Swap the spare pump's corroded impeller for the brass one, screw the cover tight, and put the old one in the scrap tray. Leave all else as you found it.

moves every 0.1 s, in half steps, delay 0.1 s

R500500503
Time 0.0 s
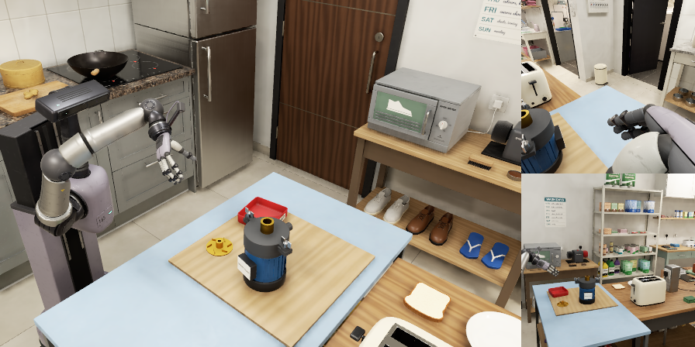C531 R455648510573567486474508404081t513490603i518589604m503590605r489590602e367648510

R500496503
R500492503e500492500
R501482502e500484500
R500474500e499472498
R500464500e499464498
R498456501e499456498
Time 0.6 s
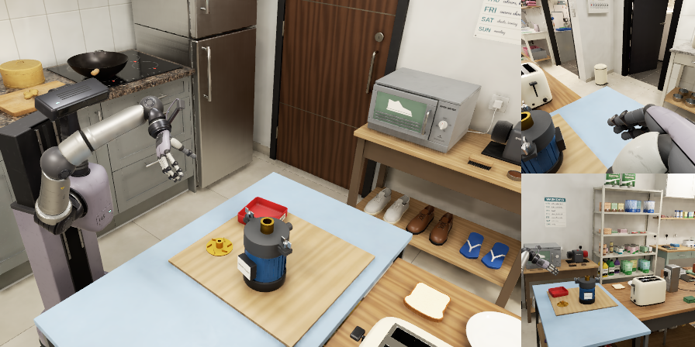C531 R455646510573567486474508404081t513490603i518589604m503590605r489590602e367646510

R500446503e501452502
R500438503e502448506
R500436503e502448506
R500442503e501448502
R500446503e501448502
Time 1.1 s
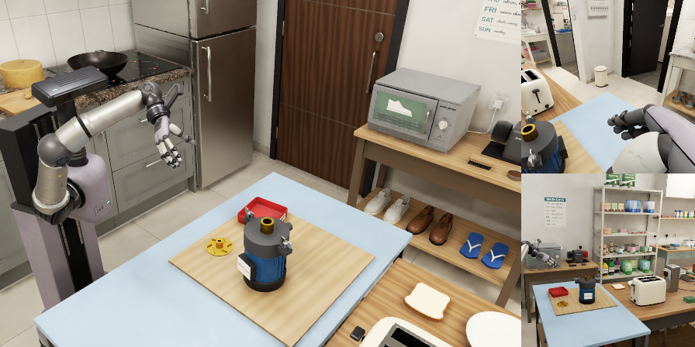C531 R455634510573567486474508404081t513490603i518589604m503590605r489590602e367636510

R501450502e500450500
R501450502e500450500
R500448503e500450500
R500450503e499450498
R500448503e500450500
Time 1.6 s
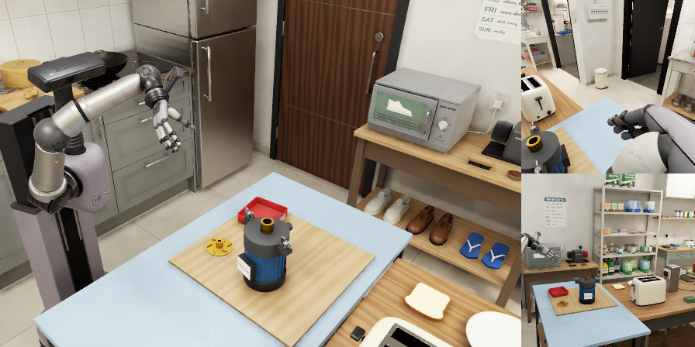C531 R455623510573567486474508404081t513490603i518589604m503590605r489590602e367624511

R500448503e500450500
R498450501e500450500
R500452503e499450498
R500448500e500450500
R501448502e500450500
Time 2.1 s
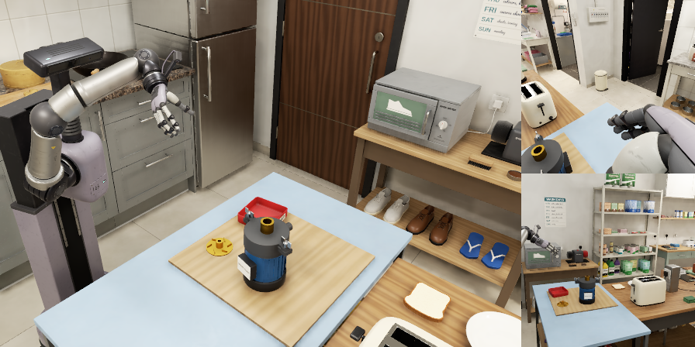C531 R455612510573567486474508404081t513490603i518589604m503590605r489590602e367613511

R501448502e500450500
R500450503e499450498
R500448503e500450500
R500450503e500450500
R500450503e499450498
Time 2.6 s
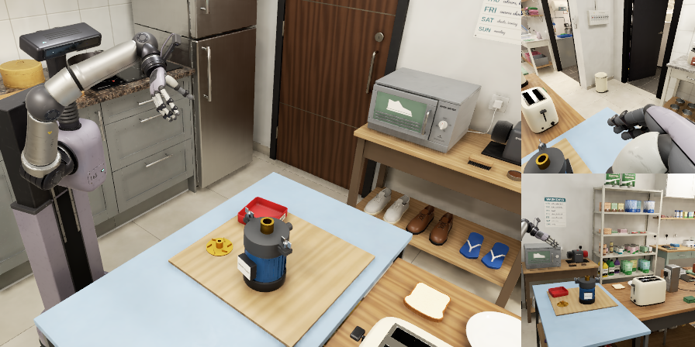C531 R455601510573567486474508404081t513490603i518589604m503590605r489590602e368602511

R500450503e499448498
R498448501e499448498
R498446501e500448500
R500448503e500448500
R500446503e500448500
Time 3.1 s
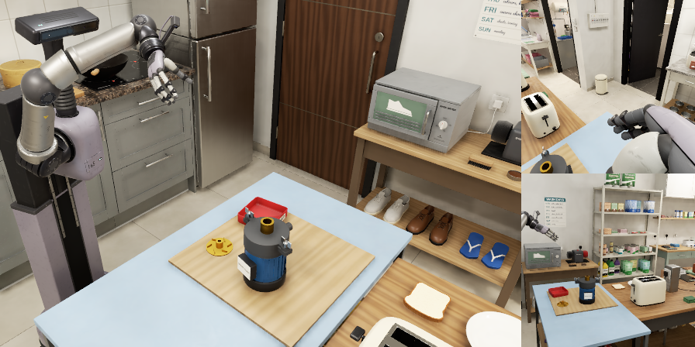C531 R455590510573567486474508404081t513490603i518589604m503590605r489590602e367591510

R500448503e500448500
R501448502e500448500
R501448502e500448500
R500448503e500448500
R500448503e500448500
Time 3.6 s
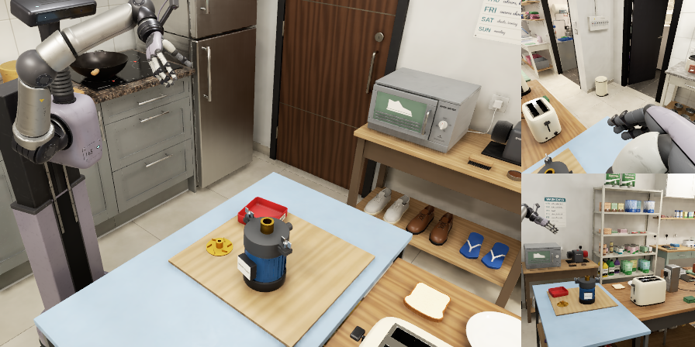C531 R455578510573567486474508404081t513490603i518589604m503590605r489590602e367580510

R500452503e497448497
R500458503e498448494
R498468501e498460494
R498478501e499474496
Re500488500
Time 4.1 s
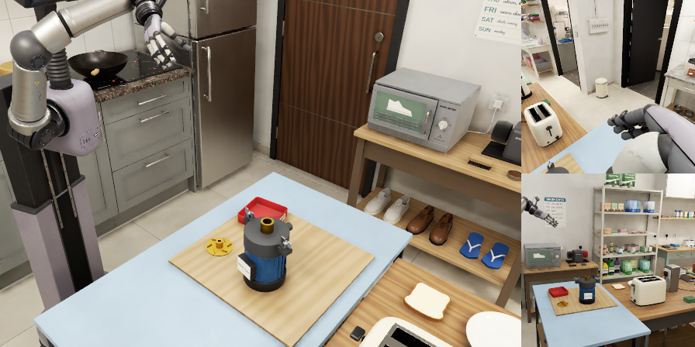C531 R455569510573567486474508404081t513490603i518589604m503590605r489590602e367569510

R501494502
hold
R500496503
hold
hold
B501501499
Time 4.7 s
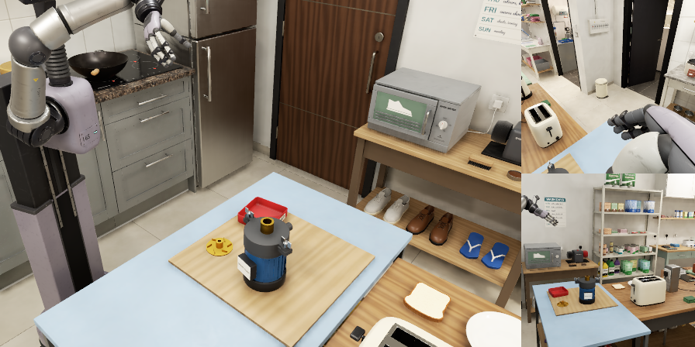C531 R455567510573567486474508404081t513490603i518589604m503590605r489590602e367567510

B505506496
B513514490
B521522483
B528528478
B533534474
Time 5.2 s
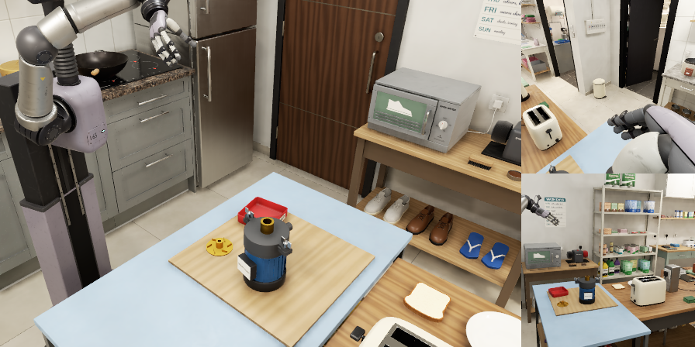C531 R460567510572567483471508405081t513490603i518589604m503590605r489590602e372567512

B538540470
B542544466
B545545464
B547546463
B546547464
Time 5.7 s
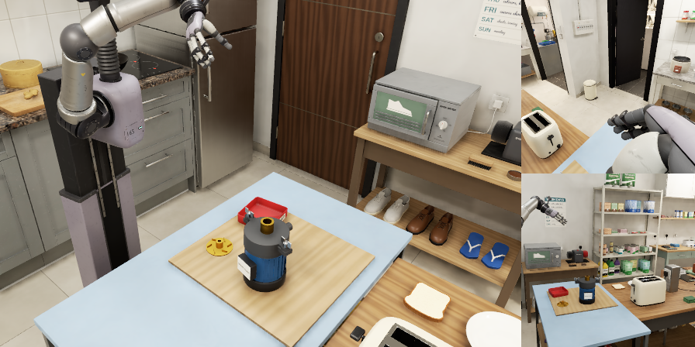C531 R481567509570567474459508409081t513490603i518589604m503590605r489590602e392567521

B545546465
B542543467
B538539469
B533533473
B527527478
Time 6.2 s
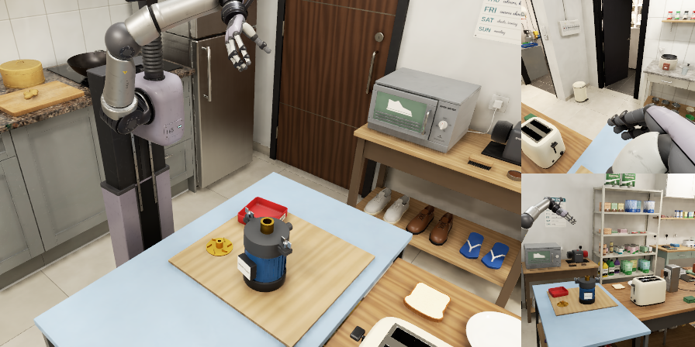C531 R503567504566567466448508415081t513490603i518589604m503590605r489590602e416567528

B520521484
B512514490
B505506496
hold
hold
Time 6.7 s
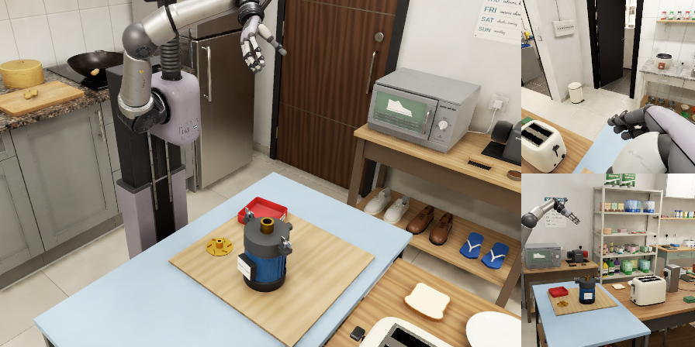C531 R510567502564567463444508418081t513490603i518589604m503590605r489590602e426567530

hold
hold
hold
hold
hold
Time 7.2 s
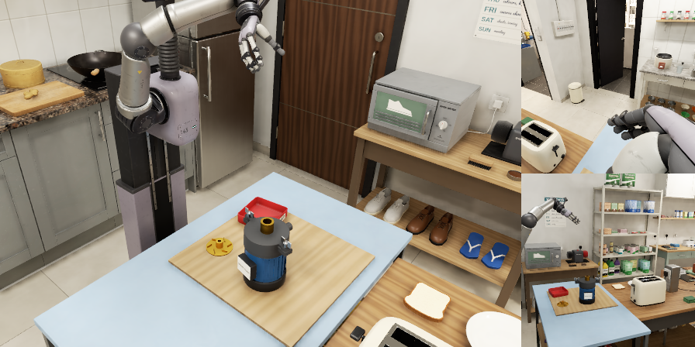C531 R509567502564567463444508418081t513490603i518589604m503590605r489590602e426567530

hold
hold
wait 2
Rr500495501
Ri501500500m501500500r500472498
Ri502500500m502500500r501448478
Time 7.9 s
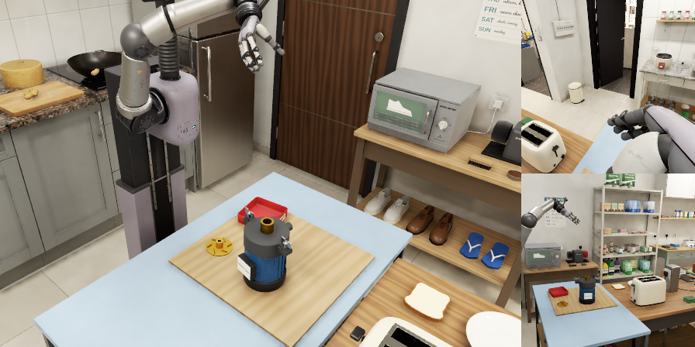C531 R509567501564567463444508418081t513490603i518589604m503590605r489587603e426567530

Rr502453460
Rr501474458
Rr500493476
Rr501499492
Rr500500496
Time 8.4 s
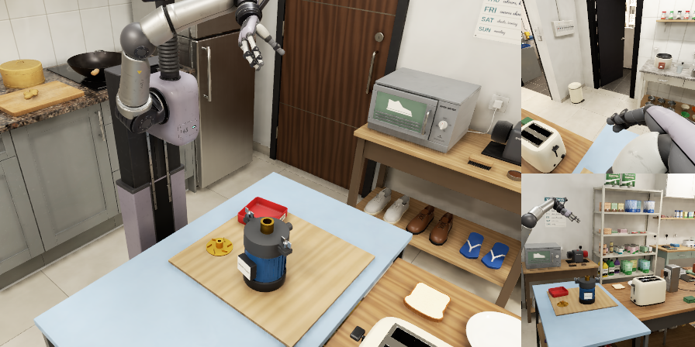C531 R509567501564567463444508418081t513489603i520589604m505590605r491533559e426567530

R499512498503500503500t500507501i500490501m500492500
R495538494505498509500t500512501i500485501m500488500
R489570486508496517500t500513501i500487500m500488500
R486596480510496522500t500512500i500489500m500488500
R483610475511494527500t500512500i500495500m500488500
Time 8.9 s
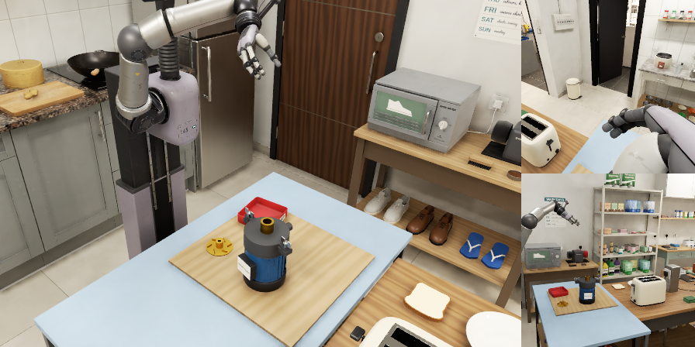C531 R508575500560572466445507417062t513502605i520574605m505578605r491534556e425568527

R483618475514494530500t500506500i500495500m500495500
R483622475514494530500t500505500i500496500m500495500
R483624475514494530500t500508500i500495500m500497500r500500499
R481624474514494530500t500501500i500498500
R481622474514494530500t500508499i500496500m500495499
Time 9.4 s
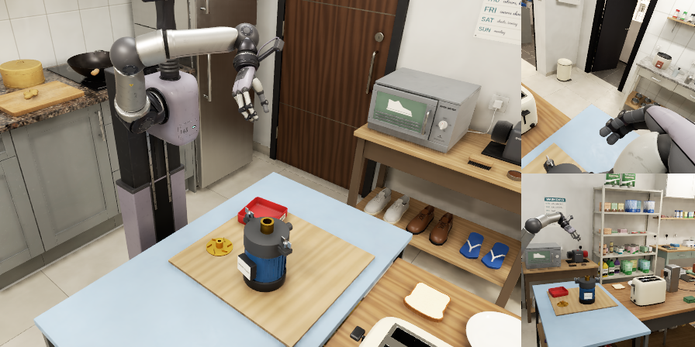C531 R503602494544586476447504415041t513513605i520566605m505567605r491534556e422573518

R481622474514494530500t500498500i500501500m500499500
R483624475514494530500m500501500
R483624475514494530500
R483622475514494530500
R483622475514494530500
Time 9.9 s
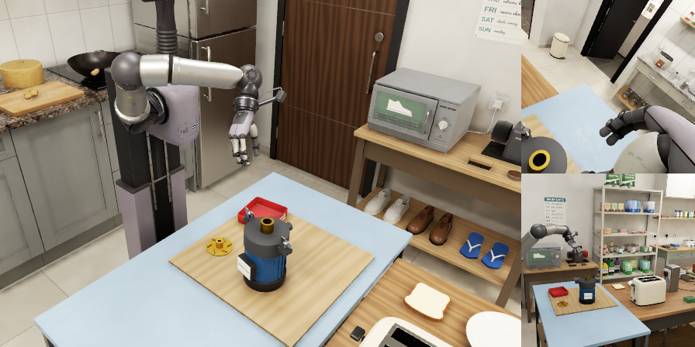C531 R499630488524596488451501413042t513512605i520567605m505567605r491534555e424581510

R483620475514494530500
R484614477514494527500
R485604479512496524500
R489588483509496518500
R494572492504498512500
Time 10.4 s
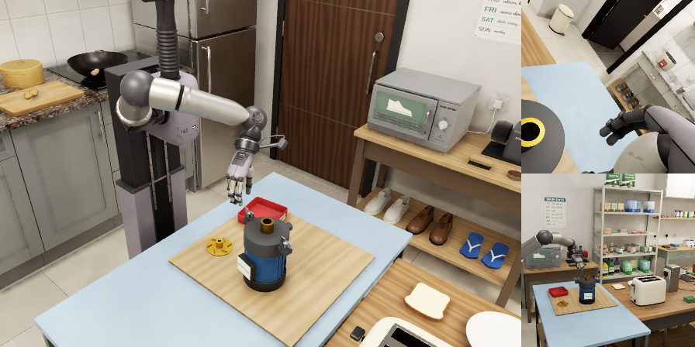C531 R494655483504600498454500411042t513512605i520567605m505567605r491534555e430589504

R496550498502498506500
R498526501
hold
hold
hold
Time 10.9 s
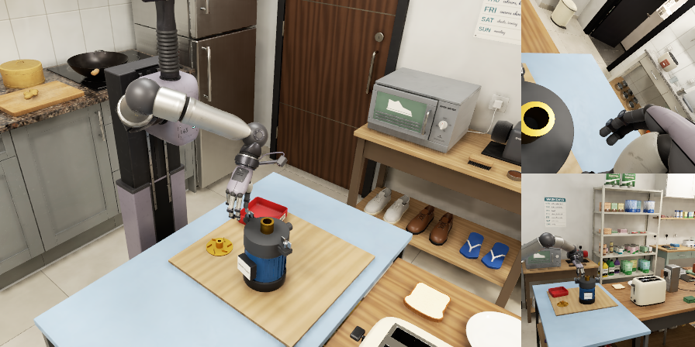C531 R494664482500600500455500411042t513512605i520567605m505567605r491534555e433594502

hold
hold
R501496504
hold
hold
R501498504
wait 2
R498524504
R497546505
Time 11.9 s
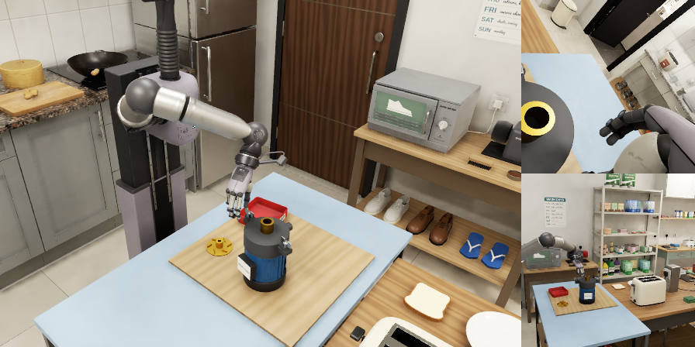C531 R494664482500600500455500411042t513512605i520567605m505567605r491534555e433594502

R497554505
R500542503
R509524498
R515510493
R527502496
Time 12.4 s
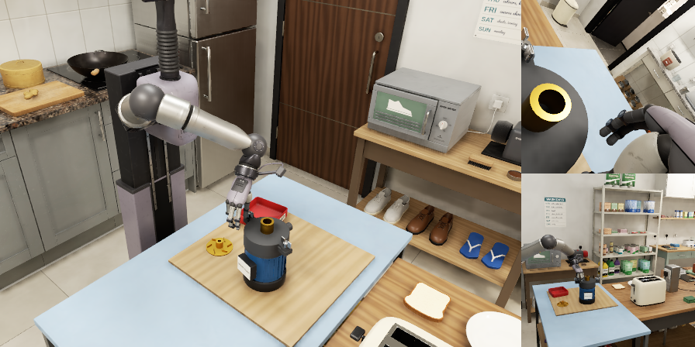C531 R494673482500600500455500411042t513512605i520567605m505567605r491534555e435597501

R535500502
R536500519
R528498534
R514498546
R498498548t502497500
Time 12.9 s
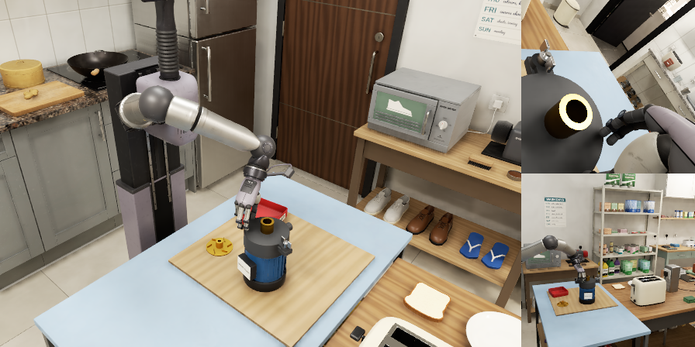C531 R500673483500600500455500411040t511515604i520567605m505567605r491534555e441599503

R481498544t501496500
R465498533t500495500
R456498515t498496500
R455498498t496496500
R462498482
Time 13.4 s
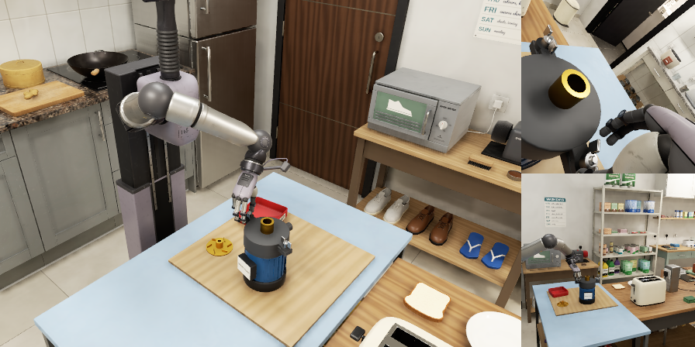C531 R497673491500600500455500411042t517512605i520567605m505567605r491534555e439596503

R472498469t495501500
R487498459t495503499
R503498456t496505499
R521498465t498507500
R534498475t500507500
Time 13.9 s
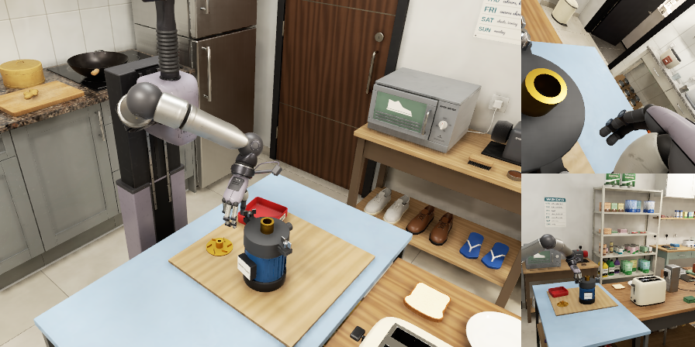C531 R491673484500600500455500411048t510507604i520567605m505567605r491534555e434596501

R543498493t503507500
R546498509
R539500525t505504500
R529500539t506501501
R511500545t506498501
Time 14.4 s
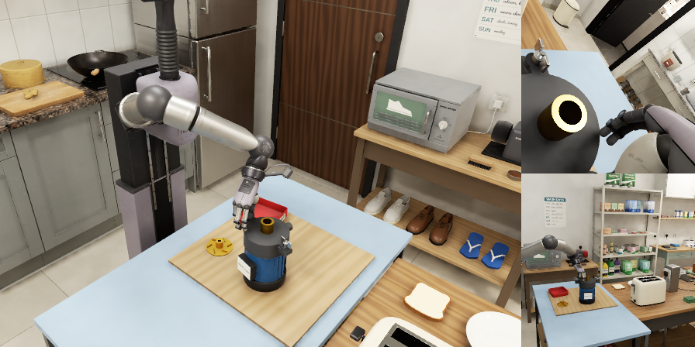C531 R499673482500600500455500411038t509517603i520567605m505567605r491534555e440598503

R493500549t505495501
R477500542t503493501
R464500532t501492501
R456498515t498493500
R455498498t495495500
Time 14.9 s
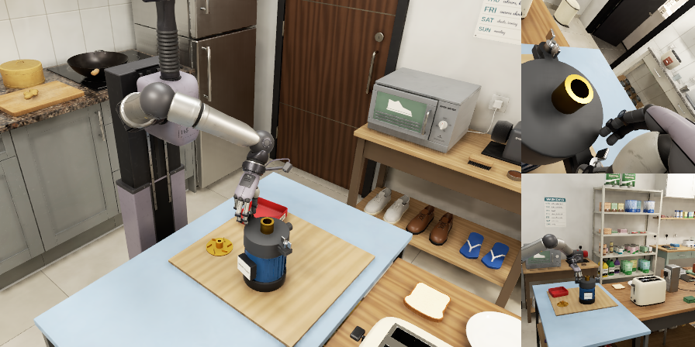C531 R498673490500600500455500411039t518515605i520567605m505567605r491534555e440596504

R461498480t493497500
R472498466t492500500
R489498458t493503499
R506498457t495506499
R524498465t498507499
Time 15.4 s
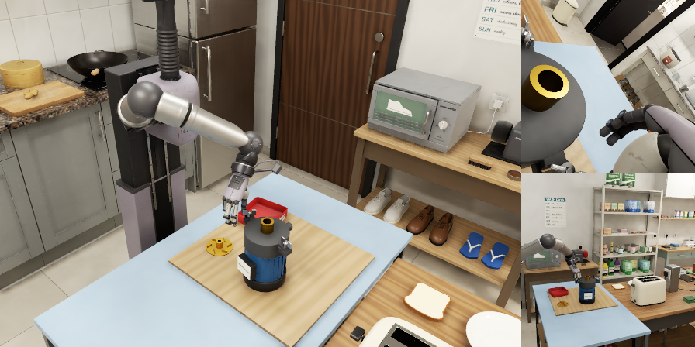C531 R491673486500600500455500411049t512505605i520567605m505567605r491534555e434596501

R538498480t500508500
R544498498t502507500
R544498513t504506501
R535500528t506503501
R526500541t507501501
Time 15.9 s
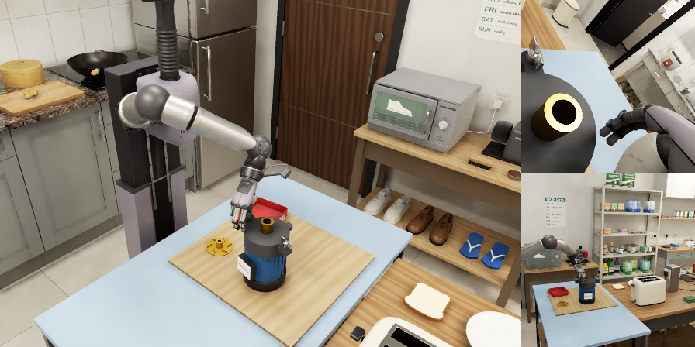C531 R497673482500600500455500411040t507515604i520567605m505567605r491534555e439598502

R508500548t507497501
R491500549t505495500
R473500540t503493500e483494495
R460500527t500493500
R455498508t498493500
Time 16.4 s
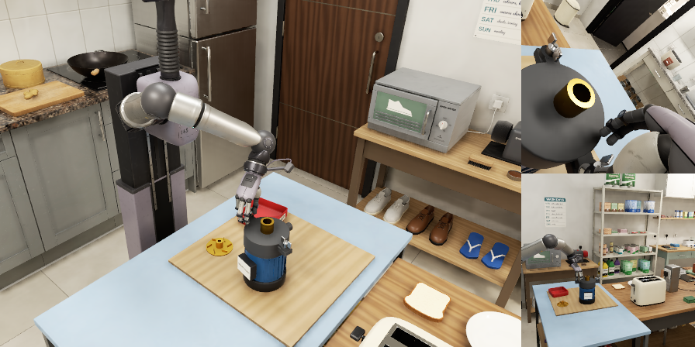C531 R499673490500600500455500411038t517516604i520567605m505567605r491534555e441597504

R454498491t495495500
R464498475t493497500
R477498462t492501500
R494498458t493504500
R513498459t495506500
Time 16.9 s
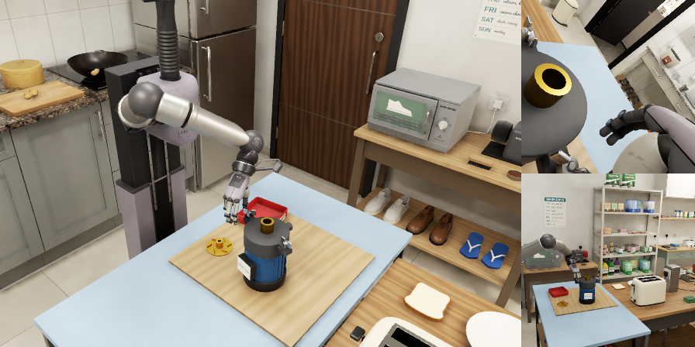C531 R491673487500600500455500411049t514505604i520567605m505567605r491534555e434596501

R529498469t498507500
R539498481t501508500
R544498500t504508500
R542500517t506506500
R534500532t506503500
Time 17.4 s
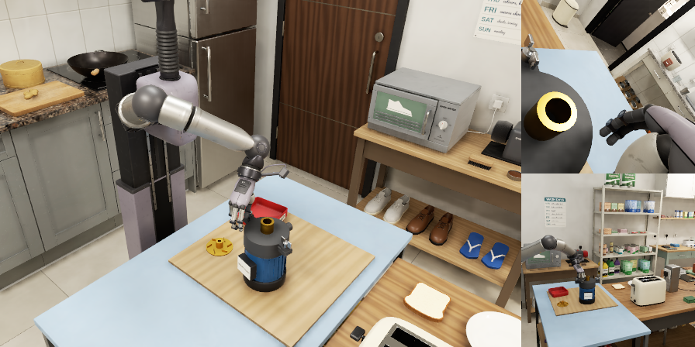C531 R496672481500600500455500411042t507513604i520567605m505567605r491534555e438598502

R521500542t507500501
R502502547t507497501
R487502547t505494501
R471502537t503492501
R459500523t499492500
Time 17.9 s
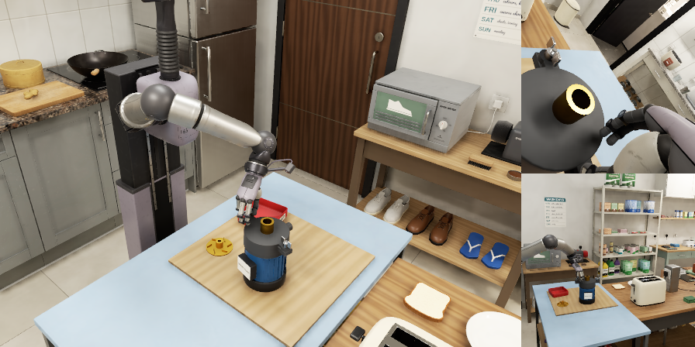C531 R500672488500600500455500411036t516518604i520567605m505567605r491534555e441597504

R454498504t497493500
R457498488t494495500
R466498474t492498500
R480498462t492502500
R499498457t493505500
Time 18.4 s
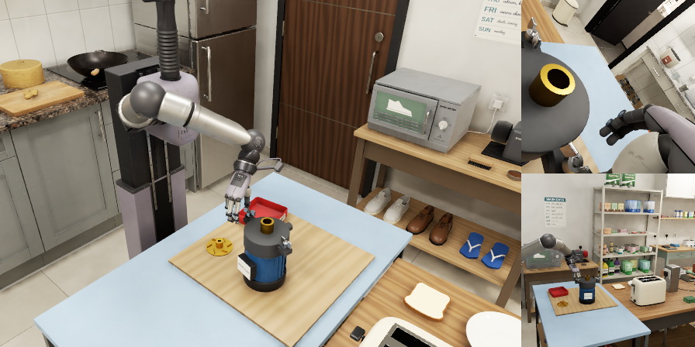C531 R492672489500600500455500411049t516505605i520567605m505567605r491534555e435596502

R517498461t496507500
R531498472t499508500
R541498487t501508500
R545498505t504508500
R542500520t505506500
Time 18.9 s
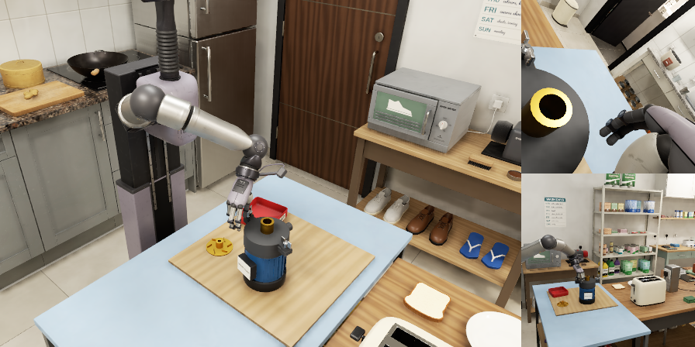C531 R495672481500600500455500411044t507510604i520567605m505567605r491534555e436597502

R531500534t506503500
R515500544t505499500
R494498546t502497500
R478496543t500496500
R464498529
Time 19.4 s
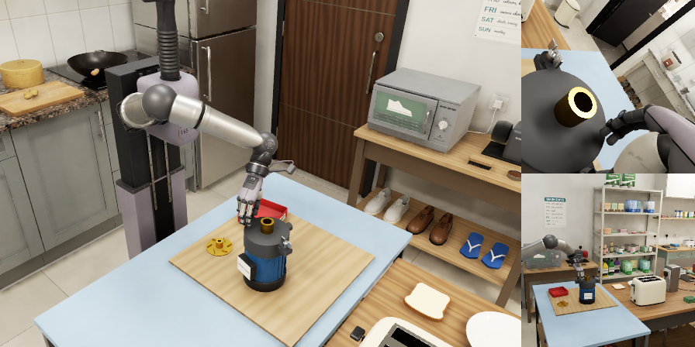C531 R500672487500600500455500411040t513515604i520567605m505567605r491534555e442598504

R459498516
R464498501
R477498493
R487498493
hold
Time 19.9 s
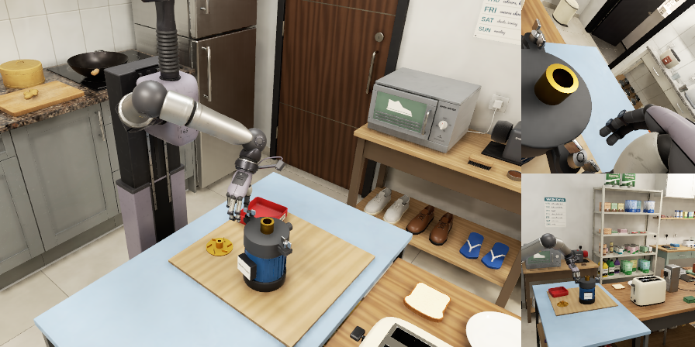C531 R493672490500600500455500411042t513512604i520567605m505567605r491534555e436595503

hold
hold
R518500509498504501500t500504500i500496500m500496500
R532500518498506501500t500505500i500495500m500495500
R540502521498508501500t500505500i500495500m500495500
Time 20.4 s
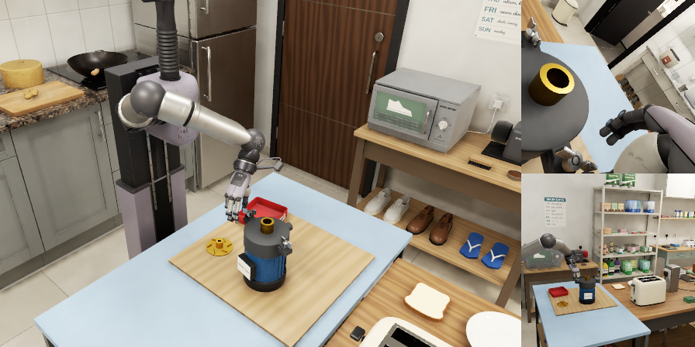C531 R493672490500600500455500411041t513513604i520566605m505566605r491534555e436595503

R536502519500508500500t500504500i500495500m500495500
R523500512500506500500t500504500i500495500m500495500
Ri500495500m500495500
Rt500504500i500495500m500495500
Ri500495500m500495500
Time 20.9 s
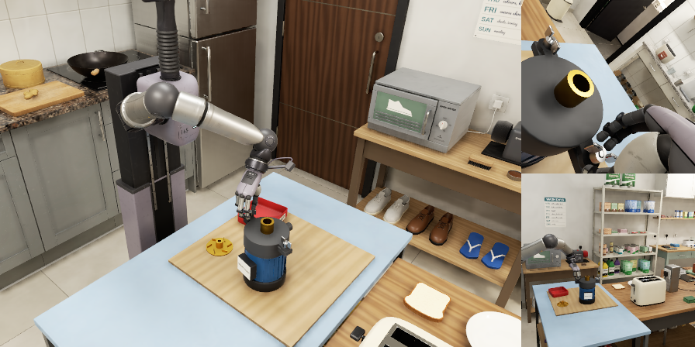C531 R499673493499600500450499413026t513519604i520558605m505558605r491534555e443597505

Rt500504500i500495500m500495500
Rt500504500i500495500m500495500
Rt500504500i500495500m500495500
Rt500504500i500494500m500495500
Rt500504500i500494500m500495500
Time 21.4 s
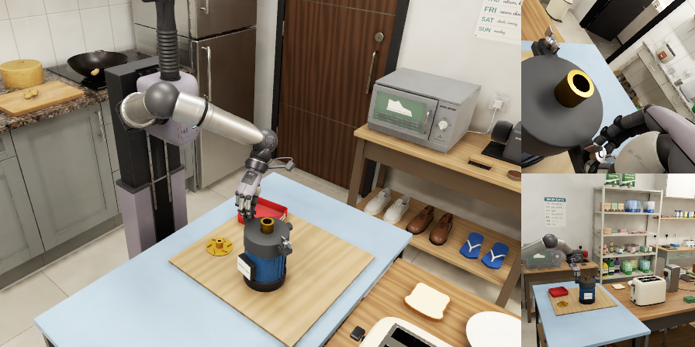C531 R499673493500600500450499413015t513524604i520551606m505551605r491534555e443597505

Rt499500500i500497500m500499500
R500492503t500504499i500498499m500498499
R501484504t501509497i499496498m500496497r500500498
R501474504t501510497
R500468503t501508498i499497498m500497498r500500497
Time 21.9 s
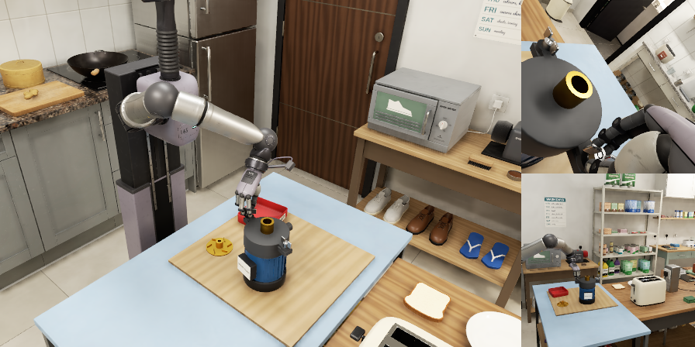C531 R499672493500600500450500413009t513526604i520547606m505548605r491534555e443597506

R500476503t500507498
R500486503r500500498
Rr500500498
hold
Rt501507498i499496499r500501498
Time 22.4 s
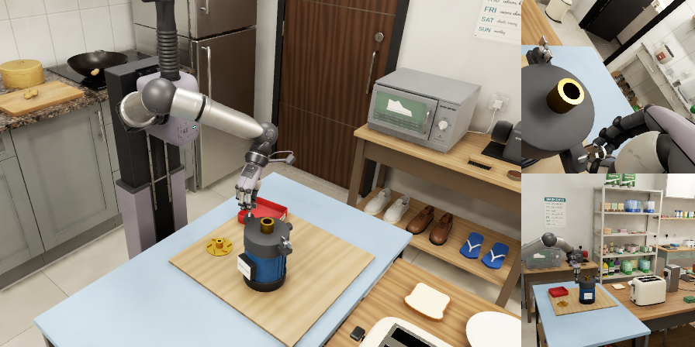C531 R499668493500600500450500413009t513527604i520548605m505548605r491534551e442595506

R498498501m500496498r500501498
R487492497500492500500r500501498
R474488493500484500500t501508498r500501498
R457500488500472500500
R446520484500462500500r500501499
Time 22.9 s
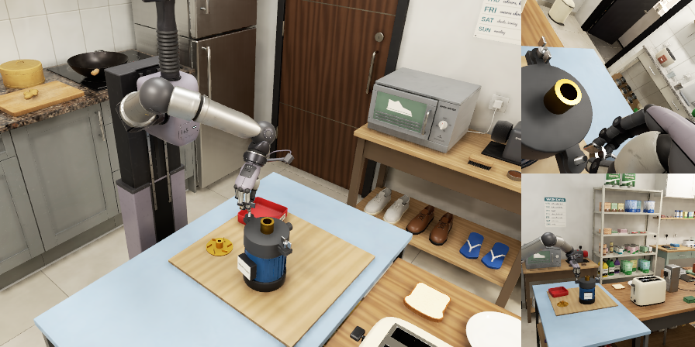C531 R498667492499600500453499412009t513527604i520548605m506548605r491535548e439594505

R446540484500456500500i499495498
R450552486500454500500t501510497m499495498
R458560490500454500500
R464564491500454500500e448530470
R469568494500454500500
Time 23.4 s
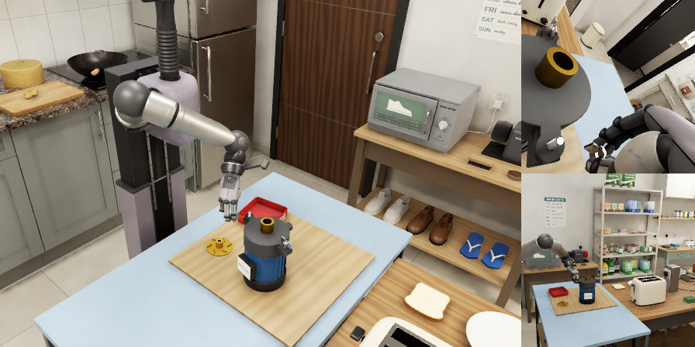C531 R487675488500600500484500401008t513527604i520548605m505548605r491536547e425595499

R472570494500454500500
R473570496500452500500
R475570495500452500500
R475570495500454500500
R477572493500454500500
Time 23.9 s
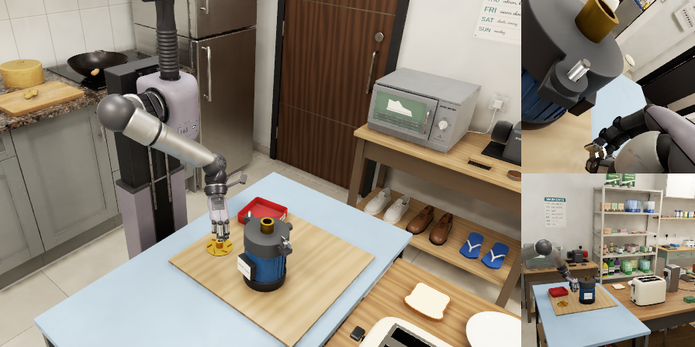C531 R480691486500600500520500402008t513527604i520548605m505548605r491536547e416602494

R478572495500454500500
R478572495500454500500e465544485
R478570495500454500500
R478568495500456500500
R485560497500470500500
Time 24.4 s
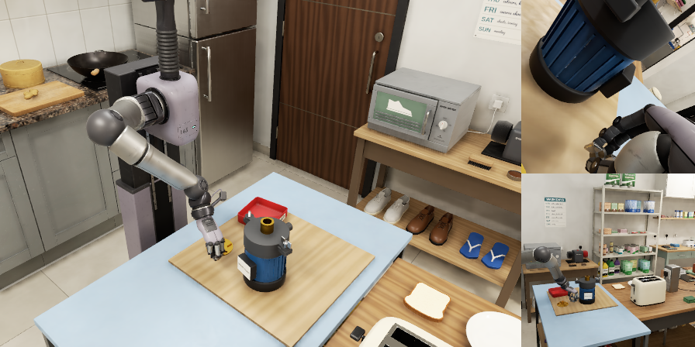C531 R475707485500600500552500415008t513527604i520548605m505548605r491536547e410611491

R493550501500484500500
R498530501
Rt500510497
hold
hold
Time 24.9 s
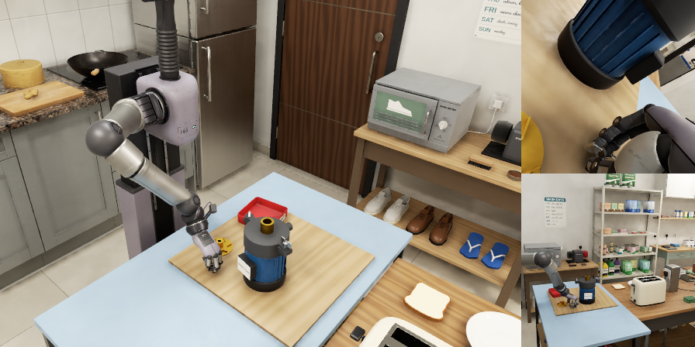C531 R473716484500600500564500423008t513527604i520547605m505548605r491536547e409617490

Rt500507498i499496499m500497499
Rt500503500i500499500m500499500
Rt500499500i500501500m500501500
Rt500498500i500502500m500502500
Rt500496500i500503500m500503500
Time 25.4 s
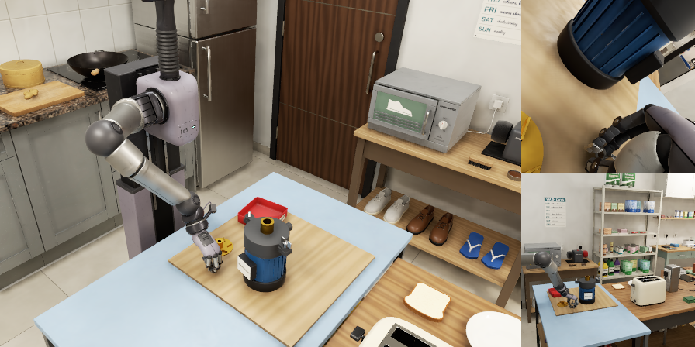C531 R473716484500600500563500423010t513526604i520548605m505549605r491536547e409617490

R501494502t500495500i500505500m500504500
R501468502t500486500i501516500m500515500r500499504
R504438499t500485500i500517500m500516500r500498505
R516408495500502500500t500491500i500512500m500512500r500498506e477440516
R528390490500504500500t500497500r500499504e485430523
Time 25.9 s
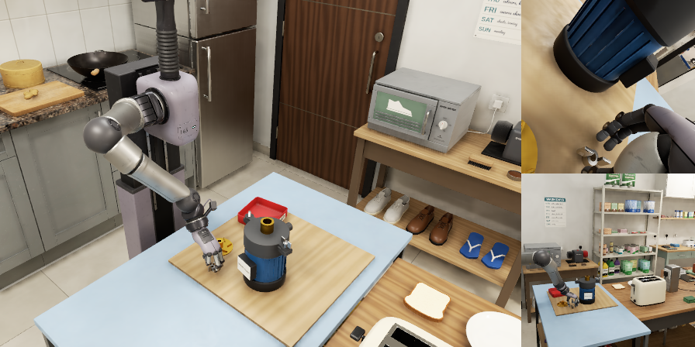C531 R474712484500600500563500423035t513515604i520562605m505562605r491535550e408613490

R536380487500506500500r500500503
R541376484500508500500t500501500
R543376483500508500500
R545376482500508500500e507428538
R550380480500508500500e513442536
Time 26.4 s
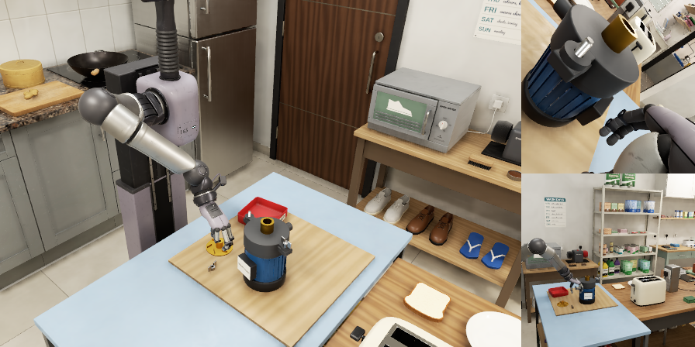C531 R481687480500600500560500420043t513512604i520567605m505567605r491534555e407596497

R561388477500508500500e527454530
R577404468500508500500
R593424463500508500500
R607452457500508500500
R616474452500508500500
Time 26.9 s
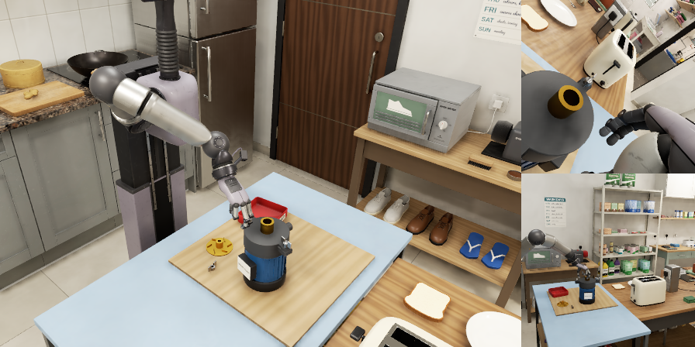C531 R493665475500600500555500417042t513512604i520567605m505567605r491534555e415587503

R617492451500506500500
R615500451499506498500
R604506457499506498500
R591508463499506498500
R564518474
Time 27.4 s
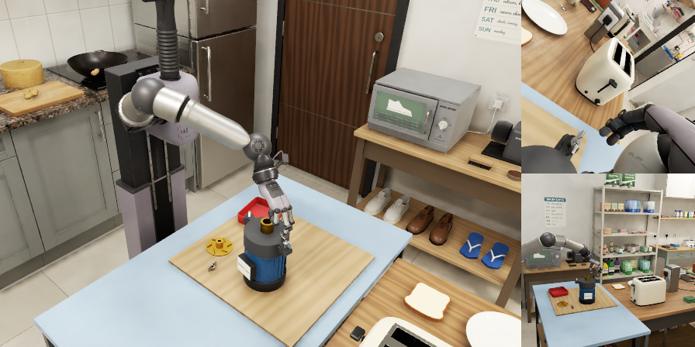C531 R520661463499600501550501414042t513512604i520567605m505567605r491534555e438595504

R537528485
R516524495499502498500
hold
R500502500
hold
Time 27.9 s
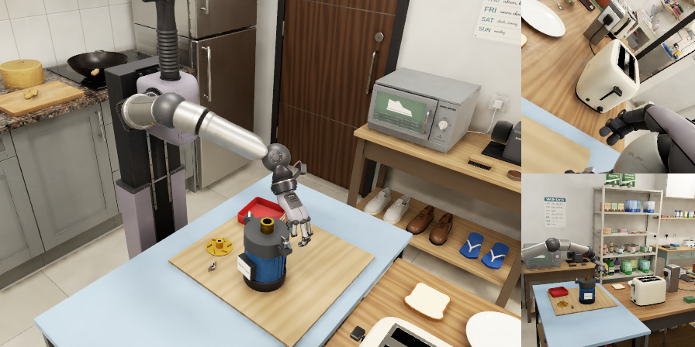C531 R529666459500600501549501413042t513512604i520567605m505567605r491534555e448603505

hold
hold
R501514502
R501530502
R503538503
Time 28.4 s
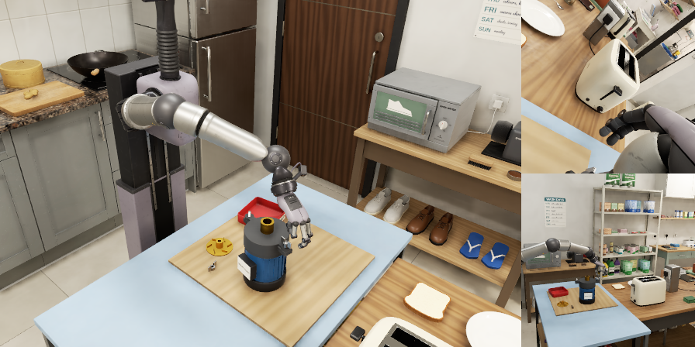C531 R529666459500600500548500413042t513512604i520567605m505567605r491534555e448604505

R501532504
R496520508
R486510511
R475502510
R465498505
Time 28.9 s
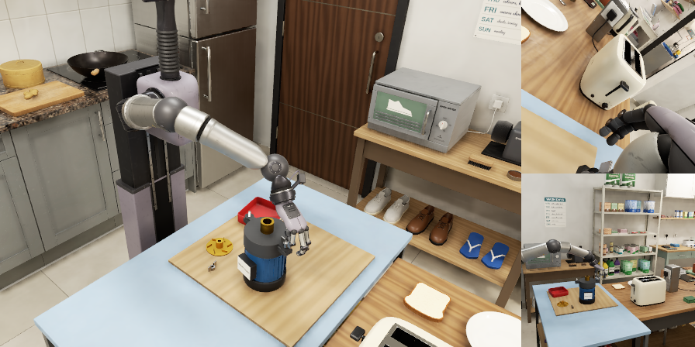C531 R529673459500600500548500413042t513512604i520567605m505567605r491534555e449606504

R464498491
R468498480
R478498466498500501500t498499500
R489498460t496499500
R506498459t495500500
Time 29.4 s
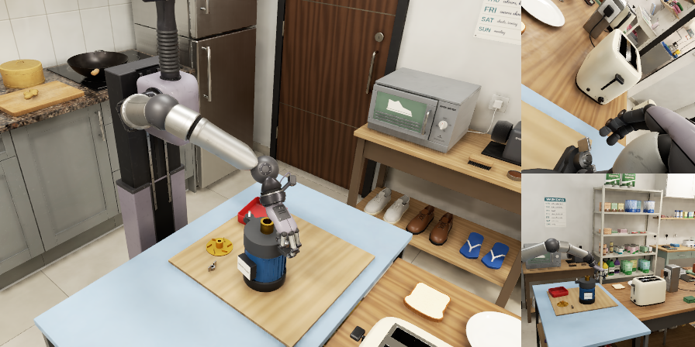C531 R522673456500600500549500413044t516511605i520567605m505567605r491534555e443604502

R519498464t495503500
R534498478t496505500
R539498491t498506500
R542498510t500506500
R537498524
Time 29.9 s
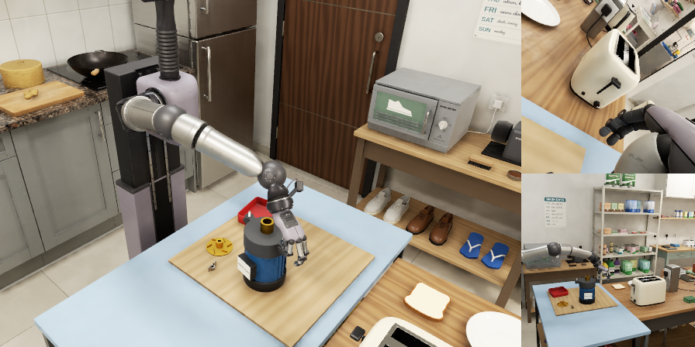C531 R527673450499600500549500413044t509510604i520567605m505567605r491534555e448610502

R525498537t503505500
R512498544t505504500
R498498545t506502500
R483498542t507499500
R467500532t506496500
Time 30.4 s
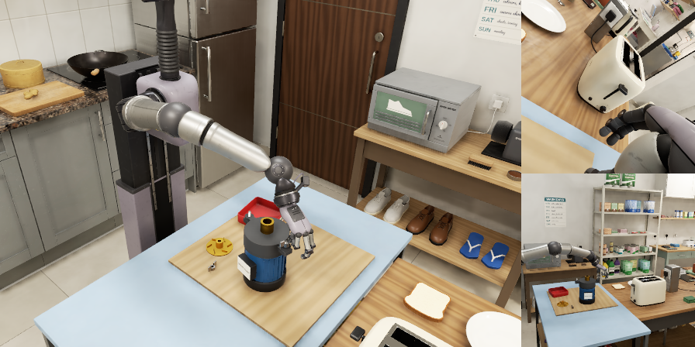C531 R531673457500600500549500413036t511518604i520567605m505567605r491534555e451609505

R458498518t504494500e467462494
R457498501t501493501e468472492
R462498485t499493501
R472498471t497494500
R483498463t495495500
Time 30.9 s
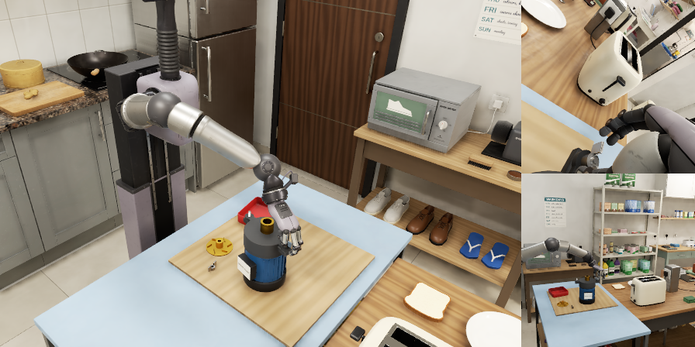C531 R524673459500600500549500413041t518514605i520567605m505567605r491534555e445603503

R499498460t493497500
R514498460t493500500
R529498472t493503500
R537498483t495506500
R542498502t498507500
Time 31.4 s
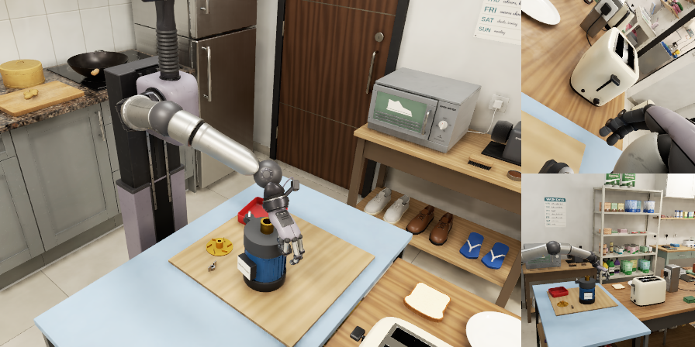C531 R524673451500600500548500413049t512505604i520567605m505567605r491534555e446608502

R539498517t501508500
R531498532t503508500
R521498542t505507500
R504498546t506505500
R489498547t507501500
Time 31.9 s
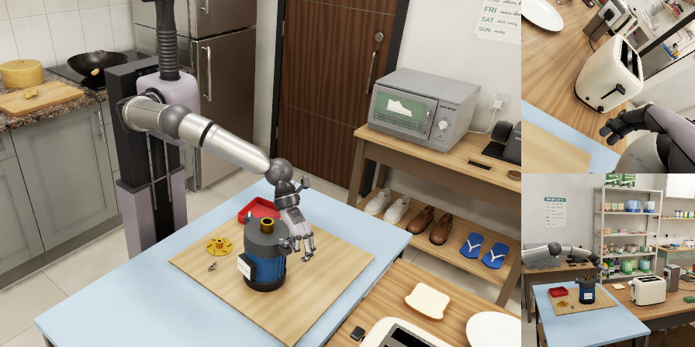C531 R531673454500600500549500413040t507515604i520567605m505567605r491534555e452611505

R473498537t506498500
R462500526t505495501
R457500507t503494501
R458500493t500493501
R465498476t498493500
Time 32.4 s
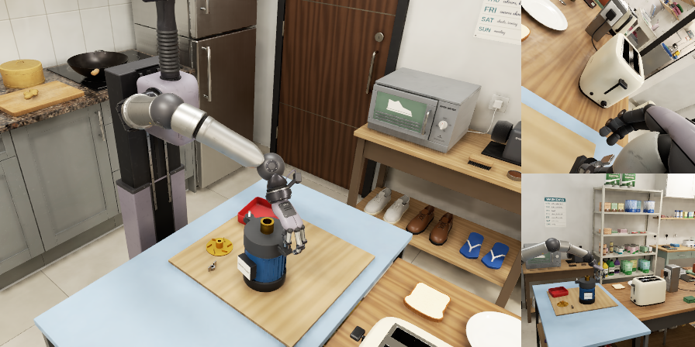C531 R525673460500600500549500413038t517516604i520567605m505567605r491534555e446603504

R478496466t496494500
R493498459t494495500
R508498460t493498500
R522498467t493502500
R534498478t494505500
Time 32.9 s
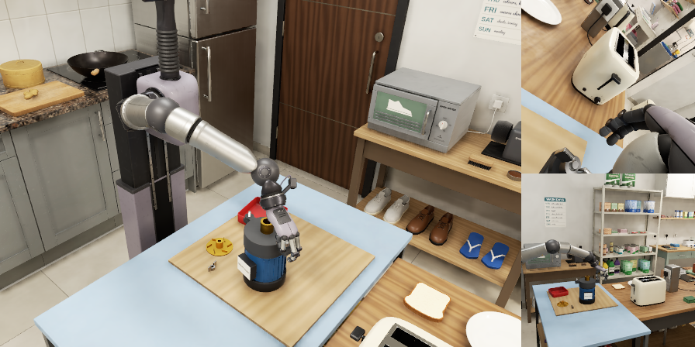C531 R522673453500600500548500413049t515506605i520567605m505567605r491534555e444606501

R542498494t497507500
R542498510t499508500
R536498525t502508500
R526498538t504508500
R511496545t506506500
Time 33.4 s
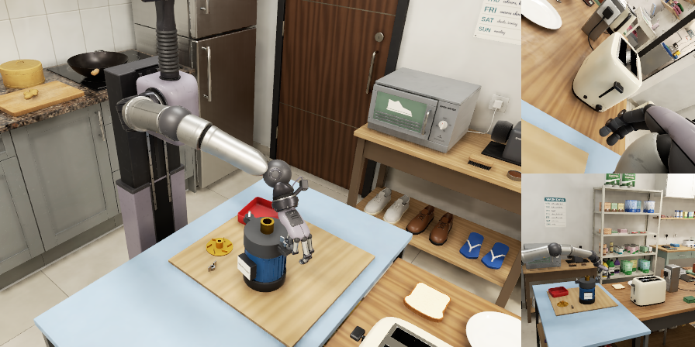C531 R530673452500600500549500413043t507511604i520567605m505567605r491534555e451612504

R497498547t507503500
R480500542t507499500e478458502
R467500532t506496500
R459500516t504494501
R456500500t502493501
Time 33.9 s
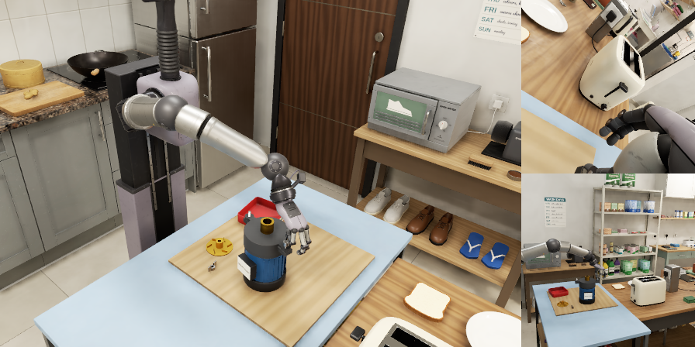C531 R528672460500600500549500413036t515518604i520567605m505567605r491534555e449605505

R462498482t499493501
R473498470t497494500
R487498462t495495500
R499498460t493497500
R514498463t492500500
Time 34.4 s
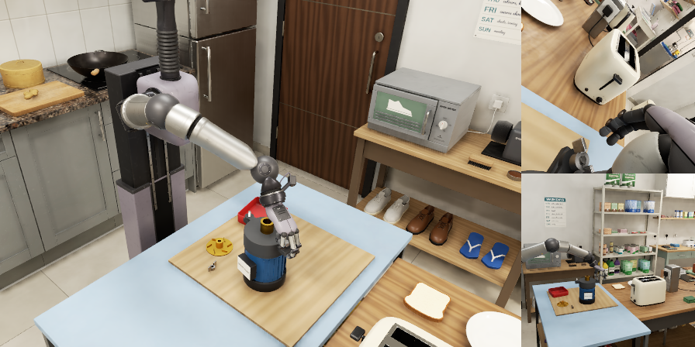C531 R522672456500600500549500413045t518509605i520567605m505567605r491534555e444603502

R529498472t493503500
R541498487t495506500
R544498503t498507500
R539498520t500508500
R531498532t503508500
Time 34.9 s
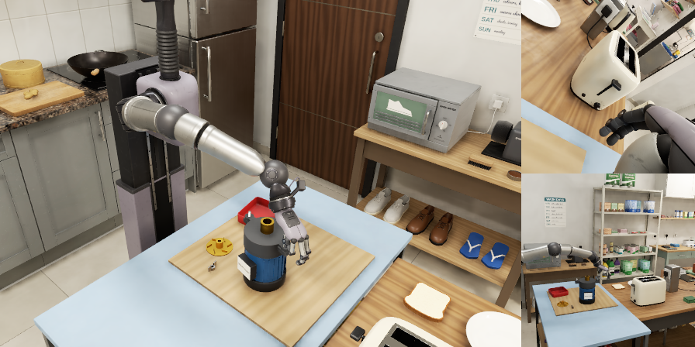C531 R528672451500600500549500413047t507508604i520567605m505567605r491534555e450611503

R517498543t505507500
R502498547t507505500
R487498544t507501500
R473500537t507497500
R462502523t506495501
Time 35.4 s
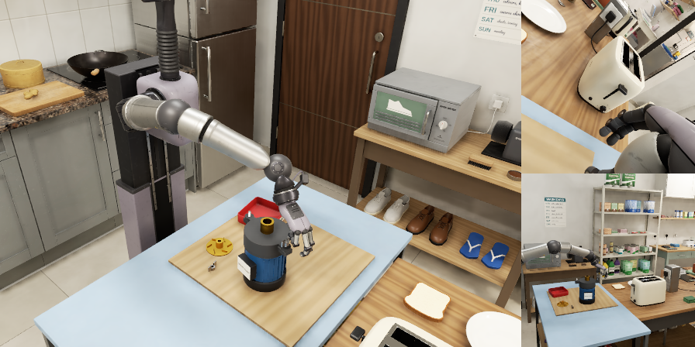C531 R530672457500600500549500413035t510519604i520567605m505567605r491534555e451607505

R457500507t504493501
R458500490t501492501
R465498476t498493500
R480498472t496494500
R492498478t496499500
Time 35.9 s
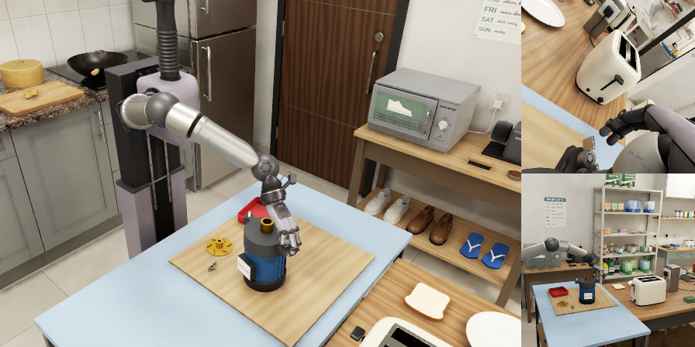C531 R522672457500600500548500413043t516511604i520567605m505567605r491534555e444603503

R501498489t497501500
R502496496t498502500
hold
hold
hold
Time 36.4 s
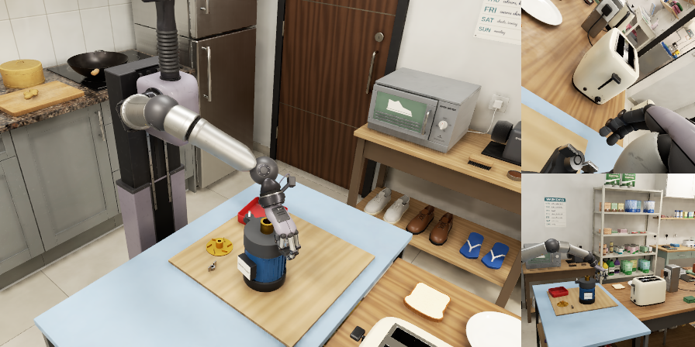C531 R522672454500600500549500413043t513511604i520567605m505567605r491534555e443604502

R502498519500506500500t500504500i500496500m500496500
R505498535500510500500t500505500i500495500m500495500
R507498543500514500500t500505500i500495500m500495500e516476520
R507498541500514500500t500504500i500495500m500495500
R504500527t500504500i500495500m500495500
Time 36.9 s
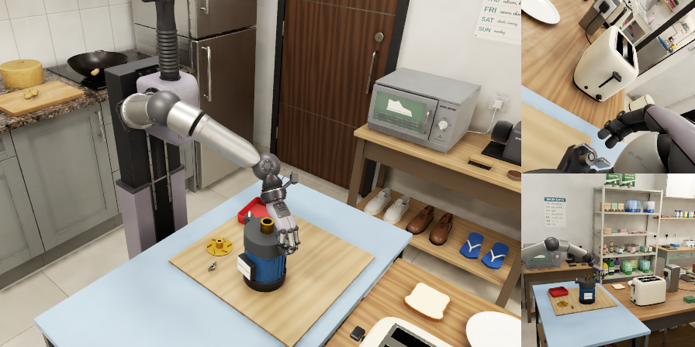C531 R522672459500600500543500410033t513516604i520562605m505562605r491534555e445602504

Rt500504500i500495500m500495500
Rt500504500i500495500m500495500
Rt500504500i500495500m500495500
Rt500504500i500495500m500495500
Rt500505500i500495500m500495500
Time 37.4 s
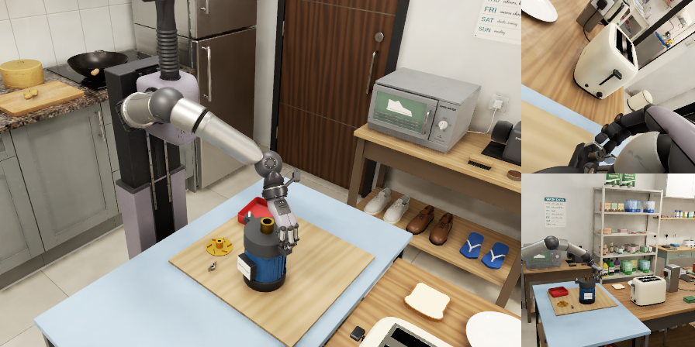C531 R523672462500600500541500409021t513521605i520555605m505555605r491534555e446600505

Rt500505500i500495500m500495500
Rt500505500i500495500m500495500
Rt500505500i500494500m500495500
R500496503t499500500m500500499
R500490503t500505498i499498498m500498498
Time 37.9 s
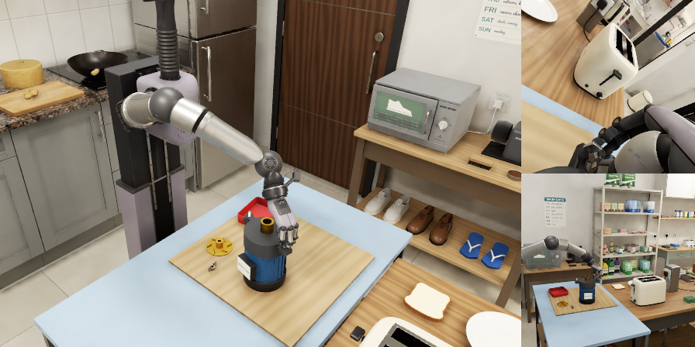C531 R523672462500600500541500409010t513526605i521548606m505549606r491534555e446600505

R500484503t501510497i498497498m500496498r500500498
R498474504m500495498
R498468504t501508498r500500498
R500474503r500500498
Ri500495498r500500498
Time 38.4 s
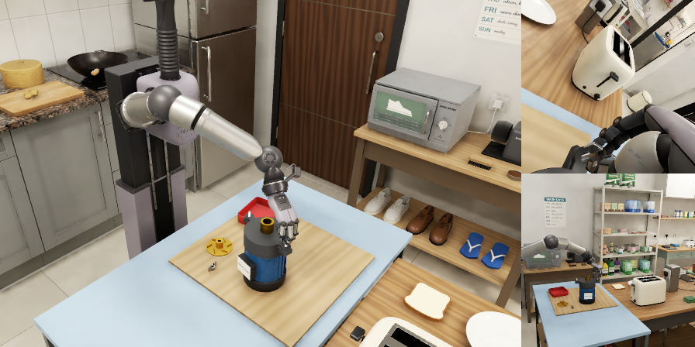C531 R523668462500600500541500409009t513528604i520548605m505549605r491534553e445599505

Rr500500498
hold
Ri499497499r500501498
R495496504
R484488503
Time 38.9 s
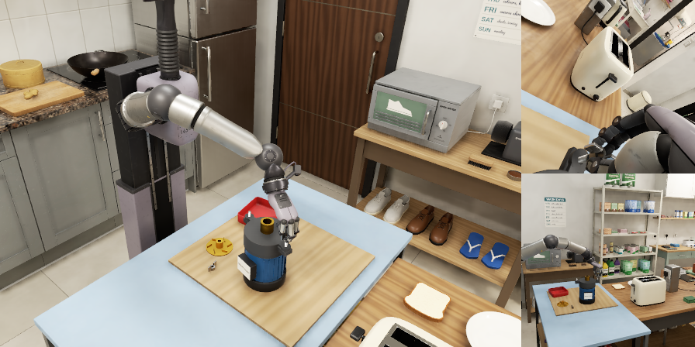C531 R523667461500600500541500409008t513527604i520548605m505549605r491535550e445598505

R464480501499496498500r500501498
R433490497499494498500
R405510494500490500500
R387532494500488500500
R384548494500486500500
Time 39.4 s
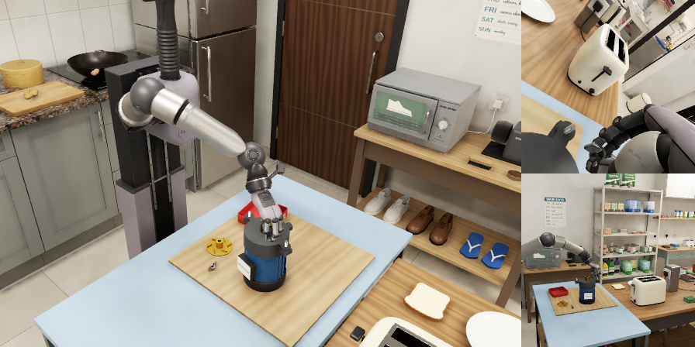C531 R511667460500600500544500410009t513527604i520548605m505549605r491536548e435594503

R389566497500486500500
R399580499501486502500
R409594499501486502500
R418602497501486502500
R423608498500486500500
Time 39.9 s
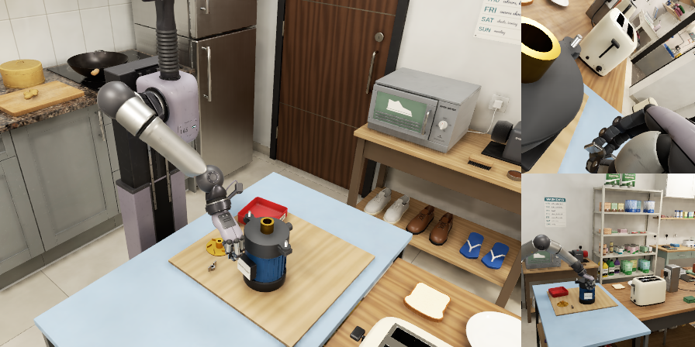C531 R488683459500600500554500416009t513527604i520548605m505549605r491536548e418595498

R426608498500486500500
R429608498500486500500
R433602497500486500500
R443592497500488500500
R453578497498490501500
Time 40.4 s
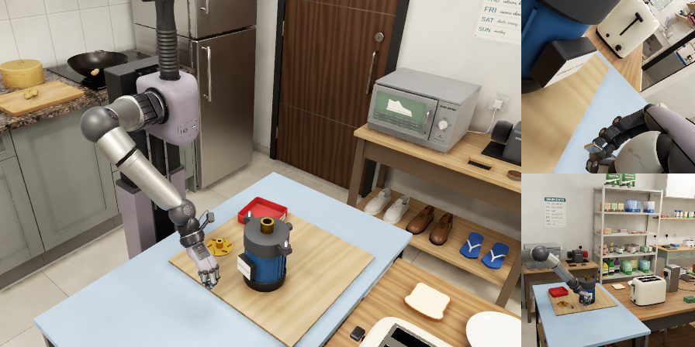C531 R472707458500600500562500422009t513527604i520548605m505549605r491536548e407609492

R469562500
R483548501
R494530502e489534496
Re493522498
hold
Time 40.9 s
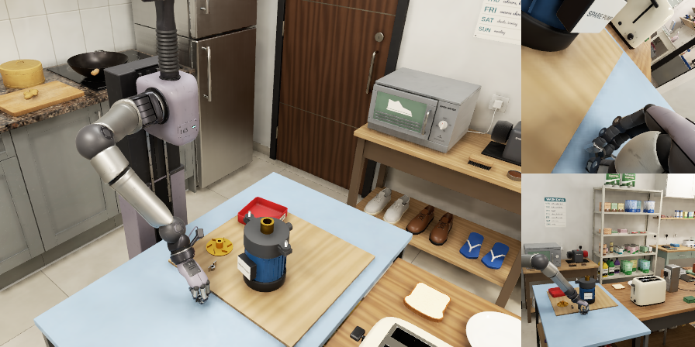C531 R467719457500600500565500424009t513527604i520548605m505549605r491536548e403619489

Rt502509497i499496498
Rt502510497i499495498m500495498r500500499
Rt501508498i499496499m500496499
Rt500503500i500499500m500499500r500501500
R501500502t500499500i500501500m500501500r500500501
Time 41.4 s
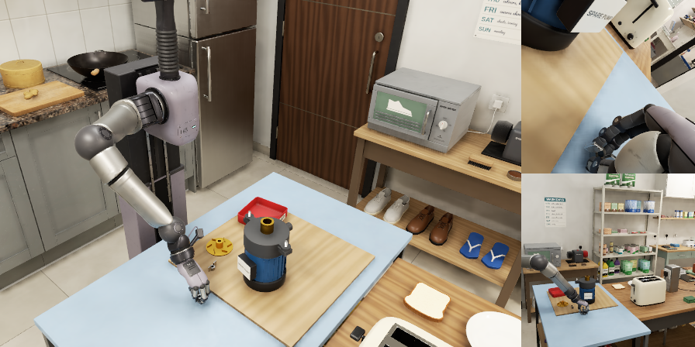C531 R467719457500600500565500424008t513528604i520548605m505549605r491536547e402620489

Rt500498500i500502500m500503500
Rt500496500i500503500m500504500
Rt500495500i500504500m500505500
R501496502t500486500i501515500m500514500r500499503
R503470503500500497500t500475499i501526499m500523499r500498505
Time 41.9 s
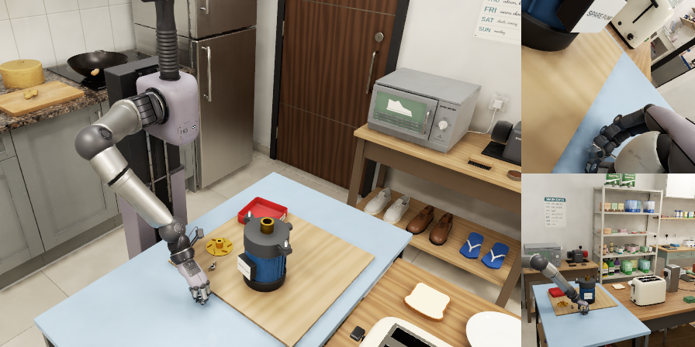C531 R467719457500600500565500424016t513524604i520552605m505553605r491536548e402620489

R505440503499504496500t500473498i500527498m500525498r500498506
R513422507501514489500t500489499i499512499m500511499
R521420514502526480500t499500500i499500500m500501500r500500503
R527424517503534475500t500505501i499496501
R529426517503536472500m500498501
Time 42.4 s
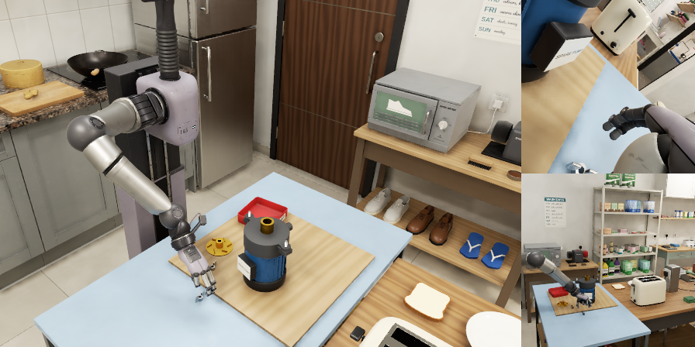C531 R470706459508600500557495418059t512503604i520575605m505575604r491534555e398615491

R531428519502536470500
R532428518502536470500
R534428519502536470500i500499500
R532430520502538470500
R532430520502538470500
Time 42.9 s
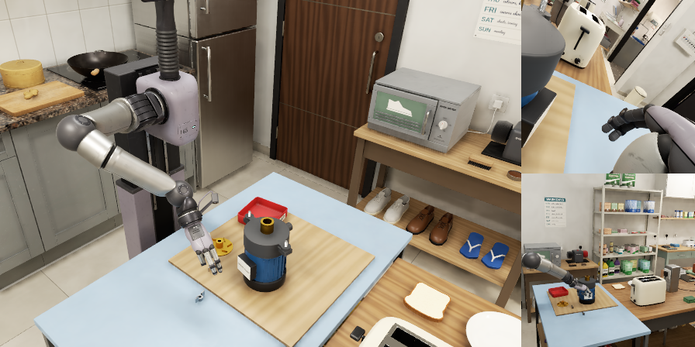C531 R476692462528596497533488406056t513505604i520574605m505574605r491534555e391615493

R534430519502538470500
R538432521502536470500
R539434523503536472500
R544438526505536471500
R547440526502536470500
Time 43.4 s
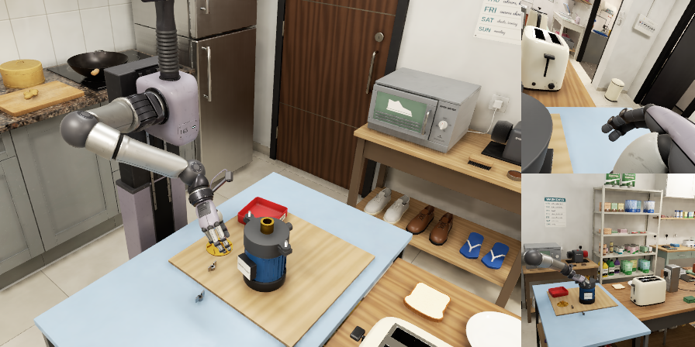C531 R485675466548587487499486401056t513505604i520573605m505574605r491534555e394612493

R552446530502536470500
R556454532502536470500e573480498
R562460532502536470500e585484500
R566468534502538470500e592488503
R569474534503538472500
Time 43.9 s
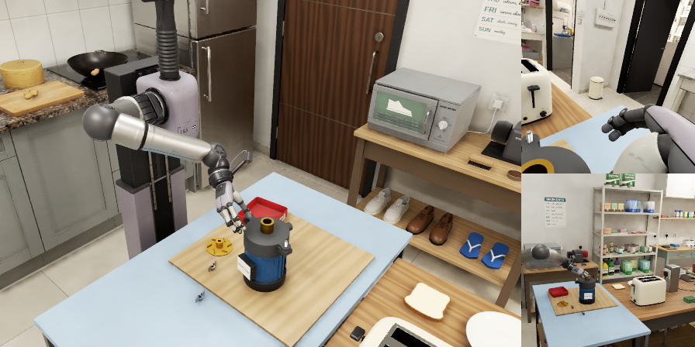C531 R498664472561575473469491405056t513505604i520573605m505574605r491534555e408607492

R567480535503536472500
R555496530502526477500
R537512524500518484500
R519516513
hold
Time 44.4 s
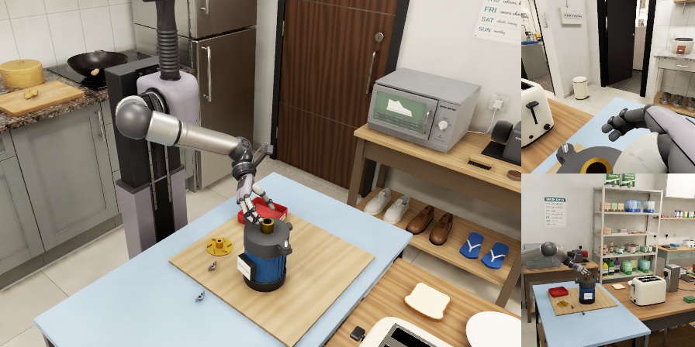C531 R510663477565564460449500414056t513505604i520573605m505574605r491534555e428606494

hold
hold
R500514503t500505500i500495500m500496500
R503530503t500506500i500494500m500495500
R503538503m500495500
R503536503503500500500t500505500i500495500m500495500
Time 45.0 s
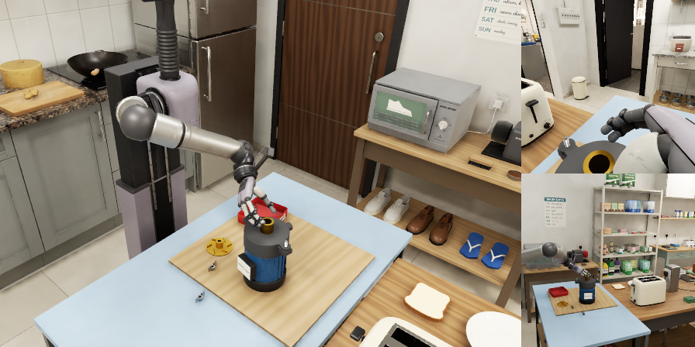C531 R510665477566564460448500415049t513508604i520569605m505571605r491534555e430608495

R500526503t500504500i500495500m500495500
R500518503t500504500i500495500m500495500
R500508503t500504500i500496500m500495500
Rt500504500i500496500m500495500
Rt500504500i500496500m500495500
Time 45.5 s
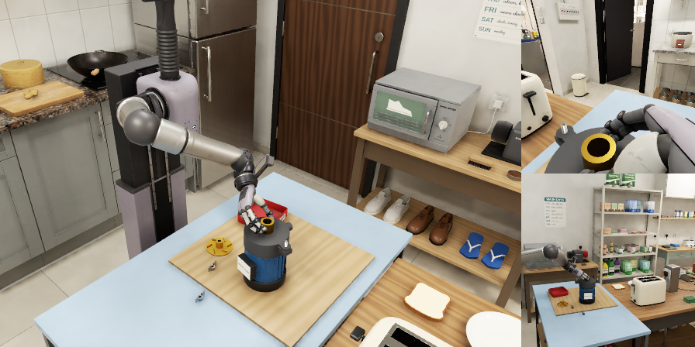C531 R511671477566565461448501415037t513514604i520563605m505564605r491534555e432611494

Rt500501500i500496500m501500500
Rt500504499i500499500m500497499
Rt501515497i499495499m500493498r500500498
Rt502524494i499490498m499488496
Rt502525493i499488497m500488496r500500497
Rt502525492i499487496m500486495
Rr500500498
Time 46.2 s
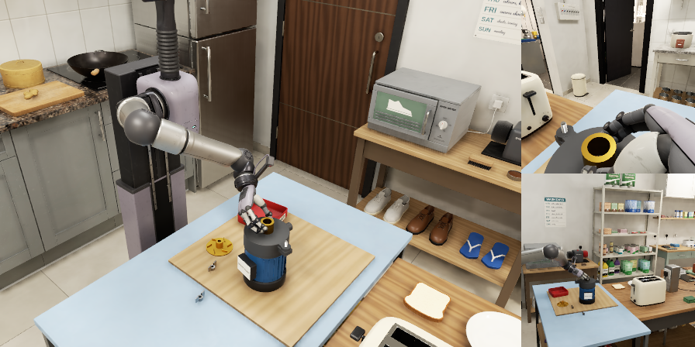C531 R511672478565565461448501415029t513518604i520559605m505561605r491534553e432611494

Rr500500498
Rr500500498
R500490503
R500482503r500501498
R500470503
R500458503
R500446503i498488497r500501498
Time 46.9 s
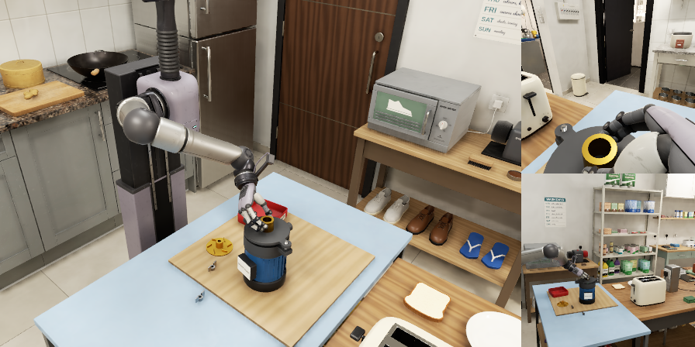C531 R511669477565565461448501415029t512518604i520558605m505560605r491535549e431610494

R500442503
R500454503
hold
hold
Rt505526492
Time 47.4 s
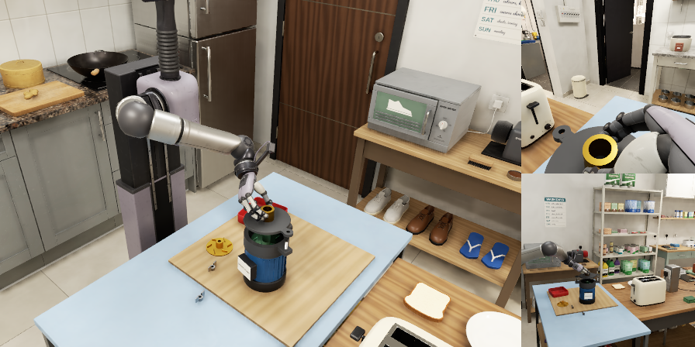C531 R511661477565565461448501415029t511518604i519558605m505560605r491536547e429606495

hold
R501492507497498500500
R508482517497494500500
R519474533500488500500
R536480561500478500500
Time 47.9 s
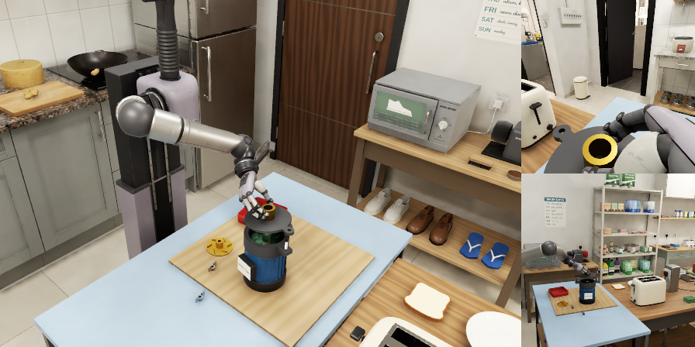C531 R511660478566564461449500414029t512518604i519558605m505560605r491536547e429605495

R552496584500468500500
R563512600499460498500e545506515
R568520607499456498500e551514515
R568532607500456500500
R566544601500456500500
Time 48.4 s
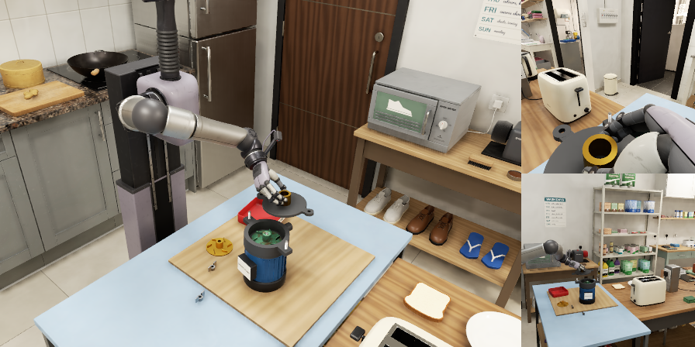C531 R524662497574564480474500404029t512518604i519558605m505560605r491536547e436605498

R558568587500456500500
R545592569499454498500
R527612543500454500500
R512624521500454500500t505526492m499487496
R502626506500456500500
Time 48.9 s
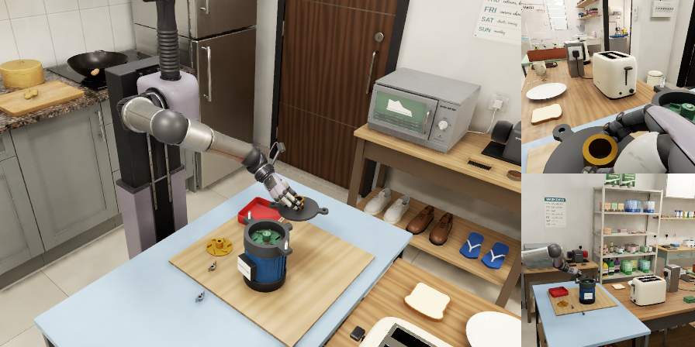C531 R535677513577564503504500400029t512518604i519558605m505560605r491536547e447613501

R499624498497458500500
R497612497497466500500e493580488
R496596498498474501500
R496574498500484500500
R496554498
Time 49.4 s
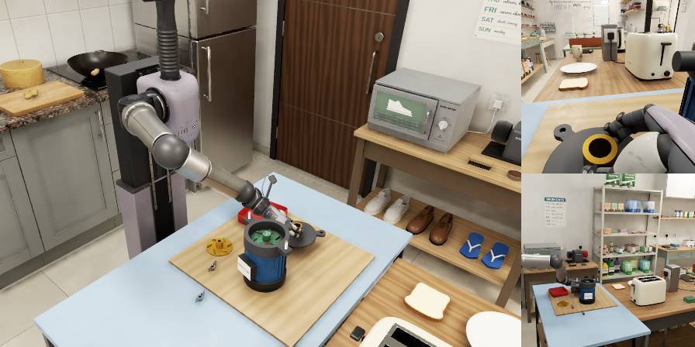C531 R536705514572564525534499406029t513518604i519559605m504560605r491536547e447629498

R497530500
R497512503
R497500503
hold
hold
hold
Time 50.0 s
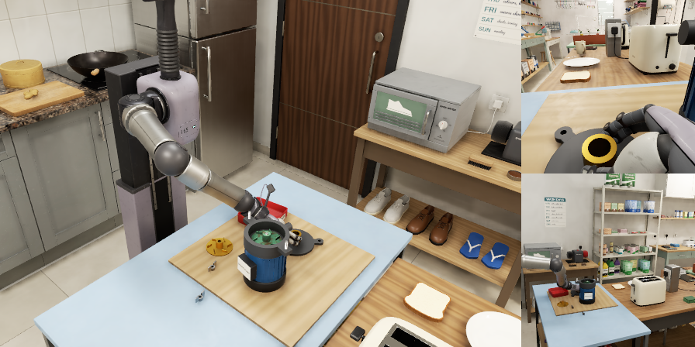C531 R536711514572564527536499407029t514518604i519559605m504560605r491536547e447635499

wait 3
R498496501t501513497i500494499m500493498
Rt500499500i500499500m500499500
Rt500499500i500501500m500501500
R498490501t501498500i500503500m500503500
R497464503t501498500i500504500m500504500
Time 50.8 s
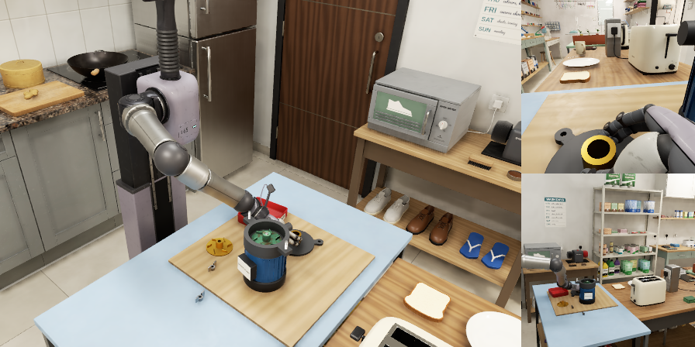C531 R536711514572564527536499407033t513515605i519560605m504561606r491536547e447635499

R497434503500500503500t500495500i500507500m500506500r500499502
R495406497496500514500i500505500r500499504
R491390489490500526500t499498500m501503500r501498505
R488382482486500537500r500499505
R483384475483500542500r500499504
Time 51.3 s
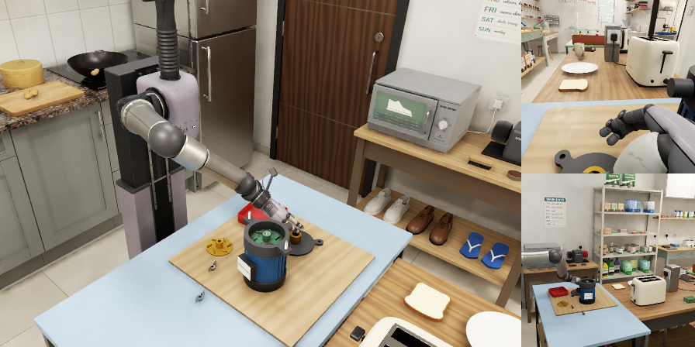C531 R535694512566571524536499407044t513511605i520567605m505567606r492534552e446621498

R474394462482500545500r500500503e486360553
R464406446482500548500e478378556
R455424431484500547500
R449440421484500547500
R444456414482500545500
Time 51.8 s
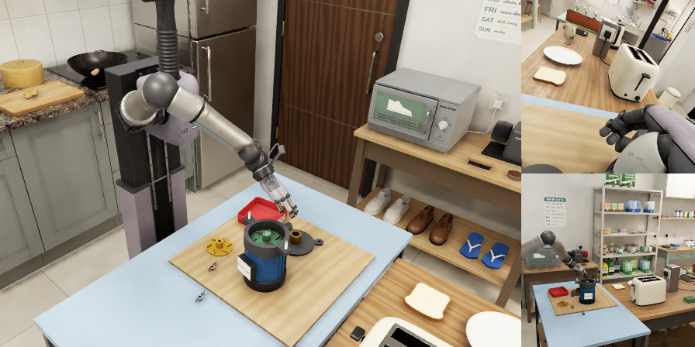C531 R527675500537592513536499407044t513511605i520567605m505568606r492534555e442592508

R444466412482500545500
R444474414484500544500
R448480423484500541500
R461498442490500532500
R474514462492500519500
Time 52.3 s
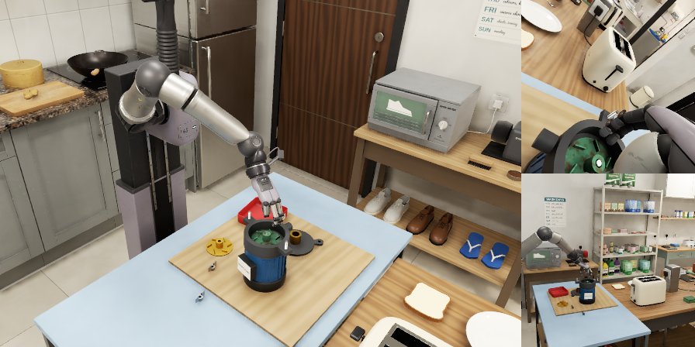C531 R514669481507600502536499407044t513511605i520567605m505568606r492534555e438585511

R488518482496500511500
R495512494
hold
hold
hold
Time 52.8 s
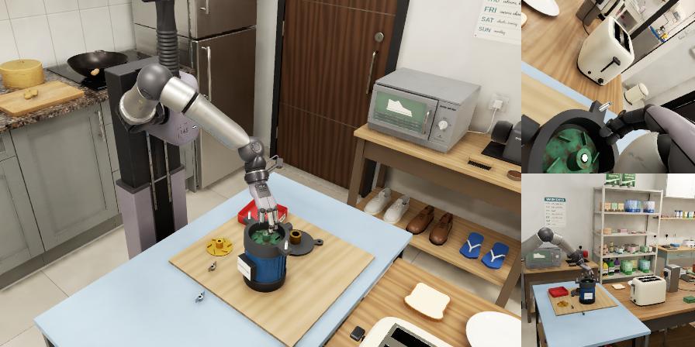C531 R511671477500600499536500407044t513511605i520567605m505568606r492534555e439587510

hold
hold
R501498504
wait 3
R501514502t500504500i500496500m500495500
R502530499t500505500i500495500m500494500
R502540499502502499500t500505500i500495500
R502538499t500505500i500495500m500494500
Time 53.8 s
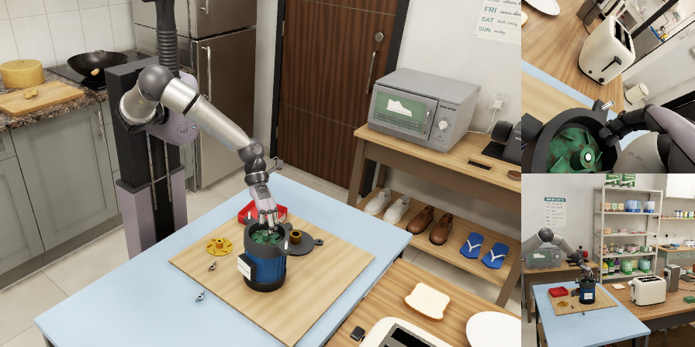C531 R511673477500600499536500407038t513514605i520564605m505564606r492534555e440588510

R500528500t500504500i500495500m500494500
R500518503t500504500i500495500m500494500
R500508503t500504500i500495500m500494500
Rt500505500i500495500m500494500
Rt500505500i500495500m500494500
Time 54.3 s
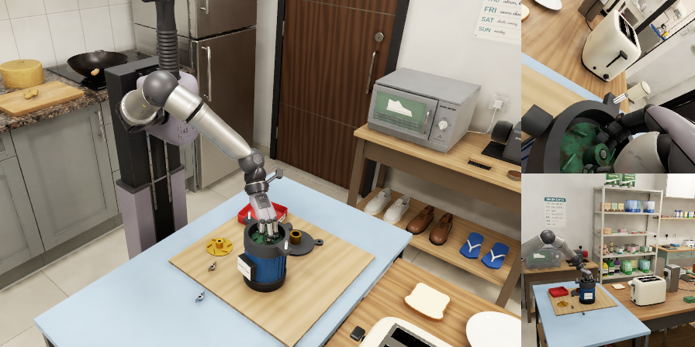C531 R512680477500600500535500406024t513520605i520556605m505555606r492534555e442591509

Rt500505500i500494500m500499499
Rt500500499i500494500
Ri500494500
Rt500506499i500498499m500495499
Rt501513498i499496498m500492498r500500498
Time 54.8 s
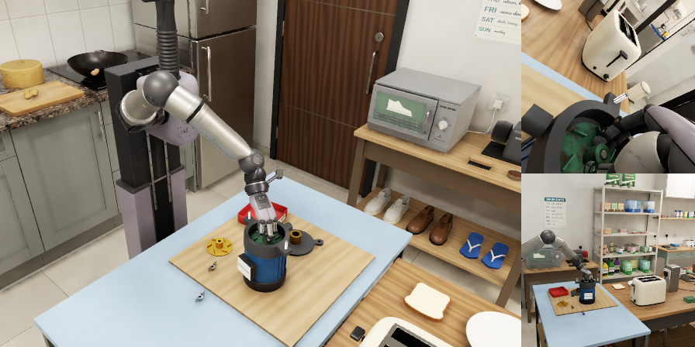C531 R512680477501600500535500406017t513523604i520550606m505554605r492534555e442591509

Rt501512498m500493498
R500496503t501512497i499495498r500500497
R500490503t501512496i499494498m499492497
R500482503r500500498
R500472503r500500498
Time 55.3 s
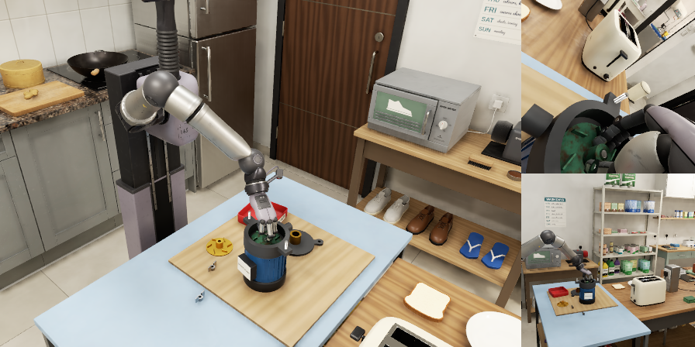C531 R512680477500600500535500406014t513525605i520550605m505552606r492534552e442591509

R500466503t501513497r500500498
R500460503t500514496i499494497r500500498
R499458506t500515495i499493497m500491496r500500498
R499448511500496500500t501517494i499492497m500490496r500501498
R499440521500492500500
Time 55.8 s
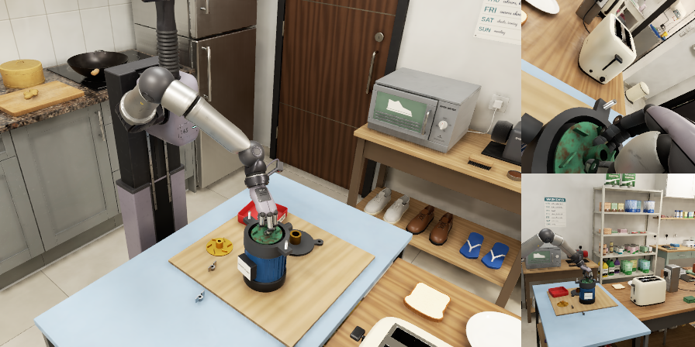C531 R511673477501600500535500406013t513525605i520549605m505552606r492534549e440588510

R499438547500486500500r500501499
R500444577498478501500r500501499
R502458604498472501500
R502474620500468500500
R500490627500466500500
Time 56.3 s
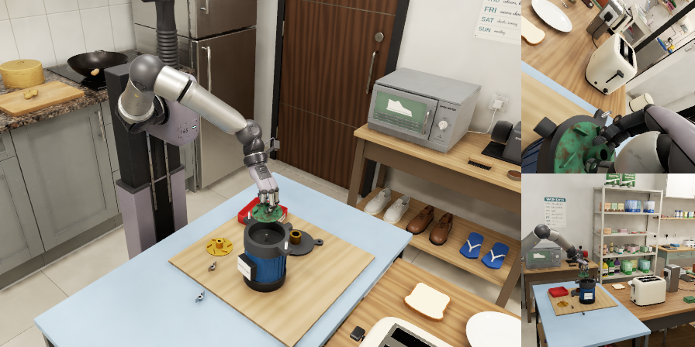C531 R511662486500600500544500410013t513525604i521549605m505552606r492535548e434581513

R500504627500466500500
R500522624500466500500
R500540618500466500500
R501560610500466500500
R501576600501466502500
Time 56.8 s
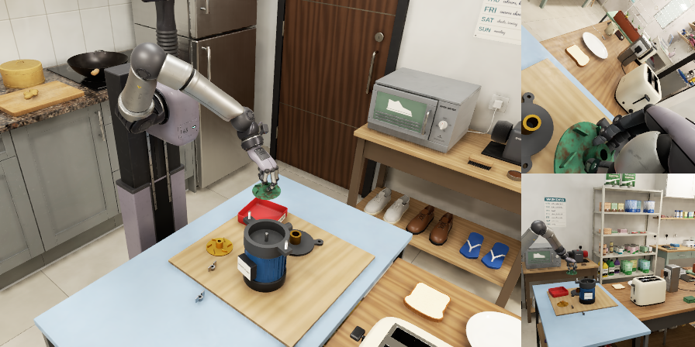C531 R512664515501600499567499426013t513525604i521549605m505552606r492536547e435576519

R501588590501466502500
R500596582501466502500
R499598575502468499500
R500596572502468499500
R500588564502470499500
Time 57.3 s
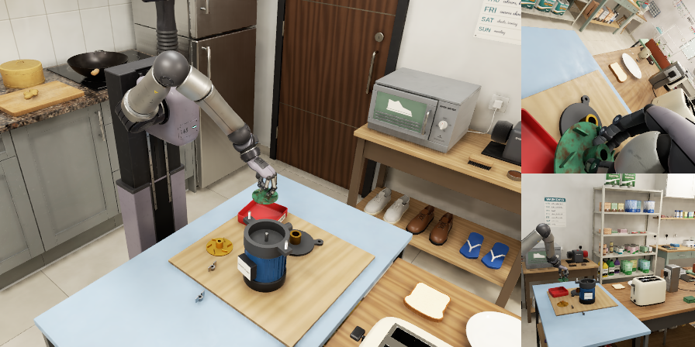C531 R512683534500600500584500446013t513526604i521549605m505552606r492536547e449583521

R501576556500474500500
R500562541500482500500
R499550527500488500500e529550492
R499532514
hold
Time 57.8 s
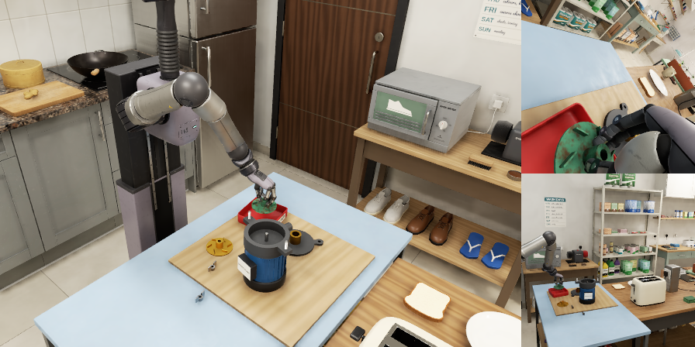C531 R512700545500600500592500461013t513526604i521549605m505552606r492536547e460596520

hold
hold
hold
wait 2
R499498498
hold
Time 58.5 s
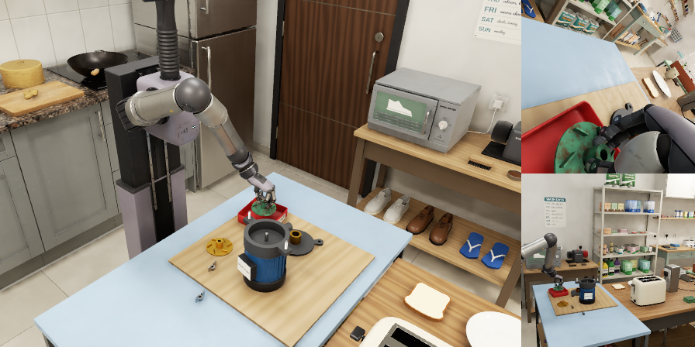C531 R512702546500600500593500462013t513526604i521549605m505552606r492536547e460598519

hold
hold
R495514504
R494530505i498492497m500489495r500501499
R494544505
R498546504
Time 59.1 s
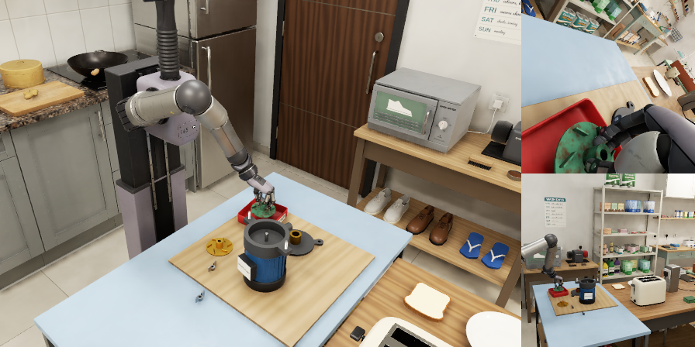C531 R511704546500600500593500462013t513525604i521549605m506552606r492536547e461600519

R500540503
R500530503
R498516501
hold
hold
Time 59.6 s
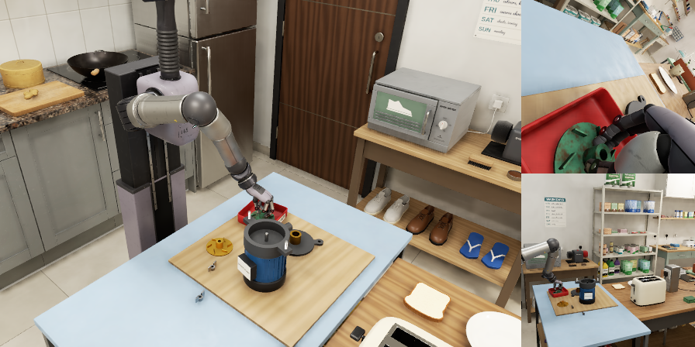C531 R511713546500600500593500462013t513525604i520549605m506552606r492537546e464608518

hold
Rt500513496i498495498m499492496
Rt500504499i499498499m500497499
Rt500499500i500501500m500501500
R498494501t500498500i501502500m500502500
R496472498500502500500t500497500i501503500m500504500
R491450492500504500500t500496500i500504500m500504500
R475450476500516500500t500489500i500513501m500512500r500499504
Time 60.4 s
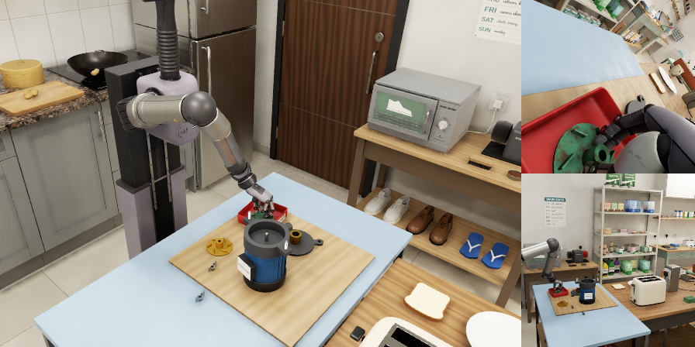C531 R511711546500600500592500462018t513522604i521551605m506554606r492537546e464606518

R460466460500530500500i499514501m499512500r500497505
R450482448500540500500r500498506e467486472
R449490443500544500500r500499505e468494470
R447494445500544500500r500500504
R447496445500544500500
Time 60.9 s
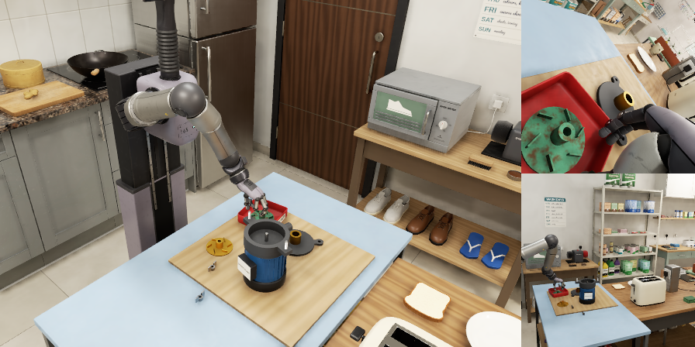C531 R503704537500600500582500443043t513512605i520566606m506567606r492534553e457600514

R446494443498544501500m500500499
R446494443498544501500
R447494445498544501500
R447496445500544500500
R447494445500544500500
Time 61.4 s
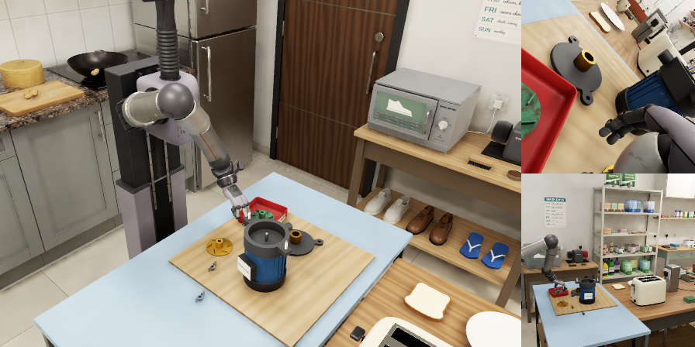C531 R491703524500600500559500419044t513511604i520566606m505568605r492534555e450599509

R447494445500544500500e459498474
R447494445498542501500e459500474
R450498448498540501500
R460510460498530501500
R474522475500520500500
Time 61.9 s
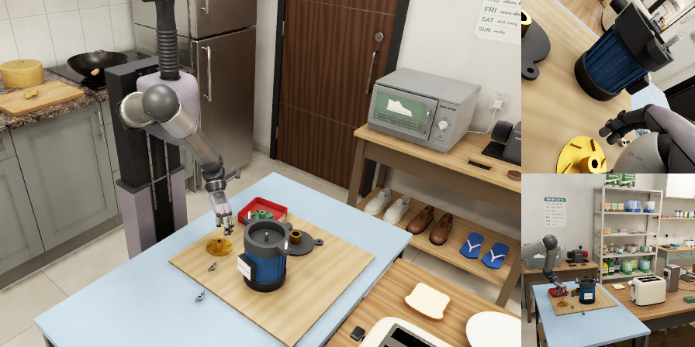C531 R480702512500600500530500405044t513511604i520566606m505568605r492534555e441598503

R488522489
hold
hold
hold
hold
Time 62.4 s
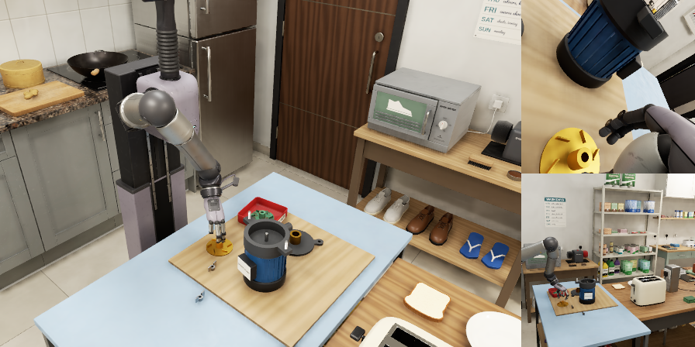C531 R476706508500600500521500402044t513511604i520566606m505568605r492534555e440601501

hold
hold
R503498503
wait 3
R501514502t499504500i500494499m500496500
R500530500t499505500
R500538500t500505500i500494500m500496501
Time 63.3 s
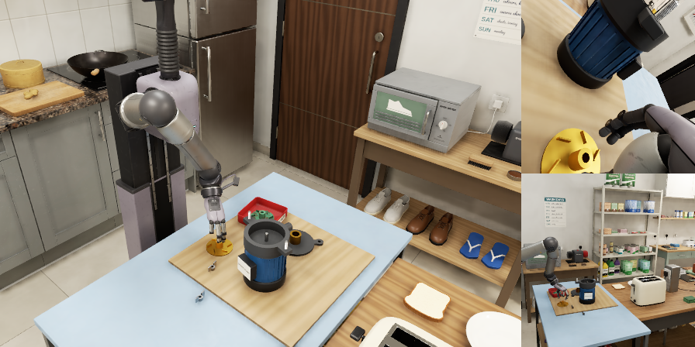C531 R477706508501600500521500402042t513512605i520565606m505567605r492534555e441601502

R500536500498500501500t500505500i500496500m500496500
R501526502t500504500i500496500m500495500
R500518503t500504500i500495500m500495500
Rt500504500i500495500m500495500
Rt500504500i500495500m500495500
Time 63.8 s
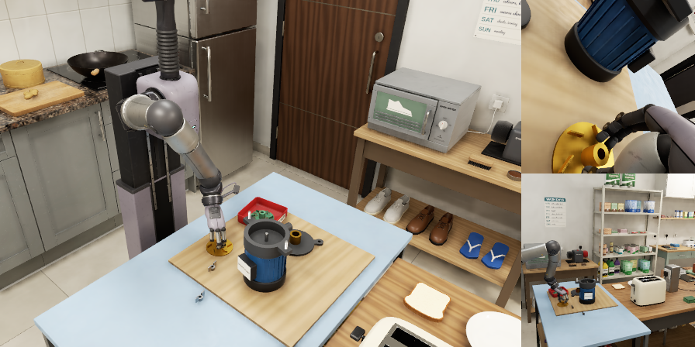C531 R477713508500600500521500402027t513519605i520557605m505560605r492534555e445607501

Rt500505500i500495500m500495500
Rt500505500i500495500m500495500
Rt500505500i500499500m500495500
Rt500499500m500497500
Rt500507498i499495498m500497498
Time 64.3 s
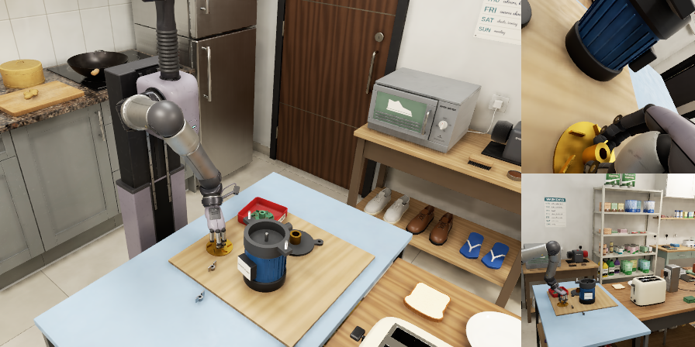C531 R477714508500600500521500402017t513523605i520552606m505553606r492534555e445607501

Rt501512496i499492497m500495497r500500497
Rt501514496i499493498
R501496502
R501488502m499495498r500500498
R501476502t501512497r500500498
R503456500i499493498r500500498
R505436496
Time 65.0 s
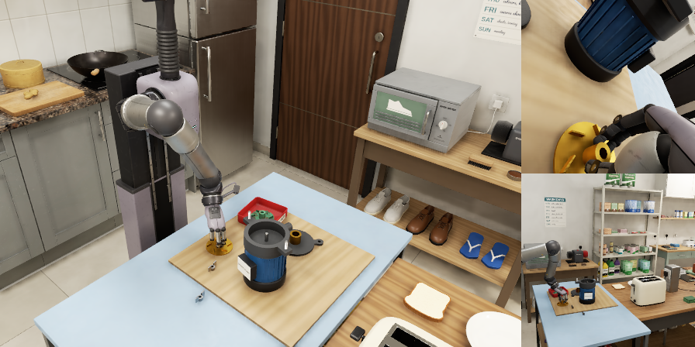C531 R477712508500600500522500402015t513525604i520551605m505553605r492534551e444606501

R511412491t501512496i498492498m500494498r500500498
R519394485500498500500t502514495i498492497
R525380483t502516495i498491497m500493497r500501498e430420521
R528374480500496500500
R526372479t502516495i498490497r500501499
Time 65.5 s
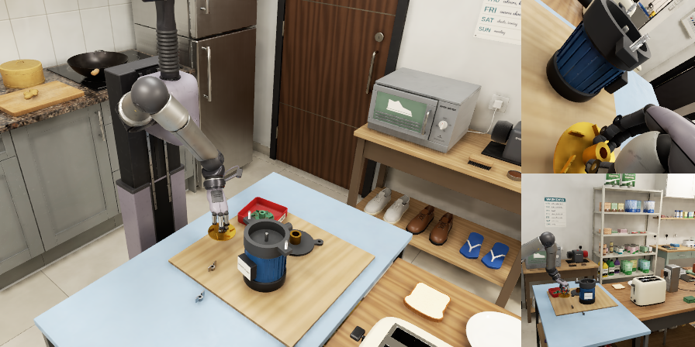C531 R480694505500600500522500402014t513525604i520551606m505552605r492534549e434591504

R530372476500496500500r500501499
R536374471
R547384462
R562408447500498500500
R577440433500496500500
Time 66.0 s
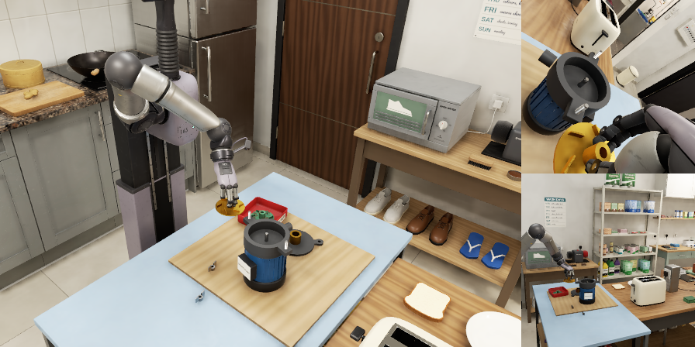C531 R486669500500600500524500403013t513526604i521551606m505552605r492536547e420579510

R588478424
R591508421498496501500
R581530429
R567540440
R545544461499498498500
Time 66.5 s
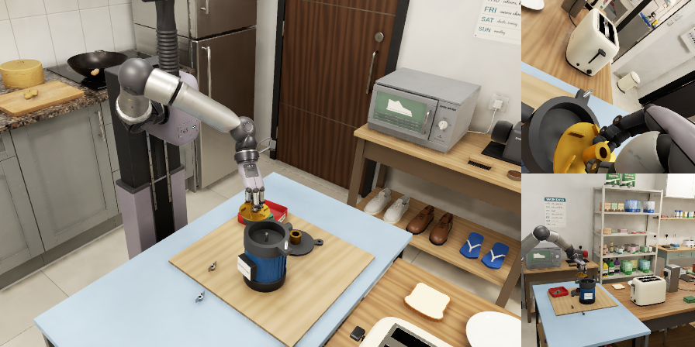C531 R505662483499600500526500404013t513526604i521551606m505552605r492536547e430584508

R526544479
R511532491
hold
hold
hold
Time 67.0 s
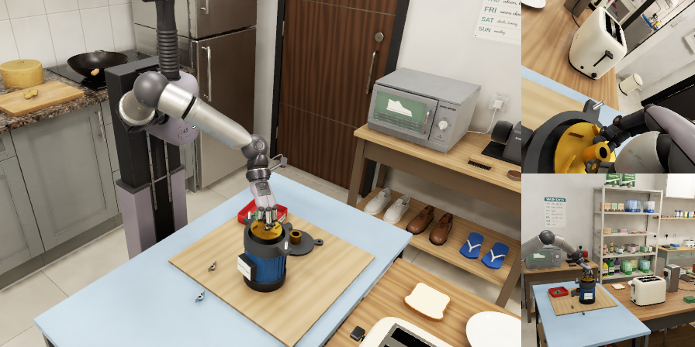C531 R511670477500600500527500404013t513526604i521551606m505552605r492536547e437591506

hold
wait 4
R498500504496500495500
R499506506492500491500
R499512506
R498516504496500495500i497489496
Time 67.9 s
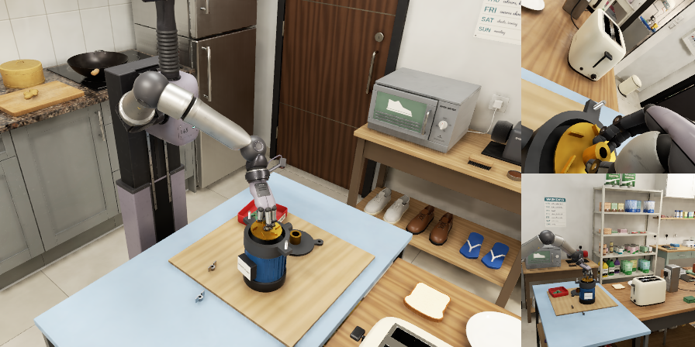C531 R511670477501600499527498404013t513526604i521551606m505552605r492536547e437590506

R500518503
R500518503
R500520503
R500524503
R500526503
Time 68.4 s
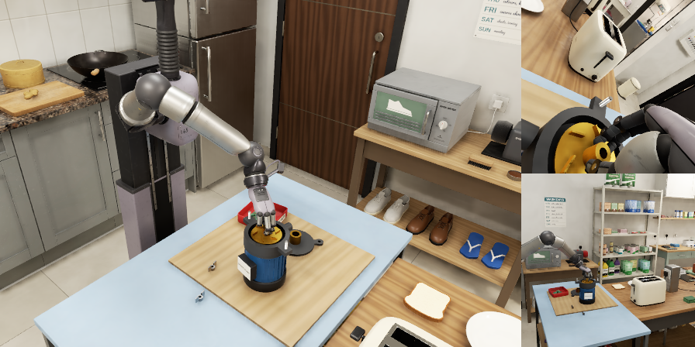C531 R511675477504600497527496404014t513525604i519551606m505552605r492536547e438592506

R500526503
R500516503
hold
hold
hold
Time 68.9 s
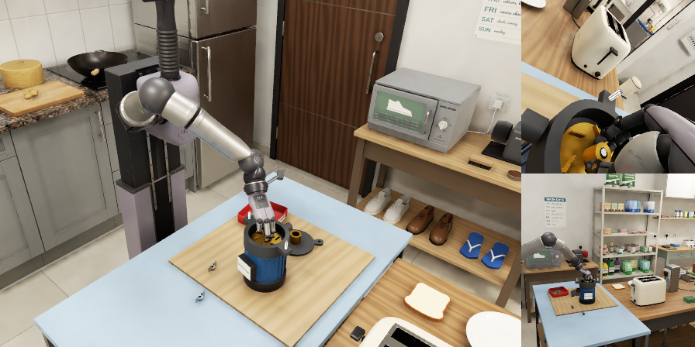C531 R511680477504600497527496404014t513525604i519551606m505552605r492536547e440594505

Rt501508498i499494498m500497499
Rt500499500i500499500m500499500
Rt500499500i500502500m500502500
R500492503t500498500i500503500m500503500
R501466507t500497500i499504500m500504500
R506440513500500497500t500492500i500510500m500508500r500499502
R521442539504498486500t500485500i500517499m500515500r500499504
R539462567510496474500t500485500i500517499m500516500r500498505
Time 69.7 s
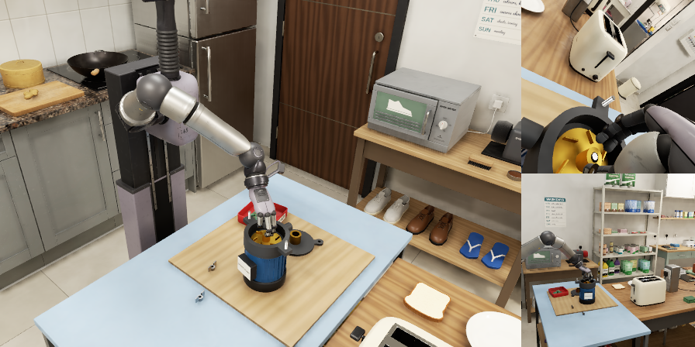C531 R512674478506600497527495404028t512519605i519559606m505559605r492535548e439592506

R552486587514494463500i500511499r500499505
R558500594517494458500r500499504
R558512597519494456500m501502500r500500503
R558524597519492456500e521532488
R555544590519492456500e526554479
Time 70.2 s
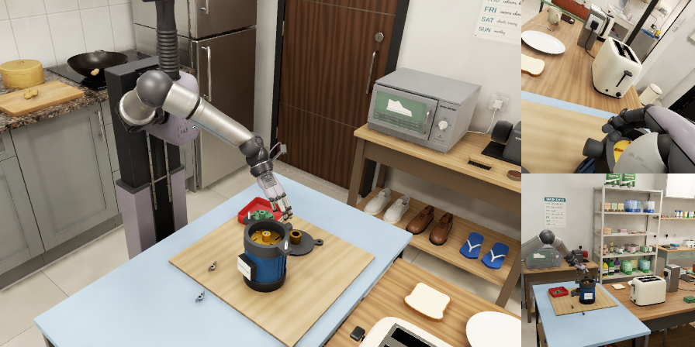C531 R523672495530595507530498405055t512506605i519573605m505573605r492534555e439590507

R549564579518492455500e529578469
R538584562518494455500e525602461
R525598547518494455500e512624454
R516602533517494458500e502636458
R510598522515494462500
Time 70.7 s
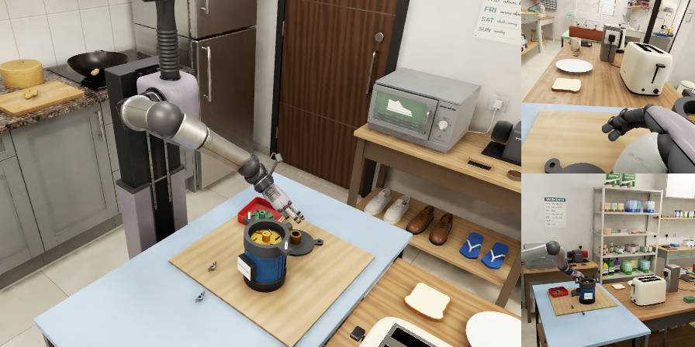C531 R534688512560577522535500406056t512505604i519573605m506573605r492534555e445608501

R506584513510496471500
R503566510
R501540507502498493500
R501518504
hold
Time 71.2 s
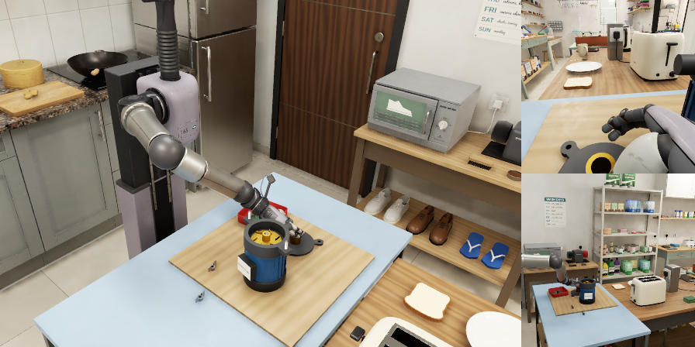C531 R535703515571565529537500407056t512505604i519573605m506573605r492534555e445629497

hold
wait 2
R500514500t500504500i500495500m500496500
R500530500t500505500i500494500m500495500
R500538500t500505500i500494500m500495500
R500536500499500498500t500505500i500495500m500495500
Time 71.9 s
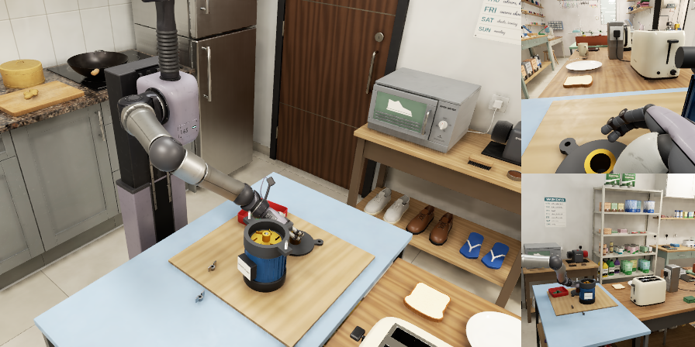C531 R536705514571565529537500407052t512507605i519571605m506571605r492534555e445631497

R501526502t500504500i500495500m500495500
R501518502t500504500i500495500m500495500
Rt500504500i500495500m500495500
Rt500504500i500496500m500495500
Rt500504500i500496500m500495500
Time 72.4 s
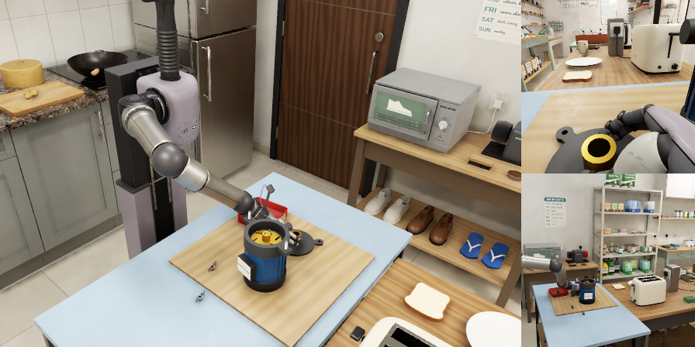C531 R536711514571564528538499407037t513514605i519563605m506564605r492534555e446636498

Rt500499500i500496500m499500500
Rt500504499i500499500m500498499
Rt501514497i500495499m500493498r500500498
Rt502524494i499491498m500489497
Rt502525493i499488497m499487496r500500497
Rt502525492i499487496m499486495
Rr500500498
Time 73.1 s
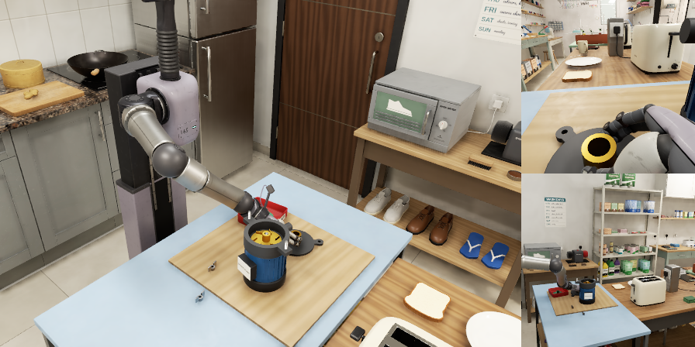C531 R536712514571564528537499407030t513518604i520559605m505560605r492534553e446636498

Rr500500498
Rt502525492i498488497m500487496r500500498
R498488501
R498476501r500500498
R498456501502504499500
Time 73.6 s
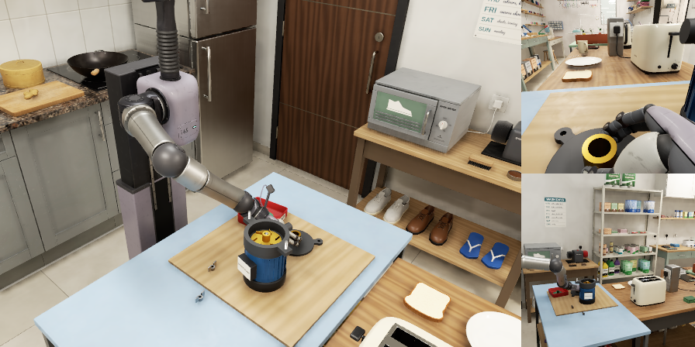C531 R536711514571564528537500407029t512518604i520558605m505560605r492534550e446636498

R498434501502508499500
R494410502500518500500r500501498
R492392499500530500500
R490380498500538500500e494432502
R488376494500542500500
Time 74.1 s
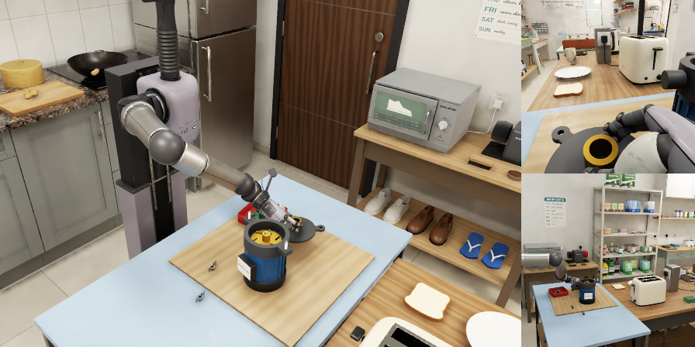C531 R535695513574564520525500403029t511518604i520558605m505561605r492535547e445626497

R484374487500544500500t505525493m499486495r500501500
R475376476500544500500
R466386461498544501500
R455402444498544501500
R444424427499544498500
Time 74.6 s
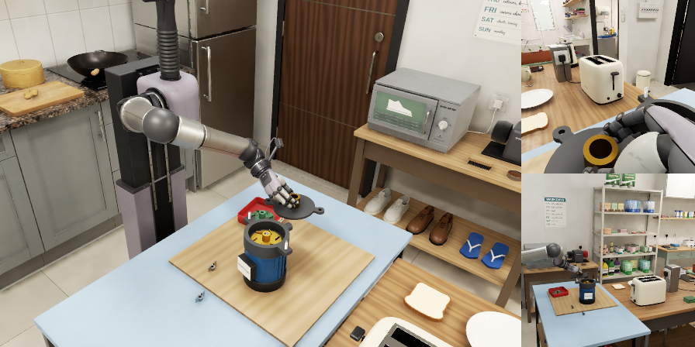C531 R531672508577564497496501400029t511518604i519558605m504560605r492536547e442611498

R438442417499544498500
R434458409500544500500e452492485
R435468411500544500500
R442474419500540500500
R449480431500534500500
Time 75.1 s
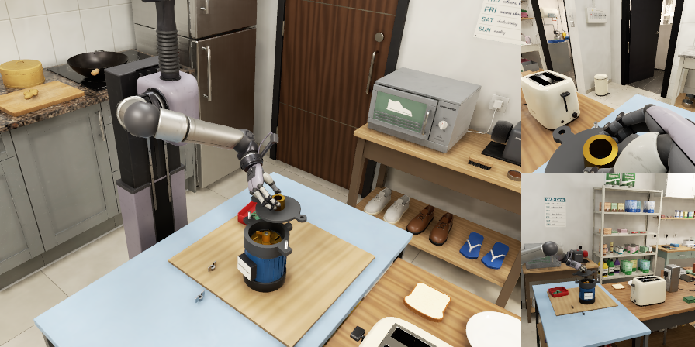C531 R517659487571564470461501408029t511518604i519558605m504560605r492536547e432606496

R463498451500524500500
R476514470
R488516489497506500500
hold
Rt505525492
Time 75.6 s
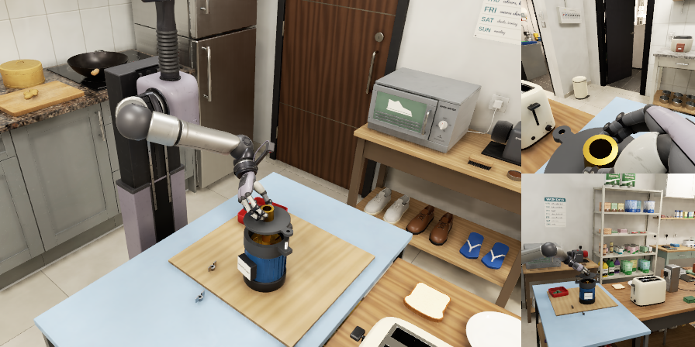C531 R510661477566564461448500414029t511518604i519558605m504560605r492536547e428607494

R499496506500500500500
hold
hold
R503502503504504505500
R504508505506508511500
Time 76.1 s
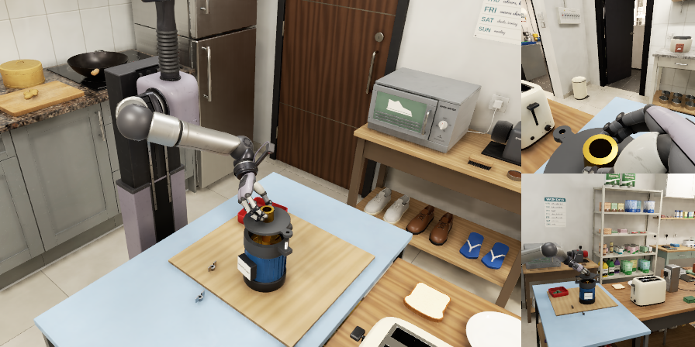C531 R510661477566564460448500415029t512518604i519558605m504560605r492536547e428607494

R504512505505508509500
R501514504
R500514503
R498514504
R498516504
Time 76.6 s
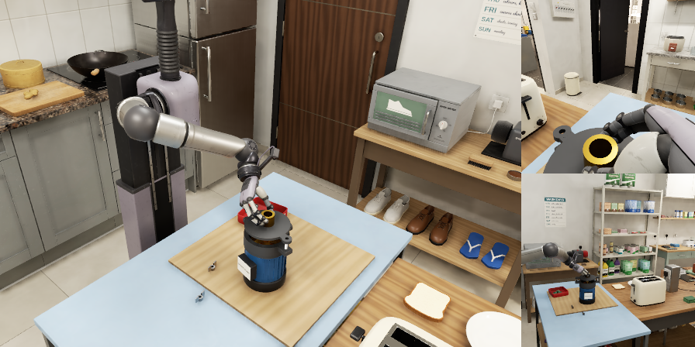C531 R511665477561568460445500417029t512518604i519559605m504560605r492536547e432608495

R498520504
R498524504
R499522506
R499514506
hold
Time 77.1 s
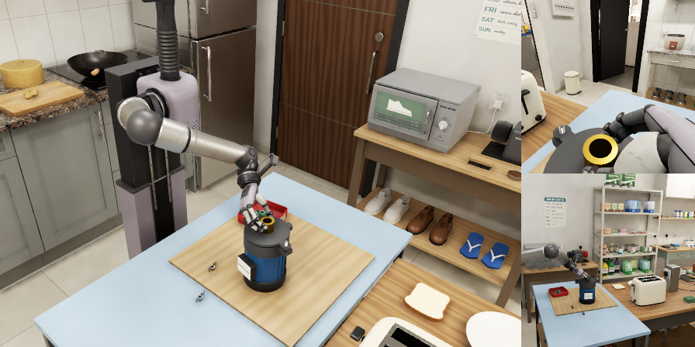C531 R511671477561568460445500417029t512518604i519559605m504560605r492536547e433610495

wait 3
R500498503t503519495i499490497m501489496
R500496503t501507499i500497499m500496499
Rt500499500i500501500m500501500
R498492504t500498500i500502500m499502500
R493468501t500497500i500503500m500503500
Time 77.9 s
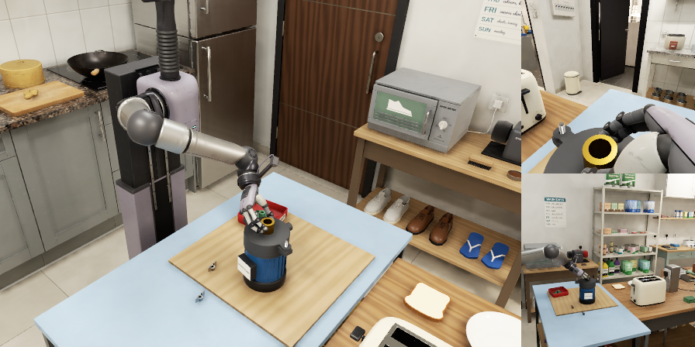C531 R511671477561568460445500417032t512516605i520560605m505561606r492536547e434611495

R485444497500498503500t500497500i500504500m500504500
R466446486500488510500t500497500m500503500
R448468478501476520500m500501500r500500501
R435490470500466526500t501500500r500499504e398498482
R431502469499462527500r500499504
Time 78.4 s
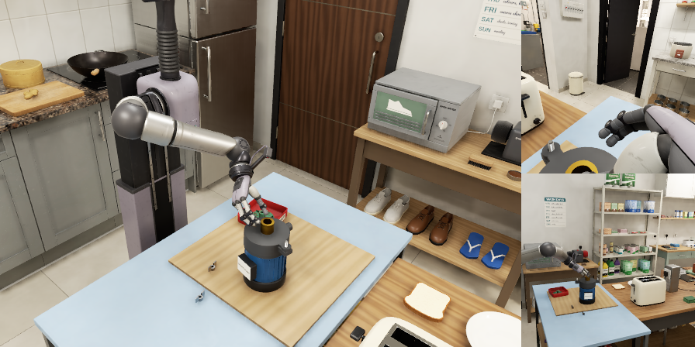C531 R505663474559573465452497412040t512512605i520564605m504565606r492536548e425606494

R432514470499462527500t501501500m501500500r500499505
R435524473497462528500t500501500i500501500r500499504
R441536475498462530500t500501500r500499504
R446544477500462528500
R451550478500462528500
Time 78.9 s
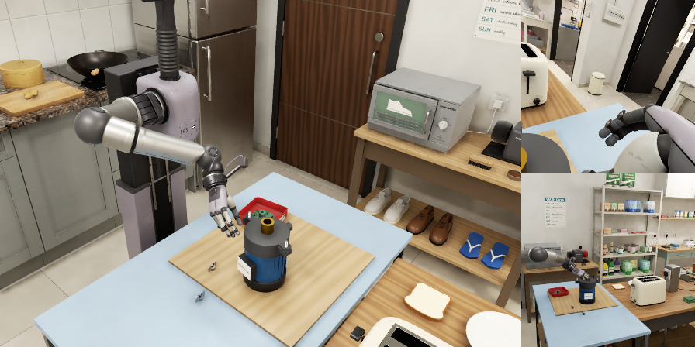C531 R490668468550584480481488402039t513513605i520565605m505565606r492534555e403609492

R455556480499462527500
R461560480499462527500
R463564483499464527500
R467564485497464528500
R467564485497464528500
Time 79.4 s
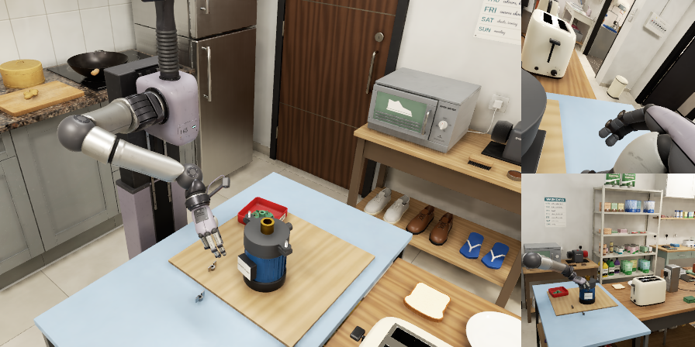C531 R480682464536593492512487402039t513513605i520565605m505565606r492534555e392615493

R467566485500462528500
R467566485500462528500e494512499
R470566486500462528500e503510497
R470566486499462527500e512504496
R470566486499462527500e519496495
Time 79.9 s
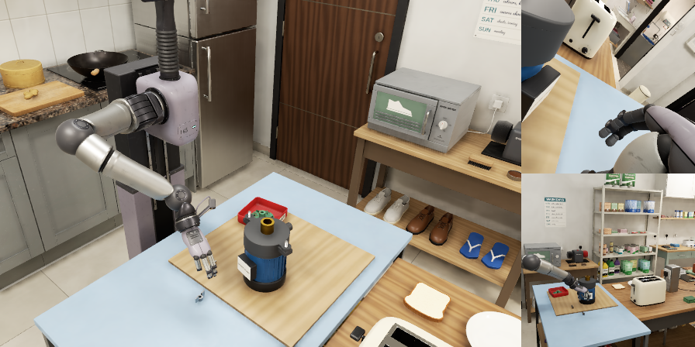C531 R472697460516599499542492410039t513514605i520565605m505565606r492534555e390618492

R470566488499464527500e528496493
R478562492499474521500e529504492
R486554496500484513500
R494534499
R498516501
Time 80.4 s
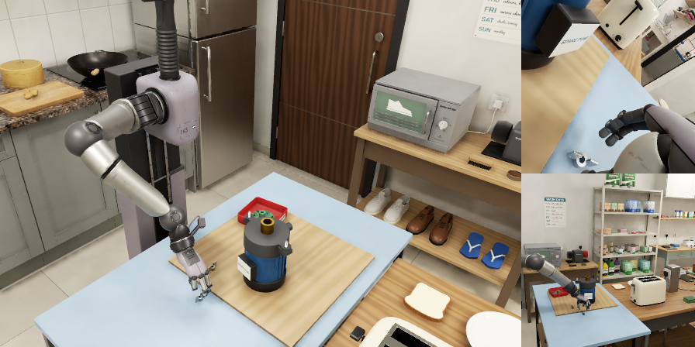C531 R467711458500600501561500420039t513514605i520565605m505565606r492534555e396618491

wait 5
R500498500
hold
hold
hold
R503514500498504501500t500504500i500496500m500495500
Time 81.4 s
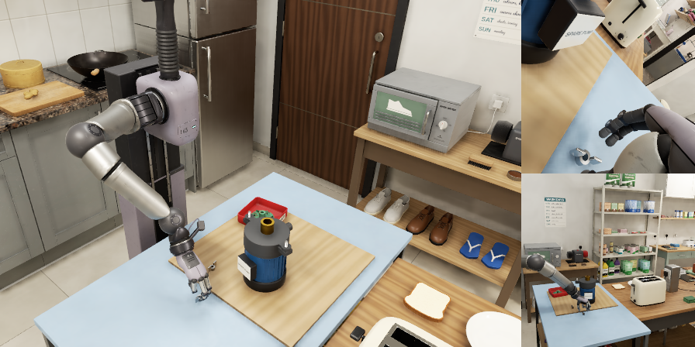C531 R467712457500600501561500421039t513514605i520565605m505565606r492534555e397619491

R503528500498508501500t500505500i500495500m500494500
R503536500498510501500t500505500m500494500
R503532500497510500500t500505500i500495500m500494500
R503524500t500505500i500496500m500494500
R501516502t500504500i500495500m500494500
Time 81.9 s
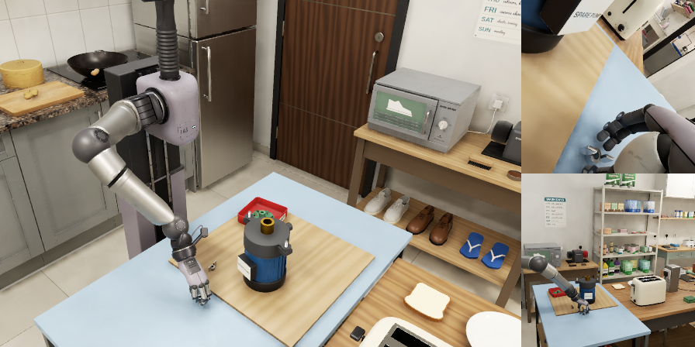C531 R467718457500600500556500417026t513519605i520558605m505557606r492534555e400622490

Rt500505500i500495500m500494500
Rt500505500i500495500m500494500
Rt501505500i500495500m500494500
Rt501507499i500495500m500494499
Ri500495500m500494499
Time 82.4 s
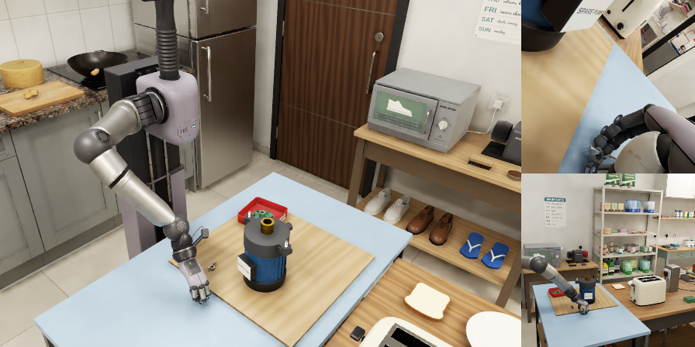C531 R467718457500600499556499417015t512522605i520551605m505548606r492534555e401623489

R500504500t501508499i500495500m500495499
R502494499t501503500i500495500m500499500
R502480499i500495500
R506460501500498500500t500506498i500498499m499497498
R511438504500496500500t500511497i499497498m499494497r500500499
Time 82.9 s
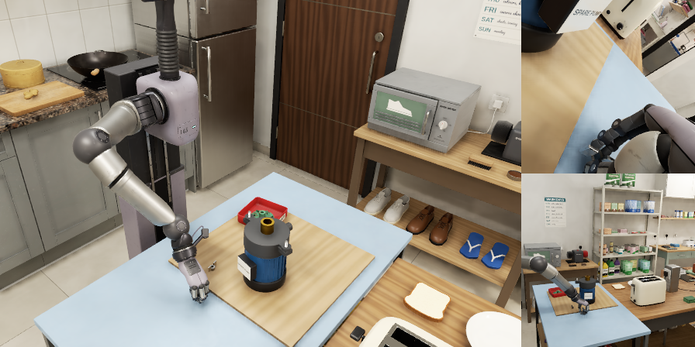C531 R467718457500600499556500417011t513523605i520546606m506546606r492534555e401622489

R526422507500488500500t501514496i499496498m499493497r500500497e489458509
R542410507500482500500t501511497i499497498m500494497e500450510
R553398506500478500500e513438513
R559392506500476500500t500509498r500500498e523432515
R563390508500474500500i499496499r500500498e528430519
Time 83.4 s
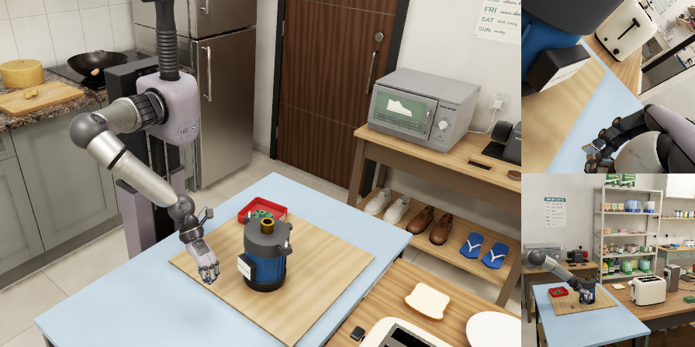C531 R473701458500600499563500422009t513525605i520546605m505545606r492534553e400613491

R566392508500474500500e534436519
R574398509500474500500t500511497m499495498r500500498e539448517
R583406510500474500500e544464513
R594418511500474500500r500500498e553482506
R603430512500474500500m500494497r500501498
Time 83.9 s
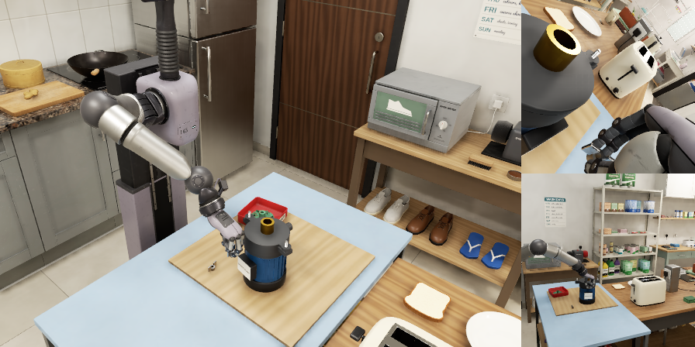C531 R491677459500600499578500438009t513525605i520546605m505546606r492534550e408600495

R610446511500474500500t499510497
R610458511500474500500
R603470512500478500500
R591476511500480500500r500501499
R574482509500484500500
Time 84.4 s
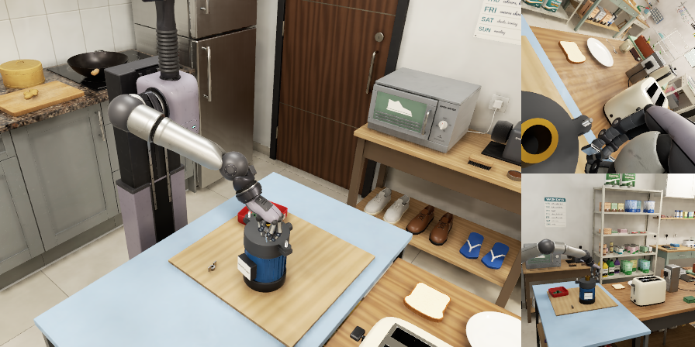C531 R514667461499600500588500453009t512525605i520546605m506546606r492535548e423602495

R558486507499488498500
R535490508499492498500t500511497i499495498
Rt500512497m499493497
hold
R500498503
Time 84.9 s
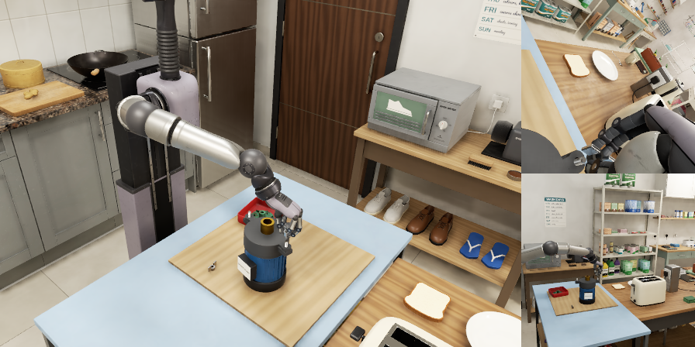C531 R523664462500600499592500460008t512525605i520546605m505545606r492536547e433606496

hold
R501500502
R503508500
R503516497
R503520497
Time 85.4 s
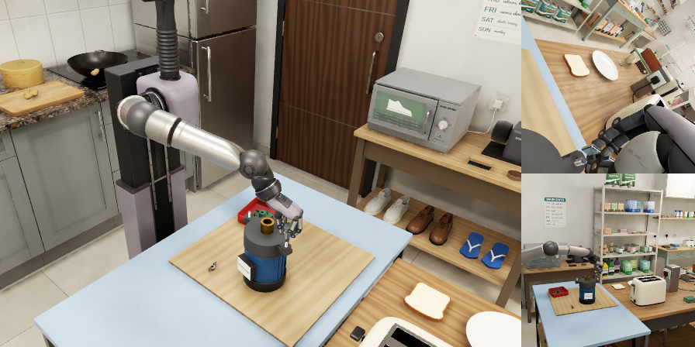C531 R524665462500600499592500460008t512525605i520546605m505545606r492536547e433606496

R502518499
R501516502
R500514503
R500512503
R500510503
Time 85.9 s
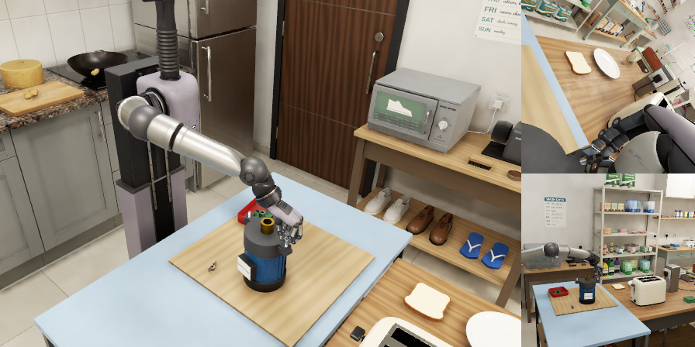C531 R524670461500600499592500460008t512525605i520546605m505545606r492536547e434608496

R500508503
hold
hold
hold
R500502503t500509498i499497499m500495498
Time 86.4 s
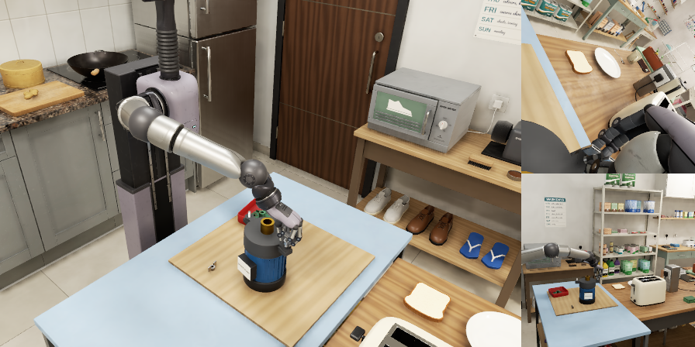C531 R524671461500600499592500460008t512525605i520546605m505545606r492536547e435609496

R500504503t500503499i500499499m500498499
R500504503t500499500i500501500m500501500
R500502503500502500500t500498500i500502500m500502500
R498498501500508500500t500497500i500504500m500504500
R500496500502514499500t500496500i500505500m500505500
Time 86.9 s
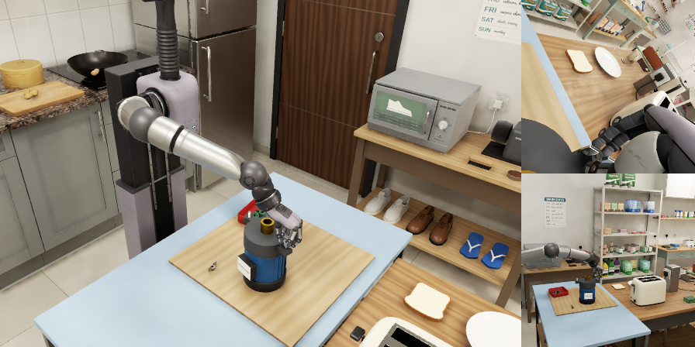C531 R524672461500600499591500459012t512522605i520547605m505547606r492536547e435609496

R507496505502518499500t500490499i500513500m500515499r500499504
R516498510500520500500t500488499i500517500m500518499r500498505
R529498513500522500500t500493499r500499506
R540498508500520500500t500498500m500507500r500499505
R544498498500514500500
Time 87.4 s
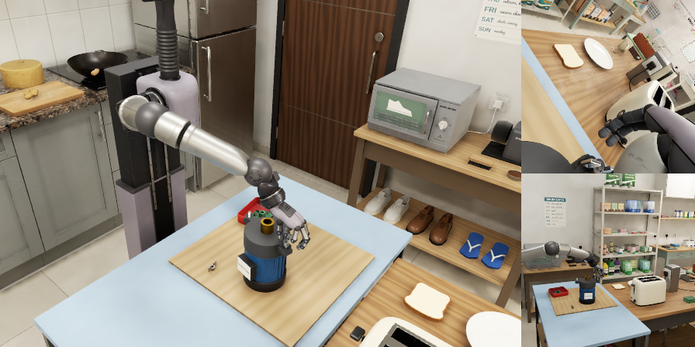C531 R527672462500600500584500447042t512511604i520565605m505566605r492534553e438607498

R544498485
R535500474t502504500
R524500465t503506500
R504500461t502507500
R487500462t500507500
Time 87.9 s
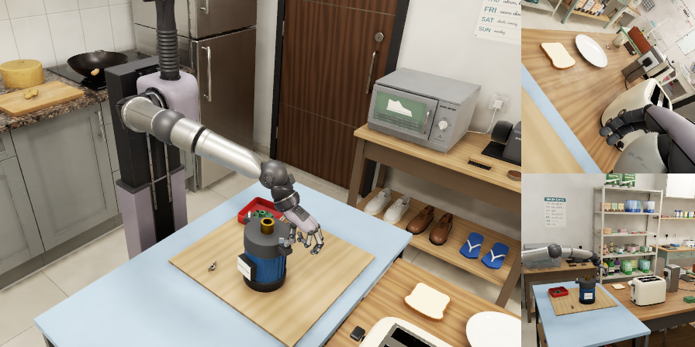C531 R534672457500600501582500443045t514509605i520566605m505567605r492533555e448613501

R472498469t499506500
R461498480t498504500
R456498497t497502500
R457500514t496500500e456462487
R466500528t495498500
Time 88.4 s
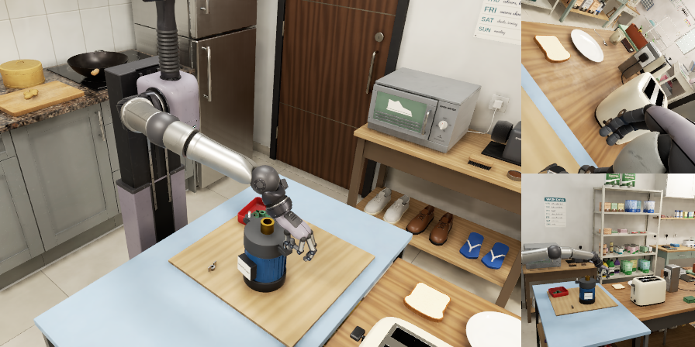C531 R528672452500600500582500443037t515517605i520566605m505567605r492533555e444614498

R477500539t496496500
R495500545t497495500
R511500545t499493500
R526498538t501493500
R537498529t503494500
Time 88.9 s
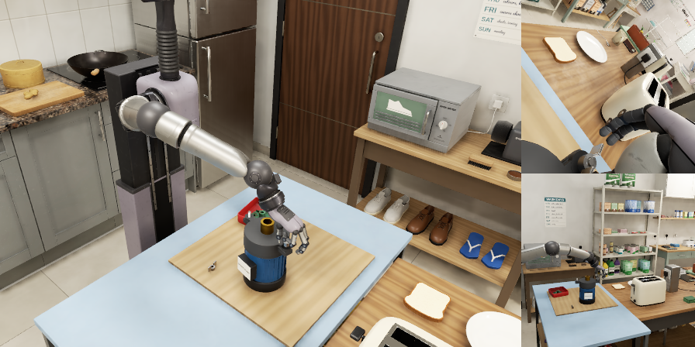C531 R526672459500600500582500443040t508514604i520566605m505567605r492533555e439607498

R543498512t505496500
R546498496t506499500
R538498480t507502500
R528498467t507506500
R508498460t505508500
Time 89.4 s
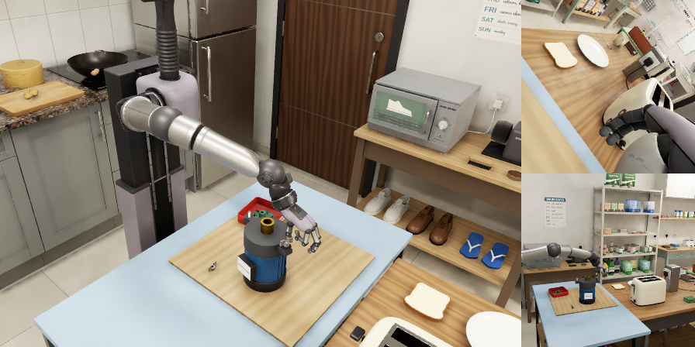C531 R533672459500600501582500443050t513504604i520566605m505567605r492533555e446611501

R491498461t502510500
R474498467t499509500
R462498479t497508500
R459498494t495505500
R458500508t494502500
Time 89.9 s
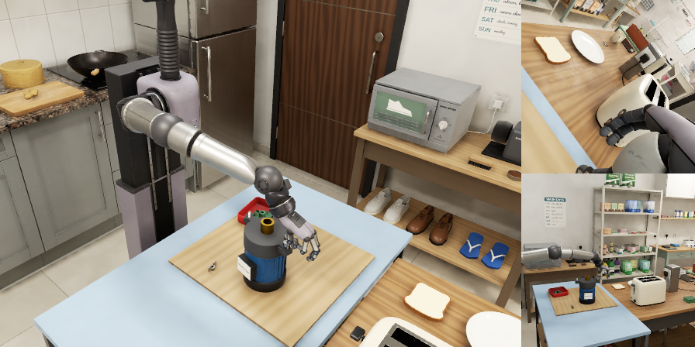C531 R530672452500600500582500443038t518516604i520566605m505567605r492533555e446615500

R463500525t494499501
R472502538t495497501
R491502546t496494501
R507500546t498493500
R524498540t500493500
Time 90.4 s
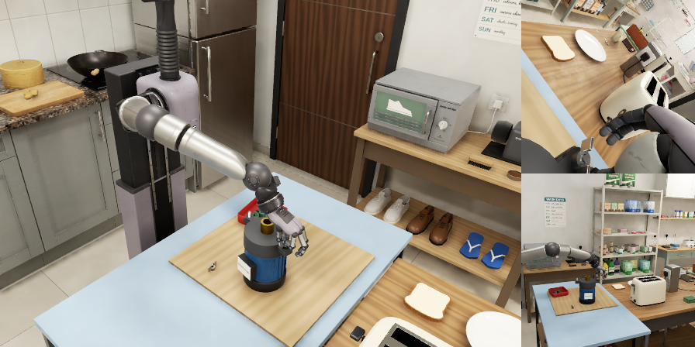C531 R525673457500600500582500443037t510517605i520566605m505567605r492533555e438608497

R537498529t502493500
R544498513t504495500
R546498499t506498500
R540498483t508503500
R529498469t508507501
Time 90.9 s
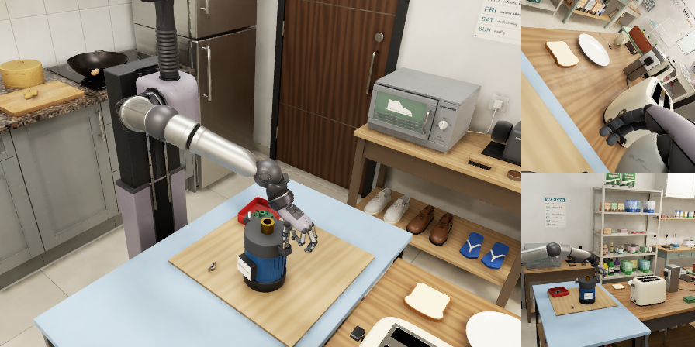C531 R531673461500600500582500443050t507504604i520566605m505567605r492533555e444610500

R513498462t506510500
R493498459t503511500
R475498466t500510500
R464498475t497507500
R458498493t496505500e462474485
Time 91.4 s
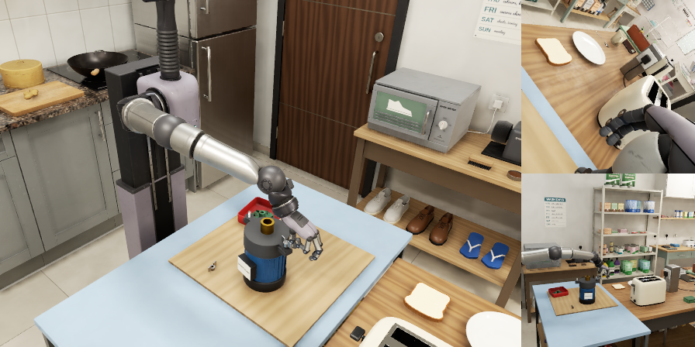C531 R532673453500600500582500443041t518514604i520566605m505567605r492533555e448616500

R457500507t494502500
R462502523t494499500
R471502537t494497500
R487502544t495495500
R504502546t497493500
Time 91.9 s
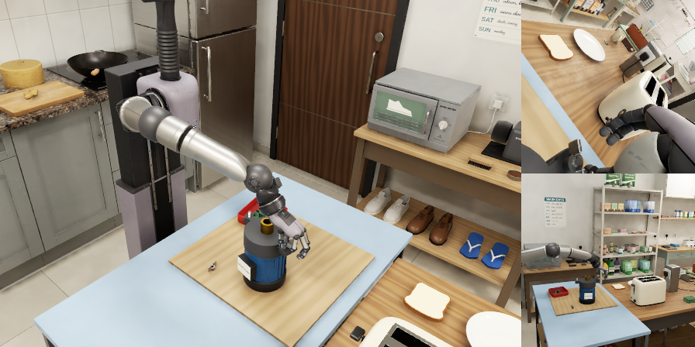C531 R525673455500600500582500443035t513519604i520566605m505567605r492533555e440610498

R521500542t499492500
R534498532t502493500
R542498517t504495501
R547498501t507498501
R541496484t508502501
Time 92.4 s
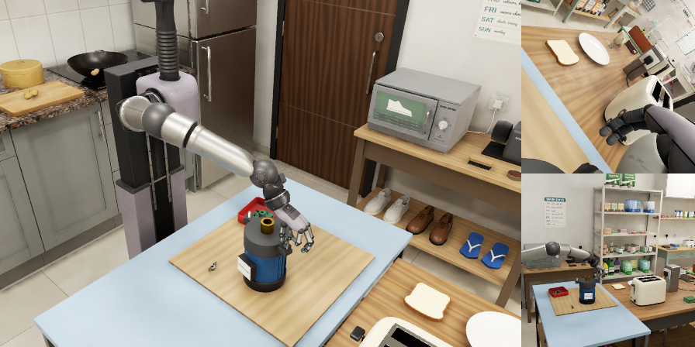C531 R530673461500600500582500443048t506506604i520566605m505567605r492533555e442608499

R530498470t508506500
R513498462t506508500
R496498460t503510500
R479498465t500509500
R466500474t498508500
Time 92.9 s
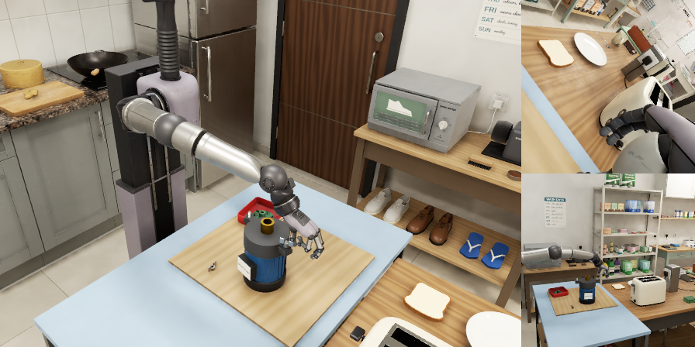C531 R534673455500600501582500443045t518510604i520566605m505567605r492533555e449616501

R460498489t496506500
R456500502t495503500
R461502521t494500500
R468502534t494498500
R484502544t494496500
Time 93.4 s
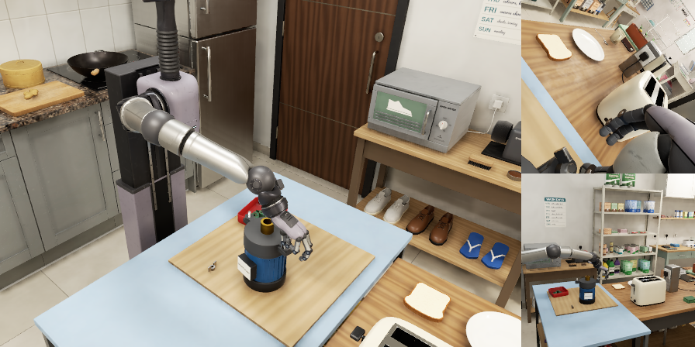C531 R526673454500600500582500443036t515519604i520566605m505567605r492533555e441612498

R498502545t496494500
R513500538t499492500e510478512
R518500529t501492500e517488512
R517498517t503494500
Rt505495500
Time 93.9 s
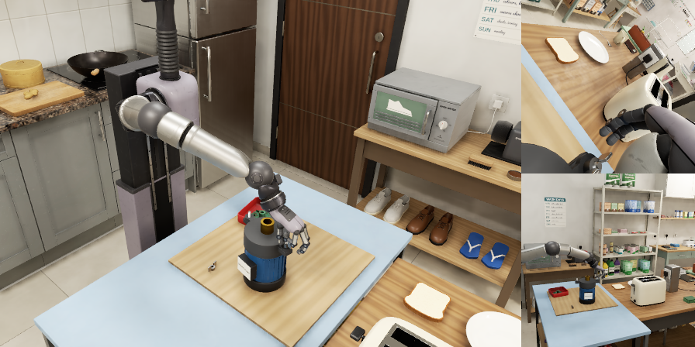C531 R526674460500600500582500443042t507512604i520566605m505567605r492533555e440607499

Rt507497501
R502496506t508499501
Rt508500501
Rt508501501
Rt507502500
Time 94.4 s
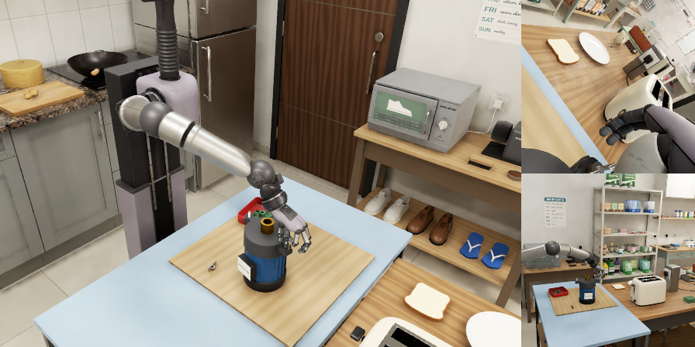C531 R527674461500600500582500443046t511509604i520566605m505567605r492533555e441607499

Rt506503500
hold
Rt504504500
hold
R499496506496502498500t500501500i500494500m500493500
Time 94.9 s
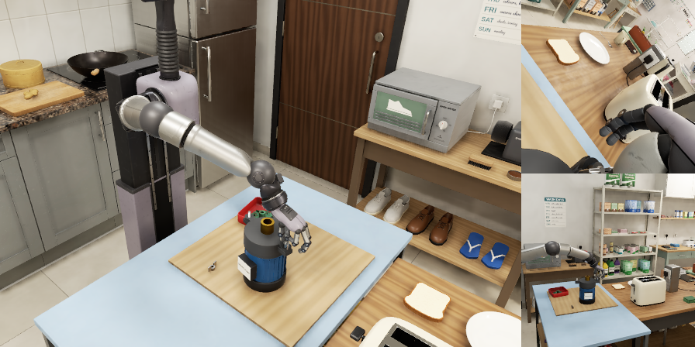C531 R527674461500600500582500443045t514509605i520566605m505567605r492533555e441607499

R491492508490504490500t499502500i500493501m500492500
R483490511485506484500t500514498i499495499m500495498r500500499
R479490512481506480500t502529493i499490498m500491496r500500498
R480492514482504481500t504542483i498481494m499483493r500500497
R488494510
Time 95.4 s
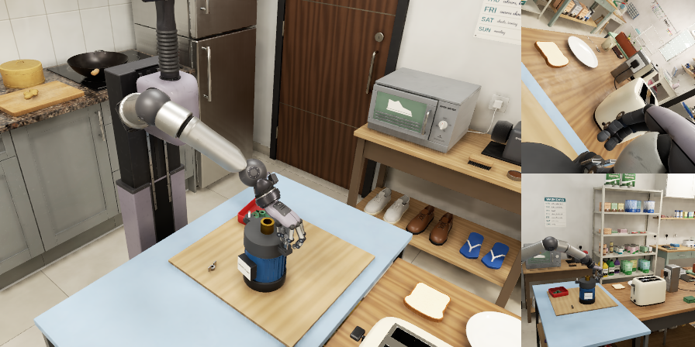C531 R524673462509599491580487441020t513524603i519556604m505556603r492534554e438600501

Rt504530485i498486495m500487495r500500498
Rt502520491i499494499m500489497r500500498
R504496499502516499500t501513495i500498500m500492498r500500498e504500502
R504496499505554493500t500509497i500500501m500495499r500500498
R506498498511592488500t500501499i501504501m500498499r500500498
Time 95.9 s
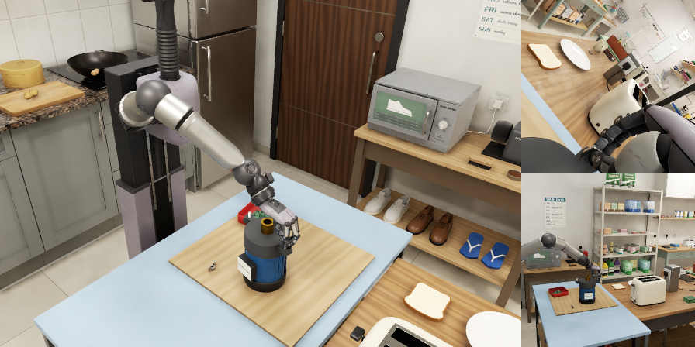C531 R523672463512599488576483437002t514534601i518546602m505551604r492534550e439595504

R506498495513616484500t500497501i501506502m500501500r500501498
R505498493515626483500t501496501i501507502m500502500
R502498496516630485500t503496501i501505501m500503500
R500500497516628485500t504498501i500504501m500502501r500501500
R500500500516626485500r500501501
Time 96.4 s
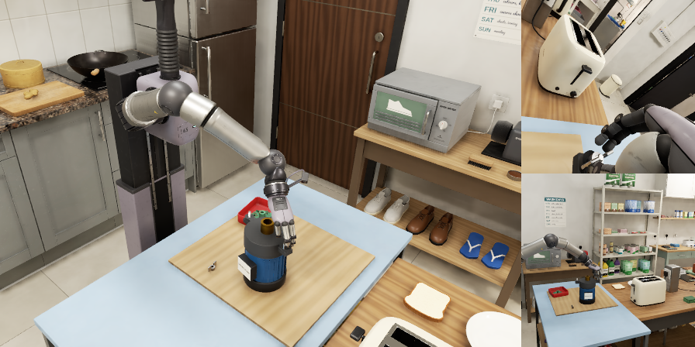C531 R524671461513598487499487401017t509525603i520553604m506555604r492535548e451598510

R498502501514618486500t504507499i500497499m499495499
R499502506510594484500t505513497i500494499m499493498
R499502508503570482500t505512497r500500499
R498502507499552480500t506510498
R495502507498546478500t506508499m499494499r499501498
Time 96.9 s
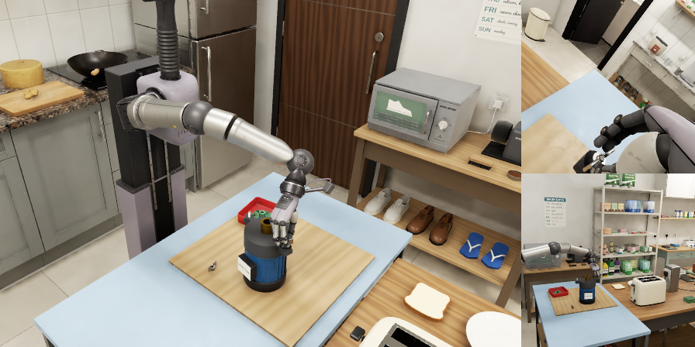C531 R524672461515597484433498426014t507526603i520549604m506555605r492535549e465613516

R495502507498544478500t506505499i500502500m499495498
R495502507498544478500t506504500i500503501m499496499
R496504508499542480500t507503500i500503501m499496499r500499501
R496504508501542479500t507502501i500502501m499497500r501499503
R496504508502542477500t508502500i500502500
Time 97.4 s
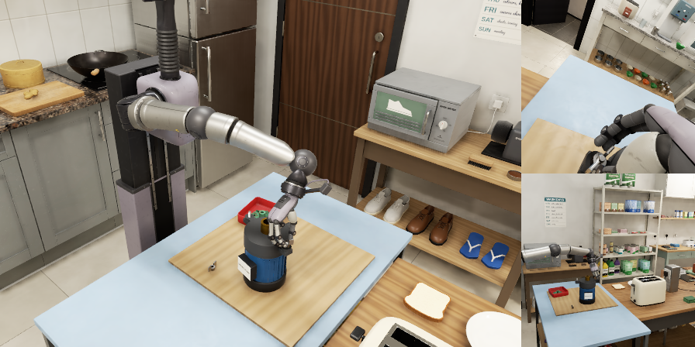C531 R523671461524594475413509451017t505525603i520552605m507556605r491536548e466617517

R496504508505542478500t508501500r500499503
R498504507505542478500m498497499r500499503
R499504508505542478500
R498504510507542477500t510503501r500500502
R499504511507538477500t510506500i500498500m498495499
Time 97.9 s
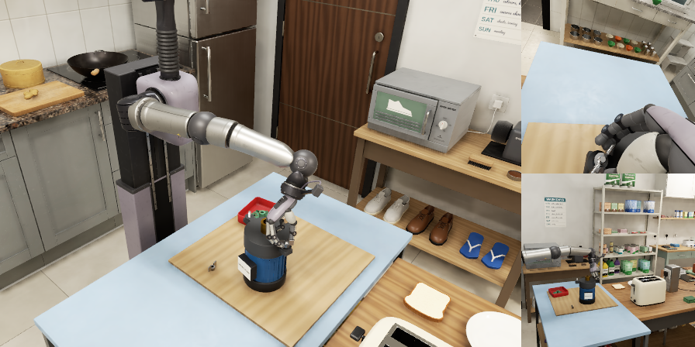C531 R523671460531590468405525479019t502524603i520553605m507557606r492534552e468621518

R499504511507528484500t511508500i500497500m498494499r500500498
R500504510i500498500
Rt512505501i500501500m497495499
Rt512504501m497496499r500501499
Rt512503501
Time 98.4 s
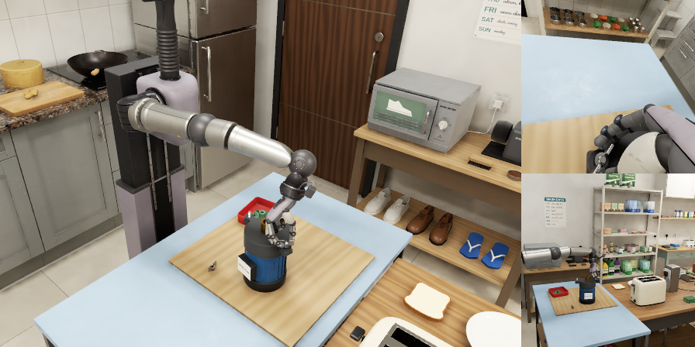C531 R522671460533588465406533493018t500525603i520552605m508557606r492535550e467622517

R503504510500498500500t512502501i500501500m498496499r500500501
R503504510493476508500t511500501i500503500m498499499r500499502
R503504510483452517500t511494501i500508500m498504499r500499504
R499502508478438523500t510490501i500511500m498507499r500499504
R495478509482448519500t510489501i500509501m499507500
R488448510492470512500t508491501m499506500
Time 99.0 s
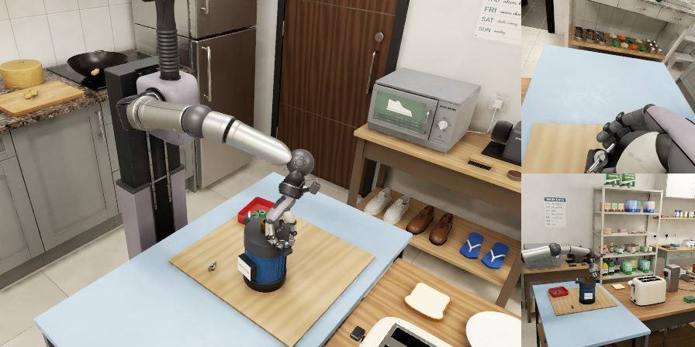C531 R523672461534588465407526474023t505523603i520558605m508559605r492534553e464614515

R474438513496476508500m498503500r500500501e463424499
R460454520498470510500t501499500m498500500
R446474526497462513500t499501500m499499500
R440486528499456514500
R439492529499454514500
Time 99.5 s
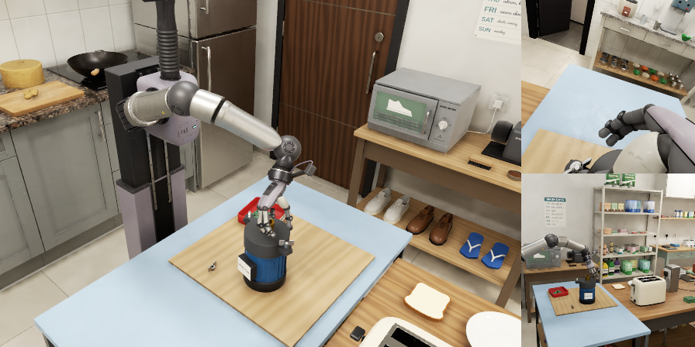C531 R518663463534589469416514448040t514513605i520565606m505565605r492534556e454597514

R438494532499454514500
R438498532499454514500
R440502531499456514500
R441510529500456516500
R445518527498456517500
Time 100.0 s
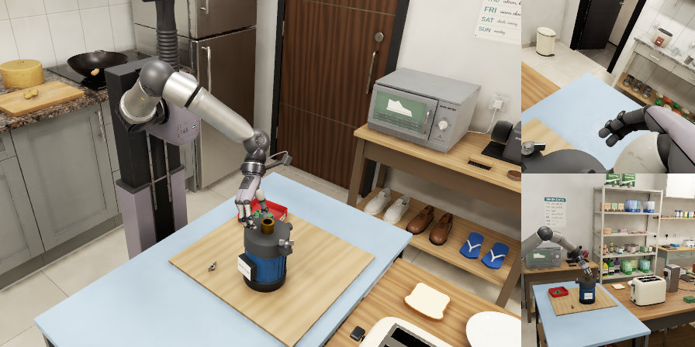C531 R504662470534592480440504420039t513514605i520565606m505565605r492534556e439585512

R449526526497454515500
R452534526499454514500
R455540524499454514500
R459546523499454514500
R464550519499454514500
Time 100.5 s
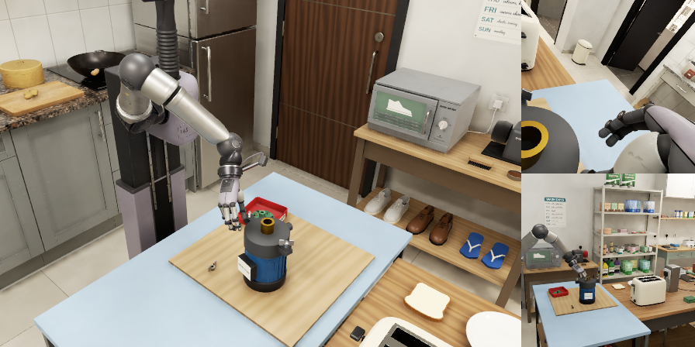C531 R492669476528595489471498404039t513514605i520565606m505565605r492534556e428581510

R468552518497454515500
R471554515497456515500
R473556514497456515500
R476558515499456514500
R477558513499454514500
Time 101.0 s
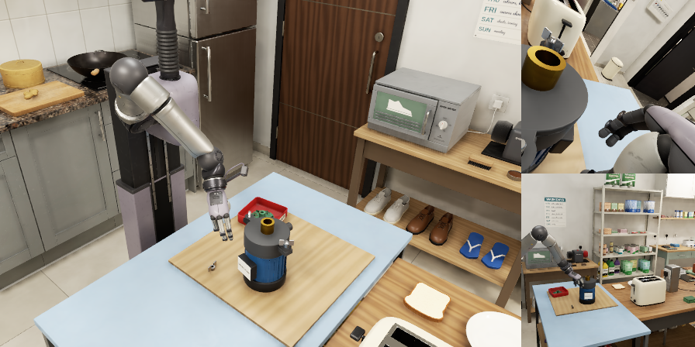C531 R485679479521598495503495400039t513514605i520565606m505565605r492534556e424583507

R476558515499454514500
R476558515499454514500
R476558515499454514500
R476558515496454514500
R476558515496454514500
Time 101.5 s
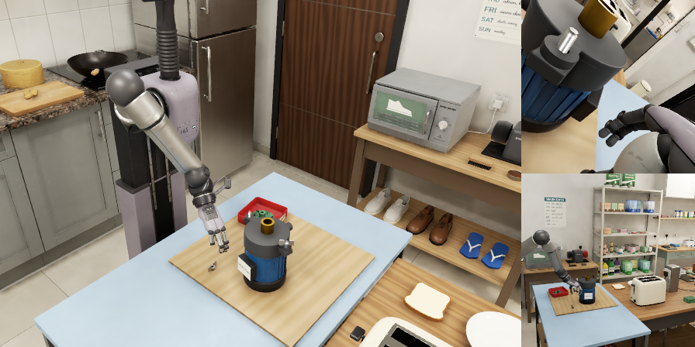C531 R479694482510600500540496409039t513514605i520565606m505565605r492534556e422589502

R477558513497456513500
R482556509499466511500
R488554507499478508500
R492540506
hold
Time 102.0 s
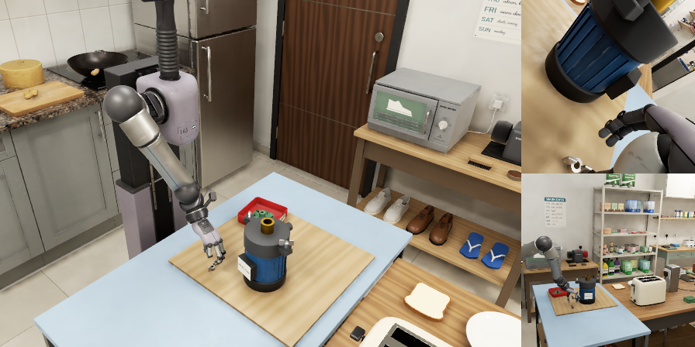C531 R474705484501600500564499423039t513514605i520565606m505565605r492534556e421598497

R500506503500498500500
hold
hold
R498514501500504500500t499503500i500497500m500498500e495518491
R498528501500506500500t499505500i500494500m500495500
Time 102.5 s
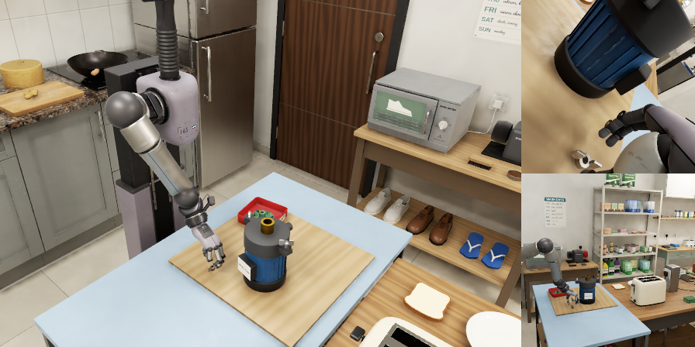C531 R474709484500600500567500426039t513514605i520565606m505565605r492534556e422600496

R497536500500508500500t500505500i500494500
R499532498500506500500t500505500i500494500m500495500
R500524500t500505500i500493500m500495500
R500516503t500505500i500493500m500495500
Rt500505500i500493500m500495500
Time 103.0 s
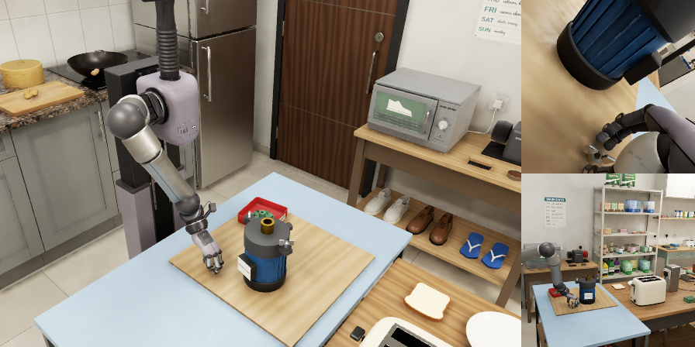C531 R473716484500600500564500423025t513520605i520556606m505558605r492534556e423606493

R498506504t500505500i500493499m500495500
Rt500505500i500492499m500495500
Rt500505500i500492499m500495500
Rm500495500
R500504500t500500499i500500499m500495500
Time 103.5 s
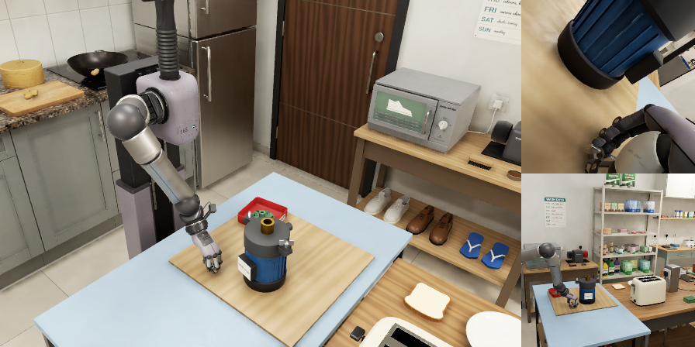C531 R473716484500600500564500423011t512526605i520548606m505550605r492534556e423607493

R500494500t500503499i499497499m500499500
R500480503500500500500t501508498i499495499m500499499r500500499
R503458503500498500500t501513497i499493498m500497498r500500497
R507438505500494500500t501514496i498493497m500495497
R516418507500486500500i498493497
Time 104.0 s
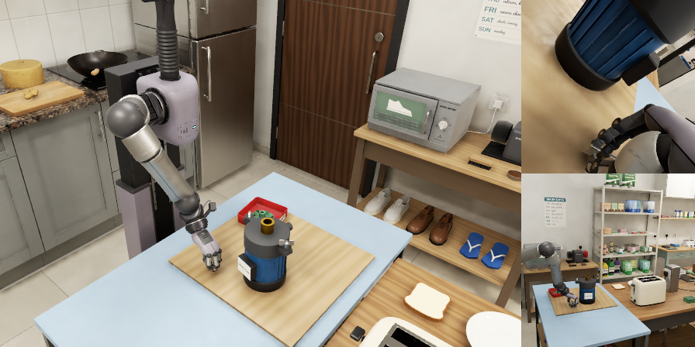C531 R473713484500600500564500423009t512527605i521547606m505549606r492534554e422604494

R524404511500478500500r500500498
R531390513500470500500t502513496r500500498
R534384514500468500500
R537380514498466501500r500500498
R541382516498466501500
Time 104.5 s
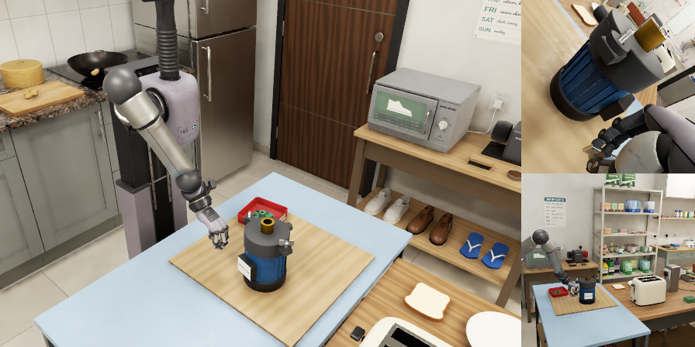C531 R478693486500600500576500435008t512527605i520547605m505549605r492534551e420586504

R551388518500466500500
R558400520500468500500r500501498
R564418522500470500500
R567438523500474500500
R562460522500480500500
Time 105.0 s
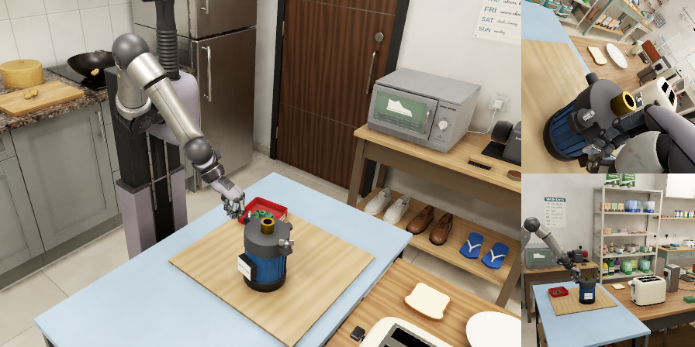C531 R489670489500600500590500456008t512527605i520547605m505549605r492535548e424571522

R552476520500484500500m499494498r500501499
R534488514
hold
hold
hold
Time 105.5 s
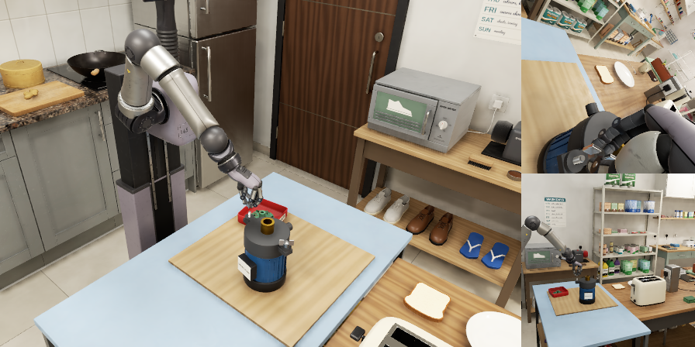C531 R499664492500600500594500466008t512527605i520547605m505548605r492536547e430570526

hold
R501510502
R501520502
R501524502
R501520502
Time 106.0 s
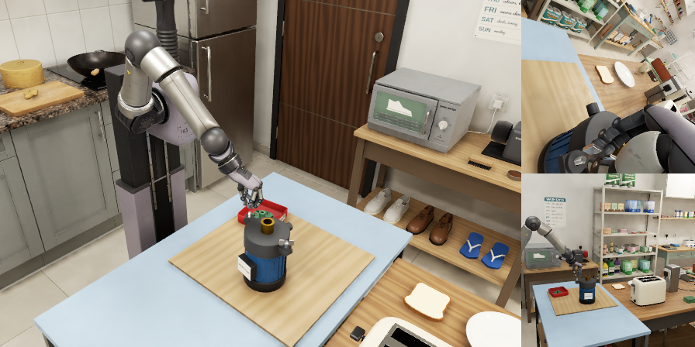C531 R499666492500600500594500466008t512527605i520547605m505548605r492536547e430571525

R500516503
R501514504
R501512504
R501512502
hold
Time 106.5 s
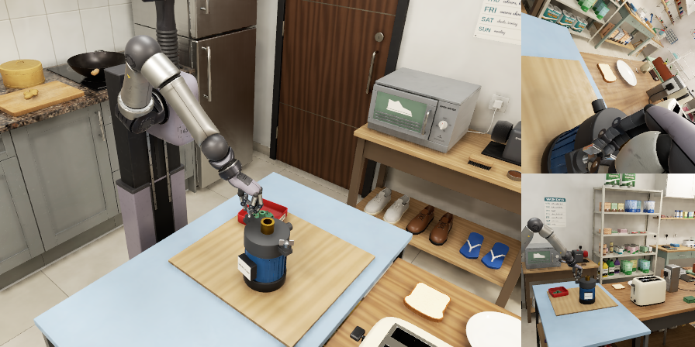C531 R500670492500600500594500465008t512527605i520547605m505548605r492536547e430573522

hold
hold
R500498503
hold
hold
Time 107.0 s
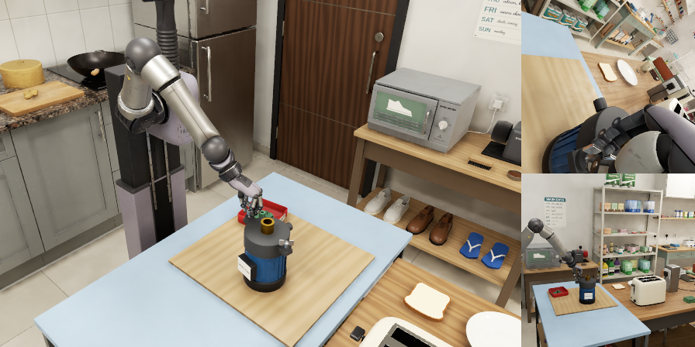C531 R500671492500600500594500466008t512527605i520547605m505548605r492536547e431574521

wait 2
Re504500505
hold
Re509498508
Rt501509498i499495499m500496498e509498508
R500502503t500503499i500499499m500499499
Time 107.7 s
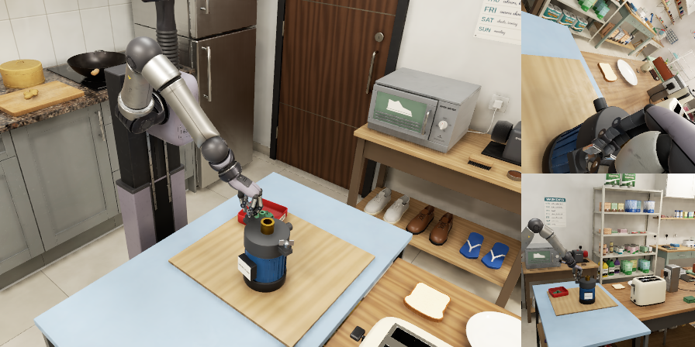C531 R499671492500600500594500465008t512527605i520547605m505548605r492536547e431573521

R500506503t500499500i500501500m500501500
Rt500498500i500502500m500502500
R501504502500508500500t500497500i500503500m500503500
R503500503500544500500t500496500i500505500m500505500e508496509
R503500503500582500500t500489500i500515499m500513500r500499504e525490531
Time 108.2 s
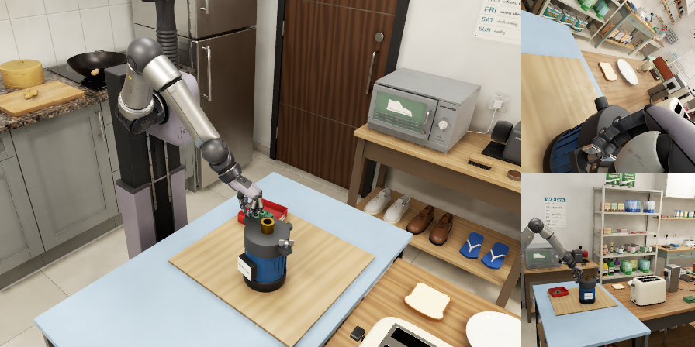C531 R499672492500600500593500465013t512525605i520549606m505550605r492536547e432574521

R498498504500608500500t500487500i499517500m500515500
R498498504500618500500t501491500i499512500r500499505e556496550
R500498503500620500500r500499505
R500500503500620500500m501502500
R500502503500620500500
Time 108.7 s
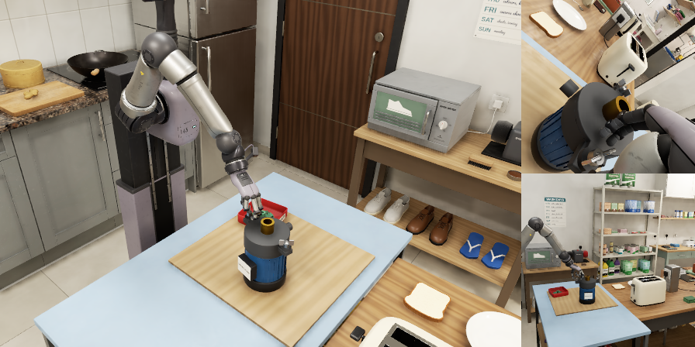C531 R500672492501600500544500410041t513512605i520566606m505566605r492534553e440573529

R498500504501612502500
R498500507501576502500
hold
hold
R498498501500502500500
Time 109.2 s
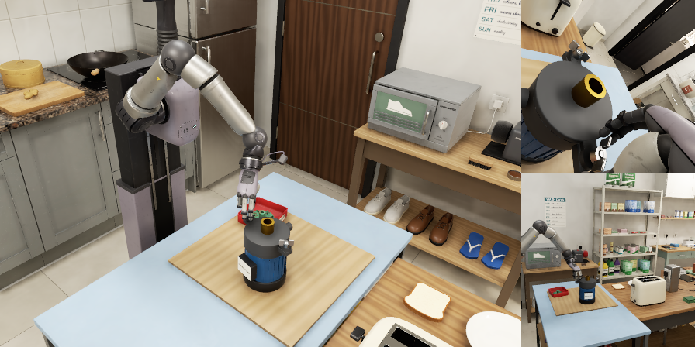C531 R500672493500600500477500403042t513512605i520566606m506567605r492534555e450578532

hold
R497498500
R483498495
R470496491
R463496486e481486502
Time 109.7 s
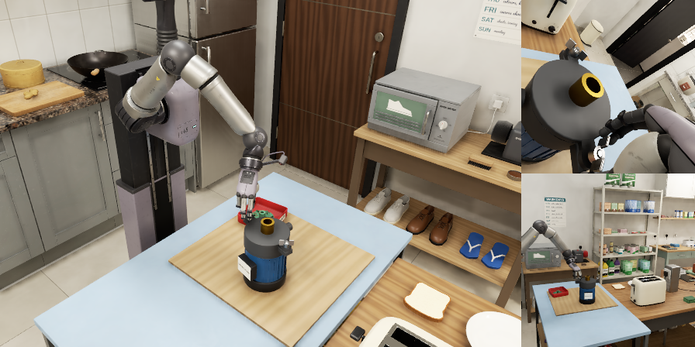C531 R499672492500600500476500403042t513512605i520566606m506567605r492534555e450577531

R466498484
R486498486
R508498494
R527500501
R537500504
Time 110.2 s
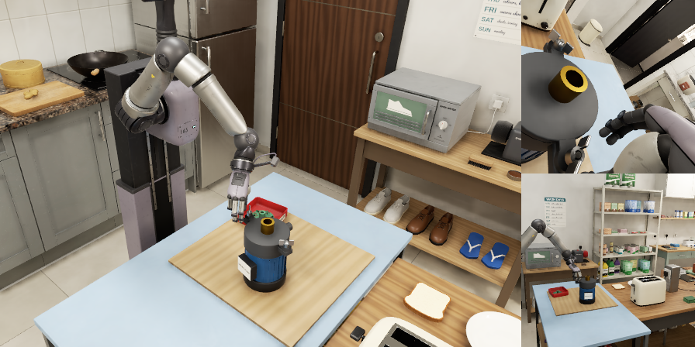C531 R494672489500600500476501403043t513512605i520566606m506567605r492534555e447576531

R539500497
R538500487
R530500473t503499500
R521500462
R502500458t505502500
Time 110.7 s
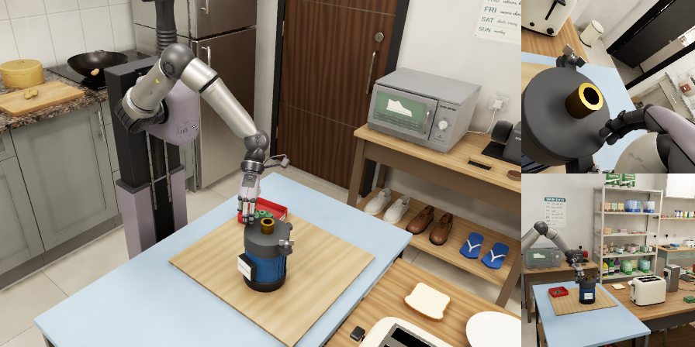C531 R501672487500600501476501403044t509510605i520566606m506567605r492534555e451580529

R486498460t505504500
R470500470t504506500
R461500483t502506499
R457500501t499506499
R459498516e484478518
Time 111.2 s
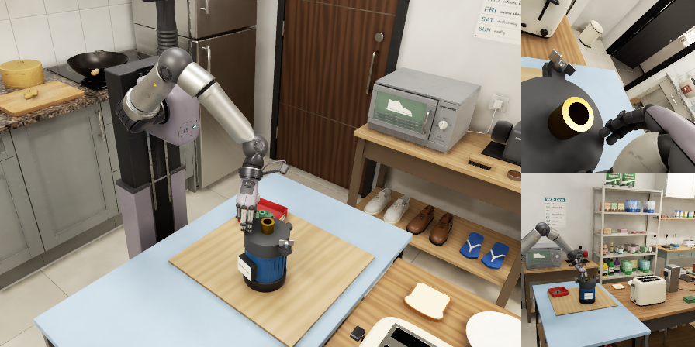C531 R499672480500600501476501403043t517511605i520566606m506567605r492534555e449581525

R468498531t497503500e490478526
R480498539t496502500e496482527
R497500544t495500500
R511500542t494498500
R526500535t495496500
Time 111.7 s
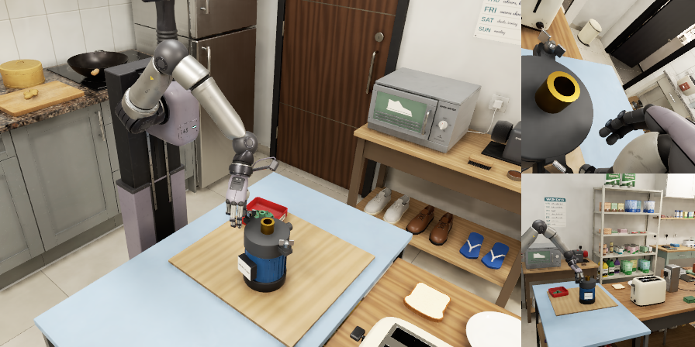C531 R493672485500600500476500403037t515517604i520566606m506567605r492534555e447577529

R537500524t497494501
R542500507t499493501
R543500493t501493501
R535498477t503494500
R525498464t505496500
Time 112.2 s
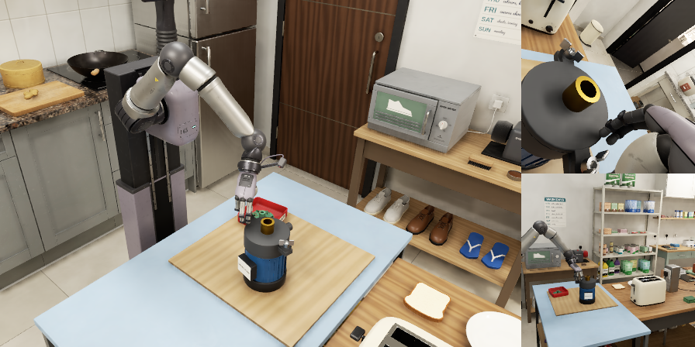C531 R499672489500600500476500403042t507512604i520566606m506567605r492534555e450579530

R507498458t507499500
R492498458t507502501
R475498463t506505501
R464500475t504508500
R458500493t502509500
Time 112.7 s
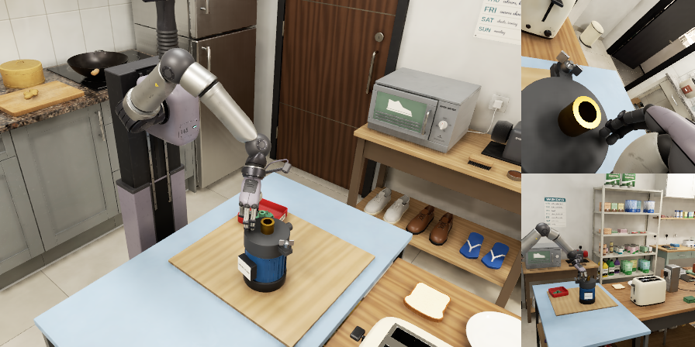C531 R501672481500600501476501403050t514504605i520566606m506567605r492534555e450581526

R458498508t500509500e483478514
R465498526t498508500
R475498536t496506500
R491500543t495503500
R507500543t494499500
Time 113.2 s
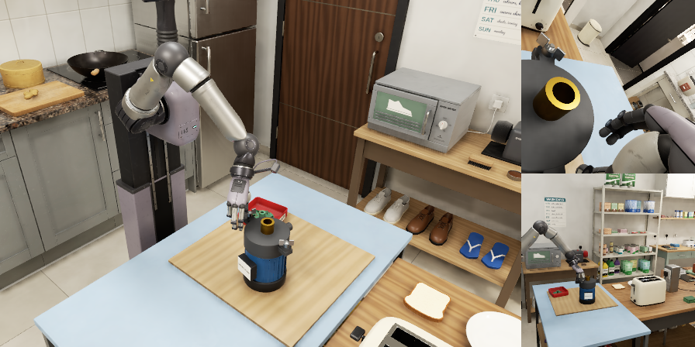C531 R493672483500600500476500403038t518516605i520566606m506567605r492534555e447577528

R523500538t494497500
R534500529t495494500
R541500513t497493500
R544500498t499492500
R540500480t502492500
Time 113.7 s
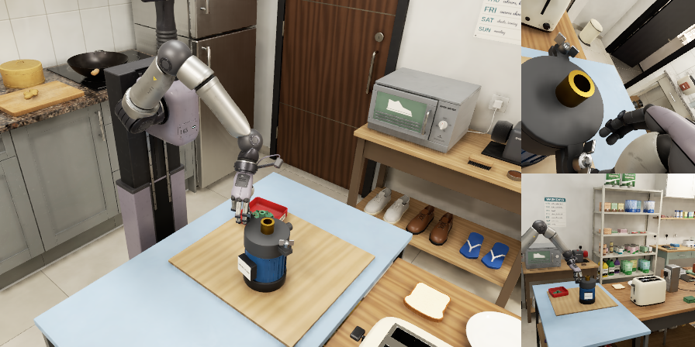C531 R496672489500600500476500403036t510518604i520566606m506567605r492534555e449578530

R530500468t505495500
R516500459t507498500
R499498457t509502500
R483498463t508505500
R467498472t506507500e486492496
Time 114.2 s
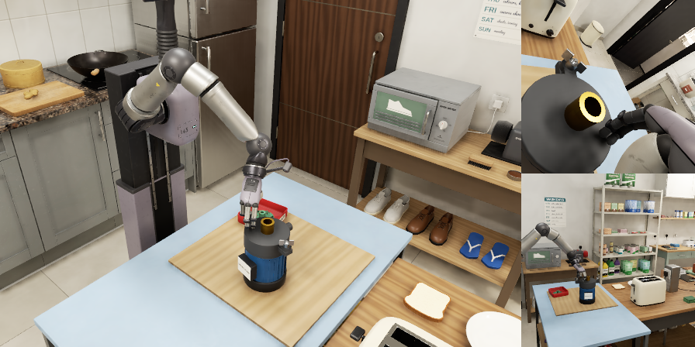C531 R502673483500600501476501403050t510505604i520566606m506567605r492534555e451582526

R460498489t503508500e483484504
R457498504t500509501
R464498522t498508501
R472500533t496506500
R487500541t494503500
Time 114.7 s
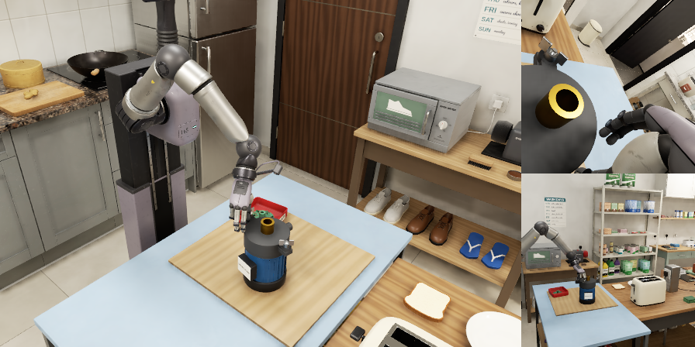C531 R494673481500600500476500403041t519513605i520566606m506567605r492534555e447579527

R502500544t493501500
R517502540t493498500
R531502532t495496500
R541502518t497493500
R547500503t499492500
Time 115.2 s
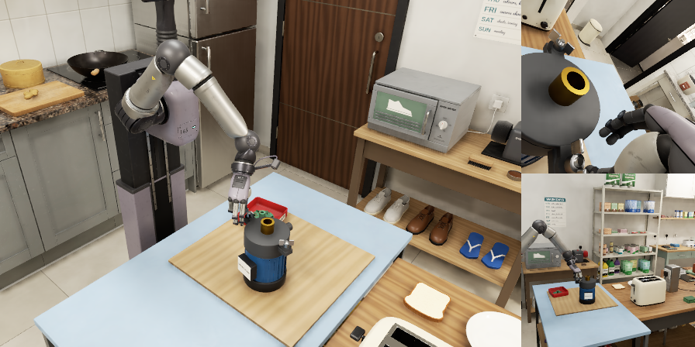C531 R495673488500600500476500403035t511519604i520566606m506567605r492534555e448577530

R543500486t502492500
R534498472t505494500
R520498461t507498501
R504498458t508501501
R487500462t508504501e494502489
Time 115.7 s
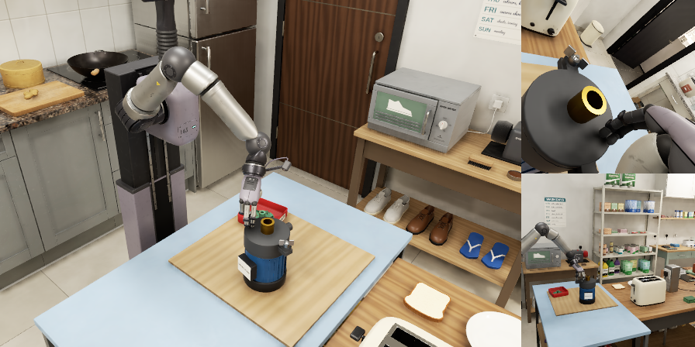C531 R502673486500600501476501403048t507506604i520566606m506567605r492534555e451581527

R472500469t506507501e488494494
R462500485t504509500e482486499
R456498500t501510500
R460498517
R468498531t497507500
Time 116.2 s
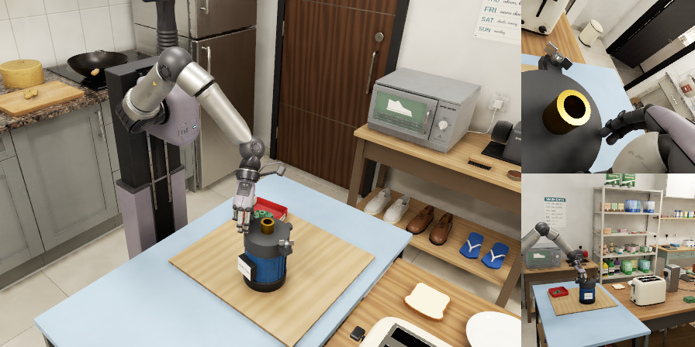C531 R497673480500600500476501403044t518510605i520566606m506567605r492534555e449580526

R483500539t495504499
R497502544t494501499
R510502538t493498500
R522498534498496501500t494496500
R533480535500482500500t495494500
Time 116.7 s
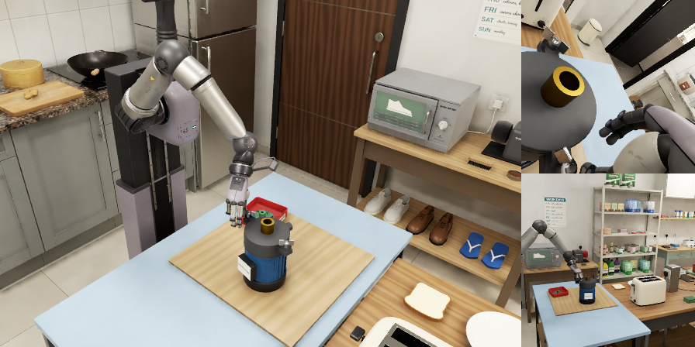C531 R493673487501600500476500403035t515519604i520566606m506567605r492534555e447577529

R539466535500462500500t497493500
R531468526499426498500t499492501e462472507
R517482515499394498500t502493501e444470494
R505494506500374500500t503496501e430476474
R498498504500372500500t503500500
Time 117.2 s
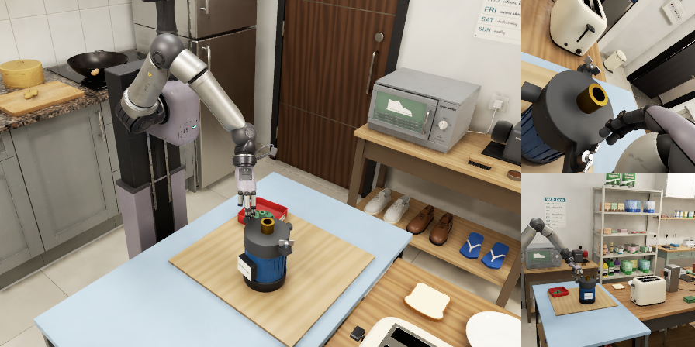C531 R499669492501600500514500401043t509511604i520566606m506567605r492534555e442573531

R498498504500394500500t502502500
R498500504500418500500
R501498504500436500500
R501498502500442500500e473508473
R501498502499452498500
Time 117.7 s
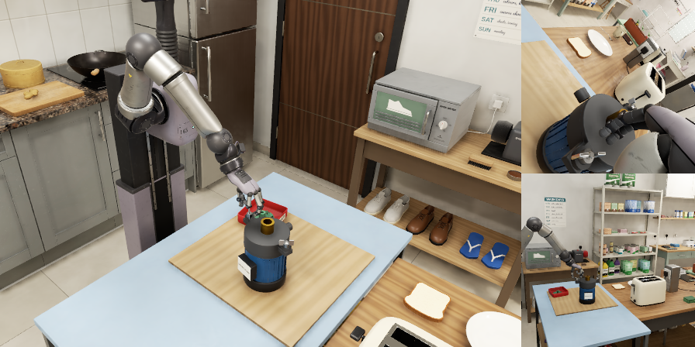C531 R499669492500600500576500435043t512512605i520566606m506567605r492534555e430572523

R500498500499470498500
hold
hold
hold
hold
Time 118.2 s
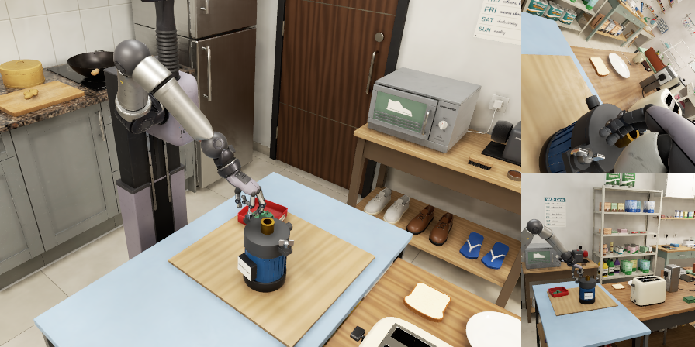C531 R499668492501600500590499457042t512512605i520566606m506567605r492534555e425574517

R504508505500512500500t501508500i500492500m500492500e533490528
R505516506501524502500t501504500i500496500m500495500e537494524
R508518509500534503500t501512498i500494499m500494499r500500499e528502509
R508514509498534501500t500502500i500496500m500497500r500500501e511510491
R504508505499524498500t500503500i500495500m500495500
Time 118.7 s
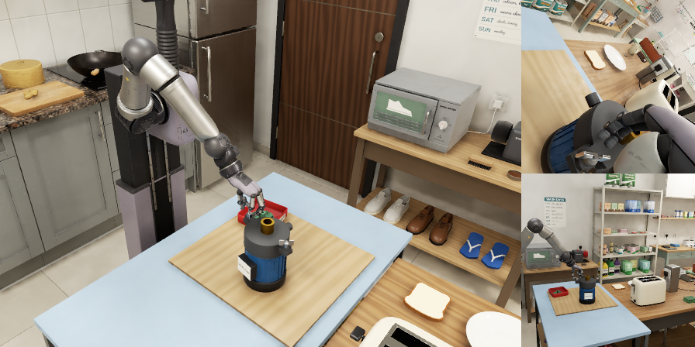C531 R500671493500600500585501447031t513518604i520561605m506561605r492534555e429574520

R501504502499512498500t500501501i500495500m500495500r500500501
Rt500503500
R500500503500508500500t500504499i500497499
R501498502500538500500t501518495i499491498m499491497r500500498
R501498502500574500500t500501500i501500500m500499500r500500499
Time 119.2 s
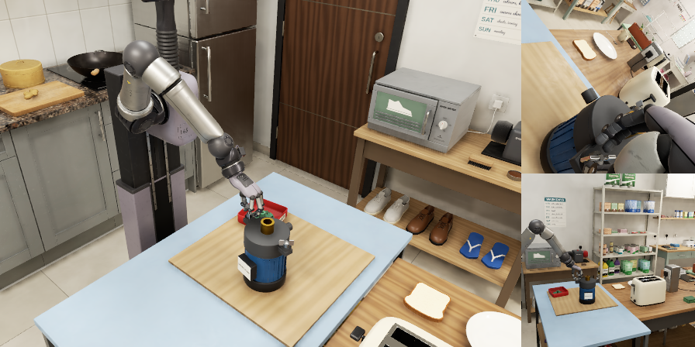C531 R500672493500600500578500438020t513522604i520554605m506555605r492534556e430575518

R503498500500600500500t501506499i500498500m500498499
R504498499500612500500t500496501i501505501m500503501r500500501
R503500500498614501500t501497501
R502500499498614501500m500502501
R500500500500614500500t503499501
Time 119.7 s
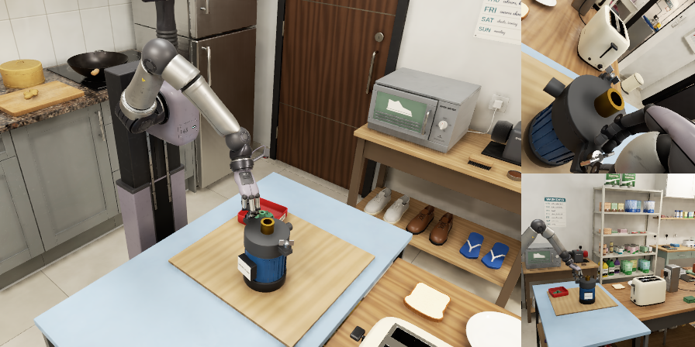C531 R500672492500600500520500402018t510524604i520554605m505555605r492534555e441576525

R500500500500614500500e564540512
R498500501500614500500t505501500
R498500501500614500500m499499500
R498500501500614500500t507502500m499498500
R498500501500614500500t508502500
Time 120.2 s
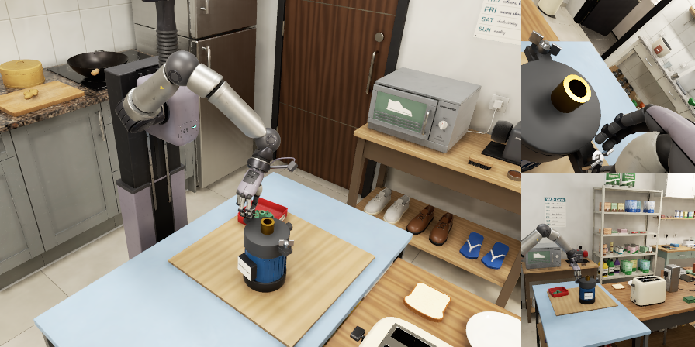C531 R500672492500600500438500421021t508522605i520555605m506557606r492534555e455584527

R497502503500612500500t510502500m498496499
R498502504500606500500t512503500
R497502505501576502500t514503500m498494498
Rt516503500e502526480
R499500506502516499500t518504500m497493498
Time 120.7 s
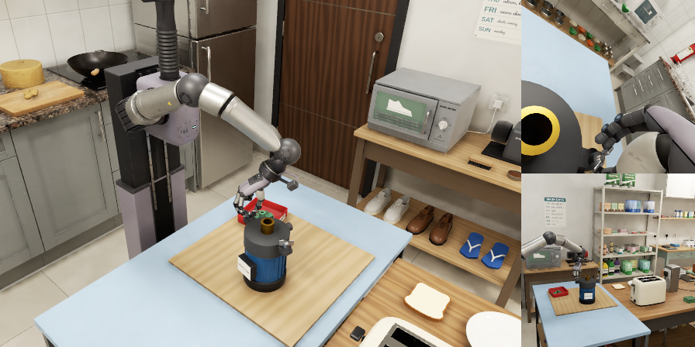C531 R500672491500600499401499487022t504523604i520555605m507558606r492534555e461597522

Rt520504500m496492498
Rt521505499m496492497
R499500506500496500500t523500499i500504500m496495497
R499500506500458500500t525491499i500513500m495504498
R501496504500422500500t527480499i500520500m494515498
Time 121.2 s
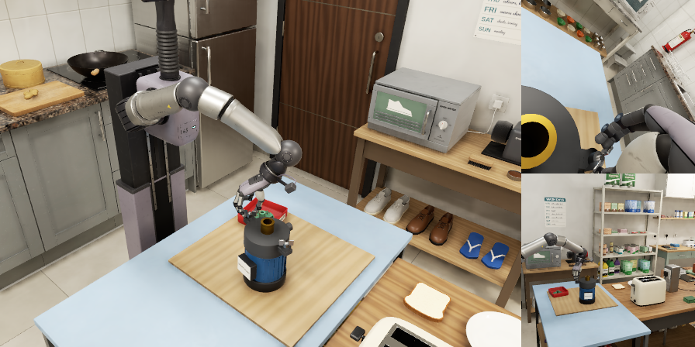C531 R500672491499600500400499492022t505522604i520556605m508558606r492534555e461598521

R499470506502428499500t526478498m494519498
R497442505499458498500t506485499m494517499
R494428505489480493500t490495501m501507501
R491434508480488485500t486501502m504501502e464436535
R487442513472488479500t488503501
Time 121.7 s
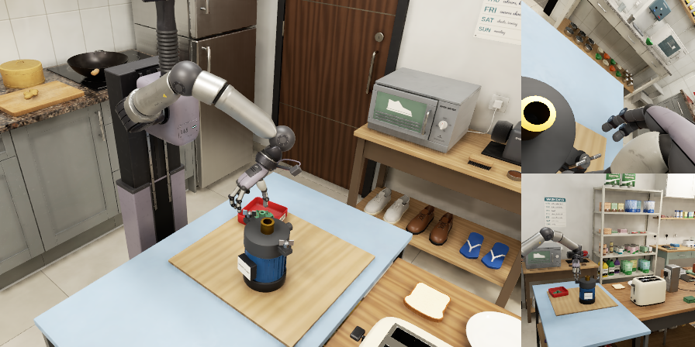C531 R500666492500600499411500455063t529501603i520575605m501577604r492534555e456588524

R484446515468486477500t492502500m502498500
R484448515465486476500t495501500
R486450514465486476500
R486452514465486476500
R486452514467486475500
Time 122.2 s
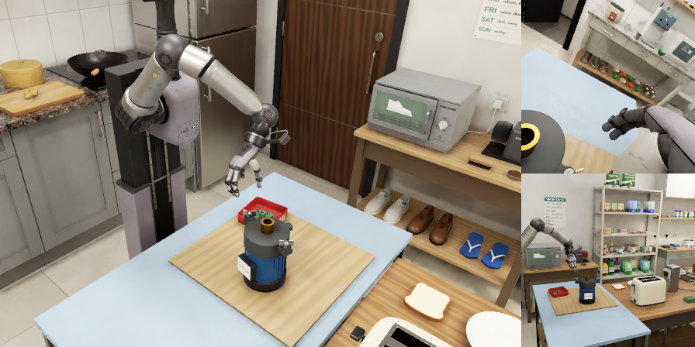C531 R497653493519595476416503445060t513503605i520575605m505576605r492534555e446573534

R486452514467486475500
R486452514467486475500
R486452514465486476500
R486454514465486476500e461476557
R486456511465486476500e459482538
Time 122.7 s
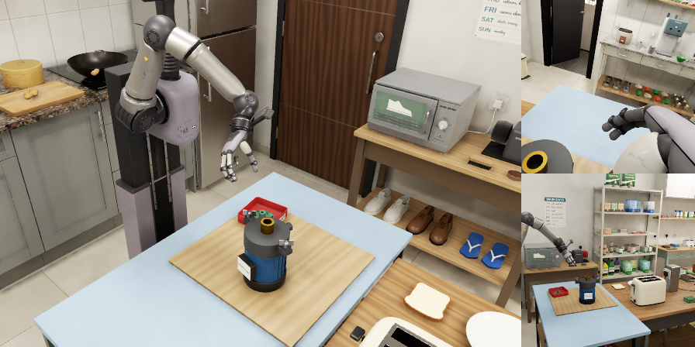C531 R495642495540581456424503436060t513503605i520575605m505576605r492534555e436565548

R488458510470488478500e454486501
R492470506480492485500e466492484
Re482496484
R501496502
hold
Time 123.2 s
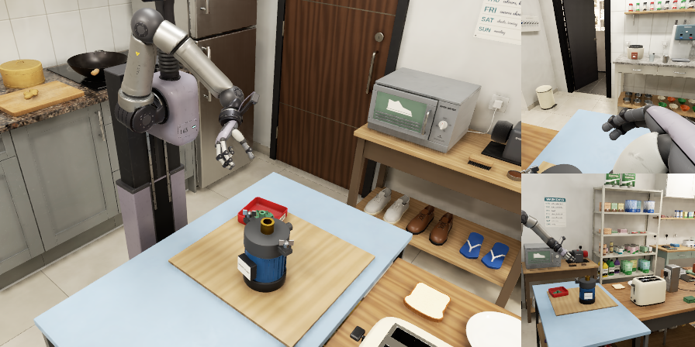C531 R493634497554565446429500430060t513503605i520575605m505576605r492534555e428562550

hold
hold
hold
hold
hold
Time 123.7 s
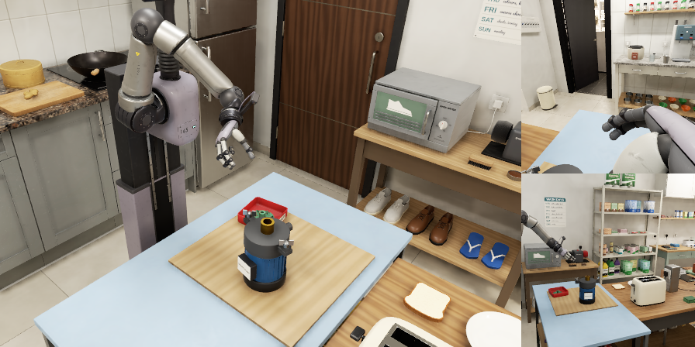C531 R493634497554565446429500430060t513503605i520575605m505576605r492534555e429562550

hold
hold
hold
hold
hold
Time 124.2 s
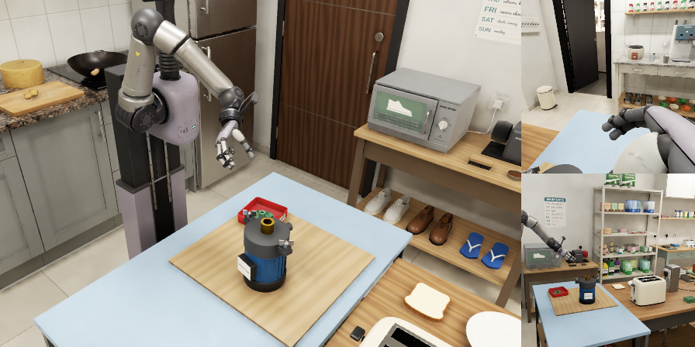C531 R493634497554565446429500430060t513503605i520575605m505576605r492534555e429562550

done
